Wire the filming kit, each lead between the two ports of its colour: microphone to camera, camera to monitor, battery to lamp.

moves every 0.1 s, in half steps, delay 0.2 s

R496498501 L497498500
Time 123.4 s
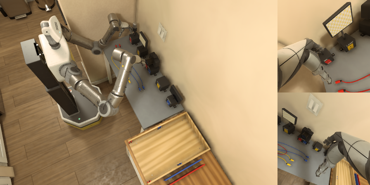C564 R505774434500600500590500543104t509490633i525612635m507613635r489613631e465768351 L484832563500600500410500457104t509510633i525388635m506387635r489387631e415850533

hold
L497500502
Re499496498 L497500502e494496499
Re496490495 Le490494497
R497500502e495488494 Le488490494
Re495488494 Le486490495
Re494484492 Le484488495
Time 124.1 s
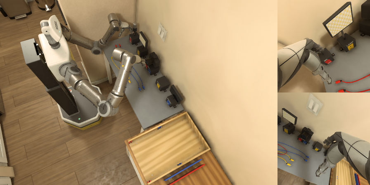C564 R505774434500600500590500543104t509490633i525612635m507613635r489613631e464766350 L484832563499600500410500457104t509510633i525388635m506387635r489387631e414849533

R497498500e493480490 Le481488495
Re492478489 L497500500e481484495
Re492476489 Le480482493
Re492474489 Le478480491
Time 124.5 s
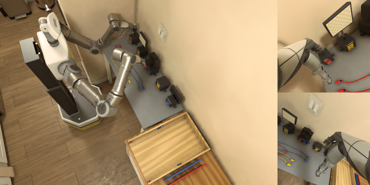C564 R505774434500600500590500543104t509490633i525612635m507613635r489613631e462762348 L484832563500600500410500457104t509510633i525388635m506387635r489387631e411847532

Re492472489 Le477478493
Re493470490 Le477478493
Re493470490 Le477476493
Re494470492 Le477476493
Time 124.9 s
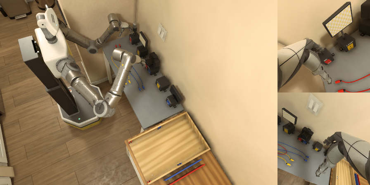C564 R505774434500600500590500543104t509490633i525612635m507613635r489613631e460756346 L484832563499600500410500457104t509510633i525388635m506387635r489387631e406843530

Re494472492 Le478474494
Re495472494 Le478474494
Re495472494 Le478472494
Re495472494 Le478472494
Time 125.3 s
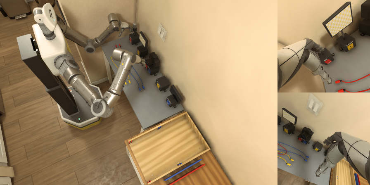C564 R505774434500600500590500543104t509490633i525612635m507613635r489613631e457748343 L484832563499600500410500457104t509510633i525388635m506387635r489387631e400837528

Re496472495 Le481470495
Re498472497 Le481470495
Re498476497 Le482470496
Re499480498 L497498502e485474497
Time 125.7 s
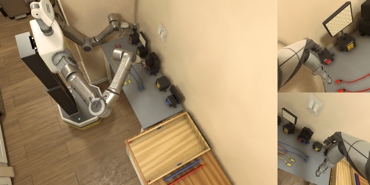C564 R505774434500600500590500543104t509490633i525612635m507613635r489613631e456743342 L484832563499600500410500457104t509510633i525388635m506387635r489387631e396832527

Re500484500 Le489478496
R497496502e500488500 Le490482497
Re501492502 L497496500e494484499
Le496488501
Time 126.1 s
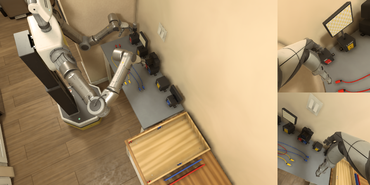C564 R505774434500600500590500543104t509490633i525612635m507613635r489613631e455737341 L484832563499600500410500457104t509510633i525388635m506387635r489387631e393827526

hold
hold
hold
hold
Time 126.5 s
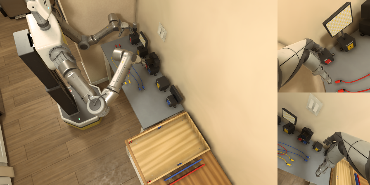C564 R505774434500600500590500543104t509490633i525612635m507613635r489613631e455735341 L484832563499600501410500457104t509510633i525388635m506387635r489387631e391825526

hold
Li499500500m500507500r500502500
Li496500500m499528494r499521500
Li493500500m499554474r499555485
Li493500500m500555451r500563458
Lm501534457r501544444
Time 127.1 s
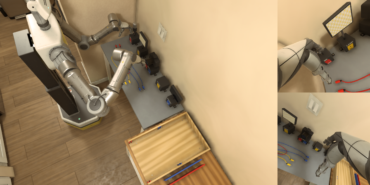C564 R505774434500600500590500543104t509490633i525612635m507613635r489613631e455735341 L484832563499600500410500457097t509510633i522387635m506407632r488400632e391825526

Lm501511476r502516457
Lm501502492
Lm500501494r501500494
Lr500500498
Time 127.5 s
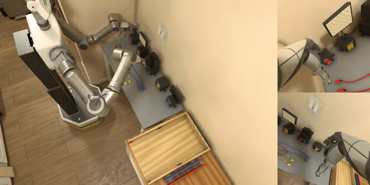C564 R505774434500600500590500543104t509490633i525612635m507613635r489613631e455735341 L484832563499600500410500457074t509510633i517388634m506452586r489457578e391825526

hold
L497498502t501495501i500508502
L495500504t501491501i499512502e494498512
L494500505t502489501i500514501e492498516
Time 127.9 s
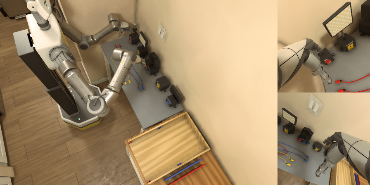C564 R505774434500600500590500543104t509490633i525612635m507613635r489613631e455735341 L484832563499600500410500457073t509510633i517388634m506453580r489457572e391825526

Lt502490500i500511499e496500511
Lt502491499i500509496
Lt502491496i500509493
Lt502490493i500509491
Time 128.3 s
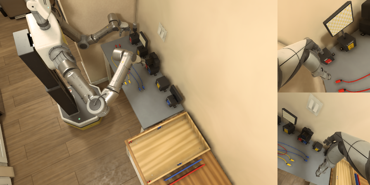C564 R505774434500600500590500543104t509490633i525612635m507613635r489613631e455735341 L483832563500600501410500457054t511498634i516404636m506453580r489457572e390825528

Lt502490490i500509491
Lt502490492i500509495
L494496502t502490495i501510498
Lt501492498i501510500
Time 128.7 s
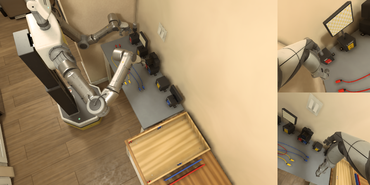C564 R505774434500600500590500543104t509490633i525612635m507613635r489613631e455735341 L483832563499600501410500457032t514484626i516418624m506453580r489457572e390825528

Li501505500
Lt501496500i501505500
Lt501496500
Li500503500
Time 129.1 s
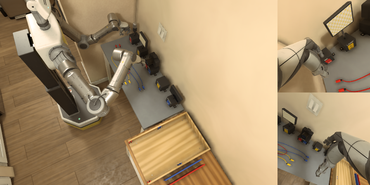C564 R505774434500600500590500543104t509490633i525612635m507613635r489613631e455735341 L483832563500600500410500457019t515475622i518427624m506453580r489457572e390825528

Lt501495500
Lt500497499i500504499 B498498496
Lt501491497i502510496m500500498r500500497 B492491483
Lt500499500i500501500m500499500r500500499 B484481465
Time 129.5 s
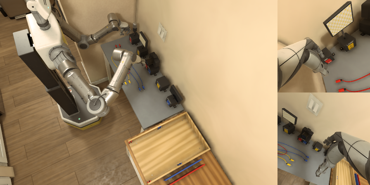C564 R505774434500600500590500543104t509490633i525612635m507613635r489613631e455735341 L483832563499600500410500457013t516471622i518430624m506453580r489457572e390825528

Lt500500501i499497501 B476473449
Lr500500502 B470467439
Lm500500501r500500501 B467465434
B468466435
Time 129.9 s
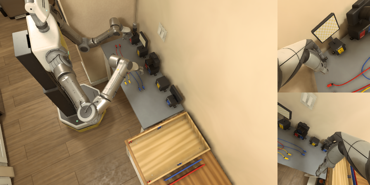C564 R499774413500600499594501535104t509490633i525612635m507613635r489613631e441734323 L489832544500600500406499465008t517467622i518433623m507453579r489457570e393825515

B473471444
B480478457
B488487475
hold
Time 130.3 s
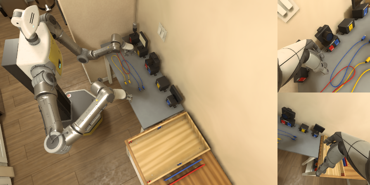C564 R481774366500600501599500517104t509490633i525612635m507613635r489613631e408735291 L495831496500600501401500483010t517468622i518431624m507453580r489457571e396825489

hold
hold
hold
hold
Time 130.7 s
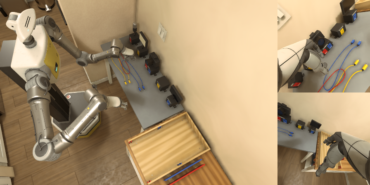C564 R476774358500600500599500513104t509490633i525612635m507613635r489613631e401736285 L496832487500600501401500487010t517468622i518431624m507453580r489457571e396825483

hold
hold
hold
hold
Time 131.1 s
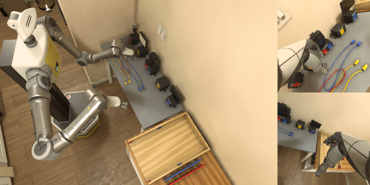C564 R476774357500600500599500513104t509490633i525612635m507613635r489613631e399735284 L495831487500600501401500487010t517468622i518431624m507453580r489457571e396825483

hold
hold
L499496496502504499500
L505492484504514499500
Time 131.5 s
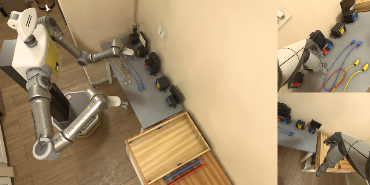C564 R476774358500600500599500513104t509490633i525612635m507613635r489613631e400735284 L496832487500600501401500487010t517468622i518431624m507453580r489457571e396825483

L515486466509528498500e521490517
L522480446514546499500e531486527
L524478426522562499500e539480535
L521480411527576499500e546472543
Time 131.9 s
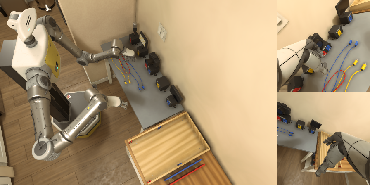C564 R476774357500600500599500513104t509490633i525612635m507613635r489613631e400735284 L497830484500600504400500498010t517468622i518431624m507453580r489457571e398824484

L515486403533590500500e553464550
L503500405540600503500e558456556
L491518416545608506500e563448563
L479538436548614514500e564436567
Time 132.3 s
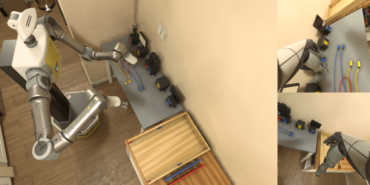C564 R476774357500600500599500513104t509490633i525612635m507613635r489613631e400735284 L503827466507597523413495548010t517468622i518431624m507453580r489457571e407819493

L469558466551616521500e566426570
L462572506552614528500e564416574
L456580551549608535500e558408576
L453580596545600546500e553398576
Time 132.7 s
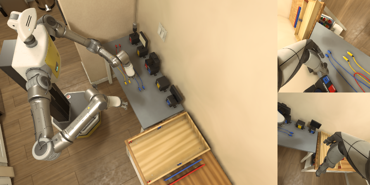C564 R476774357500600500599500513104t509490633i525612635m507613635r489613631e400735284 L499836453529584546484457589010t517468622i518431624m507453580r489457571e423802511

L450574636541588554500e546392573
L448558670532574559500e537388572
L447536694523558563500e526388568
L444512704514542562500e519388561
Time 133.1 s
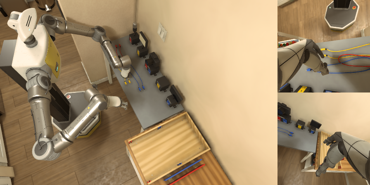C564 R476774357500600500599500513104t509490633i525612635m507613635r489613631e400735284 L491851471537579549549438561010t517468622i518431624m507453580r489457571e430786523

L441492703506530558500e513394553
L440474692498518554500e500400550
L438464673492508546500e496414544
L441460650488500537500e493422533
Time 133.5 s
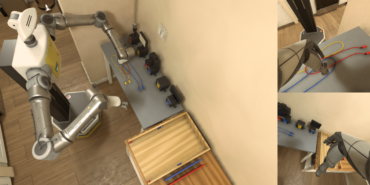C564 R476774358500600500599500513104t509490633i525612635m507613635r489613631e399735284 L479856511520585549587462531010t517468622i518430624m507453580r489457571e433763538

L446460627485496529500e491436527
L455462602483494521500e491450522
L462468579485494514500e491462517
L471472557490496510500e493472510
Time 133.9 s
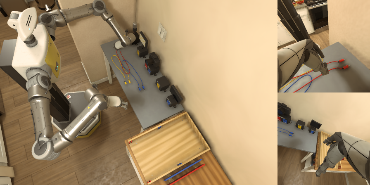C564 R476774358500600500599500513104t509490633i525612635m507613635r489613631e399734284 L467848543497591541595490530010t517468622i518430624m507453580r489457571e431746547

L479484536493496508500e500488500
L489494516
hold
hold
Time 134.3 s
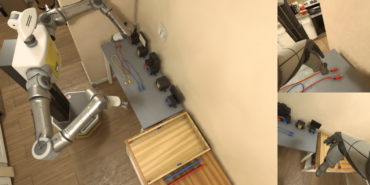C564 R476774358500600500599500513104t509490633i525612635m507613635r489613631e399735284 L460844555489594532594500533010t517468622i518430624m507453580r489457571e429739551

hold
hold
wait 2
L497498500
hold
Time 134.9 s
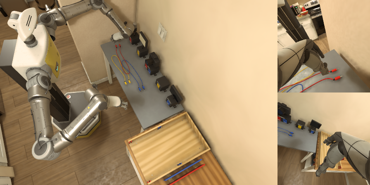C564 R476774358500600500599500513104t509490633i525612635m507613635r489613631e399735284 L460843556488594532594500534010t517468622i518430624m507453580r489457571e429738551

hold
L497502500
L497522500
L498544501
L498560501499502498500
L498562501
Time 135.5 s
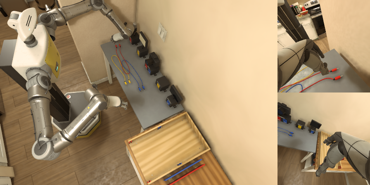C564 R476774358500600500599500513104t509490633i525612635m507613635r489613631e399735284 L460847555488594532594501534010t517468622i518430624m507453580r489457571e429740550

L496558501e511548474
L497548500e511542474
L497532500
L497522500
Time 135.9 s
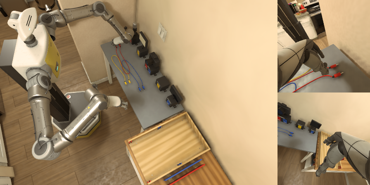C564 R476774358500600500599500513104t509490633i525612635m507613635r489613631e399735284 L460859556488594532594500533010t517468622i518430624m507453580r489457571e431751547

L498510501
L498504501
hold
hold
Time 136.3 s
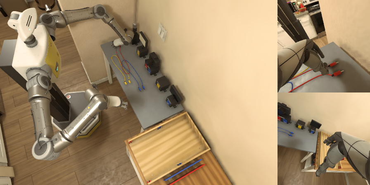C564 R476774358500600500599500513104t509490633i525612635m507613635r489613631e399735284 L460864556489594532594500533010t517468622i518430624m507453580r489457571e431755545

hold
L497516520
L498534537500498500500
L496546538
L496544531
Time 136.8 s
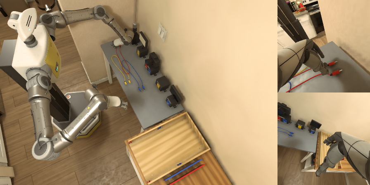C564 R476774357500600500599500513104t509490633i525612635m507613635r489613631e399735284 L460867559488594532594500533010t517468622i518430624m507453580r489457571e431760544

L496538518
L498528507
L497514500
Lt500498501i500504500
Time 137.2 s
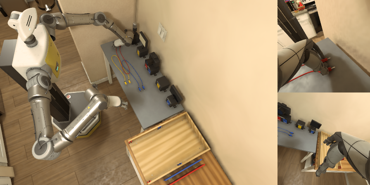C564 R476774358500600500599500513104t509490633i525612635m507613635r489613631e399735284 L460874563488594532594500534009t517466622i518430624m507453580r489457571e430769541

Lt501497501i501505500
Li501505500
Lt500497501
L494510499500500503500t500497501i499499500
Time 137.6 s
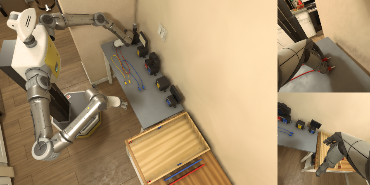C564 R476774357500600500599500513104t509490633i525612635m507613635r489613631e400735284 L460875563490594533594499534003t518463621i518434624m507453580r489457571e430770540

Lt500498501i499499500
Lt500497501
L493510500t500497501
Lt499500500i501503499
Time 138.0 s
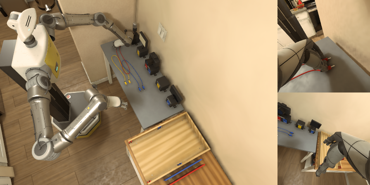C564 R476774357500600500599500513104t509490633i525612635m507613635r489613631e400735284 L461875563490594533594498534000t518457621i518434624m507453580r489457571e430770540

Lt500496497i502509496m500500497r500499498
Lt501491495i503514494r500500497
Lt501489495i502513494m500500496r500500497
L494508502t501488495m500500497r500500497
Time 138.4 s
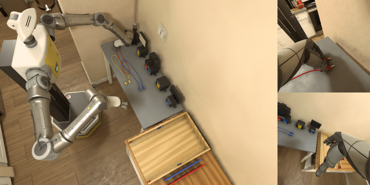C564 R476774357500600500599500513104t509490633i525612635m507613635r489613631e400735284 L460875563490594533594498534000t519457622i519435623m507453579r489456570e430770540

L494506502t501488495i501513494m500500497r500500497
L496500501t501488495m500500497r500500497
L496494501t501488495m500500497r500500497e504500489
L496482501e505484496
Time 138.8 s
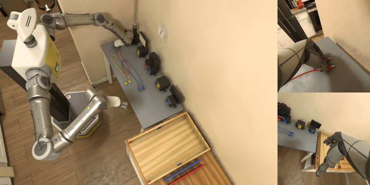C564 R476774357500600500599500513104t509490633i525612635m507613635r489613631e400735284 L460875563490594533594499534000t518457622i518435624m507453575r489456566e430770540

L496466501t501489496i502511495m500500497r500499497
L494456499t501493497i501506497m500500497r500499497
L494454499t501494498i501505498m500500497
L496464501m500499497r500499498
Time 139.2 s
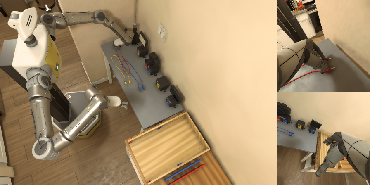C564 R476774358500600500599500513104t509490633i525612635m507613635r489613631e399735284 L460871563489594533594500534000t518457622i519436624m507453571r489456563e430765542

L498482501t501494497
Lt501494497r500498499
hold
hold
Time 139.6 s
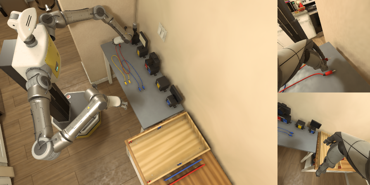C564 R476774358500600500599500513104t509490633i525612635m507613635r489613631e399735284 L460865563489594532594500534000t518457622i519436624m507452568r489455560e430759546

L509478483497510492500t501491496i501508496
L522458463492518483500t501490496i501509496e502438516
L532444450490524477500t502489495i502510495e501420517
L535446443489526476500t502486494i503513494
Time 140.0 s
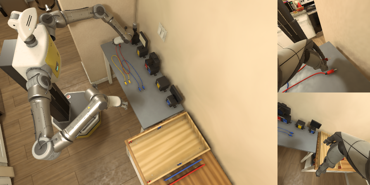C564 R476774358500600500599500513104t509490633i525612635m507613635r489613631e399735284 L462863561493595531596497529000t518457622i519436624m507452568r489453560e430756547

L536454442488528474500t502484492i503515492
L535468443488528474500t503482491i503517491
L533482445488526474500t503480490i503519490
L534492442488526474500t503478489i503521488e502482499
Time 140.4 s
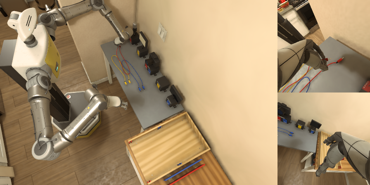C564 R476774357500600500599500513104t509490633i525612635m507613635r489613631e399735284 L471853549516596523598481511000t518457622i519436624m507452568r489453560e429741551

L532496443489528473500t503479489e503486498
L532498443489528473500t503478488e500490497
L532500443488528474500t503478488e502500499
L532502443488528474500t503478488e500504500
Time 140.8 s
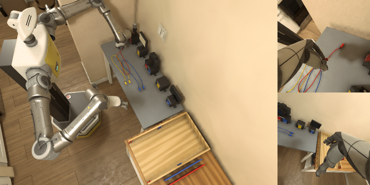C564 R476774358500600500599500513104t509490633i525612635m507613635r489613631e399734284 L479851536537592511593463494000t518457622i519436624m507452568r489453560e428735552

L535498443488528474500t503478488e502506499
L530504444488528474500t503478488e502514499
L533502445488528471500t503478488e502514499
L533502445488528471500t503478487
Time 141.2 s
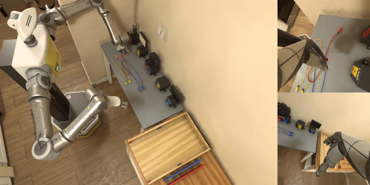C564 R476774358500600500599500513104t509490633i525612635m507613635r489613631e399735284 L488851522554584494582446480000t518457622i519436624m507452568r489453560e428735552

L534504446488528474500t503478487
L536504448488528474500t503478487
L538508448489528473500t503478488
L541514449488528471500t503478488
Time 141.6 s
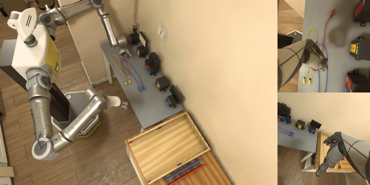C564 R476774357500600500599500513104t509490633i525612635m507613635r489613631e399735284 L496851510566571475565430470000t518457622i519436624m507452568r489453560e428738552

L548524451487528472500t503478488
L553532457488526474500t503478488
L557538462491524474500t504478488
L554542472492522476500
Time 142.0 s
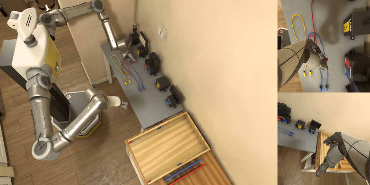C564 R476774357500600500599500513104t509490633i525612635m507613635r489613631e399735284 L506854497570555456543417465000t518457622i519436624m507452568r489453560e429747550

L548540484492516483500
L538536497494510489500
L528530507
L518524511500500497500
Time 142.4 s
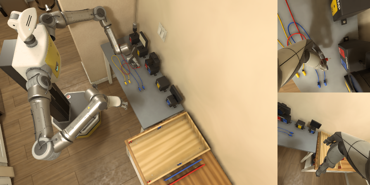C564 R476774358500600500599500513104t509490633i525612635m507613635r489613631e399735284 L518863491570542442526410465000t518457622i519436624m507452568r489453560e431761543

L510512510
L502504506t503482491i503515492
Lt502488494i501510495m500499499r500500499
Lt502490495i501508496
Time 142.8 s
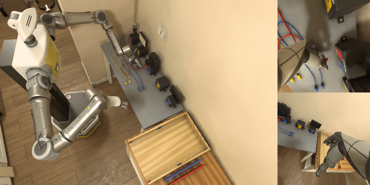C564 R476774357500600500599500513104t509490633i525612635m507613635r489613631e399735284 L521866492570541442525409465000t518457622i519436624m507452568r489453560e433763539

hold
Lr500500501
hold
L497498502
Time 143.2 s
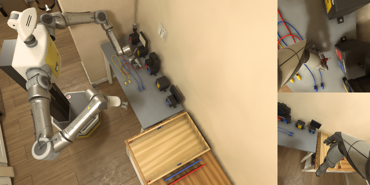C564 R476774357500600500599500513104t509490633i525612635m507613635r489613631e399735284 L522866492570541442525410465000t518457622i519436624m507451567r489453560e433763539

L506498508500496497500
L516498511502492496500
L517500512500492497500
L517500512500492497500
L516498511
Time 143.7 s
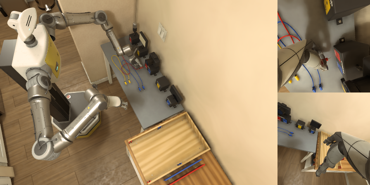C564 R476774357500600500599500513104t509490633i525612635m507613635r489613631e399735284 L524866493572541444524410465000t518457622i519436624m507451567r489453560e432764539

L512498509
L509496508
L506498505
L504498505
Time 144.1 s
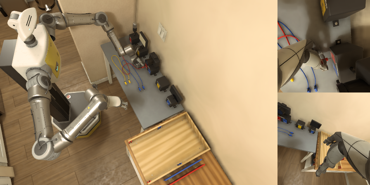C564 R476774357500600500599500513104t509490633i525612635m507613635r489613631e399735284 L528866496574540447525409466000t518457622i519436624m507451567r489453560e434765536

L502498503
L501498504
L501498504
hold
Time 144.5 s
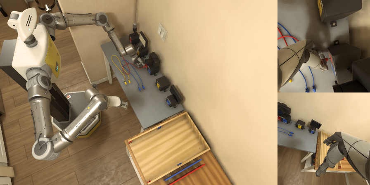C564 R476774357500600500599500513104t509490633i525612635m507613635r489613631e399735284 L530866496574540447524409466000t518457622i519436624m507451567r489453560e435764534

Lt503488494i501509496m500501501
Lt503486493i502512495
Lt503484492i502514494
Lt504479489i504520490
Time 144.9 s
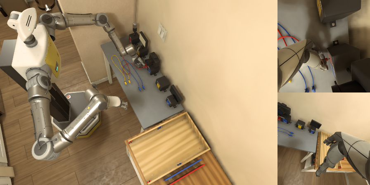C564 R476774357500600500599500513104t509490633i525612635m507613635r489613631e399735284 L530866497574540447525409466000t519457622i519435624m507451567r489453560e436763533

L500498503t506469481i507529481m500500501
L504498505t506465476i508533475
L508498507t507464475i509534474
L509498508t507464476m500500499
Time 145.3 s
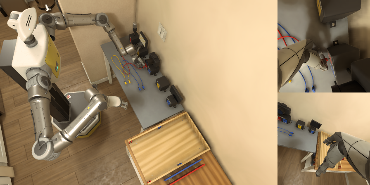C564 R476774357500600500599500513104t509490633i525612635m507613635r489613631e399735284 L530866497574540447525409466000t519456622i518435624m507452568r489453560e436763533

L507498510t506465477
L507498510t506465477i509536474
L510498510t506465477e511496479
L513498510t505466478i509537472e510500480
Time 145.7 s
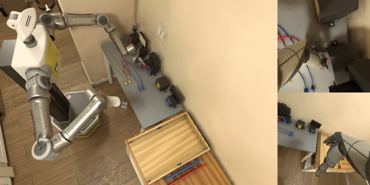C564 R476774357500600500599500513104t509490633i525612635m507613635r489613631e400735284 L531866497574540446525409466000t519455621i518434624m507452568r489453560e438762530

L515498513502498499500t505466478e508500481
L513500510t505466478e505502484
Lt505466477
Lt505465477i509536473
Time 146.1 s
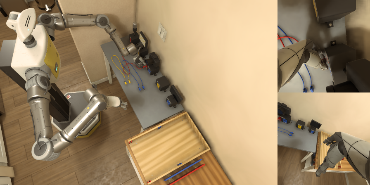C564 R476774357500600500599500513104t509490633i525612635m507613635r489613631e400735284 L533866498574540446525409466000t519455621i518434624m507452567r489453560e439761527

Lt505465477
Lt505465477
Lt505465477
L499500506t505465477
L495500504t505465477
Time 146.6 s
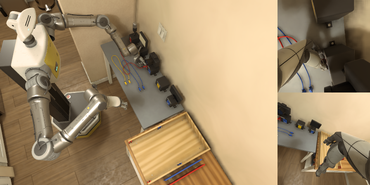C564 R476774357500600500599500513104t509490633i525612635m507613635r489613631e400735284 L534866498574541447525409466000t519456622i518435623m507452567r489453560e440761526

L494500502t505465477
L491500502t505465477
Lt505465477
Lt505465476
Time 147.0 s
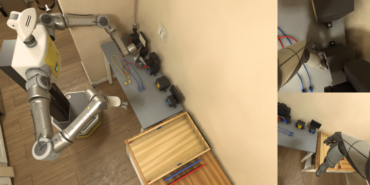C564 R476774357500600500599500513104t509490633i525612635m507613635r489613631e400735284 L534866498575541447525409465000t519455622i518435623m507452567r489453560e439762528

Lt505465476
Lt505465476
Lt505465476
L494500502t505464475i509536472
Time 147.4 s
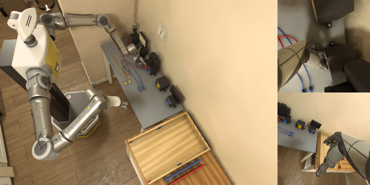C564 R476774357500600500599500513104t509490633i525612635m507613635r489613631e400735284 L533866498575540447524409465000t519455622i518435623m507452567r489453560e438762529

L497498502t504471483i507530481
Lt501489495i502511495
Lt500501500i500499500
hold
Lt500501500i500498500
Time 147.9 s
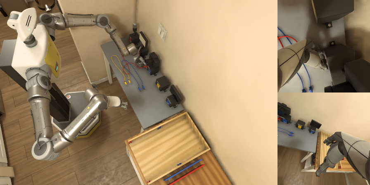C564 R476774357500600500599500513104t509490633i525612635m507613635r489613631e399735284 L533866498574540447525409465000t519456622i518435624m507452567r489453560e439761528

Lt500501500
Lt499503500i499497500
Lt498509500i499494500m500501504r500501503
Lt498513500i499495500m500501506r500503506
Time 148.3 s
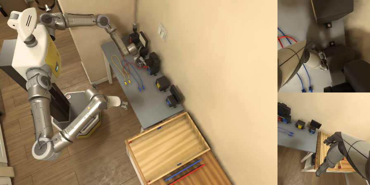C564 R476774357500600500599500513104t509490633i525612635m507613635r489613631e399735284 L534866499575540447525409466000t518457622i518433623m507452567r489453560e439761528

Lt498512500i500498500m500500508r500503507
L490498497t498509500i500501500m500500507r500502507
L482502489t499504500i500503500m500500506
L475504484t500498500i500503500r500500503
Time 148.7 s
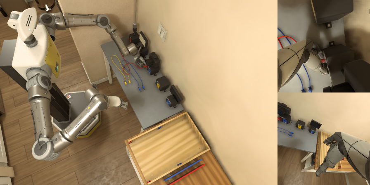C564 R476774357500600500599500513104t509490633i525612635m507613635r489613631e399735284 L534866498575540447525409466014t516471622i518428623m507453576r489456568e439761528

L480502487t501495500m500500502
Lr500500501
Li500501500m500500501r500500501
Li500501500
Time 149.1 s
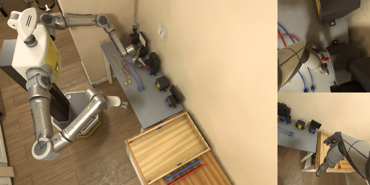C564 R476774358500600500599500513104t509490633i525612635m507613635r489613631e399735284 L531867496575541447525409465010t517468622i518431624m507453579r489457571e436764532

Lt501497500i501505500
Lt501496500
Li501505500
Lt501496501i500499500
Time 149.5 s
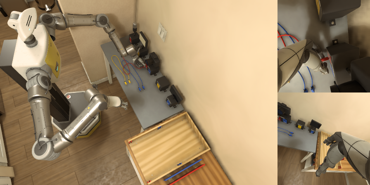C564 R476774357500600500599500513104t509490633i525612635m507613635r489613631e399735284 L531867496575541447525409465005t517465622i519434624m507453580r489457571e436764532

Lt501496501
Lt501496500
Lt501494500
Lt501494500
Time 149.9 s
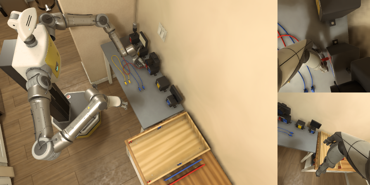C564 R476774357500600500599500513104t509490633i525612635m507613635r489613631e399735284 L531867496575540447525409466002t518461623i519433624m507453580r489457571e436764532

Lt501493497i501508497
Lt502478489i504523488m500500497r500500497
Lt505466478i508534476
Lt506462475i509536472m500500496r500500497
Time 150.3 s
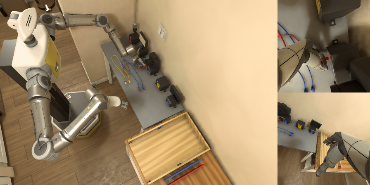C564 R476774357500600500599500513104t509490633i525612635m507613635r489613631e399735284 L531867496575540447525409465000t518457622i519434624m507453580r489457571e436764532

Lt505463476i508535473m500500497r500500497
Lt505464477m500500497r500500497
Lt505465477m500500497r500500497
L492500503t505466478m500500497r500499497
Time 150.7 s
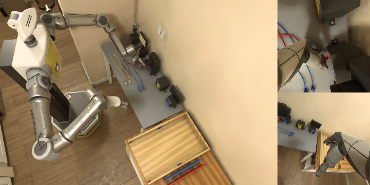C564 R476774357500600500599500513104t509490633i525612635m507613635r489613631e399735284 L531867496575540447524409465000t519454620i519434623m507453575r489456567e436764532

Lt505466479m500500497r500499497
Lt505466479m500500497r500499497
Lt505466479m500500497r500499497
Lt505466479m500499497
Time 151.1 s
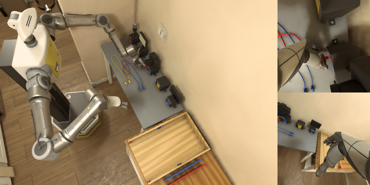C564 R476774357500600500599500513104t509490633i525612635m507613635r489613631e399735284 L531867495575540447524409465000t519454620i519434623m507453571r489456563e436764532

L494500505t505466478r500499498
L498500507t505466478r500499499
L502500509t505466478
L506500511t505466479
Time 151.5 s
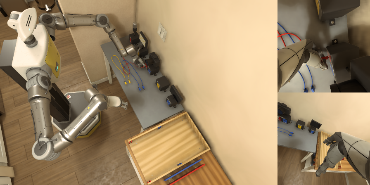C564 R476774357500600500599500513104t509490633i525612635m507613635r489613631e399735284 L531867496574540447524409465000t519454620i519433623m507452568r489454560e436764532

L507500512t505466479
L511500514t505467480
L513500518t505467479
L515498519502498499500t505467480
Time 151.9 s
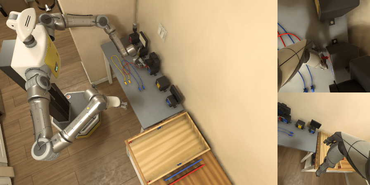C564 R475774357500600500599500513104t509490633i525612635m507613635r489613631e400735284 L532867495574540446525409466000t519454619i518434623m507452568r489454560e438763528

L509500516t504467480i509537473
Lt504468482
Lt504468482
Lt503470483i508533474
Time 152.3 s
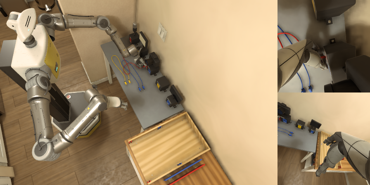C564 R476774357500600500599500513104t509490633i525612635m507613635r489613631e400735284 L535867495575540447524409466000t520451618i519435623m507452568r489454560e440762524

Lt504469479i508532474m500500501
Lt505467477i508531475
L493492523t505467477i508531474
L489494521t505467476
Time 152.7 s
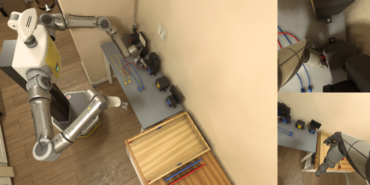C564 R476774357500600500599500513104t509490633i525612635m507613635r489613631e400735284 L535868495574540446524409466000t520450620i519441622m507451566r489454560e441762523

L485496519t505466476i508533473
L485496519t505466475
Lt505466475i508533472
L485496519t505466475
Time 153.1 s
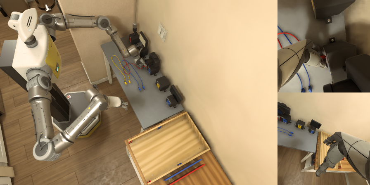C564 R477774357500600500599500513104t509490633i525612635m507613635r489613631e400735284 L535867495574540446524409465000t520450621i519441623m507451567r489454560e440762525

Lt505466475
Lt505466475
Lt505466474
L488496517t505466474i508534472
L493498508500498500500t505466474
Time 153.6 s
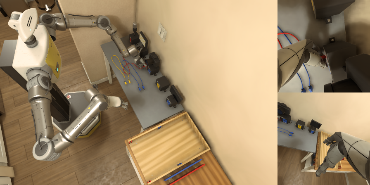C564 R476774357500600500599500513104t509490633i525612635m507613635r489613631e399734284 L535867495574540446524409465000t520449621i519441623m507451567r489454560e439762526

L497498502t504470478i508532474m500501502r500500501
Lt501485489i504519487m500500502r500501504
Lt498508499i500500498m500503508r500503507
Lt497518501i499491501m500502512r500504508
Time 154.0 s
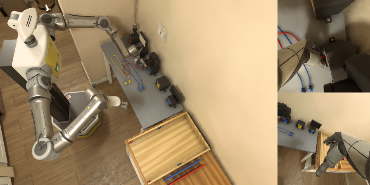C564 R476774358500600500599500513104t509490633i525612635m507613635r489613631e399734284 L535867494574540446524409466000t520449621i519440623m507451567r489454560e440762524

Lt497519501i498488501m500501512r500502508
L495494504502500499500t498515501i499489500m499499510r500499508
Lt499505501r500499504
Lt500500501i500500501m499499505r500499501
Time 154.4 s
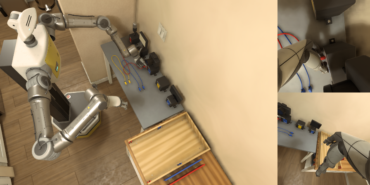C564 R476774358500600500599500513104t509490633i525612635m507613635r489613631e400735284 L535867496574540446524409465011t517468622i518430624m507454579r489458571e440762524

L490498497t500498500i500503500m500498505r500500498
L472498496500498500500e483510538
L459498496
L456494501i500501500
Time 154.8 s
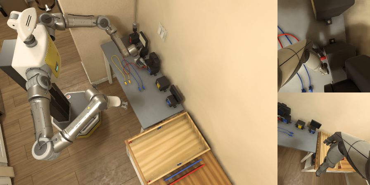C564 R476774357500600500599500513104t509490633i525612635m507613635r489613631e400735284 L534867496574541447524410465011t517468622i518429624m506453582r489457572e440762525

L465490504m500500498
L480494500499500498500
Lm500501498
Lm500501498
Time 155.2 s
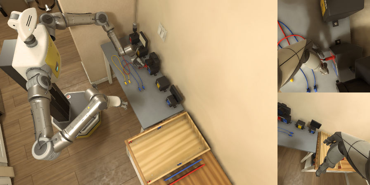C564 R476774358500600500599500513104t509490633i525612635m507613635r489613631e399735284 L527866495575541448525410465011t517468622i518430624m507452583r489457571e434764536

Lt500497500i500503500
Lt501496500i501505500
Lt501496500
Lt501496500i501505500
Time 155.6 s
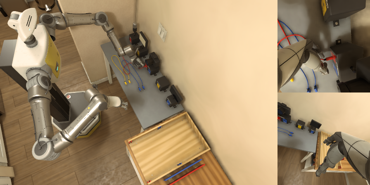C564 R476774357500600500599500513104t509490633i525612635m507613635r489613631e399735284 L527866495575541448525410465008t517467622i518432624m507453580r489457571e434764537

Lt501496500i500505500
Lt501496500i500505500
Lt501496501i500505500
Lt501496501i501506500
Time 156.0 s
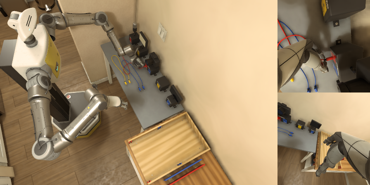C564 R476774357500600500599500513104t509490633i525612635m507613635r489613631e399735284 L527866495575541448525410465000t518461622i519438624m507453580r489457571e434764537

Lt501495500i500501499
Lt501494500i500500499
Lt501494500
Lt500499499i500502499
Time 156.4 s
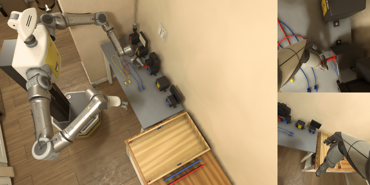C564 R476774358500600500599500513104t509490633i525612635m507613635r489613631e399735284 L527866495575541447524410465000t519456623i519439624m507453580r489457571e434765537

Lt500495497i501508497m500500499r500500499
Lm500500498
Lm500500498r500499498
L498498501t501493498i502508497m500500498
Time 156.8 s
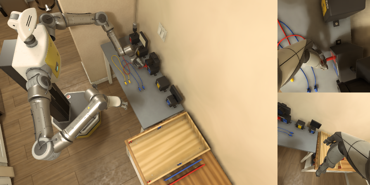C564 R476774358500600500599500513104t509490633i525612635m507613635r489613631e399735284 L527866495575541447524410465000t519455623i519440624m507453578r489457570e434764537

L500498503t501492497i502508496m500500498r500500498
L504498505t501491497i502509496
L506498505
L509498506t501490496i501510495m500500499r500500499
L512498509t501489495i501511494
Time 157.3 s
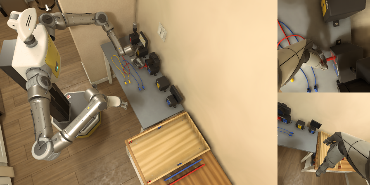C564 R476774357500600500599500513104t509490633i525612635m507613635r489613631e399735284 L527866495575541447525410465000t519455623i520440624m507453577r489456568e434764536

L514498509t501488495i501512494m500500499r500499499
L517498509t501487495
Lt502486494i503513493m500500499
Lt502486494i503514493
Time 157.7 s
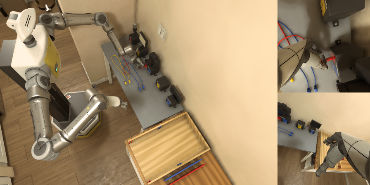C564 R475774357500600500599500513104t509490633i525612635m507613635r489613631e400735284 L527866495574541447525410465000t519455622i519440624m507453576r489456567e435764535

L516498511t502485493i503515492r500500499
Lt502484493
Lt502483492i502516491m500500499
L517494509t502483492i502517491
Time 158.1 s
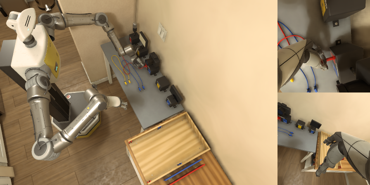C564 R476774357500600500599500513104t509490633i525612635m507613635r489613631e400735284 L527867496574541447525410465000t519455623i520440624m507453575r489456566e435763534

L520496513t502482492
L521496511t502481491i503518490r500500499
Lt502480491i503518490
Lt502479490i503519489m500500499
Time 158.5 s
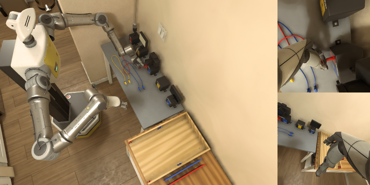C564 R475774357500600500599500513104t509490633i525612635m507613635r489613631e400735284 L527867496574541447525410465000t519456622i520440624m507453574r489456566e436763534

Lt502479490i503520488
Lt503478490
L522494513t503477489i504521487
Lt503476489
L524494515t503476488i504522486m500500499r500499499
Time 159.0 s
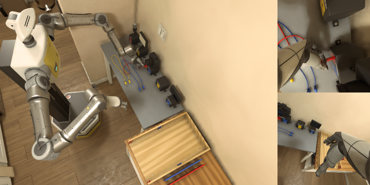C564 R475774357500600500599500513104t509490633i525612635m507613635r489613631e400736285 L527867496574541447525410465000t519456622i520441623m507453573r489456565e436763533

Lt503475488
Lt503474487i505523485
Lt504473487i505524485
Lt503473486i505524484
L518496511t503472486i505525484m500499499r500500499
L508496507t504472485i506525483
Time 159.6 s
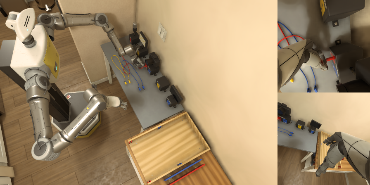C564 R475774357500600500599500513104t509490633i525612635m507613635r489613631e400736285 L528867496574541447525410465000t519456622i519441623m507453572r489455564e436763533

L501496502t504471484i506526482
L497496500t504471483i506527481
L494496499t504470483m500500499
Lt504469482i506528480
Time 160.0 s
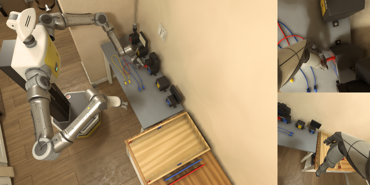C564 R476774358500600500599500513104t509490633i525612635m507613635r489613631e400735285 L527867496575541447525410465000t519456623i519441624m507452571r489455563e434764536

Lt504469481i506528479r500500499
Lt505468480i507529478m500500499
Lt505468479i507530477
Lt505467479
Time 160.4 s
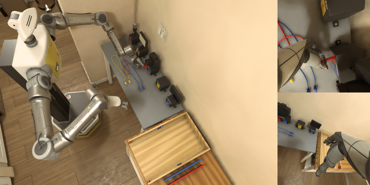C564 R476774358500600500599500513104t509490633i525612635m507613635r489613631e400735284 L527866496575541448524410465000t519455623i519440624m507452570r489455563e434764537

L497498502t505466479i507531476
Lt504469480i506529478
Lt502483490i504517488m500501503r500501503
Lt499503497i500500497m500500506r500502507
Lt498512499i499491499m500501506r500502507
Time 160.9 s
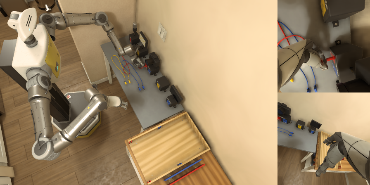C564 R476774357500600500599500513104t509490633i525612635m507613635r489613631e399735284 L527866496575541447524410465000t519455623i519440624m507452570r489455562e434764536

Lt498513500i499490500r500501506
L496498501m499500502
Lt499503501i499498501m499500502
Lm500500504
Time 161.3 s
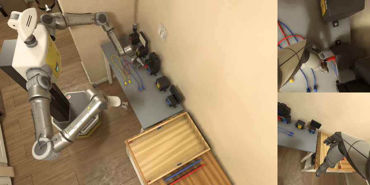C564 R476774357500600500599500513104t509490633i525612635m507613635r489613631e399735284 L527866496575541447524410465007t517466622i518432623m507453576r489457570e434764536

L489494506t500499500i500501500m500500502
L474484515m500500502
L452468516
L433452501
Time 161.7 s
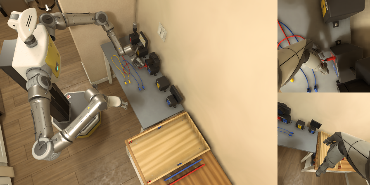C564 R476774357500600500599500513104t509490633i525612635m507613635r489613631e399735284 L526866496575541448525410465009t517467623i518431624m507453579r489457571e434764537

L425444474
L429448443
L440458425t500501500i500499500
L450468418e500506497
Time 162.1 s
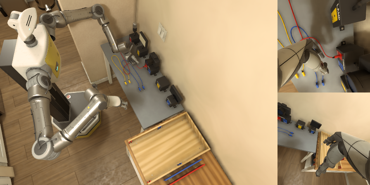C564 R476774358500600500599500513104t509490633i525612635m507613635r489613631e399735284 L511855492575541448525410465008t517467622i518431624m507454579r489457571e425759552

L459474423e506512488
L466480438
L476486458
L485494481
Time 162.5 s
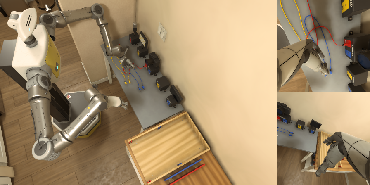C564 R476774357500600500599500513104t509490633i525612635m507613635r489613631e400735284 L504850478575541448525410465010t517468622i518430624m507453580r489457571e425760551

hold
hold
hold
hold
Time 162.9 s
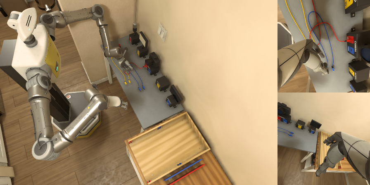C564 R476774357500600500599500513104t509490633i525612635m507613635r489613631e400735284 L501849474575541448524410465010t517468622i518430624m507453580r489457571e426761550

hold
B503495500
B508485500
B514472500
B520461500
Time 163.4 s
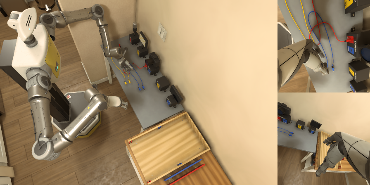C564 R476774357500600500599500513104t509490633i525612635m507613635r489613631e400735284 L501848473575540447524409465010t517468622i518430624m507453580r489457571e426761549

B525453500
B529447500
B530444500
B530443501
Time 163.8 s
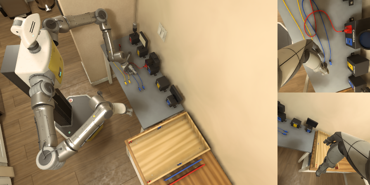C564 R486774344500600500599500513104t509490633i525612635m507613635r489613631e410735270 L511849460575540447524409465010t517468622i518430624m507453580r489457571e436761535

B529445501
B527449500
B523457499
B518466500
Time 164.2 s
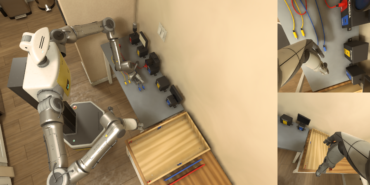C564 R502774321500600500599500513104t509490633i525612635m507613635r489613631e425735248 L527849438575541448525410465010t517468622i518430624m507453580r489457571e451761514

B512477500
B506489500
hold
hold
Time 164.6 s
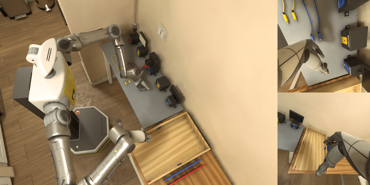C564 R512774306499600500599500513104t509490633i525612635m507613635r489613631e436735234 L538849423575541448525410465010t517468622i518430624m507453580r489457571e461761500

hold
hold
hold
hold
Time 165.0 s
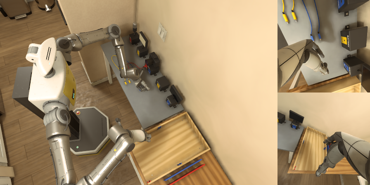C564 R511773308500600500599500513104t509490633i525612635m507613635r489613631e436735234 L537848424575540447524409465010t517468622i518430624m507453580r489457571e461761500

hold
hold
hold
hold
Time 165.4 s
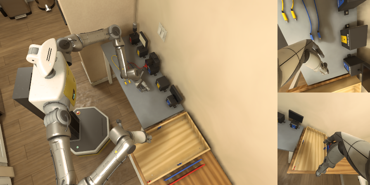C564 R512774307500600500599500513104t509490633i525612635m507613635r489613631e436735234 L537849423575541448524410465010t517468622i518430624m507453580r489457571e462761499

L500498500
L504494502496498498500
L511484504488496494500e496500505
L522472509480492490500e491498512
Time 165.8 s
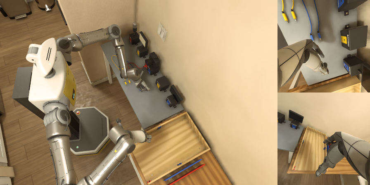C564 R512774307500600500599500513104t509490633i525612635m507613635r489613631e436735234 L537849423575540448524410465010t517468622i518430624m507453580r489457571e462761499

L531460511473490488500e487502515
L534452515465490487500e480502523
L531444521459492486500e473498531
L522442529456496491500e467498535
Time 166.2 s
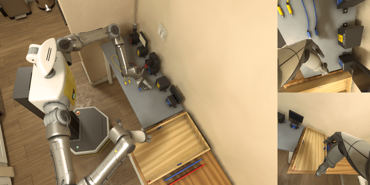C564 R512774307500600500599500513104t509490633i525612635m507613635r489613631e436735234 L542843424580529447521405478010t517468622i518430624m507453580r489457571e460761502

L507446535455500497500e462496539
L488458544458504504500e456500541
L465478557466510518500e450500543
L445502572476512531500e452494542
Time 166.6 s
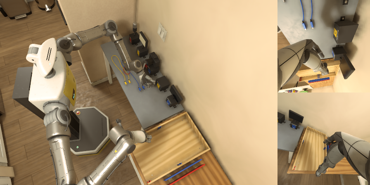C564 R512774307500600500599500513104t509490633i525612635m507613635r489613631e435735234 L548831429583507445515402509010t517468622i518430624m507453580r489457571e453760509

L425528593488512544500e449490542
L406550614501508554500e445494540
L389570645517500565500e445492537
L375578673531488574500e451488532
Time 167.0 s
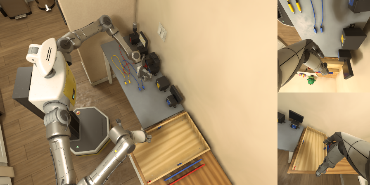C564 R512774307500600500599500513104t509490633i525612635m507613635r489613631e435735234 L537831443578514439536410525010t517468622i518430624m507453580r489457571e442757519

L366574697544478577500e452482529
L360560715554468577500e458482524
L356538720560462572500e459482521
L358514713562456566500e468484517
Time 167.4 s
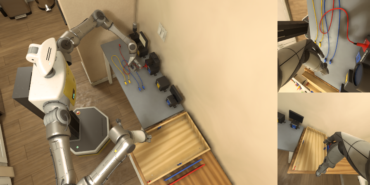C564 R512774307500600500599500513104t509490633i525612635m507613635r489613631e436735234 L508850484561567457578438514010t517468622i518430624m507453580r489457571e427753528

L366494697564454557500e472486513
L380476672560458550500e477490510
L399466638553464540500e482488506
L420464603545470529500e488490504
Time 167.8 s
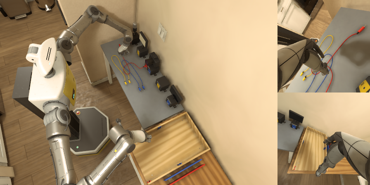C564 R512774307500600500599500513104t509490633i525612635m507613635r489613631e436735234 L482853524534594502592466520010t517468622i518430624m507453580r489457571e420750531

L445472570532478519500e494496502
L468484537518488511500
L487492512
hold
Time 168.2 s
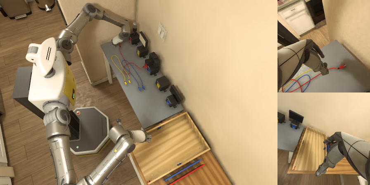C564 R512774307500600500599500513104t509490633i525612635m507613635r489613631e436735234 L463847550509593537592478533010t517468622i518430624m507453580r489457571e416747533

hold
hold
hold
hold
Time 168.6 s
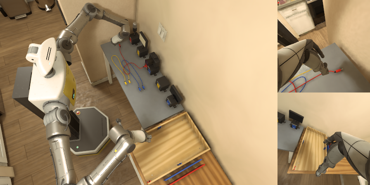C564 R512774307500600500599500513104t509490633i525612635m507613635r489613631e436735234 L462846551507592539592479533010t517468622i518430624m507453580r489457571e416747533

hold
L500498497
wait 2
L497498500
L500504503
L507520512
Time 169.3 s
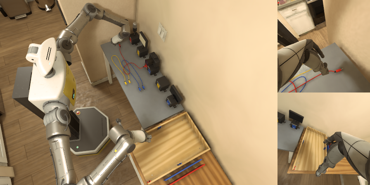C564 R512774307500600500599500513104t509490633i525612635m507613635r489613631e436735234 L462846551507592539592479533010t517468622i518430624m507453580r489457571e416747533

L517536522
L524546532502500499500
L527548532
L523544527
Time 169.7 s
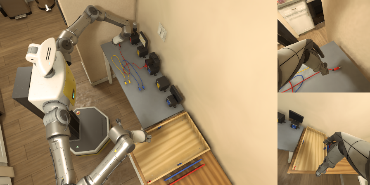C564 R512774307500600500599500513104t509490633i525612635m507613635r489613631e436735234 L465852554507592538592479533010t517468622i518430624m507453580r489457571e419751532

L517534522
L511524517
L507514510
L504506505
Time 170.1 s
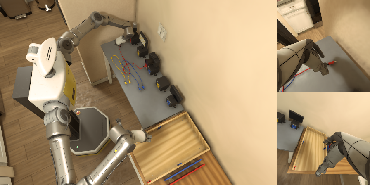C564 R512774307500600500599500513104t509490633i525612635m507613635r489613631e436735234 L469860560507592539592479533010t517468622i518430624m507453580r489457571e426760527

L501500502
hold
hold
hold
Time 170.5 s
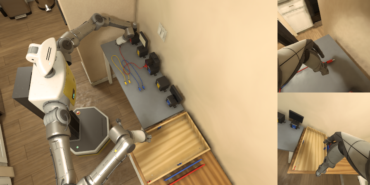C564 R512774307500600500599500513104t509490633i525612635m507613635r489613631e436735234 L471862561507592539592479533010t517468622i518430624m507453580r489457571e428763526

L494518512
L490536523
L488546524
L493544518
L494538509
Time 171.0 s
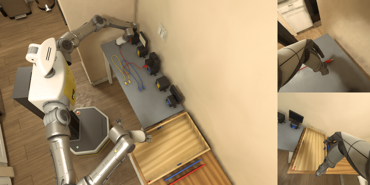C564 R512774307500600500599500513104t509490633i525612635m507613635r489613631e436735234 L469867564507592539592479533010t517468622i518430624m507453580r489457571e430769523

L497526502
L499512498
hold
L497498500502500499500
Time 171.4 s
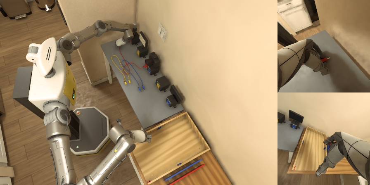C564 R512774307500600500599500513104t509490633i525612635m507613635r489613631e436735234 L469874567507592539592479533010t517468622i518430624m507453580r489457571e432774519

Lt500498500i500502500
Lt501495500i500505500
Lt501495500
Lt501495500i501505500
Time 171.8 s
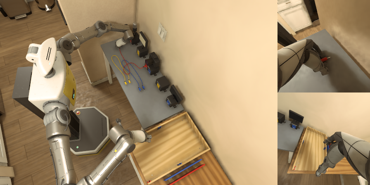C564 R512774307500600500599500513104t509490633i525612635m507613635r489613631e436735234 L469875566508592539592478533010t517468622i518430624m507453580r489457571e432775519

Lt501495500i501505500
Lt501495500i501505500
Lt501495500i500505500
Lt500499499i500501499
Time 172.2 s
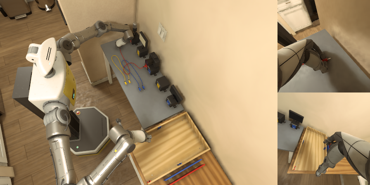C564 R512774307500600500599500513104t509490633i525612635m507613635r489613631e436735234 L469875566508592539592478533000t518461622i519437624m507453580r489457571e432774519

Lt501494498i501506497m500500499r500499499
Lt501489495i502510494m500500497r500500497
Lt501486494i502513493m500500496r500500497
L498496497t501486494r500500497
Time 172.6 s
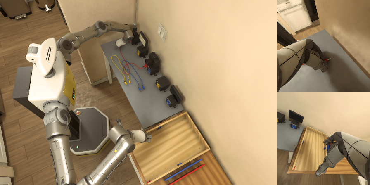C564 R512774307500600500599500513104t509490633i525612635m507613635r489613631e436735234 L469875566508592539592478533000t518460623i519438624m507453579r489457571e432774519

L499492498t501490496i502510495m500500497r500500497
L499486498t500493497i501506497m500500497r500500497
L499480498t500493497m500500497r500500497
L498470497t501493497m500500497r500499497
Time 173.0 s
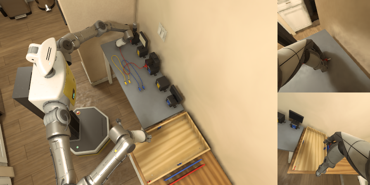C564 R512774307500600500599500513104t509490633i525612635m507613635r489613631e436735234 L469875566508592539592478533000t518459622i519438624m507453575r489456567e432774520

L497462500t500493497m500500497r500499497
L497456500
L496458498t500493497m500499497r500499498
L496472498
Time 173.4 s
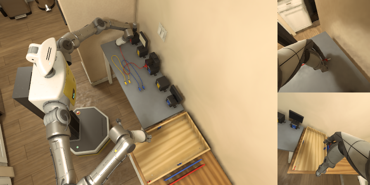C564 R512774307500600500599500513104t509490633i525612635m507613635r489613631e436735234 L469869566508592540592478533000t518459622i519438624m507453571r489456563e430769523

hold
Lt500493497m500499499r499499499
hold
hold
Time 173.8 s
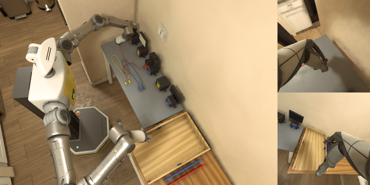C564 R512774307500600500599500513104t509490633i525612635m507613635r489613631e436735234 L469864566508592540592478533000t518459622i519438624m507452568r489455561e428764525

hold
L499496498499502498500
L501486502498516494500t501490497i502509496
L502476503498530491500t501489496i502511495
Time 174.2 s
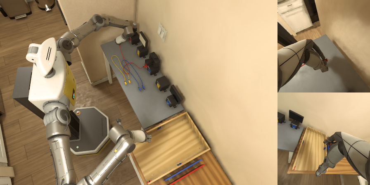C564 R512774307500600500599500513104t509490633i525612635m507613635r489613631e436735234 L469864566508592539592478533000t518459622i519438624m507451568r488454561e428764525

L501472504497536490500t501488495i502512494
L502472503496536488500t501486493i502514492
L504474505496536488500t501483492i503516491
L504476505496536488500t502481491i504518489
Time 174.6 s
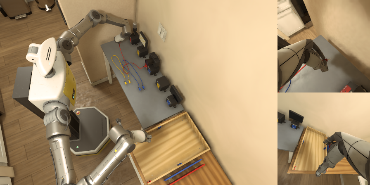C564 R512774307500600500599500513104t509490633i525612635m507613635r489613631e436735234 L470859567521591535595473514000t518459623i519438624m507452568r488454561e422758529

L504480505496538488500t502479490i504520488
L504484505497538490500t502480491i504519489r500499499
L502488506499536488500t501482492i503517490
L504492505498536487500t501488495i502512494m500499499
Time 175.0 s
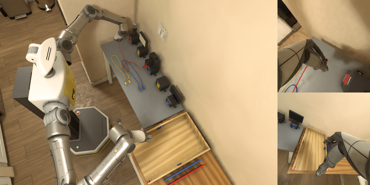C564 R512774307500600500599500513104t509490633i525612635m507613635r489613631e436735234 L472855568537590524593465489000t518459623i519438624m507452568r488454561e414751533

L505496506496536488500t501489495m500500499
L505500506496538488500t500489495
L505504506496536488500t501487494i501513493
L505510506496536488500t501485493i501515492m500500501
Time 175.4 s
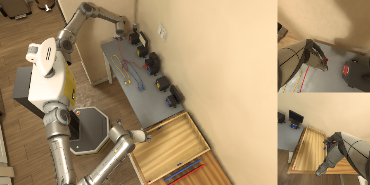C564 R512774307500600500599500513104t509490633i525612635m507613635r489613631e436735234 L474854569549587511584457466000t518459623i520438624m507451567r488453560e408747535

L506512508498536487500t502482492i502517490
L506514508498536487500t502480490i503519488
L507516510499536488500t502478489i504521487
L509518508497536490500t503477488i505522486
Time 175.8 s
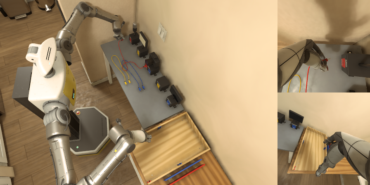C564 R512774307500600500599500513104t509490633i525612635m507613635r489613631e436735234 L476857569557582494568450446000t518459623i519438624m507451568r488453560e403748536

L510520507497534490500t502477488
L513520508497530490500t503477488
L514520509498522491500t502477488
L516520511500514493500t503477488
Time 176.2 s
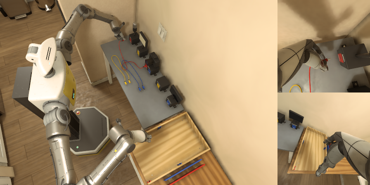C564 R512774307500600500599500513104t509490633i525612635m507613635r489613631e436735234 L479861571558578478548444432000t518459623i519438624m507451568r488453560e400753536

L516520508t502479489i504520488
L515518506t502481491i504518490
L511508504t501483492i503516491m500500499
L506502501t501489495i502510495
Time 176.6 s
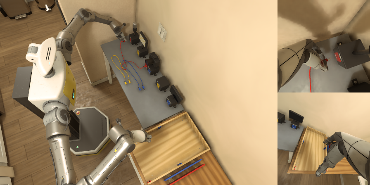C564 R512774307500600500599500513104t509490633i525612635m507613635r489613631e436735234 L482865573559576472540442429000t518459623i519438624m507451568r488453560e401761534

Lt501489495
Lt501489495
Lt501489495
Lt501489495m500500501
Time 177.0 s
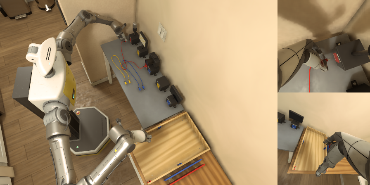C564 R512774307500600500599500513104t509490633i525612635m507613635r489613631e436735234 L484866573559576472540442429000t518459623i520438624m507451567r488453560e402764533

Lt501489495
Lt501489495
Lt501489495
Lt501489495
Lt501489495
Lt501489495
Lt501489495
Lt501489495
Lt501489495
Lt501489495
Lt501489495
Lt501489495
Lt501489495
Lt501489495
Lt501489495
Lt501489495
Lt501489495
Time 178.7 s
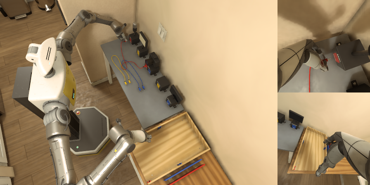C564 R512774307500600500599500513104t509490633i525612635m507613635r489613631e436735234 L484866573559576472540442429000t518459623i519438624m507451568r488453560e402764533

Lt501489495
Lt501489495
Lt501489495
Lt501489495
Lt501489495
Lt501489495
Lt501489495
Lt501489495
Lt501489495
Lt501489495
Lt501489495
Lt501489495
Lt501489495
Lt501489495
L499498498500500503500t501489495
L510498500498496507500t501489495
L518498501496492508500t501489495
L518498501496494505500t501489495
L514496505t501489495
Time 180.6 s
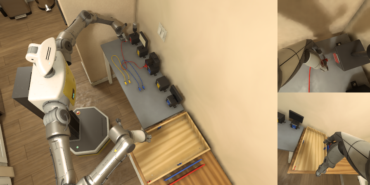C564 R512774307500600500599500513104t509490633i525612635m507613635r489613631e436735234 L486867574557577472544442431000t518459623i519438624m507451568r488453560e406765532

L511496504t501489495
L507496502t501489495
L504498502t501489495
L504498502t501489495
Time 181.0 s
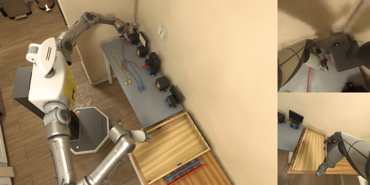C564 R512774307500600500599500513104t509490633i525612635m507613635r489613631e436735234 L488867575557578472545442432000t518459623i519438624m507451568r488453560e409766531

L504498502t501489495
L504496499t501489495
L502496499t501489495
Lt501489495
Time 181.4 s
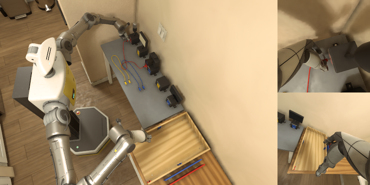C564 R512774307500600500599500513104t509490633i525612635m507613635r489613631e436735234 L490867575557578472545442432000t518459623i519438624m507451568r488453560e410767531

Lt501489495
Lt501489495
Lt501489495
Lt501489495
L500498500t502483492i503516492r500501501
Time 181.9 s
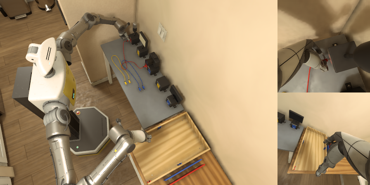C564 R512774307500600500599500513104t509490633i525612635m507613635r489613631e436735234 L490866575557578472545443432000t518459623i519438624m507451568r488453560e410767531

L504498502t502481491i503518490
L507496502t502480491i500519489
L508496501t503478489i497522486
L507498500t502478489i502522485r500499500
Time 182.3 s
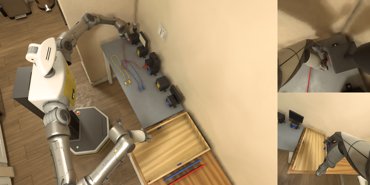C564 R512774307500600500599500513104t509490633i525612635m507613635r489613631e436735234 L490867576557577472545443432000t519454621i524442623m507451568r488454561e411768530

L506498501t503474486i504525482
L504498502t504471483i506527479
L505498504t505467479i507530475
Lt505466477i508531473
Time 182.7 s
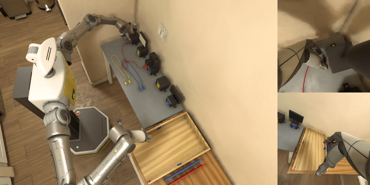C564 R512774307500600500599500513104t509490633i525612635m507613635r489613631e436735234 L492867576557577472545442432000t519453621i520444622m507451568r488453561e413769529

L502496499t505466477
Lt507471482i507527478m500499497r500499498
Lt505477486i505523483
Lt504482489i504518487r500499498
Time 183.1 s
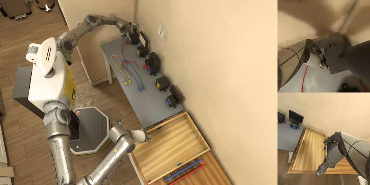C564 R512774307500600500599500513104t509490633i525612635m507613635r489613631e436735234 L493866577557578472545443432000t519453621i520444622m507451567r488453560e414770529

Lt503488493i503512491m500499497r500499498
Lt501493496i502507495r500499498
L492496493505500504500t501496497i502504496m500500499r500500499
L477492483518500511500t499504500i500496500m500502505r500502504
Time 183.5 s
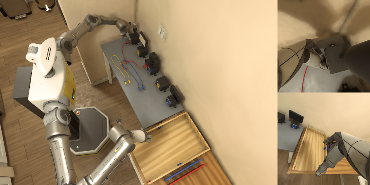C564 R512774307500600500599500513104t509490633i525612635m507613635r489613631e436735234 L493866577557578472545443432000t519454620i520444621m507450564r489452558e414770529

L463486475531500517500t497514502i498487502m500505510r500502506
L457486473533500520500t497518503i498483503m500503514r500502509
L457488473533502520500t498514502i498488502m500500509
L459488473534502522500t499506501m500499506r500501506
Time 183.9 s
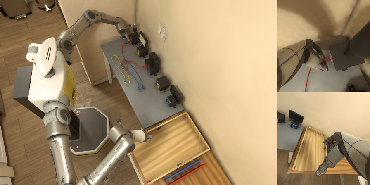C564 R512774307500600500599500513104t509490633i525612635m507613635r489613631e436735234 L488866574550585485549457424001t518462621i520435622m507454571r489455563e413761532

L461490475534500522500t500501500i499501500m500499504r501501505
L463490475531500521500t500499500
L469492479526500518500t501498500i500502500
L475492484521500514500
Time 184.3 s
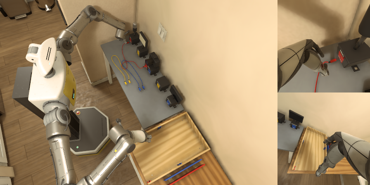C564 R512774307500600500599500513104t509490633i525612635m507613635r489613631e436735234 L479864570538592506553483417015t516471622i518428624m507453580r489456571e416751533

L483496488514500509500t500498500i500501500
L491498494508500504500i500501500
L496498498
hold
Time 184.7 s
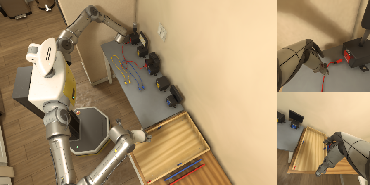C564 R512774307500600500599500513104t509490633i525612635m507613635r489613631e436735234 L474863567530594518553499415012t516469622i518429624m507453580r490456571e418750532

Lt500499500i500501500
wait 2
L516508508500498500500
L536518518
L551528524
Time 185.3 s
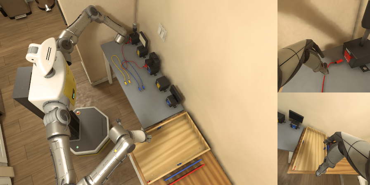C564 R512774307500600500599500513104t509490633i525612635m507613635r489613631e436735234 L475863567530594518553500415010t517468622i518430624m507453580r490456571e418750532

L554530524501498502500
L545534519
L527534512
L510530507
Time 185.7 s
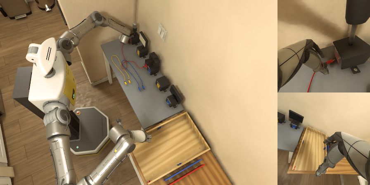C564 R512774307500600500599500513104t509490633i525612635m507613635r489613631e436735234 L485869573528594519555500416010t517468622i518430624m507453580r490456571e426759527

L501524502
L499512498
hold
hold
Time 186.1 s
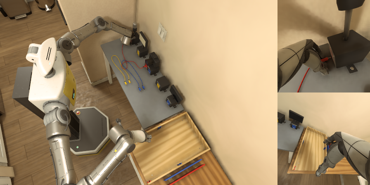C564 R512774307500600500599500513104t509490633i525612635m507613635r489613631e436735234 L488876574528594519555500416010t517468622i518430624m507453580r490456571e431767523

Lt500499500i500502500
Lt501496500i500505500
hold
Lt501496500i501505500
Lt501496500i501505500
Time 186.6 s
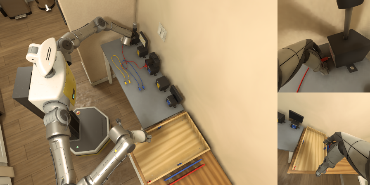C564 R512774307500600500599500513104t509490633i525612635m507613635r489613631e436735234 L488876574529594519555500416007t517466622i518433624m507453580r490456571e431767523

Lt501496500i501505500
Lt501496500i500505500
Lt500499500i500502499
Lt500494498i501507496m500500498r500500498
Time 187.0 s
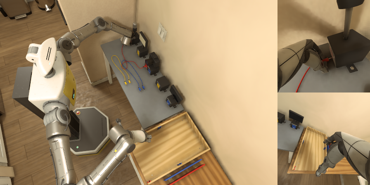C564 R512774307500600500599500513104t509490633i525612635m507613635r489613631e436735234 L488876574529594519555500416000t518462622i519438624m507453580r490456571e431767523

L499500498t501489495i502512493m500500496r500500497
Lt501487495i502513493
L497496500t501487495m500500497r500500497
L497494500t501487495m500500497r500500497
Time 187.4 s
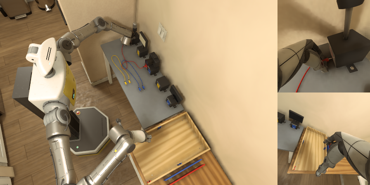C564 R512774307500600500599500513104t509490633i525612635m507613635r489613631e436735234 L488876574529594519555500416000t518461622i519440623m507453578r490456569e431767523

L499488498t501487495m500500497r500500497
L495480496t501487495m500500497r500500497
L483468491t501487495m500500497r500500497
L465460484t501487495m500500497r500499497
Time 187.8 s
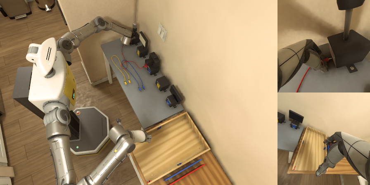C564 R512774307500600500599500513104t509490633i525612635m507613635r489613631e436735234 L488875574529594519555500416000t518461622i519440623m507453574r490456566e431767523

L456456478t501487495m500500497r500499497
L456460478t501487495m500500497
L472472486t501487495m500499497r499499498
Lt501487495
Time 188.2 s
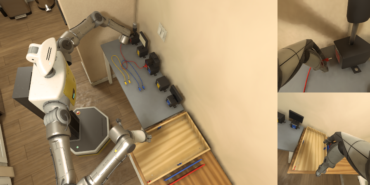C564 R512774307500600500599500513104t509490633i525612635m507613635r489613631e436735234 L482868571529594519555500416000t518461622i519440623m507453571r490455562e425758528

Lt501487495r499498499
Lt501487495
Lt501487495
Lt500487495
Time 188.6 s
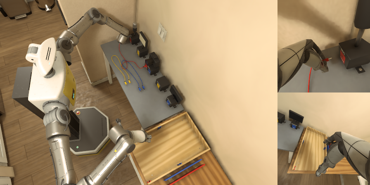C564 R512774307500600500599500513104t509490633i525612635m507613635r489613631e436735234 L479865569529594519555500416000t518461622i519440623m507452568r489454560e422754530

L498498501492500496500t501483493i503515492
L501502504479502489500t501482492i503516491
L502504509469506483500t501481492
L501504512465506481500t501481492i502516491
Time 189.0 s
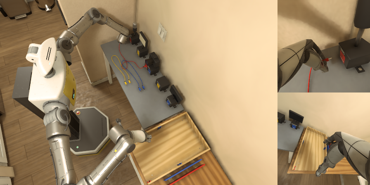C564 R512774307500600500599500513104t509490633i525612635m507613635r489613631e436735234 L479865569529594517555498416000t518461622i519440623m507452568r488453560e422754530

L501502512465506481500t501482492
L501502512467506480500t501482492
L503502510467506480500t502482492
L504504509467506480500t502482492
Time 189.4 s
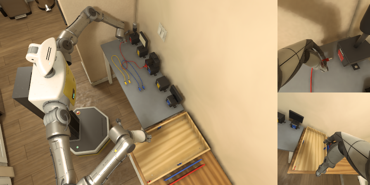C564 R512774307500600500599500513104t509490633i525612635m507613635r489613631e436735234 L481866570541591494550473418000t518460622i521440623m507452568r488453560e414754533

L503502510471506482500t502482492
L500502507479504486500t502482492
L498500504487502490500t502482492
Lt502482492
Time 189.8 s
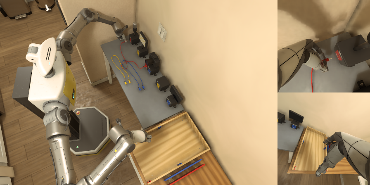C564 R512774307500600500599500513104t509490633i525612635m507613635r489613631e436735234 L482867572552581471541447426000t518460622i521440623m507452568r488453560e405762533

Lt502482492
L499498496499500498500t502482492
L499498498t502482492
Lt502482492
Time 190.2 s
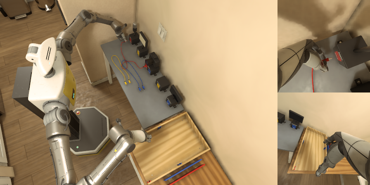C564 R512774307500600500599500513104t509490633i525612635m507613635r489613631e436735234 L482867572554578468539443428000t518460622i521440623m507452568r488453560e404763533

Lt502481492
Lt502481492
L502498499498500504500t502481491
L508498501496500511500t502482491
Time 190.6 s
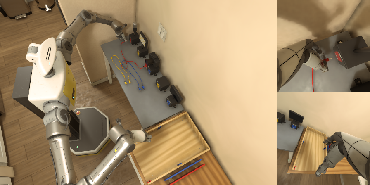C564 R512774307500600500599500513104t509490633i525612635m507613635r489613631e436735234 L482867572554577467539442428000t518460622i521440623m507452568r488453560e404763533

L514498505495500514500t503482491
L515498503494500512500t503482491
L511498502494500509500t503482491
L511496504t503482491
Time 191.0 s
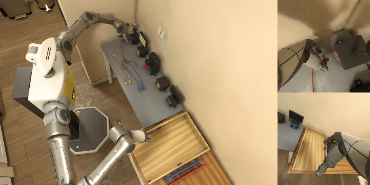C564 R512774307500600500599500513104t509490633i525612635m507613635r489613631e436735234 L485868573548580464544443431000t518460622i521440623m507452568r488453560e410766531

L509496506t503482491
L510496503t503482491
L508498501
L505498504
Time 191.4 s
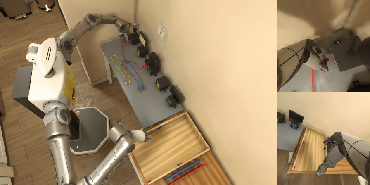C564 R512774307500600500599500513104t509490633i525612635m507613635r489613631e436735234 L487867574546581463545443431000t518460622i521440623m507452568r488453560e414768530

L504498502
L504498502
L503496500
L502496499
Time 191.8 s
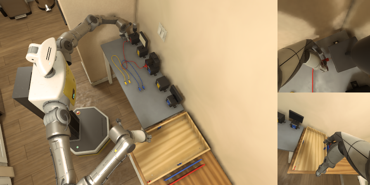C564 R512774307500600500599500513104t509490633i525612635m507613635r489613631e436735234 L488868575546581463545443431000t518460622i521440623m507452568r488453560e416769528

hold
L502498499
hold
hold
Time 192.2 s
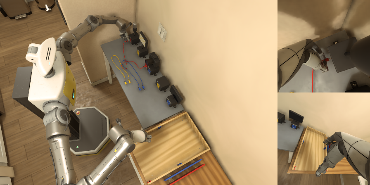C564 R512774307500600500599500513104t509490633i525612635m507613635r489613631e436735234 L489868575546581463545443431000t518460622i521440623m507452568r488453560e416770528

hold
L500496500495500496500t504477489i503520488
L498496501487500492500t504476488
L501496502486500491500t504476488i503521488
L502498503487500492500t504475488
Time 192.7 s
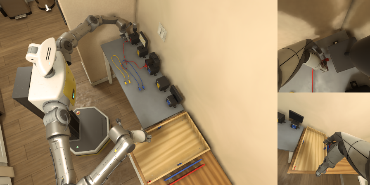C564 R512774307500600500599500513104t509490633i525612635m507613635r489613631e436735234 L489867575547580462545442432000t518460622i520440623m507452568r488453560e416771528

L504498502t504475487
L508498501
hold
hold
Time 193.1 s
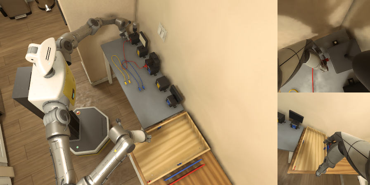C564 R512774307500600500599500513104t509490633i525612635m507613635r489613631e436735234 L489867575551574455542434438000t518460622i520440624m507452568r488453560e418776525

hold
L499498498t505472484i505525483
L499496498t504474486i505524484
Lt501490497i501509496
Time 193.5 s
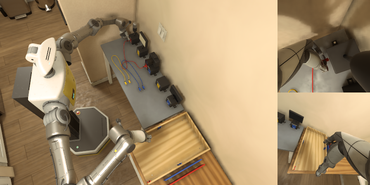C564 R512774307500600500599500513104t509490633i525612635m507613635r489613631e436735234 L490867576551574456542434438000t518460622i520440624m507452568r488453560e419776525

Lt500501500i501500500
Li501499500
Li500499500
L498498497t500501500i500499500
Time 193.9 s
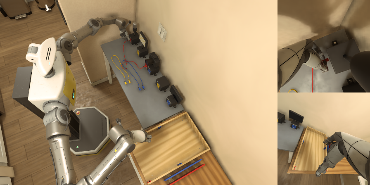C564 R512774307500600500599500513104t509490633i525612635m507613635r489613631e436735234 L490867576551574456542434438000t518460623i519440624m507452568r488453560e419776525

Lt499503500i499497500
Lt499505500i499496500
Lt499503500i499496500
Lm500501504r500502503
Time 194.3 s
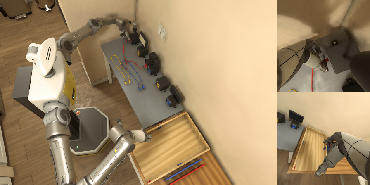C564 R512774307500600500599500513104t509490633i525612635m507613635r489613631e436735234 L490867576551574456542434438001t518462622i520437624m507452568r488453560e419776525

Lm500501507r501503507
L488498494m500502508r501503507
L479496489m499500507r500501507
L475496487m499500505
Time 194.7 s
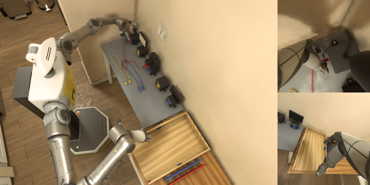C564 R512774307500600500599500513104t509490633i525612635m507613635r489613631e436735234 L490867576551574456542434438006t517465622i519433624m507453571r489455563e419776525

L478496487r500500503
L487496492m500500502
hold
Lr500500501
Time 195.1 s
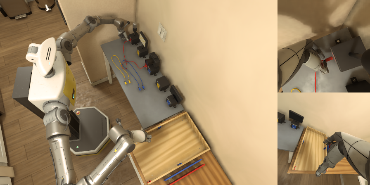C564 R512774307500600500599500513104t509490633i525612635m507613635r489613631e436735234 L486867573551574456542434437006t517465622i519433624m506453579r489456570e412772529

Lt500498500i500502500
L498498497t501495500i501506500
hold
Lt501495500i500506499
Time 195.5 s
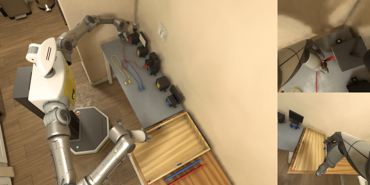C564 R512774307500600500599500513104t509490633i525612635m507613635r489613631e436735234 L486867573551574456542434438005t517465622i519433624m507453580r489456571e411772529

Lt501495500i500506499
Lt501495500
Lt500498500i500505500
Lt500501500i501506499
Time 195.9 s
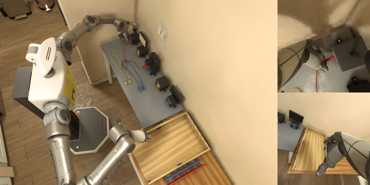C564 R512774307500600500599500513104t509490633i525612635m507613635r489613631e436735234 L485867573551574456542434438000t518459622i519440624m507453580r489456572e411772529

hold
Li501507498
Lt501493498i501506497r500500499
Lm500500499r500500498
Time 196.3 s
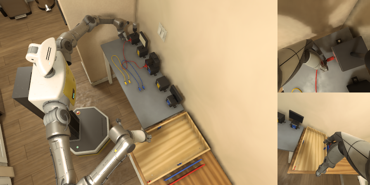C564 R512774307500600500599500513104t509490633i525612635m507613635r489613631e436735234 L485867573551574456542434438000t518460623i520443625m507453580r489456572e411772529

L503496500i501505496
L508496504t501492497i501507496m500500498r500500498
L511498504t501493497m500500498
L511498504t501492497
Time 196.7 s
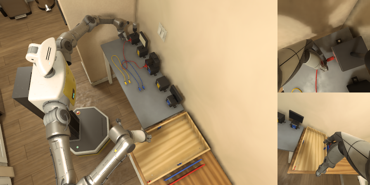C564 R512774307500600500599500513104t509490633i525612635m507613635r489613631e436735234 L486867574551574456542434438000t518459623i519444624m507453579r489456570e412772529

L515496506t501491497i502508496r500500499
L519498508t501490496i502509495m500500499
L522498509
L520498507t501489496i501511494m500500499r500500499
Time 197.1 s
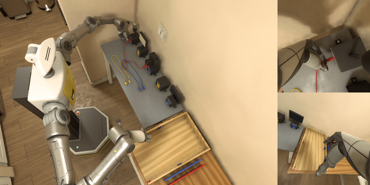C564 R512774307500600500599500513104t509490633i525612635m507613635r489613631e436735234 L486867574550574455542434437000t518459623i520443624m507453577r489456568e415774527

Lt501488496i502511494m500500499
Lt501487495i502511493
L511498502t502486495i503512493
L503498498t502485494i503513492m500500499r500499499
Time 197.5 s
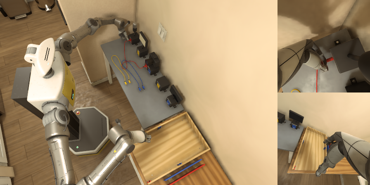C564 R511774307500600500599500513104t509490633i525612635m507613635r489613631e436735234 L487867575550574455542434437000t518459623i520444624m507453576r489456567e417776526

L498498494t502484494i503514492
L494498492t502484493i503514491
Lt502483493i503515491m500500499
Lt502483493i503516490
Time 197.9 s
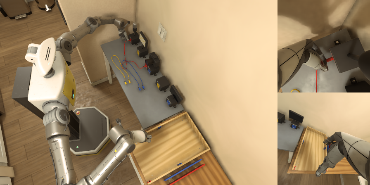C564 R512774307500600500599500513104t509490633i525612635m507613635r489613631e436735234 L487867575551574456541434437000t518459623i519444624m507453575r489455567e414773528

Lt502482492i503517489r500500499
Lt502482492i503518489
Lt502481491i503519488m500500499
L499498496t502480490
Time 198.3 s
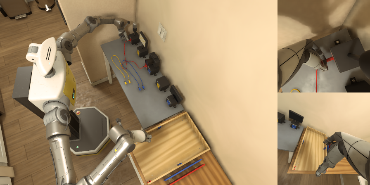C564 R512774307500600500599500513104t509490633i525612635m507613635r489613631e436735234 L487867574551574456541434437000t518458623i520443625m507453574r489455566e413773528

L499498498t502480491i504519487
Lt501487493i502513491m500500501r500500501
L499498498t500499497i500499496m500501503r500501504
Lt499508499i499490499m500502504r500501505
Lt498510500i497488500m500500505r500501505
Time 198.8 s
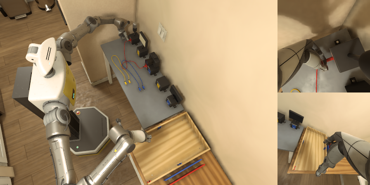C564 R512774307500600500599500513104t509490633i525612635m507613635r489613631e436735234 L487867574551574456542434437000t518458623i521443625m507453574r489455566e414773528

L499496498
Lt500504501r500500501
Li499500500
L497494500
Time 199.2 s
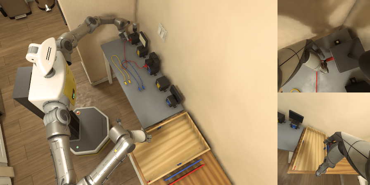C564 R512774307500600500599500513104t509490633i525612635m507613635r489613631e436735234 L487867574551574456542434438008t517467622i519432624m507454579r489457571e414773528

L489480506i500501500
L480460510
L474434502
L467412500
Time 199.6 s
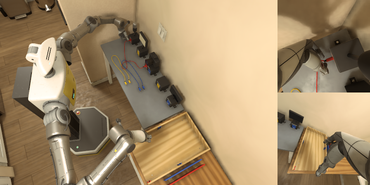C564 R512774307500600500599500513104t509490633i525612635m507613635r489613631e436735234 L487866575551574455542434438009t517467622i518431624m507453580r489456571e413772528

L467414493502500499500
L474426492
L482454499
hold
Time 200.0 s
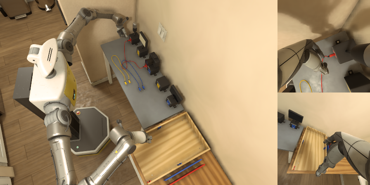C564 R512774306500600500599500513104t509490633i525612635m507613635r489613631e435734233 L483850571551574456541434437009t517467622i518432624m507453580r489456571e401753536

hold
L492496509
L492496509500500500500
hold
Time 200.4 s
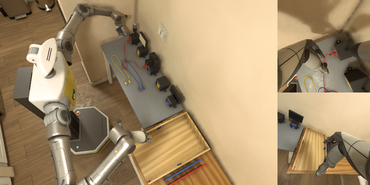C564 R512774307500600500599500513104t509490633i525612635m507613635r489613631e435734234 L481846571551574456541434437009t517467622i518432624m507453580r489456571e399752536

Lt499503503i499495504
Lt497514510i498481511
Lt494530512i498466511
Lt493535507i499464505
Lt495529500i500476499
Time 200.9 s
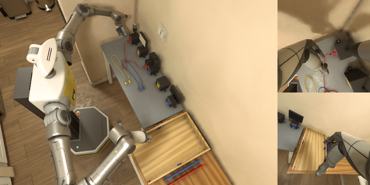C564 R512774307500600500599500513104t509490633i525612635m507613635r489613631e435734234 L481846570550574455541434437023t515476630i516419633m507453580r489456571e399752536

Lt498515498
Lt499507499
hold
hold
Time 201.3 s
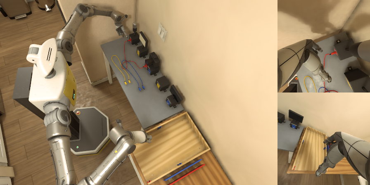C564 R512774307500600500599500513104t509490633i525612635m507613635r489613631e435734234 L481846570550574455541434437071t509508633i516389634m507453580r489456571e399752536

L493496508502500499500t500498501i500502501
L499498483506508495500t501494501i500508501
L508500451512516489500t501490501i500512501
L520502417513522485500t501490500i500512500
L528500401517526482500t501493500i500510500
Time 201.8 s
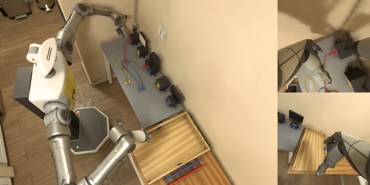C564 R512774308500600500599500513104t509490633i525612635m507613635r489613631e436734234 L481846568551574456537435434068t509507634i516394635m507453580r489456571e398750536

L530498394518530484500i500510500
L530500394518530484500t500498498i500511500e510480500
L527502397517530482500t501495500i500511500e514484499
L525502398515530481500t501491500i500511500
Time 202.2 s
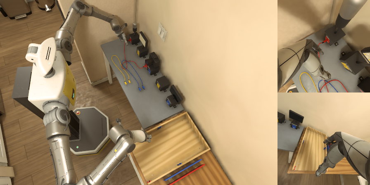C564 R512774307500600500599500513104t509490633i525612635m507613635r489613631e436735234 L487847548550574455515441421051t511498634i516408635m507453580r489456571e396745537

L524502399517530482500t501490500i500511500
L525502398518530484500t502489500i501511500
L527502397518530484500t501490500i500510500
L528502398518528481500t502491500i500505500
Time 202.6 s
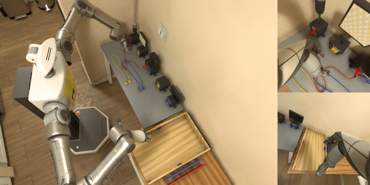C564 R512774307500600500599500513104t509490633i525612635m507613635r489613631e436735234 L494848524550572452486452413032t512487634i516423635m507453580r489456571e400744537

L528502398518528481500t502492500i500504500
L526500399518528481500t501491500
L526500399518530481500t502490500
L526502399518530481500t501488498i502514496m500500499r500500499
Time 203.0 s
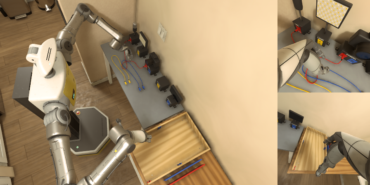C564 R512774307500600500599500513104t509490633i525612635m507613635r489613631e436735234 L500848505549572452465465413020t514477634i516429636m507453580r489456571e403751536

L528502398518528481500t500501500i499500500m500500501r500501500
L528504395517528482500t500501501i499497501r500501500e504596472
L527508394517530482500t500497500i500499500m500500501r500500501e461656452
L525512398518530481500t502479494i503519493m500500497r500499498e429700421
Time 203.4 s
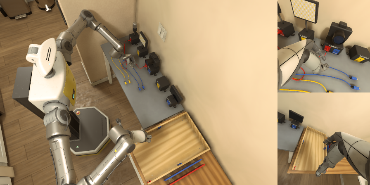C564 R512774307500600500599500513104t509490633i525612635m507613635r489613631e436735234 L507849480548572450441485421011t515471634i517433635m507453580r489457571e407768531

L524524409517526482500t500499500i500498500m499500500r500499500e426708386
L524534419514524482500e442680368
L521542429511520484500t498510503e462634378
L518540441510514487500e480590402
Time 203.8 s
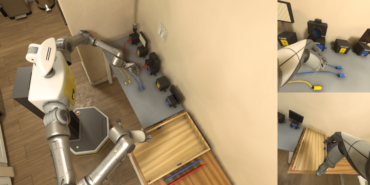C564 R512774307500600500599500513104t509490633i525612635m507613635r489613631e436735234 L512852462546573449426499432000t517461632i518439633m507453579r489456571e397798518

L514530459507510490500e494554432
L507520472505508494500e497532457
L502508486e498520474
L499502496e498512481
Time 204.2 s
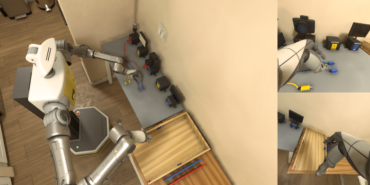C564 R512774307500600500599500513104t509490633i525612635m507613635r489613631e436735234 L516860451546573450420510441010t515468634i517431635m506453581r489456571e392819498

Le498506491
hold
hold
hold
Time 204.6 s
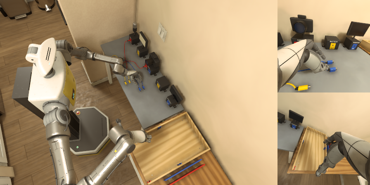C564 R512774307500600500599500513104t509490633i525612635m507613635r489613631e436735234 L516861449546573450419511442010t515469634i517431635m506453581r489456571e391821494

hold
hold
L497498502
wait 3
L502510483499500498500
L505520466e504528452
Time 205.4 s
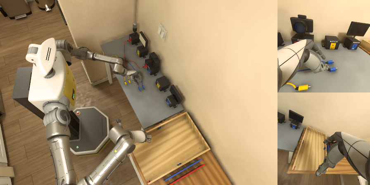C564 R512774307500600500599500513104t509490633i525612635m507613635r489613631e436735234 L516861449546573450420511442010t515469634i517431635m506453581r489456571e391822494

L507524460e499538433
L505522464497500500500e499534433
L504516472e500524447
L501510482e502516463
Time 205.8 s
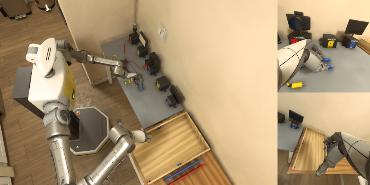C564 R512774307500600500599500513104t509490633i525612635m507613635r489613631e436735234 L517864444546573449419511442010t515469634i517431635m506453581r489456571e391826486

L500506490e503510480
Le503504490
hold
hold
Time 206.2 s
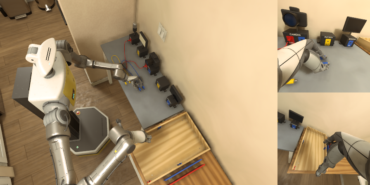C564 R512774307500600500599500513104t509490633i525612635m507613635r489613631e436735234 L518867439546572448419510442010t515469634i517431635m506453581r489456571e391830478

hold
L500514500502502499500e503506488
L500528500e502510476
L500530500e502508476
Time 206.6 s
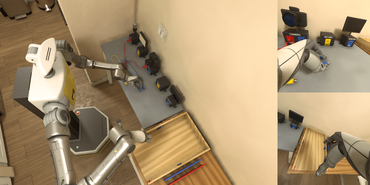C564 R512774307500600500599500513104t509490633i525612635m507613635r489613631e436735234 L519868439546572448419510442010t515469634i517431635m506453581r489456571e391830477

L498522501500500500500e502506483
L498512501e503504490
hold
hold
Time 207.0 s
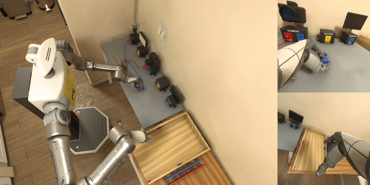C564 R512774307500600500599500513104t509490633i525612635m507613635r489613631e436735234 L519873439546572448419510443010t515468634i517431635m506453581r489456571e391832473

Lt500499500i499500500
Lt501496500i500504500
hold
Lt501496500
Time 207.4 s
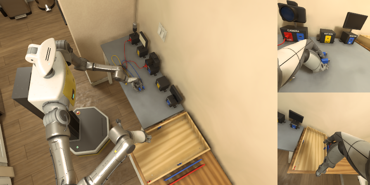C564 R512774307500600500599500513104t509490633i525612635m507613635r489613631e436735234 L519873439546572448419510442009t516468634i517431635m506453581r489456571e391832473

Lt500496500i500504500
Li500504500
Lt500496500i500504500
Lt501496500i500501500
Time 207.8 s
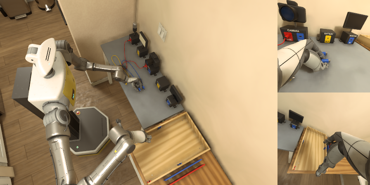C564 R512774307500600500599500513104t509490633i525612635m507613635r489613631e436735234 L519873439546572448419510442002t516463634i517436635m506453580r489456571e391832473

Lt500494498i501506498m500500499
Lt501483494i503518493m501500497r500500497
Lt503472487i506528486m501500496
Lt503470486i506530485r500500497
Lt503470486m500500497r500500497
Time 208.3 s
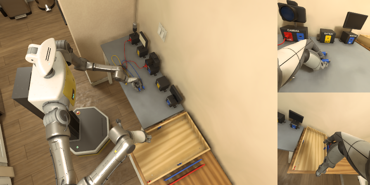C564 R512774307500600500599500513104t509490633i525612635m507613635r489613631e436735234 L519873439546572448419510442000t517461634i517438635m507453579r489456571e391832473

L498498501t503470486m500500497r500500497
L498496501t503470486i506530485m500500497r500500497e499504488
L498488501t503473488i505527487m500500497r500499497e497506482
L497480502t502481493i504520492m500500497r500499497e496504485
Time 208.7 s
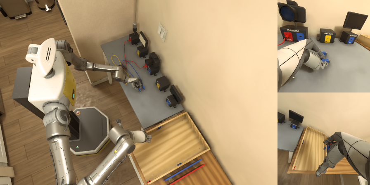C564 R512774307500600500599500513104t509490633i525612635m507613635r489613631e436735234 L519873439546572448419510442000t517459634i517439635m507453575r489456566e390832473

L497470500t501487496i502514495m500500497r500499497e498502491
L498462501t501487496m500500497r500499497e500500497
L498458501t501486495m500500497e502500499
L497460502t501486495m500499497r500499498e503500500
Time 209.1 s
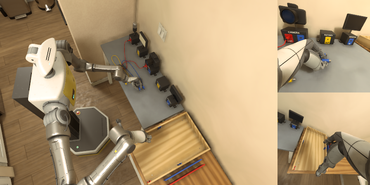C564 R512774307500600500599500513104t509490633i525612635m507613635r489613631e436735234 L519870439546572448419510442000t517460634i521439635m507453572r489455563e389833470

L497474502t501486495e503500500
Lt501486495m500499499
Lt501486495
Lt501486495
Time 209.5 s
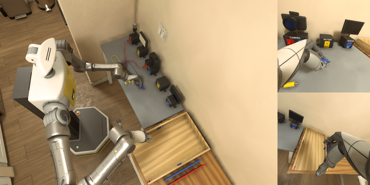C564 R512774307500600500599500513104t509490633i525612635m507613635r489613631e436735234 L519862439546572449419510442000t517461634i517439635m507452568r489454560e389833470

L500498503497500500500t501486495
L498494511488492504500t501486495
L499488521476484508500t501486495
L499486526470480510500t501486495
L502488526469480509500t501486495
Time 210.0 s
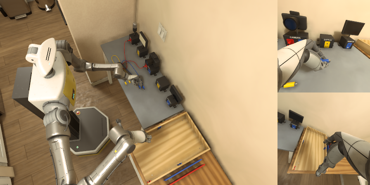C564 R512774307500600500599500513104t509490633i525612635m507613635r489613631e436735234 L519862440546571447420508440000t517461634i517439635m507452568r489454560e389833469

L502488526470478507500t501486495
L501488527472478509500t501486495
L499488526470480510500t501486495
L499488526470480510500t501486495e510502493
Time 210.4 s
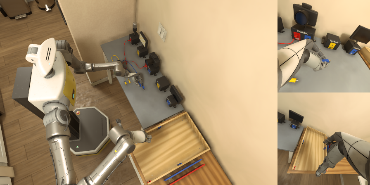C564 R512774307500600500599500513104t509490633i525612635m507613635r489613631e436735234 L520859445551560439431486429000t517461634i517439635m507452568r489454560e389834465

L501490524470480510500t501486495e510498503
L502490526469480509500t501486495e510498503
L502494526472480509500t500486495e509498508
L501494524472478509500t500486495e508496514
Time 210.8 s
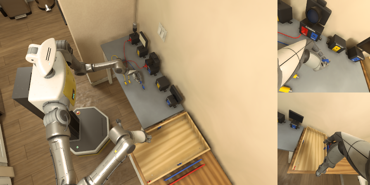C564 R512774307500600500599500513104t509490633i525612635m507613635r489613631e436735234 L520856449556551435443467425000t517461634i517439635m507452568r489454560e390834464

L501496524470480510500t500486496
L499498526469480509500t500486495
L499500526469480509500t500486495e508500501
L500502523470480510500t501484494i503516494e507496512
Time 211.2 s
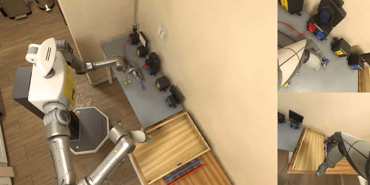C564 R512774307500600500599500513104t509490633i525612635m507613635r489613631e436735234 L521855454562541433457447427000t517461634i517439635m507452568r489454560e391834466

L501502524472480509500t500485495i502514495e510498507
L501504524472480509500t500486495
L500506523470480510500t500484495i503516494
L500506523470478510500t500486495i503515494e510498500
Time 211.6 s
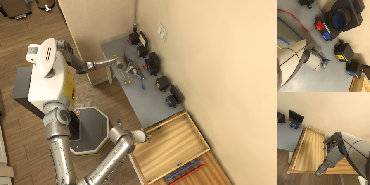C564 R512774307500600500599500513104t509490633i525612635m507613635r489613631e436735234 L522855459570531435471429435000t517461634i517439635m507452568r489454560e393834466

L500510523470478510500t500484495i503516494e508496514
L500510523470480510500t500485495i502514495e509496508
L500510523469480509500t500485495
L501510522470480507500t500482494i502517493
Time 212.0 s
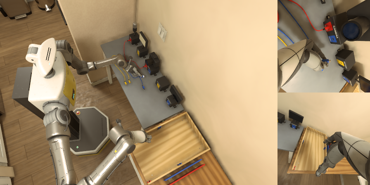C564 R512774307500600500599500513104t509490633i525612635m507613635r489613631e436735234 L523857464578522441486415449000t517461634i518439635m507452568r489454560e394833466

L501512522472480509500t501479492i503520491e511498504
L501510522470480510500t501476490i504523489e511494517
L501512524470480510500t501478491i504521490e512496513
L504514525470480510500t500482493i501517493r500499500
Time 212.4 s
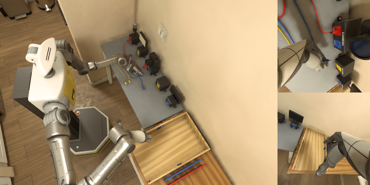C564 R512774307500600500599500513104t509490633i525612635m507613635r489613631e436735234 L524859469584515449498405468000t517461634i518439635m507452568r489454560e396833466

L507514522473482508500t500484494i503515494
L509514521478484507500t501481493i504518493
L509516518482488506500t502477491i504521491
L512518516488492504500t502479492i502520491
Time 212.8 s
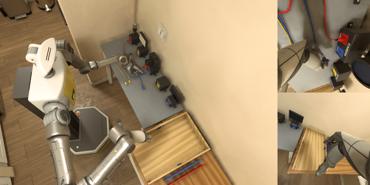C564 R512774307500600500599500513104t509490633i525612635m507613635r489613631e436735234 L525862474590511458508401490000t517461634i517439635m507452568r489453560e398833467

L516518511t501486496i499514495
L514516509t501486495
L508510507t501485495
L502504503t502485495
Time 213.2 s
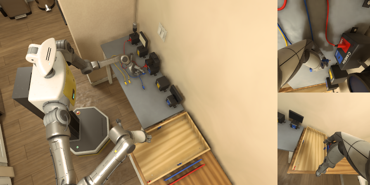C564 R512774307500600500599500513104t509490633i525612635m507613635r489613631e436735234 L529866478592511463511401500000t517461634i517439635m507452568r489453560e403832467

L498500501500498500500t502485495
L498498501t502485495
Lt502485495
Lt502485495
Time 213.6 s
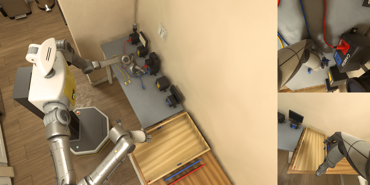C564 R512774307500600500599500513104t509490633i525612635m507613635r489613631e436735234 L530867478592511463511401500000t517461634i517439636m507452568r489453560e404832467

L500500503t502485495
L511498514503498500500t502485495
L521498524504496502500t502485495
L524498525504496502500t502485495
L518498517t502485495e527492502
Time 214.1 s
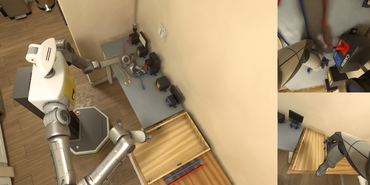C564 R512774307500600500599500513104t509490633i525612635m507613635r489613631e436735234 L531867479593511464511401499000t517461634i517439636m507452568r489453560e405831468

L509496508t502485495
L502496503t502485495
Lt502485495
L498500501t502485495
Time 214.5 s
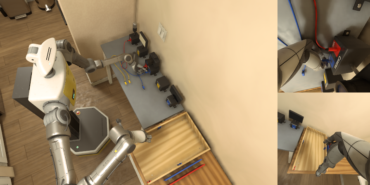C564 R512774307500600500599500513104t509490633i525612635m507613635r489613631e436735234 L535867483593512466512401498000t517461634i517439636m507452568r489453560e410830469

Lt502485495
Lt502485495
Lt502485495
L501498502t502485495
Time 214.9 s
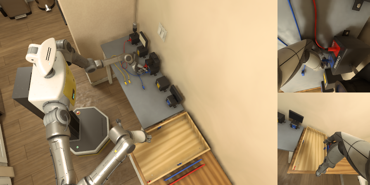C564 R512774307500600500599500513104t509490633i525612635m507613635r489613631e436735234 L535867483593513466512401497000t517461634i517439636m507452568r489453560e410830469

L502498503497498500500t502485495
L502498503t502485495
L502500503t502485495
L506498505t502485495
L506498505t502485495
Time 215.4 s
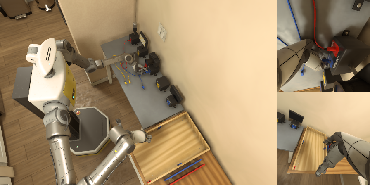C564 R512774307500600500599500513104t509490633i525612635m507613635r489613631e436735234 L536867483593512467512401499000t517461634i517439636m507452568r489453560e411829469

Lt502481494i503518493
L505498504t502478492i504521491
Lt503475490i505524489
Lt503472488i505527487
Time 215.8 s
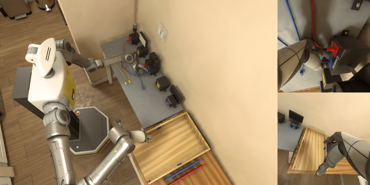C564 R512774307500600500599500513104t509490633i525612635m507613635r489613631e436735234 L536867484593512466512401499000t517461634i517439635m507452568r489453560e412829469

Lt505465483i507534482
L506498505t505460479i508538477
L509498506t505459478i508539476
L510498507t506459478
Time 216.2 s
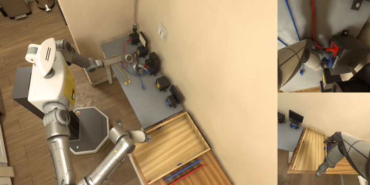C564 R512774307500600500599500513104t509490633i525612635m507613635r489613631e436735234 L537867484593512466512401499000t517460634i517440635m507452568r489453560e412829470

L513498508t506459478
Lt506459478i509540476
Lt506459478
Lt506459478
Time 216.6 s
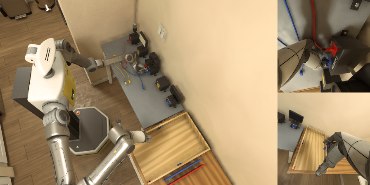C564 R512774307500600500599500513104t509490633i525612635m507613635r489613631e436735234 L537867484593512466512401499000t517460634i518440635m507452568r489453560e413829470

Lt506459478
Lt506459477i509541475
L515498506t506458477
L519498508t506458477
L522498509t506458477
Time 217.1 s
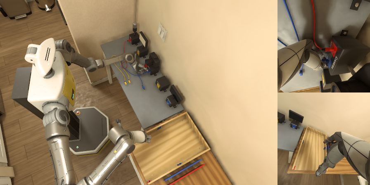C564 R512774307500600500599500513104t509490633i525612635m507613635r489613631e436735234 L537867484593512466512401499000t517459634i517439635m507452568r489453560e413828470

L523498510t506458477
Lt506458476i509541474
L516498508t506458476
Lt506458476
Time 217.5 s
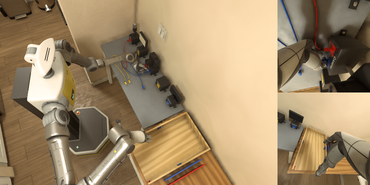C564 R512774307500600500599500513104t509490633i525612635m507613635r489613631e436735234 L538867485593512466513401499000t517459634i517439635m507452568r489453560e414828471

Lt506458477
Lt506458477
L519498508t506458477
L520498510t506458477
Lt506458477
L519500508t506458477
L514500505t506458477
L507498502t506458477
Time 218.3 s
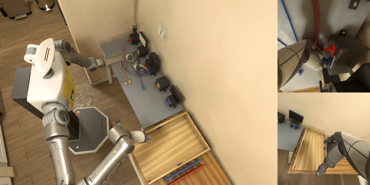C564 R511774307500600500599500513104t509490633i525612635m507613635r489613631e436735234 L538867485593512466513401499000t517459634i517439635m507452568r489453560e415828471

L503500500t506458477
L498500497t506458477
L496500498t506458477
L496500498t506458477
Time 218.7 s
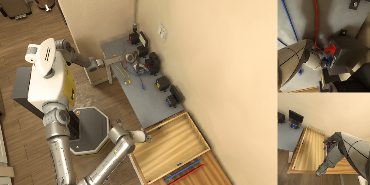C564 R512774307500600500599500513104t509490633i525612635m507613635r489613631e436735234 L538867485593512467512401499000t517459634i517439635m507452568r489453560e414828471

Lt506458477
Lt506458477
Lt506458476
Lt506458476
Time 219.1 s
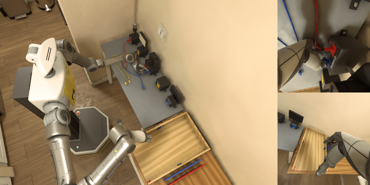C564 R512774307500600500599500513104t509490633i525612635m507613635r489613631e436735234 L538867484594512467512401499000t517459634i518439635m507452568r489453560e413829470

Lt506458477
L497498500t506458477
L498498501t506459477i509541475
Lt504469485i506532483m500500502r500502503
Lt501489496i502511495m499500505r500502505
L500498500t499505500i499496500m499503509r500503509
Lt499507500i499494500m499501509r500500507
Lt499507500i499494500r500501506
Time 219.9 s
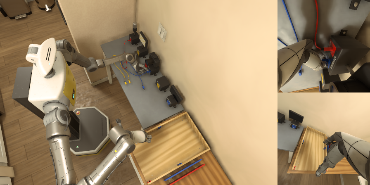C564 R512774307500600500599500513104t509490633i525612635m507613635r489613631e436735234 L538867484594512467512401499000t517460634i517438635m507453573r489455565e413828470

Lt499505501i499495500m500499504r500501505
Lt500501500i500499500
L494498502t500499500r500500503
L476492508i500501500
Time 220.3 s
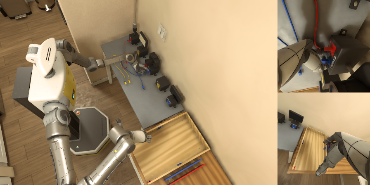C564 R512774307500600500599500513104t509490633i525612635m507613635r489613631e436735234 L538867484593512467512401499009t516467634i517432635m507453580r489457572e413828470

L455484514e464510499
L436462511r500500498e444514500
L427444503503502498500e434514505
L438446497512508496500e441508512
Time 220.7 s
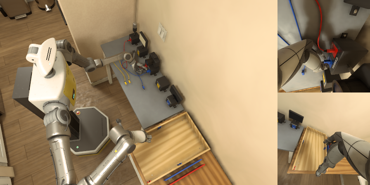C564 R512774307500600500599500513104t509490633i525612635m507613635r489613631e436735234 L532865486594512467513401499007t516466634i517432635m507453580r489457574e409829471

L456460496522516493500t500503500i500498500e457502516
L474476495528522491500
L484486495530522490500
L488490497530522490500i499499500
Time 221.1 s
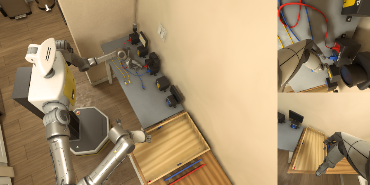C564 R512774307500600500599500513104t509490633i525612635m507613635r489613631e436735234 L521855485591514462509401486009t516467634i517432635m507453580r489457572e396831472

L486492495531522491500
L489492496530522490500
L491494494530522490500
L494496495530522490500e491494514
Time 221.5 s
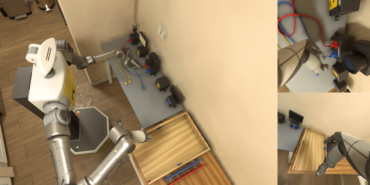C564 R512774307500600500599500513104t509490633i525612635m507613635r489613631e436735234 L518853483585518451499407464011t515469634i516431635m507453580r489457572e391830477

L494496495531522491500e491494514
L494496495530522493500
L494496495531520491500
L494498495530520490500
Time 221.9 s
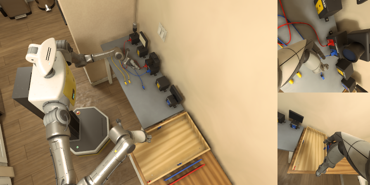C564 R512774307500600500599500513104t509490633i525612635m507613635r489613631e436735234 L516853481577526441484419443011t515469634i516431635m507453580r489457572e388829482

L494498495530522490500
L495498496530522490500
L496498495530520493500
L495498494530520493500e497490515
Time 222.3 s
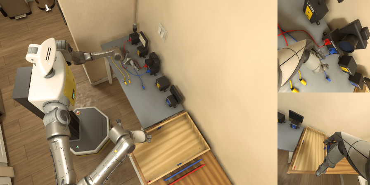C564 R512774307500600500599500513104t509490633i525612635m507613635r489613631e436735234 L515853480570535437469435430011t515469634i516431635m507453580r489457572e385826486

L495496494530522490500e495490516
L495498494530522490500
L495498494531522491500
L495498494531522491500
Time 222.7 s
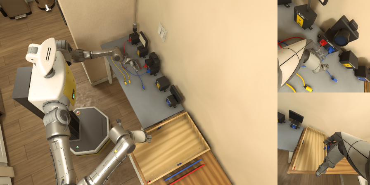C564 R512774307500600500599500513104t509490633i525612635m507613635r489613631e436735234 L515854479563544436456452424011t515469634i516431635m507453580r489457572e384825489

L495498494530522490500
L495498494528520491500
L494498492530520493500
L494496492531522491500
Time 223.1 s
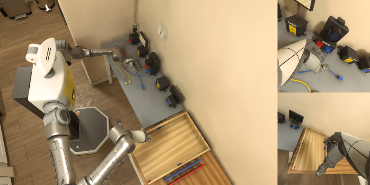C564 R512774307500600500599500513104t509490633i525612635m507613635r489613631e436735234 L514854477556554437441473424011t515469634i516431635m507453580r489457572e383821494

L494498492530522490500
L496498491528522491500
L497498492528520491500
L497496492528520491500
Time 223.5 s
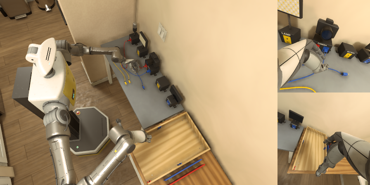C564 R512774307500600500599500513104t509490633i525612635m507613635r489613631e436735234 L513854476550564442429493430011t515469634i516431635m507453580r489457572e383818500

L494498492525518493500
L495498496515510496500
hold
hold
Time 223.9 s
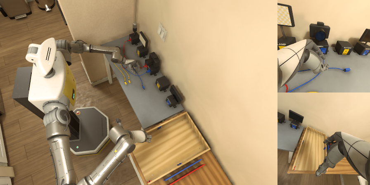C564 R512774307500600500599500513104t509490633i525612635m507613635r489613631e436735234 L512855474546573449420510441011t515469634i516431635m507453580r489457572e383814505

B500499500
B504491500
B509477500
B515463499
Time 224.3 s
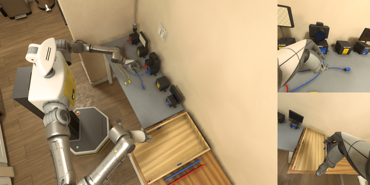C564 R512774307500600500599500513104t509490633i525612635m507613635r489613631e436735234 L512855474547573449420510441011t515469634i516431635m507453580r489457572e383813505

B518456499
B518455499
B515462500
B509476500
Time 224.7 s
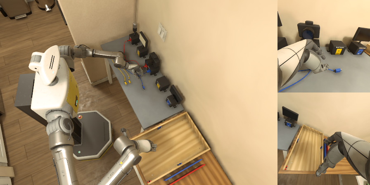C564 R521774292500600500599500513104t509490633i525612635m507613635r489613631e442735221 L521855459546573449420510441011t515469634i516431635m507453580r489457572e391814492

hold
L492500513
hold
hold
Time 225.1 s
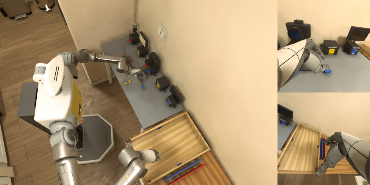C564 R525774283500600500599500513104t509490633i525612635m507613635r489613631e449735211 L525854451546573450420510441011t515469634i516431635m507453580r489457572e396813482

hold
hold
hold
hold
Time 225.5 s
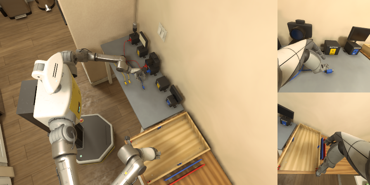C564 R525774284500600500599500513104t509490633i525612635m507613635r489613631e448735211 L525855451546573449420510441011t515469634i516431635m507453580r489457572e396814482

hold
hold
L502518489
L504538479
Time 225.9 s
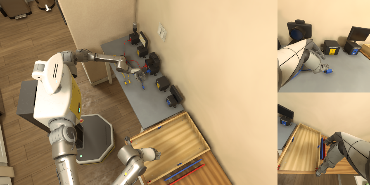C564 R524774284500600500599500513104t509490633i525612635m507613635r489613631e448735211 L525855451546573449420510441011t515469634i516431635m507453580r489457572e396814482

L505552474499502498500
L505554474
L504552479
L502544489
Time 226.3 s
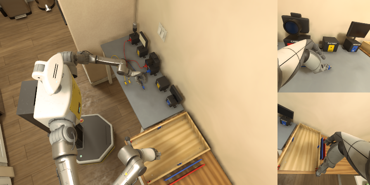C564 R525774284500600500599500513104t509490633i525612635m507613635r489613631e448735211 L526864446546572448419510442011t515469634i516431635m507453580r489457572e398817478

L498534494
L499524498
L497514500
hold
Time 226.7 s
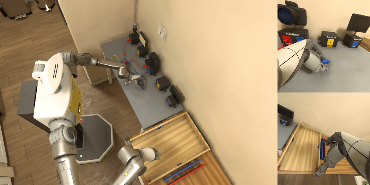C564 R524774284500600500599500513104t509490633i525612635m507613635r489613631e448735211 L527872445546572448419510442011t515469634i516431635m507453580r489457572e400819475

hold
Lt500498500i500503500
Lt500497501i500504500
Li501505500
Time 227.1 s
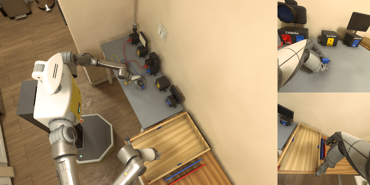C564 R524774284500600500599500513104t509490633i525612635m507613635r489613631e448735211 L526873444546572448419510442010t516468634i516431635m507453580r489457572e400819475

Lt501496500i501505500
Lt501495500i501505500
Lt501495500i500505500
Lt501496500i500505500
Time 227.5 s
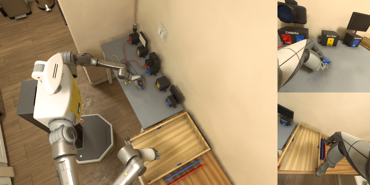C564 R524774284500600500599500513104t509490633i525612635m507613635r489613631e448735211 L526873444546572448419510442004t516464634i517436636m507453580r489457572e400819475

Lt501494498i501507498m500500499r500500499
Lt502482493i504518492m500500497r500500497
Lt503473488i505526486m500500496
L498498501t502481493i503518492r500500497
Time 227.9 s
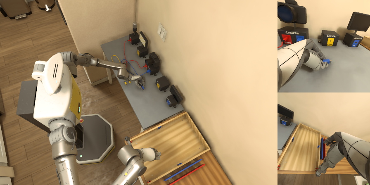C564 R524774284500600500599500513104t509490633i525612635m507613635r489613631e448735211 L526873445546572448419510442000t516462635i517439636m507453580r489457571e400819475

L498496501t501487495i500512495m500500497r500500497
L498490501t501487495m500500497r500500497
L498484501t501487495m500500497r500500497
L498476501t502486495m500500497r500499497
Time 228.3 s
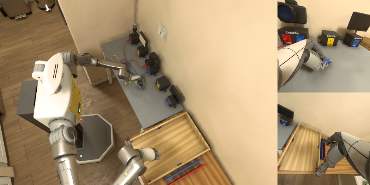C564 R524774284500600500599500513104t509490633i525612635m507613635r489613631e448735211 L526873445546572448419510442000t517462634i519440635m507453575r489457567e400819475

L499466498t501486496m500500497r500499497
L497458500t501486496m500500497r500499497
L498456501t501486496m500500497r500499497
L498464501t501486495m500500497
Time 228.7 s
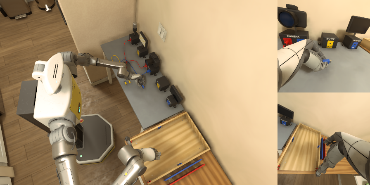C564 R524774284500600500599500513104t509490633i525612635m507613635r489613631e448735211 L526867445546572448419510442000t517462634i517440635m507452572r489456563e399818476

Lt501486495m500499497r500499499
Lt501486495r500498499
Lt501486495
Lt501486495
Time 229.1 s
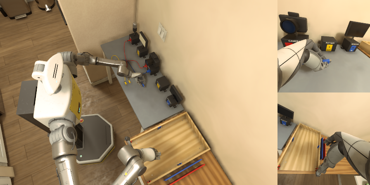C564 R524774284500600500599500513104t509490633i525612635m507613635r489613631e448735211 L526862445546572449419510442000t517462634i517440635m507452568r489454561e398818477

Lt501486495
Lt501486495
L499498498t501486495
Lt501486496
Lt501486496
Lt501486496
Lt501486495
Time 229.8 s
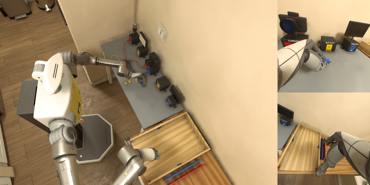C564 R524774284500600500599500513104t509490633i525612635m507613635r489613631e448735211 L527862445546572448419510442000t517462634i517440635m507451568r489453560e398818477

L499498498498500501500t501486495
L507494490488492504500t501486495
L516490478476484508500t501486495
L519486473470480510500t501485495i502514495e515536443
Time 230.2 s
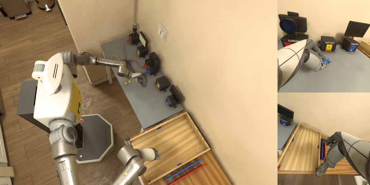C564 R524774284500600500599500513104t509490633i525612635m507613635r489613631e448735211 L527862444546572448419510442000t517462634i517440635m507451568r489453560e399818477

L521486471469480509500t501486495i502512495
L521486471470480507500t501483494i503516494
L518486471472480509500t501485495i503514495
L518486471470478510500t501487495i502513495
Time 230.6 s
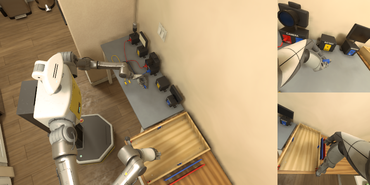C564 R524774284500600500599500513104t509490633i525612635m507613635r489613631e448735211 L531859439549564441428492432000t517462634i517440635m507451568r489453560e401824467

L519488473470478510500t501487495
L519488473470480510500t501485495i502514494
L519488473470480510500t501486496i502512496
L519490473472480509500t501486496
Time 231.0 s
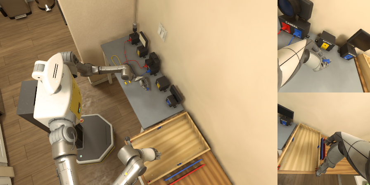C564 R524774284500600500599500513104t509490633i525612635m507613635r489613631e448735211 L536856433554554436440471425000t517462634i517440635m507451568r489453560e405829455

L520494470472480509500t501484495i502514495
L520494470470480510500t501487496i502513495
L520496470470480510500t501487496e529504473
L518500471470480510500t501487496e527500489
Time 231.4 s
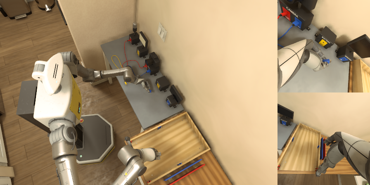C564 R524774284500600500599500513104t509490633i525612635m507613635r489613631e448735211 L540854426560543433453451426000t517461634i518439635m507451568r489453560e411832445

L519502473470480510500t501487495e527498492
L518504471470480510500t501486495i502514495e527496489
L518506471472478509500t501486495e527496489
L518506471472480509500t501486496e527496489
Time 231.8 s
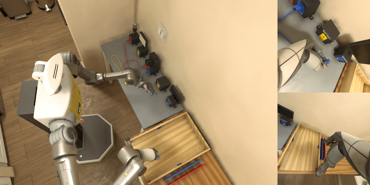C564 R524774284500600500599500513104t509490633i525612635m507613635r489613631e448735211 L545854420567533434468432433000t517462634i517440635m507451568r489453560e416833440

L519510468470480510500t501486496e527496489
L520510470469480509500t501486496e527494489
L518510471470480510500t501485495e527494489
L518510471470480510500t501485495e527494489
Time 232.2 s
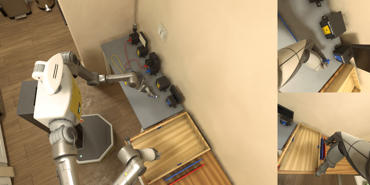C564 R524774284500600500599500513104t509490633i525612635m507613635r489613631e448735211 L550855413575524439483418446000t517462634i517440635m507451567r489453560e421832438

L520508470470480510500t501485495e530494490
L519510468470480510500t501485495e529494488
L519510468470480510500t501485495e529492488
L520510470470480510500t501485495e530490490
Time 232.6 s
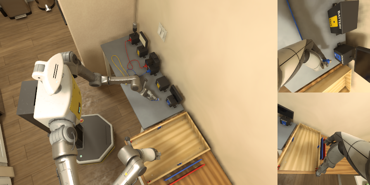C564 R524774284500600500599500513104t509490633i525612635m507613635r489613631e448735211 L555858407582517446496407464000t517462634i517440635m507451567r489453560e426831436

L521510471472480509500t501485495e531490491
L522512473473482508500t501485495e532490493
L523514480476484508500t501485495e533488497
L522516489482488506500t501485495e534484509
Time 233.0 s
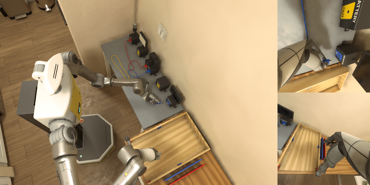C564 R524774284500600500599500513104t509490633i525612635m507613635r489613631e448735211 L561860400589512457507401488000t517461634i517440635m507451567r489453560e433829433

L519518498490494503500t501485495e533482517
L518518507496498501500t502483495i503516494e529482518
L514516509t501485495i502515494e527484515
L508510507t501485495e521486514
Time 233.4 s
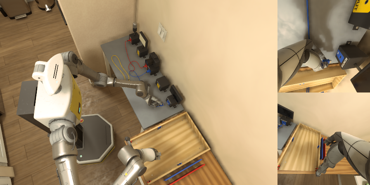C564 R525774284500600500599500513104t509490633i525612635m507613635r489613631e448735211 L565864398592511462511401500000t517461634i517440635m507452567r489453560e438827435

L502502506500500500500t502485495i503515494e515490513
Lt502485495e509494508
L497498500t502485495
Lt501485495
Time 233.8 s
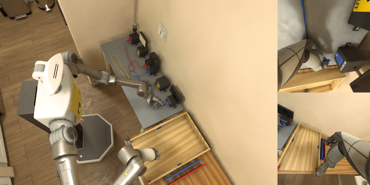C564 R525774284500600500599500513104t509490633i525612635m507613635r489613631e448735211 L568866399592511463511401500000t517461634i517440635m507451567r489453560e442824438

Lt502485495
L500498503t502485495
L510500507498496501500t502485495e519488508
L520500513498494501500t502485495e532480513
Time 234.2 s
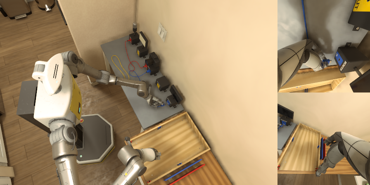C564 R524774284500600500599500513104t509490633i525612635m507613635r489613631e448735211 L568867399592511463512401500000t517461634i518440635m507451567r489453560e442824438

L524500515498494501500t502485495e532480506
L520500513498494501500t502485495e528484497
L516498511498496501500t502485495e524488495
L513498510t502485495
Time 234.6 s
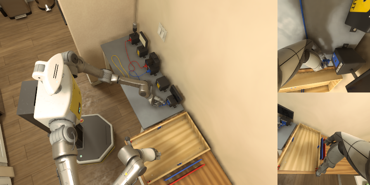C564 R525774284500600500599500513104t509490633i525612635m507613635r489613631e448735211 L572867401593511466512401502000t517461634i518440635m507451567r489453560e446822440

L510498507t502485495
L508496507t502485495
L505496504t502485495
L504498505t502485495
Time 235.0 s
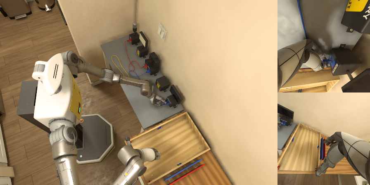C564 R524774284500600500599500513104t509490633i525612635m507613635r489613631e448735211 L575867403594511467513401502000t517461634i518440635m507451567r489453560e449820440

L502498503t502485495
L504498505t502483494i502517493
Lt502480493i503520492
Lt502477491i503523490
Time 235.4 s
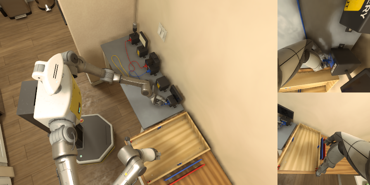C564 R524774284500600500599500513104t509490633i525612635m507613635r489613631e448735211 L576867403594512467513401502000t517461634i518440635m507451567r489453560e450819440

Lt503474489i503526488
Lt503472488i500529486
Lt504469486i502532483
L501498502496498498500t503469485
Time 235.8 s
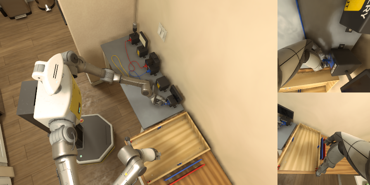C564 R524774284500600500599500513104t509490633i525612635m507613635r489613631e448735211 L576867403594512467513401502000t517460634i520439636m507451567r489453560e451819440

L503500500492496496500t504468485
L503500500492496496500t504468485
Lt504468485
Lt504468485
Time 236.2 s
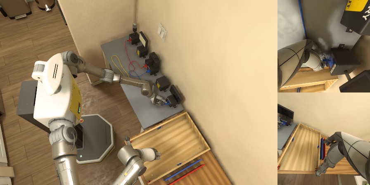C564 R524774284500600500599500513104t509490633i525612635m507613635r489613631e448735211 L576867403594509468511401506000t517460634i518440636m507452567r489453560e450819439

Lt504468485
Lt504468485
Lt504468485
Lt504464482i507536480
L505498504t505460479i508540476
L508498504t505459478i508540475
L512498506t505459478
L513500508t505459478i508541475
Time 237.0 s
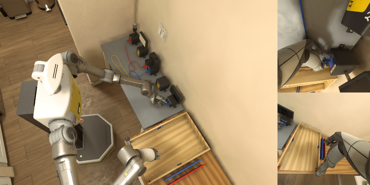C564 R524774284500600500599500513104t509490633i525612635m507613635r489613631e448735211 L576867403595508468511401507000t517460634i518440636m507452567r489453560e450819439

L516500508t505459478
L517498509t505459478
L520498510t505459478
L521498511t505459478
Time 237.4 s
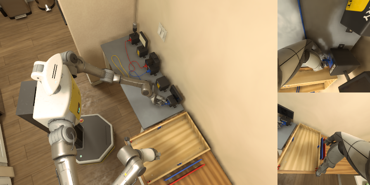C564 R524774284500600500599500513104t509490633i525612635m507613635r489613631e448735211 L577867404594508468511401507000t517460634i518440636m507452567r489453560e451819439

Lt505459478
Lt505459478
Lt505459478
Lt505459478
L516498508t505459478
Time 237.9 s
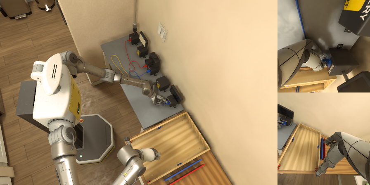C564 R524774284500600500599500513104t509490633i525612635m507613635r489613631e449735211 L578867404594508468511401507000t517460634i518440636m507452567r489453560e452818439

Lt505459478
L519498508t506459478
Lt506459478
Lt506459478
L512498506t506459478
L507498502t506459478
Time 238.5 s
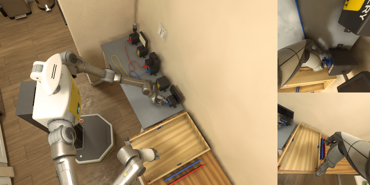C564 R524774284500600500599500513104t509490633i525612635m507613635r489613631e449735211 L578867404594508468511401507000t517460634i518440635m507452567r489453560e453818439

L500498500t506459478
L496498498t506459478
L496498498t506459478
L496498498t505459478
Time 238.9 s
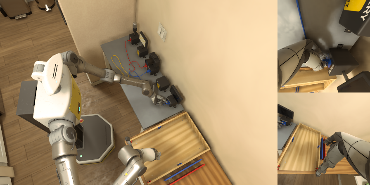C564 R525774284500600500599500513104t509490633i525612635m507613635r489613631e449735211 L578867404595508469511401507000t517460634i518440636m507452567r489453560e451818439

Lt505459478
Lt505459478
Lt505459478i508541475
Lt505459478
Lt505459478
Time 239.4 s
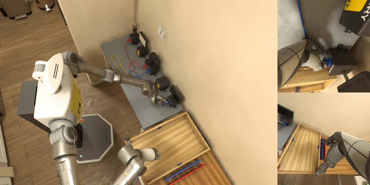C564 R525774284500600500599500513104t509490633i525612635m507613635r489613631e448735211 L578867404595508469511401507000t517460634i518440636m507452567r489453560e451819439

L497498500t505459478
L498498501t505459478
Lt504469485i506531483m500500502r500502503
L498498501t501489496i502511495m500501508r500502505
Lt499504500i499495500m500500508r500503508
Lt499506500i499493500m500501510r500501506
L498498501t499506500i498493500m500500507r500501506
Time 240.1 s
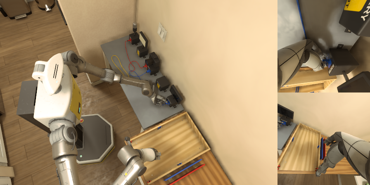C564 R524774284500600500599500513104t509490633i525612635m507613635r489613631e448735211 L578867404595508469511401507000t517461634i518439635m507453572r489455564e451818439

Lm500501506
Lt500501500i500498500m500499505
L492498503i500501500
L473494508i500501500
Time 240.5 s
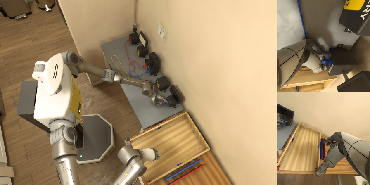C564 R524774284500600500599500513104t509490633i525612635m507613635r489613631e448735211 L578867404595508469511401507008t516467634i517432635m507454581r489456571e452818439

L451486512
L433464511m499500500
L424442505m499500499
L429436499e436524518
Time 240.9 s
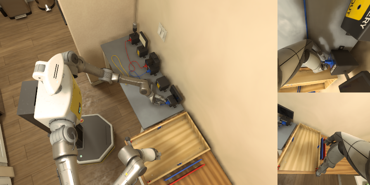C564 R525774284500600500599500513104t509490633i525612635m507613635r489613631e448735211 L572865406595509469511401507008t516466634i517433635m507453583r489456571e447821442

L442442496m500500498
L468464497m500500498
hold
Li500499500
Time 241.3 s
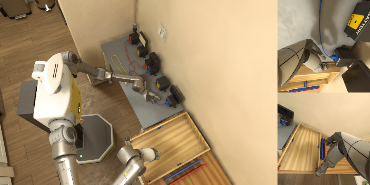C564 R524774284500600500599500513104t509490633i525612635m507613635r489613631e448735211 L558853405595508469511401507007t516466634i517434635m506452582r489456571e433826447

hold
hold
L496496501
Lt500501501i499497501
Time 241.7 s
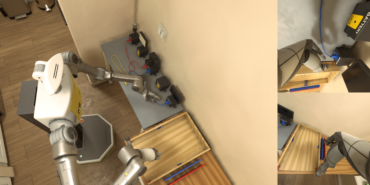C564 R525774284500600500599500513104t509490633i525612635m507613635r489613631e448735211 L558853405595508469511401507007t516466634i517433635m506452581r489456571e432826447

Lt498510503i498486503
Lt496525502i499470502
Lt494536499i500462499
Lt495533496i501469496
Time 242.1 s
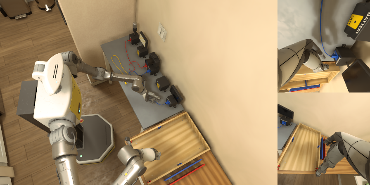C564 R524774284500600500599500513104t509490633i525612635m507613635r489613631e448735211 L558853405595508469511401507018t515472636i516425637m506452581r489456571e432826447

hold
hold
hold
hold
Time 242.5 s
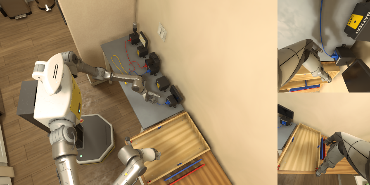C564 R524774284500600500599500513104t509490633i525612635m507613635r489613631e448735211 L558853405595508469511401507070t509509633i517392636m506453581r489456571e432826447

hold
L484494515510510497500t501496501i500498500
L467492530522520496500t501492501i500502500
L458490537528524497500t502489501i500506500
L459490536528526497500t502489500i500509500
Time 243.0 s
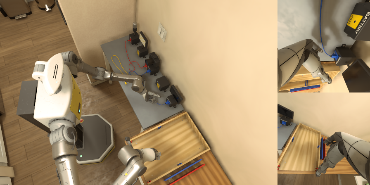C564 R525774284500600500599500513104t509490633i525612635m507613635r489613631e448735211 L557852406594508466510401504071t509509633i517392636m506453581r489456571e431826449

L461490535526526495500t502489499i500510500
L461490532526526495500t502490495i499510497
L460488533529526495500t503490492i500510494
L461488535529526495500t503490490i500510491
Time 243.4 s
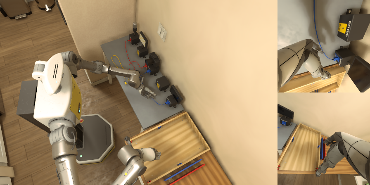C564 R524774284500600500599500513104t509490633i525612635m507613635r489613631e448735211 L548851413587514452506402482052t511495634i517401636m506453581r489456571e426822462

L461488535526526495500t502490493i500509491
L463488533526526495500t502490496i500510494
L463488533528526497500t501493499i501510497
L461490532528526497500i502510499
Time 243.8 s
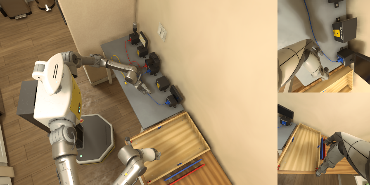C564 R524774284500600500599500513104t509490633i525612635m507613635r489613631e448735211 L540849419577523441498408462031t514481623i516416626m506453581r489456571e422815474

L461490532526526495500i501505500
L461490532526526495500t500497500i500505500
L461492532528526497500t501496500i500504500
L461494532529526495500t501496500
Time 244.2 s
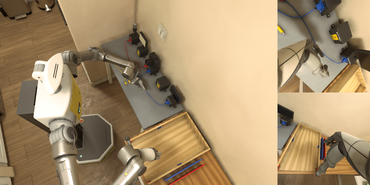C564 R524774284500600500599500513104t509490633i525612635m507613635r489613631e448735211 L532848425566533433487417445019t515475623i518427624m506453581r489456571e418807485

L460496530528526497500t501495500
L463496531526526495500t501493498i501507497m500500499r500500499
L462498529526526495500t500499500i500501500m501500500r500500501
L462500529528526497500t500499500
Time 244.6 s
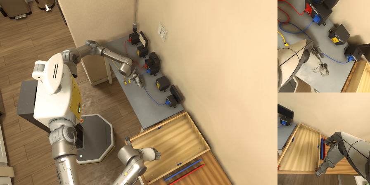C564 R524774284500600500599500513104t509490633i525612635m507613635r489613631e448735211 L523847432555546430473431433013t516470622i518430624m506453580r489456571e415798494

L462500529528526497500m500500501r500500501
L462502529526526495500
L462502529526526495500
L460502530529524495500
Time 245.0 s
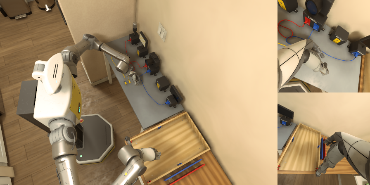C564 R524774284500600500599500513104t509490633i525612635m507613635r489613631e448735211 L515848438543559431458446427010t517468622i518431624m507453580r489456572e411789501

L461502527529524495500
L461506527528526497500
L461508527528526497500
L462512529526526495500
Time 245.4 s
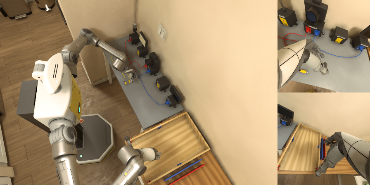C564 R524774284500600500599500513104t509490633i525612635m507613635r489613631e448735211 L506849445532573439441465427009t517467622i518431624m507453580r489456572e406779507

L461518527526526495500
L461522527528524497500
L459528526529524495500
L461534525528524497500
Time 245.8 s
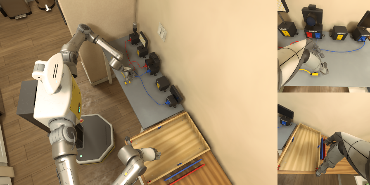C564 R524774284500600500599500513104t509490633i525612635m507613635r489613631e448735211 L498852451524582448428479434009t517467622i518431624m507453580r489456572e403774509

L461534525526524495500
L465532524525522496500
L473526518519516498500e483508498
L481518512513512498500e483510498
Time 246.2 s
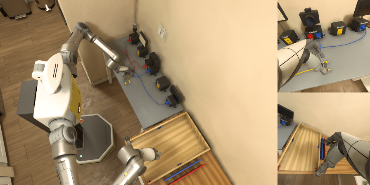C564 R524774284500600500599500513104t509490633i525612635m507613635r489613631e448735211 L489861458518591463416495447009t517467622i518431624m507453580r489456572e398771510

L488508507e485510497
L494502502503502500500e489510496
Le495508496
hold
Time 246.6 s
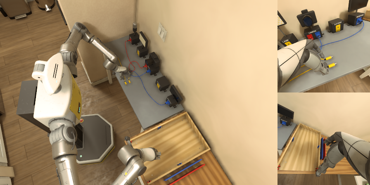C564 R524774284500600500599500513104t509490633i525612635m507613635r489613631e448735211 L486864461517594469412500453009t517467622i518431624m507453580r489456572e394773509

hold
hold
L499516483e491540484
L500534467502498499500e479576469
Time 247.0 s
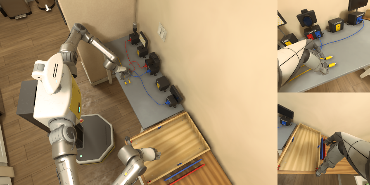C564 R524774284500600500599500513104t509490633i525612635m507613635r489613631e448735211 L486864460516594470412500453009t517467622i518431624m507453580r489456572e394773509

L501546464e477586460
L499546473e474578457
L501540484e475562461
L499530496e481542472
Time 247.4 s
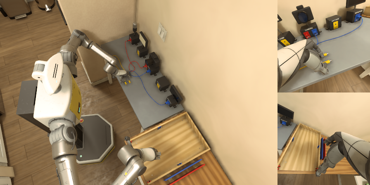C564 R524774284500600500599500513104t509490633i525612635m507613635r489613631e448735211 L486873454517594470412501452009t517467622i518431624m507453580r489456572e389789502

L497516500e491522484
Lt500501500e496508495
Lt500497500i500503500
Lt500496501i500504501
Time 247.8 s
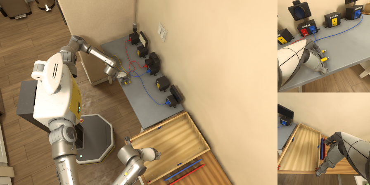C564 R524774284500600500599500513104t509490633i525612635m507613635r489613631e448735211 L487876453517594470412501452009t517467622i518431623m507453580r489456572e387794498

hold
Lt500496501i500504501
Lt501495500i501505500
Lt501495500
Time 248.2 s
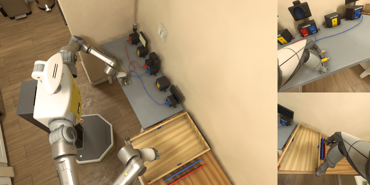C564 R524774284500600500599500513104t509490633i525612635m507613635r489613631e448735211 L487876454517594470412501452004t517464622i519434624m507453580r489456572e387794498

Lt500498500i500502500
Lt500496498i500504498m500500499r500500499
Lt501491497i501509496m500500496r500500497
Lt501487495i502513494
L497502500t501488496m500500496r500500497
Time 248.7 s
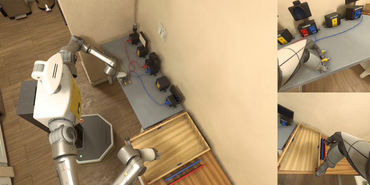C564 R524774284500600500599500513104t509490633i525612635m507613635r489613631e448735211 L487876453517594470412501452000t518461622i519437623m507453580r489456572e386794498

L497500500t501488496m500500497r500500497
L497494500t501488496m500500497r500500497e491508494
L497488500t501488496m500500497r500500497e487508492
L497476500t501490496i502510495m500500497r500500497
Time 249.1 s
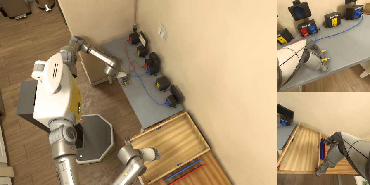C564 R524774284500600500599500513104t509490633i525612635m507613635r489613631e448735211 L487877453517594470412501452000t518460622i519438623m507453575r489456568e387794498

L497464500t500494498i501506498m500500497r500499497
L497460500t500496498i501504498m500500497r500499497
L497458500t500496498m500500497r500499497
L497466500t500495498m500499498r500499498
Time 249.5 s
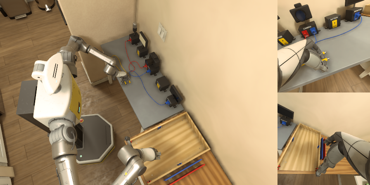C564 R524774284500600500599500513104t509490633i525612635m507613635r489613631e448735211 L486872453517594470412501452000t518460622i519438623m507453571r489456564e384794498

L498482501t500495499m500499498
Lt500495499i501505498m500499499r500498499
hold
Lt500494498
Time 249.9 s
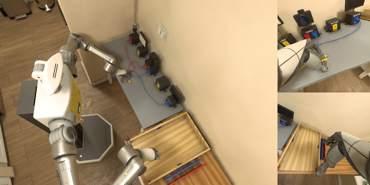C564 R524774284500600500599500513104t509490633i525612635m507613635r489613631e448735211 L486866453517594470412501452000t518460622i519437623m507452568r489455561e384790500

L500488510496492501500t501491497i501508497
L503470533488482504500t501491497i501509496
L504458552482472506500t500491497
L506454561479468506500t501491497i502510496
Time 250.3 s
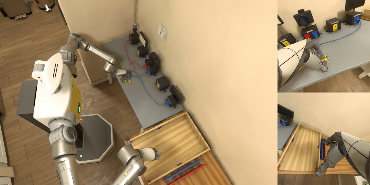C564 R524774284500600500599500513104t509490633i525612635m507613635r489613631e448735211 L486865454518594470413500450000t518460622i519437623m507452568r489453560e384790501

L506458558479468506500t501490496i502511495
L506464558480468507500t501491497i502509496
L508472560480468507500t501489496i502510495
L506482558479468506500t501489496
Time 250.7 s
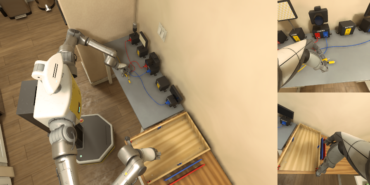C564 R524774284500600500599500513104t509490633i525612635m507613635r489613631e448735211 L488856465521590461426488434000t518460622i519438624m507452568r489453560e383782505

L505490559479466506500t501487495i501512494e497494502
L505496559480466507500t500491496i500509495e498500501
L505498559480468507500t501490496i501510495e503500500
L508498560480468507500t501491497i502509496e506500501
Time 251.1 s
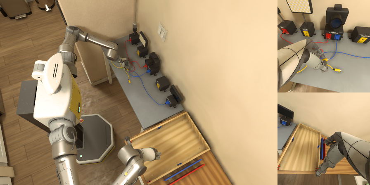C564 R524774284500600500599500513104t509490633i525612635m507613635r489613631e448735211 L490852479528583453448472420000t518459622i519438624m507452568r489453560e382777507

L506500558479468506500t501490496i502510495
L506500558479468506500t501491497
L505500556480466507500t501489495i502511494
L505500556480466507500t501487495i502513493
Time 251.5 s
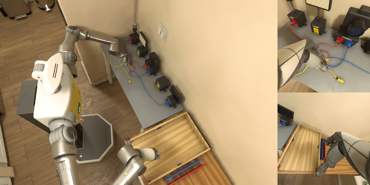C564 R524774284500600500599500513104t509490633i525612635m507613635r489613631e448735211 L492852490534578448466459415000t518459622i519438624m507452568r489453560e383777507

L505502556480468507500t502484494i503515492
L505504556480468507500t501483493i503517491
L505508556480466507500t502481491i503519489
L505514556479466506500t502480490i501520488
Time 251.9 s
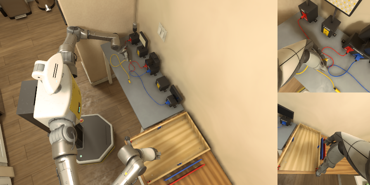C564 R524774284500600500599500513104t509490633i525612635m507613635r489613631e448735211 L494852502543572446490444417000t518459622i519438623m507452568r489453560e385778507

L507520555479468506500t502480490
L505528556480468507500t502480491
L507532555480468507500t502480491
L510536550482470506500t502480491i503519489
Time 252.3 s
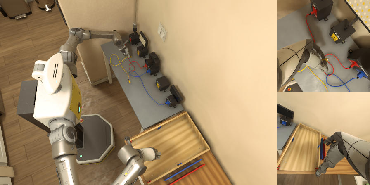C564 R524774284500600500599500513104t509490633i525612635m507613635r489613631e448735211 L496856516554565447514431429000t518459622i520439623m507452568r489453560e391783505

L513536543486476505500t502480491
L517534535492484503500t502480491
L518528524497490502500t502480491
L518522514498496501500t502480491
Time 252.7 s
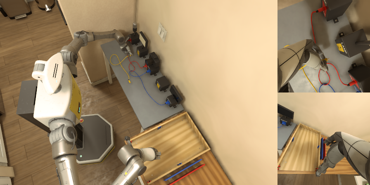C564 R524774284500600500599500513104t509490633i525612635m507613635r489613631e448735211 L498862526561562450529424442000t518459622i520439623m507452568r489453560e398788503

L514516505t502480491
L507508502t502485494i502515492
Lt501491497i500509496m500499499
hold
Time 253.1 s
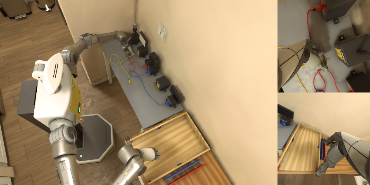C564 R524774284500600500599500513104t509490633i525612635m507613635r489613631e448735211 L502868529562561450532423445000t518459622i520439623m507452568r489453560e406791501

hold
hold
hold
L499496498
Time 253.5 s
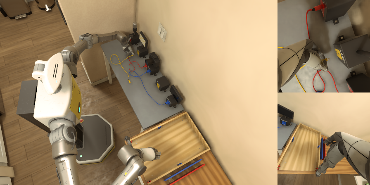C564 R524774284500600500599500513104t509490633i525612635m507613635r489613631e448735211 L503868530562561451532423445000t518459622i519438624m507451567r489453560e406791500

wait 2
L499498498
hold
L500498500
L510496507
L519494515
L525494519
L522494516
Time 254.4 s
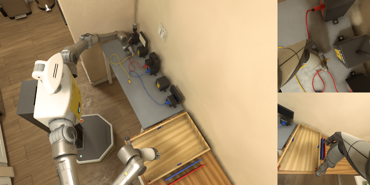C564 R524774284500600500599500513104t509490633i525612635m507613635r489613631e448735211 L504868530562561451532423445000t518459622i519438624m507451567r489453560e408791500

L518494511501498502500
L513496508
L509498506
L508498504
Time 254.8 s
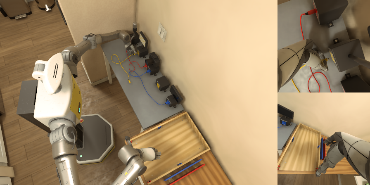C564 R525774284500600500599500513104t509490633i525612635m507613635r489613631e448735211 L509867534562561451533423445000t518459622i519438624m507451567r489453560e416790499

L505498504
L504496502
L504496502
L504498502
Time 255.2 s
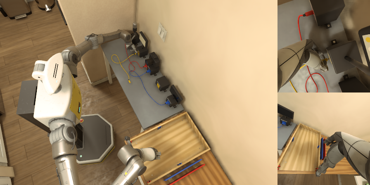C564 R524774284500600500599500513104t509490633i525612635m507613635r489613631e448735211 L511867535562562451533423445000t518459622i519438624m507451567r489453560e419790499

Lt501490496i502510495m500500501
Lt501488494i502512493
L502498499t502486494i503514492
Lt501483493i503516491
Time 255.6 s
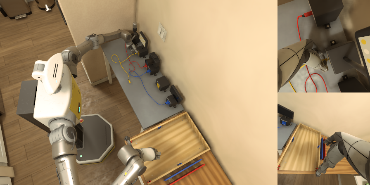C564 R524774284500600500599500513104t509490633i525612635m507613635r489613631e448735211 L511867536562562451533423445000t518459622i519438624m507451567r489453560e420790499

Lt502479490i504520488
L504496502t503474487i505524484
L507496502t503473486i504525483
L508496501t503472485i505525483
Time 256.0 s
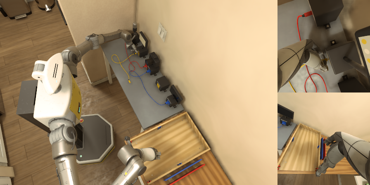C564 R524774284500600500599500513104t509490633i525612635m507613635r489613631e448735211 L512867536562562451533423445000t518459622i520439623m507451568r489453560e420790499

L510496503t503472486
Lt503472486i505525484
Lt503472486
Lt503472486
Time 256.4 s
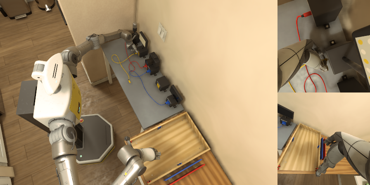C564 R524774284500600500599500513104t509490633i525612635m507613635r489613631e448735211 L512867536562562451533423445000t518459622i519439623m507451568r489453560e422789498

Lt503472485
Lt504468482i506528480
L500498500t505463477i508533474
L499498498t504471484i506527482
L499498498t501490496i502510495
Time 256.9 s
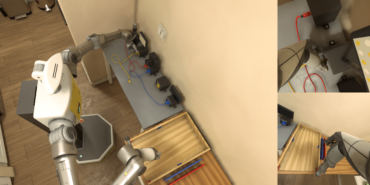C564 R524774284500600500599500513104t509490633i525612635m507613635r489613631e448735211 L513867536562562451533423445000t518458622i519439623m507451568r489453560e422789498

Lt500501500i501500500
Lt500501500i500499500
Lt500501500
Li500500499
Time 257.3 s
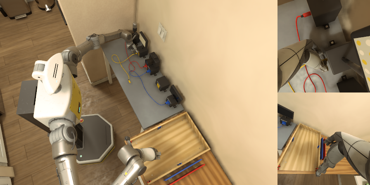C564 R524774284500600500599500513104t509490633i525612635m507613635r489613631e448735211 L513867536562562451533423445001t518461623i519437624m507451568r489453560e421789498

Lt500502500i500498500
Lt500504500i500496500
Lt499504500
Lm500501502r500501502
L495496496i499500500m500501506r500502505
L484496492m500500506r500501506
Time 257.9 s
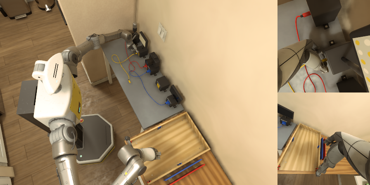C564 R524774284500600500599500513104t509490633i525612635m507613635r489613631e448735211 L513867536562562451533423445006t517464622i519433623m507451568r489453560e422789498

L473498488m500500507r500501506
L472498486m500500503r500501505e467510503
L475496487500500500500m500500502r500502504
L483498491m500500502r500501503
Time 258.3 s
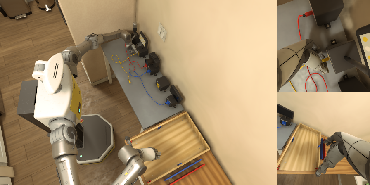C564 R524774284500600500599500513104t509490633i525612635m507613635r489613631e448735211 L510867534562562451533424445007t517465623i518433623m507452575r489455567e415790500

hold
Lm500500502r500500501
Lt500498500i500501501m500501503
Lt501495500i501504501
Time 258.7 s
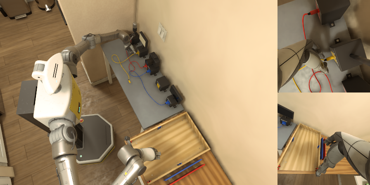C564 R524774284500600500599500513104t509490633i525612635m507613635r489613631e448735211 L507867533562562452533424445007t517465623i518433623m507452577r489456571e412791500

Lt501495500i501505500
Lt501494500i501506500
Lt501494500i500506500
Lt501494500i500506500
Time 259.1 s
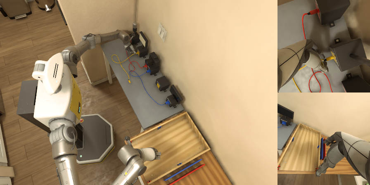C564 R524774284500600500599500513104t509490633i525612635m507613635r489613631e448735211 L507867533562562451533424445000t518461623i519437624m507453580r489456571e412791500

Lt500499500i500507499
Lt500500499i501507498
Lt501492497i502508496
Lm500500499r500500499
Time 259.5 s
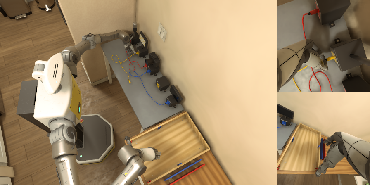C564 R524774284500600500599500513104t509490633i525612635m507613635r489613631e448735211 L507867533562562451533424445000t518458624i519440626m507453580r489456571e412791500

Lm500500498r500500498
Lt501492497
L504498502m500500498
L508498504r500500499
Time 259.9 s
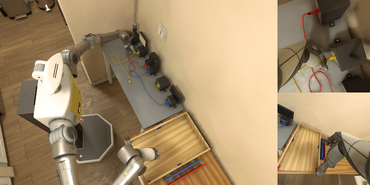C564 R524774284500600500599500513104t509490633i525612635m507613635r489613631e448735211 L507867533562562451533424445000t518458623i520441625m507453579r489456570e412791500

L511498504
L514498505
L518496507t501492497i501507496
L520496507t501491497i501508496m500500499
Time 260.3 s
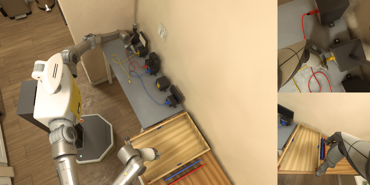C564 R524774284500600500599500513104t509490633i525612635m507613635r489613631e448735211 L507867533561562451533424445000t518457623i520442625m507453577r489456569e414791499

L519496508
L518496507t501489496i501509495r500500499
L512498503
L507498500t501487495i502510494m500500499
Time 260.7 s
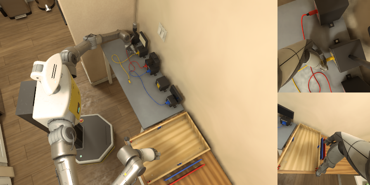C564 R524774284500600500599500513104t509490633i525612635m507613635r489613631e449735211 L508867534561562451534424445000t518458623i520442624m507453577r489456569e416791499

L500498497
L498498497t501486495i502511494r500499499
L498498497t502485494i503512493m500500499
L499498496t502485494i503513493
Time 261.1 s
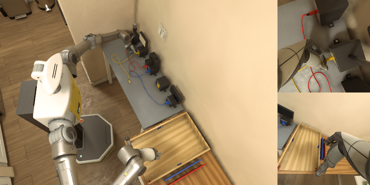C564 R525774284500600500599500513104t509490633i525612635m507613635r489613631e448735211 L508867534562562452533424445000t518457623i519442624m507453576r489456568e414790500

Lt502484493i502514492r500500499
Lt502484493
Lt502483492i496515490m500500499
Lt502483492i503516490
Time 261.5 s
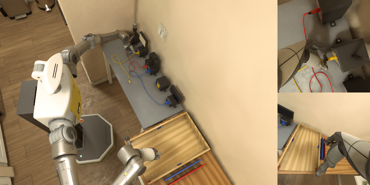C564 R524774284500600500599500513104t509490633i525612635m507613635r489613631e448735211 L506868533561562451534424445000t519456623i526442625m507453575r489455567e413791500

Lt502482492i504517490
Lt502481491i503518489r500500499
Lt502480491m500500499
Lt502479490i504518488
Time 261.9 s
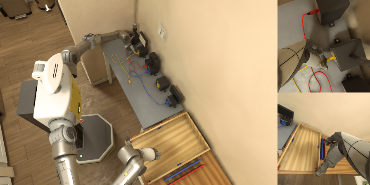C564 R524774284500600500599500513104t509490633i525612635m507613635r489613631e448735211 L507867533562562451533424445000t518456623i520442624m507453574r489456566e413791500

Lt502481491i504517489
Lt501490495i502508494m499500502r500500502
Lt499504498i500496498m499500505r500501505
Lt499510500i499489500m500500506r500501506
L501498502t498511500i498489500m500500505
Li498490501
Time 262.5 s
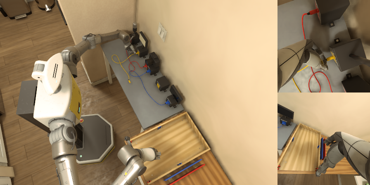C564 R524774284500600500599500513104t509490633i525612635m507613635r489613631e448735211 L507867533562562451533424445000t518458621i520440622m507453577r490456568e413791500

Lt499503500i499497500
hold
L491492502i500502500
L480478510
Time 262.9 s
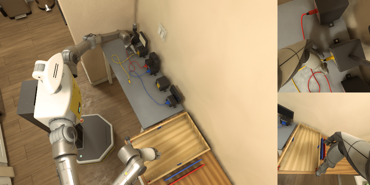C564 R524774284500600500599500513104t509490633i525612635m507613635r489613631e448735211 L508867533562562451533424445010t517467622i518430623m507453580r490457571e414791500

L467458515
L452438514
L445424504502502499500
L445420487506510498500e423458524
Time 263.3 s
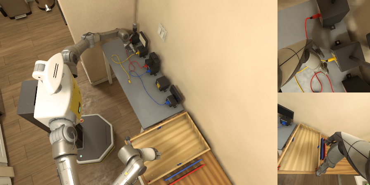C564 R525774284500600500599500513104t509490633i525612635m507613635r489613631e448735211 L504863535562562452533424445009t517467622i518431623m507453580r490457571e409788502

L456434468509520496500i500499500
L474458457515528493500
L491482449517530492500
L499494446520532493500
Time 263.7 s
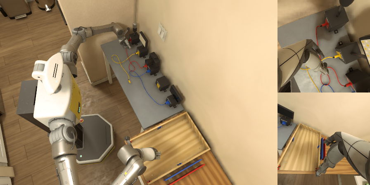C564 R524774284500600500599500513104t509490633i525612635m507613635r489613631e448735211 L493848532559564450526427437009t517467622i518431623m507453580r490457571e391778507

L500500444520532493500i500501500
L500498447517532492500
L500500447517532492500
L501500449520532493500
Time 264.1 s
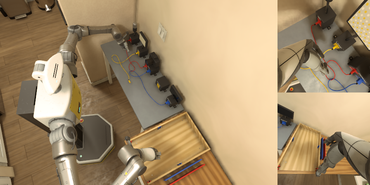C564 R525774284500600500599500513104t509490633i525612635m507613635r489613631e448735211 L493847522551568448509435425010t517467622i518430623m507453580r490457571e387776508

L502500446520532493500
L503500448520530493500
L503500448520530493500e495506496
L502500446518532494500
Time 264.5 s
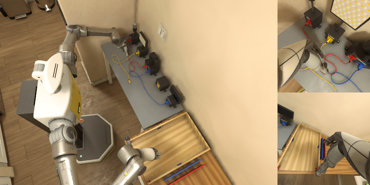C564 R524774284500600500599500513104t509490633i525612635m507613635r489613631e448735211 L493847511542573446488446417009t517467622i518431624m507453580r490457571e384775508

L500500447518532494500
L500500447520530493500
L502502446518530491500
L502502446517532492500
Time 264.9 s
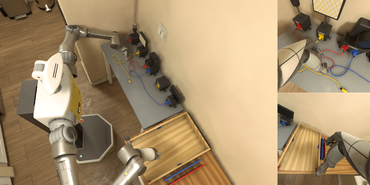C564 R524774284500600500599500513104t509490633i525612635m507613635r489613631e448735211 L493848499533580449463461415009t517467622i518431624m507453580r490457571e383775507

L502504446518532494500
L502506446520530493500
L500512444520530493500
L502518446520532493500
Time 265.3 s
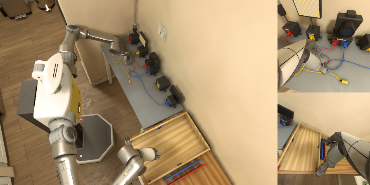C564 R524774284500600500599500513104t509490633i525612635m507613635r489613631e448735211 L494850488526585454443475422009t517467622i518431624m507453580r490457571e384776507

L502524446520532493500
L502530446520532493500
L500534447518530494500
L500534450517528492500e509536483
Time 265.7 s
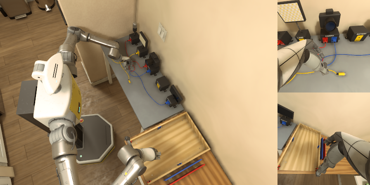C564 R524774284500600500599500513104t509490633i525612635m507613635r489613631e448735211 L494853478521589460427487433009t517467622i518431624m507453580r490457571e385779506

L500532454515526493500e508534484
L499524466512518496500
L500514480508512497500
L498506491
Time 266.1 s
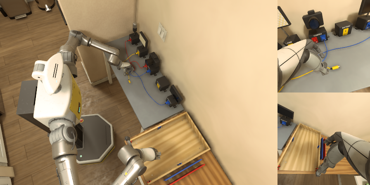C564 R524774284500600500599500513104t509490633i525612635m507613635r489613631e448735211 L495861468518593468414499449009t517467622i518431624m507453580r490457571e387786503

L498502497
L499500498500500500500
hold
L498498501
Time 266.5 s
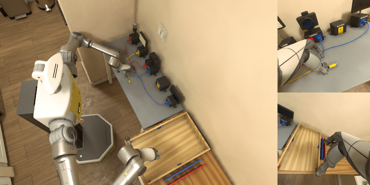C564 R524774284500600500599500513104t509490633i525612635m507613635r489613631e448735211 L495863465518594470412502453009t517467622i518431624m507453580r490457571e387788502

hold
hold
L498516484
L499536468498498501500
L501548464
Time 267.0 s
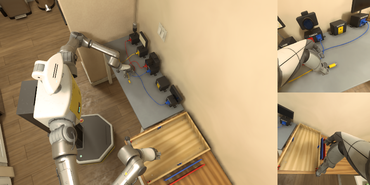C564 R524774284500600500599500513104t509490633i525612635m507613635r489613631e448735211 L495864465517594470411502454009t517467622i518431624m507453580r490457571e388788502

L498548471500498500500
L498540484
L496530495
L499516498
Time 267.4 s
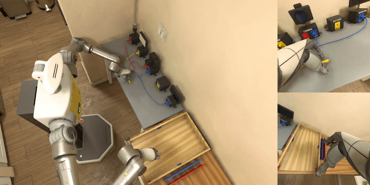C564 R525774284500600500599500513104t509490633i525612635m507613635r489613631e448735211 L495874458517594470412501452009t517467622i518431624m507453580r490457571e388797497

hold
L498502501
Lt500499500i500501500
Lt500496501i500504501
hold
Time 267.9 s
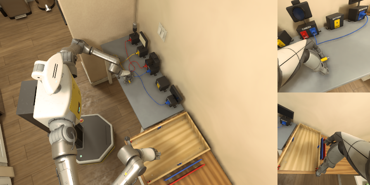C564 R524774284500600500599500513104t509490633i525612635m507613635r489613631e448735211 L495876458518594470412501452009t517467622i518431623m507453580r490457571e388799495

Lt500496500i500504500
Lt501495500i501505500
Lt501495500i501505500
hold
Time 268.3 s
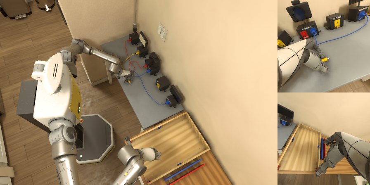C564 R524774284500600500599500513104t509490633i525612635m507613635r489613631e448735211 L495876458518594470412501452004t517464622i518434624m507453580r490457571e389799495

Lt500498499i500502499
Lt501493497i501507496m500500497r500500497
Lt501488495i502512494
L497500500t501488495i502512494m500500496r500500497
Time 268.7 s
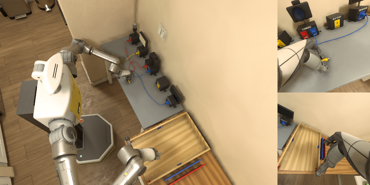C564 R524774284500600500599500513104t509490633i525612635m507613635r489613631e448735211 L495876458518594470412501452000t518461622i519437624m507453580r490457571e389799495

L497498500t501488496m500500497r500500497
L497494500t500490497i501510496m500500497r500500497
L497488500t500494499i500506498m500500497r500500497
L498480501t500496498i501504498m500500497r500500497
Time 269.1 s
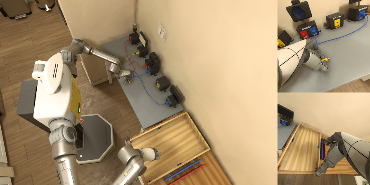C564 R524774284500600500599500513104t509490633i525612635m507613635r489613631e448735211 L495877458517594470412501452000t518460622i519438623m507453576r490457567e389799495

L498470501t500495498i501505498m500500497r500499497
L497462500t500495498m500500497r500499497
L497458500t500495498m500500497
L497460500t500495498m500499497r500499498
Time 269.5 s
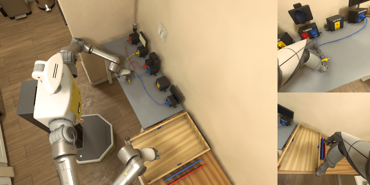C564 R524774284500600500599500513104t509490633i525612635m507613635r489613631e448735211 L495872458517594470412501452000t518460622i519438623m507453572r490456563e388797496

L500474500
L500490500
Lm500499499r499498499
hold
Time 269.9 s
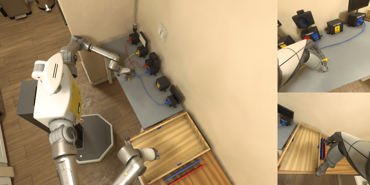C564 R524774284500600500599500513104t509490633i525612635m507613635r489613631e448735211 L495865458517594470412501452000t518461622i519438623m507452568r489455561e388794499

L497498500
hold
L508494497494492502500t500492497i501508496
L521486491486480505500t500491497
L533478487482470506500t501491497i502509496
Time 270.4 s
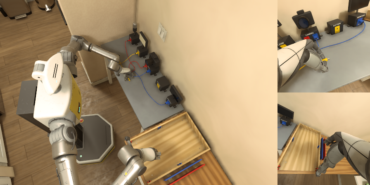C564 R524774284500600500599500513104t509490633i525612635m507613635r489613631e448735211 L495865458518593469413500451000t518460622i519438623m507451568r489453560e388794498

L536476485480468507500t501491497
L538476484479468506500t501489496i502511495e530542470
L536478485479468506500t501487495i502512494
L533478485480468507500t501485494i502514492
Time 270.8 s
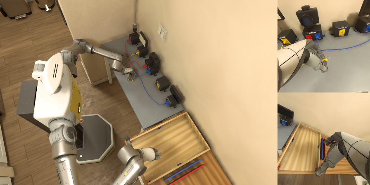C564 R525774284500600500599500513104t509490633i525612635m507613635r489613631e448735211 L503861455521589460427487433000t518460622i519438623m507451568r489453560e394801494

L536476485480468507500t502483493i503516491
L536480485480468507500t502481492i504518490
L536484485480466507500t502480491i504518489
L535488483479466506500t502480491i504519489
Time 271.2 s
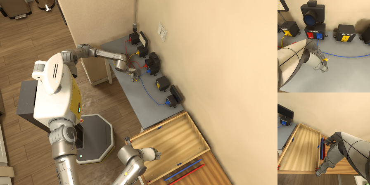C564 R524774284500600500599500513104t509490633i525612635m507613635r489613631e448735211 L511856452526584453442475422000t518459622i519439623m507451568r489453560e399806489

L535492483479468506500t502480491e543530460
L533498485480468507500t502480491e543530457
L535502483480468507500t502480491
L535506483479468506500t502480491
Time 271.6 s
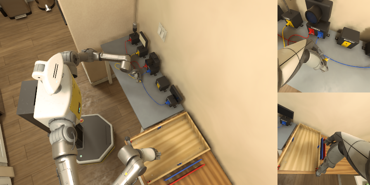C564 R524774284500600500599500513104t509490633i525612635m507613635r489613631e448735211 L519854448534578448464460416000t518459622i519439623m507451568r489453560e408812482

L535510483479468506500t502480491
L535512483480466507500t502480491
L535514483480466507500t501482492i503517491
L535514483480468507500t502481491i504518490e545504476
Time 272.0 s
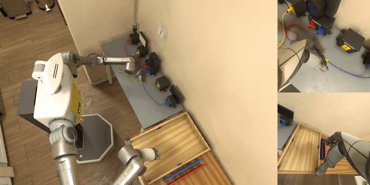C564 R524774284500600500599500513104t509490633i525612635m507613635r489613631e448735211 L527856445543572446486446417000t518459622i519439623m507451568r489453560e416818474

L533514485480468507500t502480491e545496486
L536512485479468506500t502480491i502519489e546490490
L536514485479468506500t502480491e544494482
L535516486480468507500t502480491e543496477
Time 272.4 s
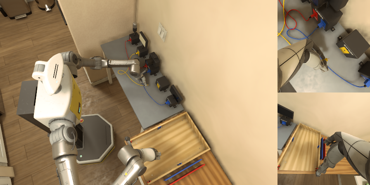C564 R524774284500600500599500513104t509490633i525612635m507613635r489613631e448735211 L535859441552567447509434426000t518459622i519439623m507451568r489453560e425819468

L535518486482470506500t502480490e543492480
L534518492485476504500t502480490e539490485
L530520500490484503500t502480490
L524520505494492502500t502480490
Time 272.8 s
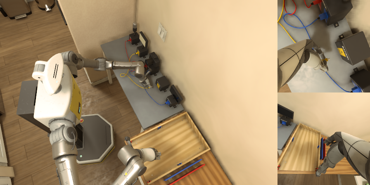C564 R524774284500600500599500513104t509490633i525612635m507613635r489613631e448735211 L544863438561562450527425440000t518459622i520439623m507451568r489453560e434818464

L519518508t502482492i502516491
L512514509500498500500t502481491i502517490
L505508506t501486494i501513494e511492502
Lt501491497i501508497m500500499e509492506
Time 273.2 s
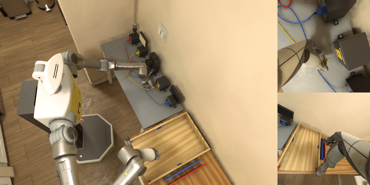C564 R524774284500600500599500513104t509490633i525612635m507613635r489613631e448735211 L549868439563561451532423445000t518459622i520439623m507451568r489453560e440816462

L498498501t501491497
Lt501491497
Lt501491496
hold
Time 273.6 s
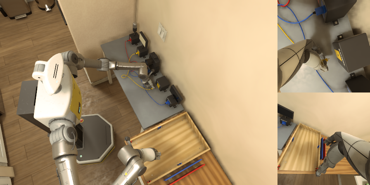C564 R524774284500600500599500513104t509490633i525612635m507613635r489613631e448735211 L550868439563561452532423445000t518459622i519438624m507451567r489453560e440816463

hold
hold
L497498502
hold
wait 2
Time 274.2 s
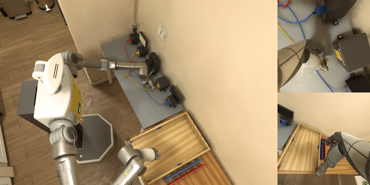C564 R524774284500600500599500513104t509490633i525612635m507613635r489613631e448735211 L550868439563561452532423445000t518459622i519438624m507451567r489453560e440816462

L509498508498498504500
L519496515496494505500
L522496516496492505500
L518496514498492507500
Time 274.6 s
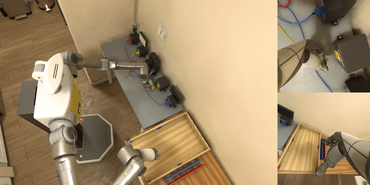C564 R524774284500600500599500513104t509490633i525612635m507613635r489613631e448735211 L551868440563561452533423446000t518459622i519438624m507451567r489453560e441815462

L514496512
L513496510
L510498507
L508498507
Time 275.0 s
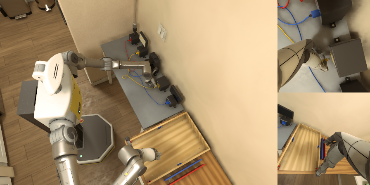C564 R525774284500600500599500513104t509490633i525612635m507613635r489613631e448735211 L555868443562563454538424448000t518459622i519438624m507451567r489453560e447812462

L506498505
L505498504
L504498502
L504500505
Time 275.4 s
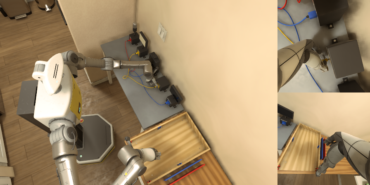C564 R524774284500600500599500513104t509490633i525612635m507613635r489613631e448735211 L557867444562563454538424448000t518460622i519438624m507451567r489453560e449811461

Lt501490496i502510495m500500501e508492504
Lt501487495i502512493
Lt501485494i502514492
Lt502483493i503515492
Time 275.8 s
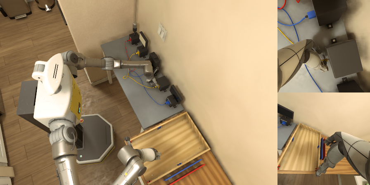C564 R524774284500600500599500513104t509490633i525612635m507613635r489613631e448735211 L558868444562563454538424448000t518460622i520439624m507451567r489453560e450810462

Lt502481491i503517490
Lt503476488i503521486
L502498503t504471484i498525482
L504500505t504473485i501524483
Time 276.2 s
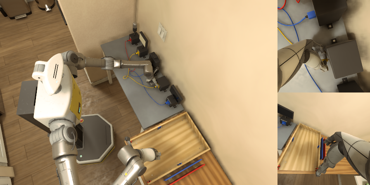C564 R524774284500600500599500513104t509490633i525612635m507613635r489613631e448735211 L558868444563563454538424448000t518459622i526440624m507451568r489453560e450810462

L502500506t504471484i504525482
L505500506t504470483i505525482
L506500508t505470483
L506500508t505470483
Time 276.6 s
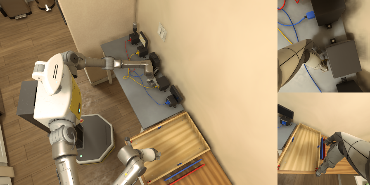C564 R524774284500600500599500513104t509490633i525612635m507613635r489613631e448735211 L559867445562563454538424448000t518460622i520440623m507451568r489453560e451809462

L506500508t504470484
Lt505470484
Lt505470484
Lt505470484
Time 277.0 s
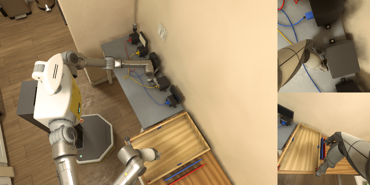C564 R524774284500600500599500513104t509490633i525612635m507613635r489613631e448735211 L560867445562563454538424448000t518459622i520440623m507451568r489453560e452808462

Lt505470484
Lt506466479i507529477
L500500503t506463477i508532474
L498498501500500500500t504470484i505526482
Lt501489496i502510495
Lt500501500i501500500
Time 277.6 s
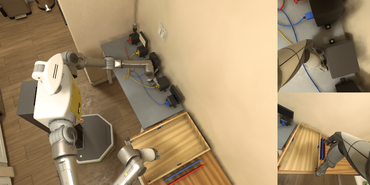C564 R524774284500600500599500513104t509490633i525612635m507613635r489613631e448735211 L560867445563563454538424448000t518459622i519440623m507451568r489453560e452808462

Li500499500
Lt500501500
Lt500501500i499499500
Lt499503500i499497500
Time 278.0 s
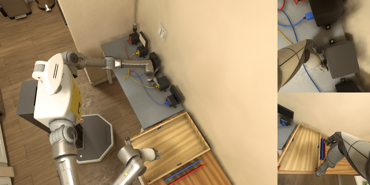C564 R524774284500600500599500513104t509490633i525612635m507613635r489613631e448735211 L560867445563563454538424448000t518461622i520439624m507451568r489453560e452808462

Lt499505500i499495500
hold
Lt500502500m500501503r500501503
L494498499m500501506r501503506
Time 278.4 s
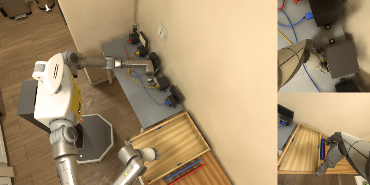C564 R525774284500600500599500513104t509490633i525612635m507613635r489613631e448735211 L560867445562563454538424448005t517464622i519435623m507451568r489453560e452808462

L484498495m500500506r501503507
L474500489m500500507r500502507
L470498487m500500506r500501505
L473498488m500500502
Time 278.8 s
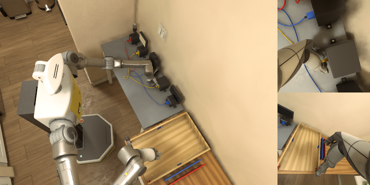C564 R525774284500600500599500513104t509490633i525612635m507613635r489613631e448735211 L558867444562563454538424448007t517466622i519433624m507452574r489456566e451809462

L482498493m500500502r500500502
Lm500500502
hold
Lt500498500i500501500
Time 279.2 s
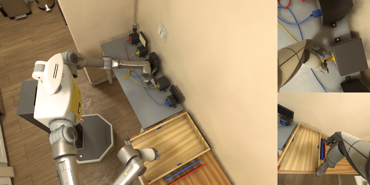C564 R524774284500600500599500513104t509490633i525612635m507613635r489613631e448735211 L554867442563563454538424448007t517466622i519433624m507452578r489457571e447811463

Lt501495500i500505500
Lm500501501
Lt501495500i500505500
Lt501495500i501505500
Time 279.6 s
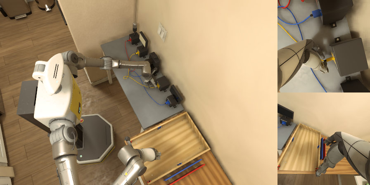C564 R525774284500600500599500513104t509490633i525612635m507613635r489613631e448735211 L554867442562563454538424448003t517463622i519435624m507452580r489457571e446811463

Lt501495500i501505500
Lt501495500i501505500
Lt500500499i500505500
Lt500498499i500502499
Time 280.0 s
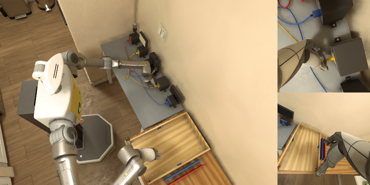C564 R524774284500600500599500513104t509490633i525612635m507613635r489613631e448735211 L554867442562563454538424448000t518458623i519440624m507454580r489457571e446811463

Lt501493497i501507496m500499499r500500499
Lt501492498m500499498r500500498
Lt501491497i501507496m500500497
Lt501491497i501508496r500500498
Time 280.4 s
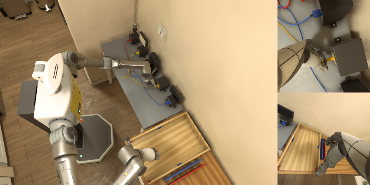C564 R524774284500600500599500513104t509490633i525612635m507613635r489613631e448735211 L554867442562563454538424448000t518458623i519442624m507453580r489457571e446811463

Lt501490497m500500498
Lt501490496i502509495r500499498
Lt501489496i502510495m500500498
L502500503t501488495i502511494
L505498506t501487495i502511494
L508498507t501487494i502512493
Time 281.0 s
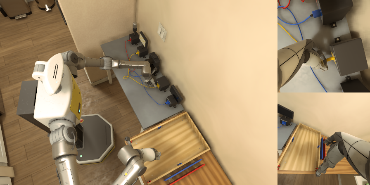C564 R524774284500600500599500513104t509490633i525612635m507613635r489613631e448735211 L554867442563563454538424448000t518457623i520442624m507453576r489456567e446811463

L510500507500500500500t502486494i503513493r500500499
L513500508t502485493i503514492
L516498511t502484493m500500499
Lt502483492i499515491
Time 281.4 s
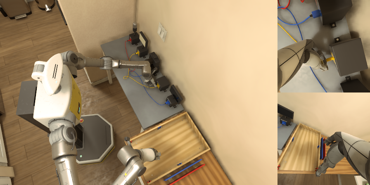C564 R524774284500600500599500513104t509490633i525612635m507613635r489613631e448735211 L554867442562563453538424448000t518457623i520442624m507453575r489456567e447811463

Lt502482492
L510498507t502481491i502516491r500500499
L508496504t502481491i502517490m500500499
L501496502t503480491
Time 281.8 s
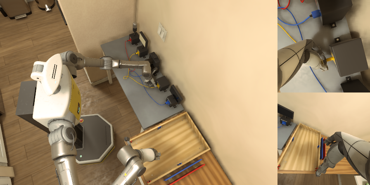C564 R524774284500600500599500513104t509490633i525612635m507613635r489613631e448735211 L554867443562563453538424448000t518457623i521442624m507453575r489456566e448811463

L497496500t502479490i502518489
Lt503478489
Lt503477488i504519488r500500499
Lt503477488m500500499
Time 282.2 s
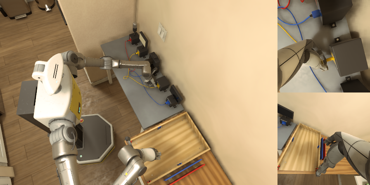C564 R525774284500600500599500513104t509490633i525612635m507613635r489613631e448735211 L554867442562563454538424448000t518458623i520443624m507453574r489456565e447811464

Lt503476488i504520487
Lt503475487i504521486
Lt504474487i505521486
Lt504474486i505522485
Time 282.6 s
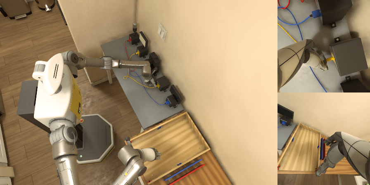C564 R525774284500600500599500513104t509490633i525612635m507613635r489613631e448735211 L554867442562563453538424448000t518458624i520443624m507453573r489456565e447811464

L500500503t504473485i505523484m500499499r500499499
L500500503500500500500t503477488i504519487m499500500r500499500
Lt501490494i502507494m499500502r500501503
Lt499505498i499493499m500500506r500501506
Lt498509499i498489500r500501506
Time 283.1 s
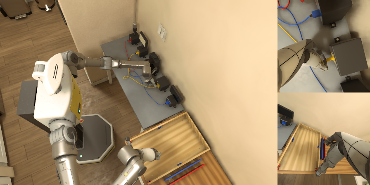C564 R524774284500600500599500513104t509490633i525612635m507613635r489613631e448735211 L554867442562563453538424447000t518458624i520443624m507453572r489455564e447811464

Lt498511499i497487501m500499504
Lt499508500i499493501m500500502
Lt500502500m500500502
Li500501500
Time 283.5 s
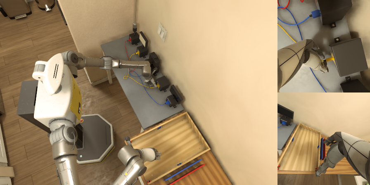C564 R525774284500600500599500513104t509490633i525612635m507613635r489613631e448735211 L554867443562563454538424448006t517465622i518433623m507452578r489456570e447811464

L492490506
L481478515
L466460518e473502521
L457442516
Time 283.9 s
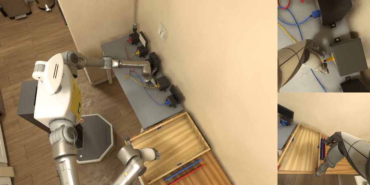C564 R525774284500600500599500513104t509490633i525612635m507613635r489613631e448735211 L554866443562563454538424448009t517467622i518431623m507453580r489456571e445811466

L450430510
L447424503t500501500i500499500
L441426492t499504500i499496500e469496529
L438430484t499508500i499493500e470498523
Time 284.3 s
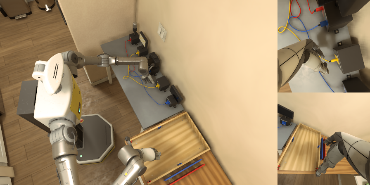C564 R524774284500600500599500513104t509490633i525612635m507613635r489613631e448735211 L544854446563563454538424447009t517467622i518431623m507453580r489456571e437810473

L437442477t499510500i499490500e472500516
L445452477t499509500i499491500e477500513
L453464478e483502508
L461472482
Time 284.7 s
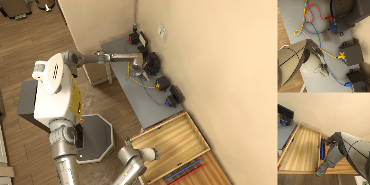C564 R524774284500600500599500513104t509490633i525612635m507613635r489613631e448735211 L533841443563563454538424447020t516474622i517424624m507452580r489456571e432810476

L475482487
L489492496
L497498500
hold
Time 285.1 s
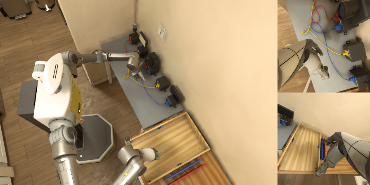C564 R524774284500600500599500513104t509490633i525612635m507613635r489613631e448735211 L526836439563563454538424448028t515480622i517419624m507452580r489456571e428810478

hold
hold
hold
hold
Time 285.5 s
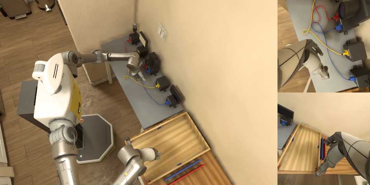C564 R525774284500600500599500513104t509490633i525612635m507613635r489613631e448735211 L525836439562563454538424448028t515480622i517419624m507452580r489456571e428810478

hold
hold
hold
hold
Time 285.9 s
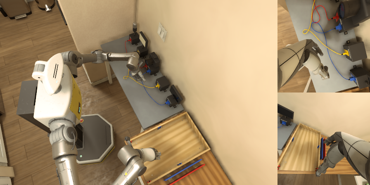C564 R524774284500600500599500513104t509490633i525612635m507613635r489613631e448735211 L525835439562563453538424448028t515480622i517419624m507452580r489456571e428810478

hold
hold
hold
hold
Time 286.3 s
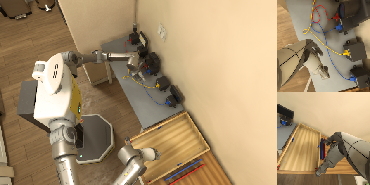C564 R524774284500600500599500513104t509490633i525612635m507613635r489613631e448735211 L525835439562563453538424448028t515480622i517419624m507452580r489456571e428810478

done
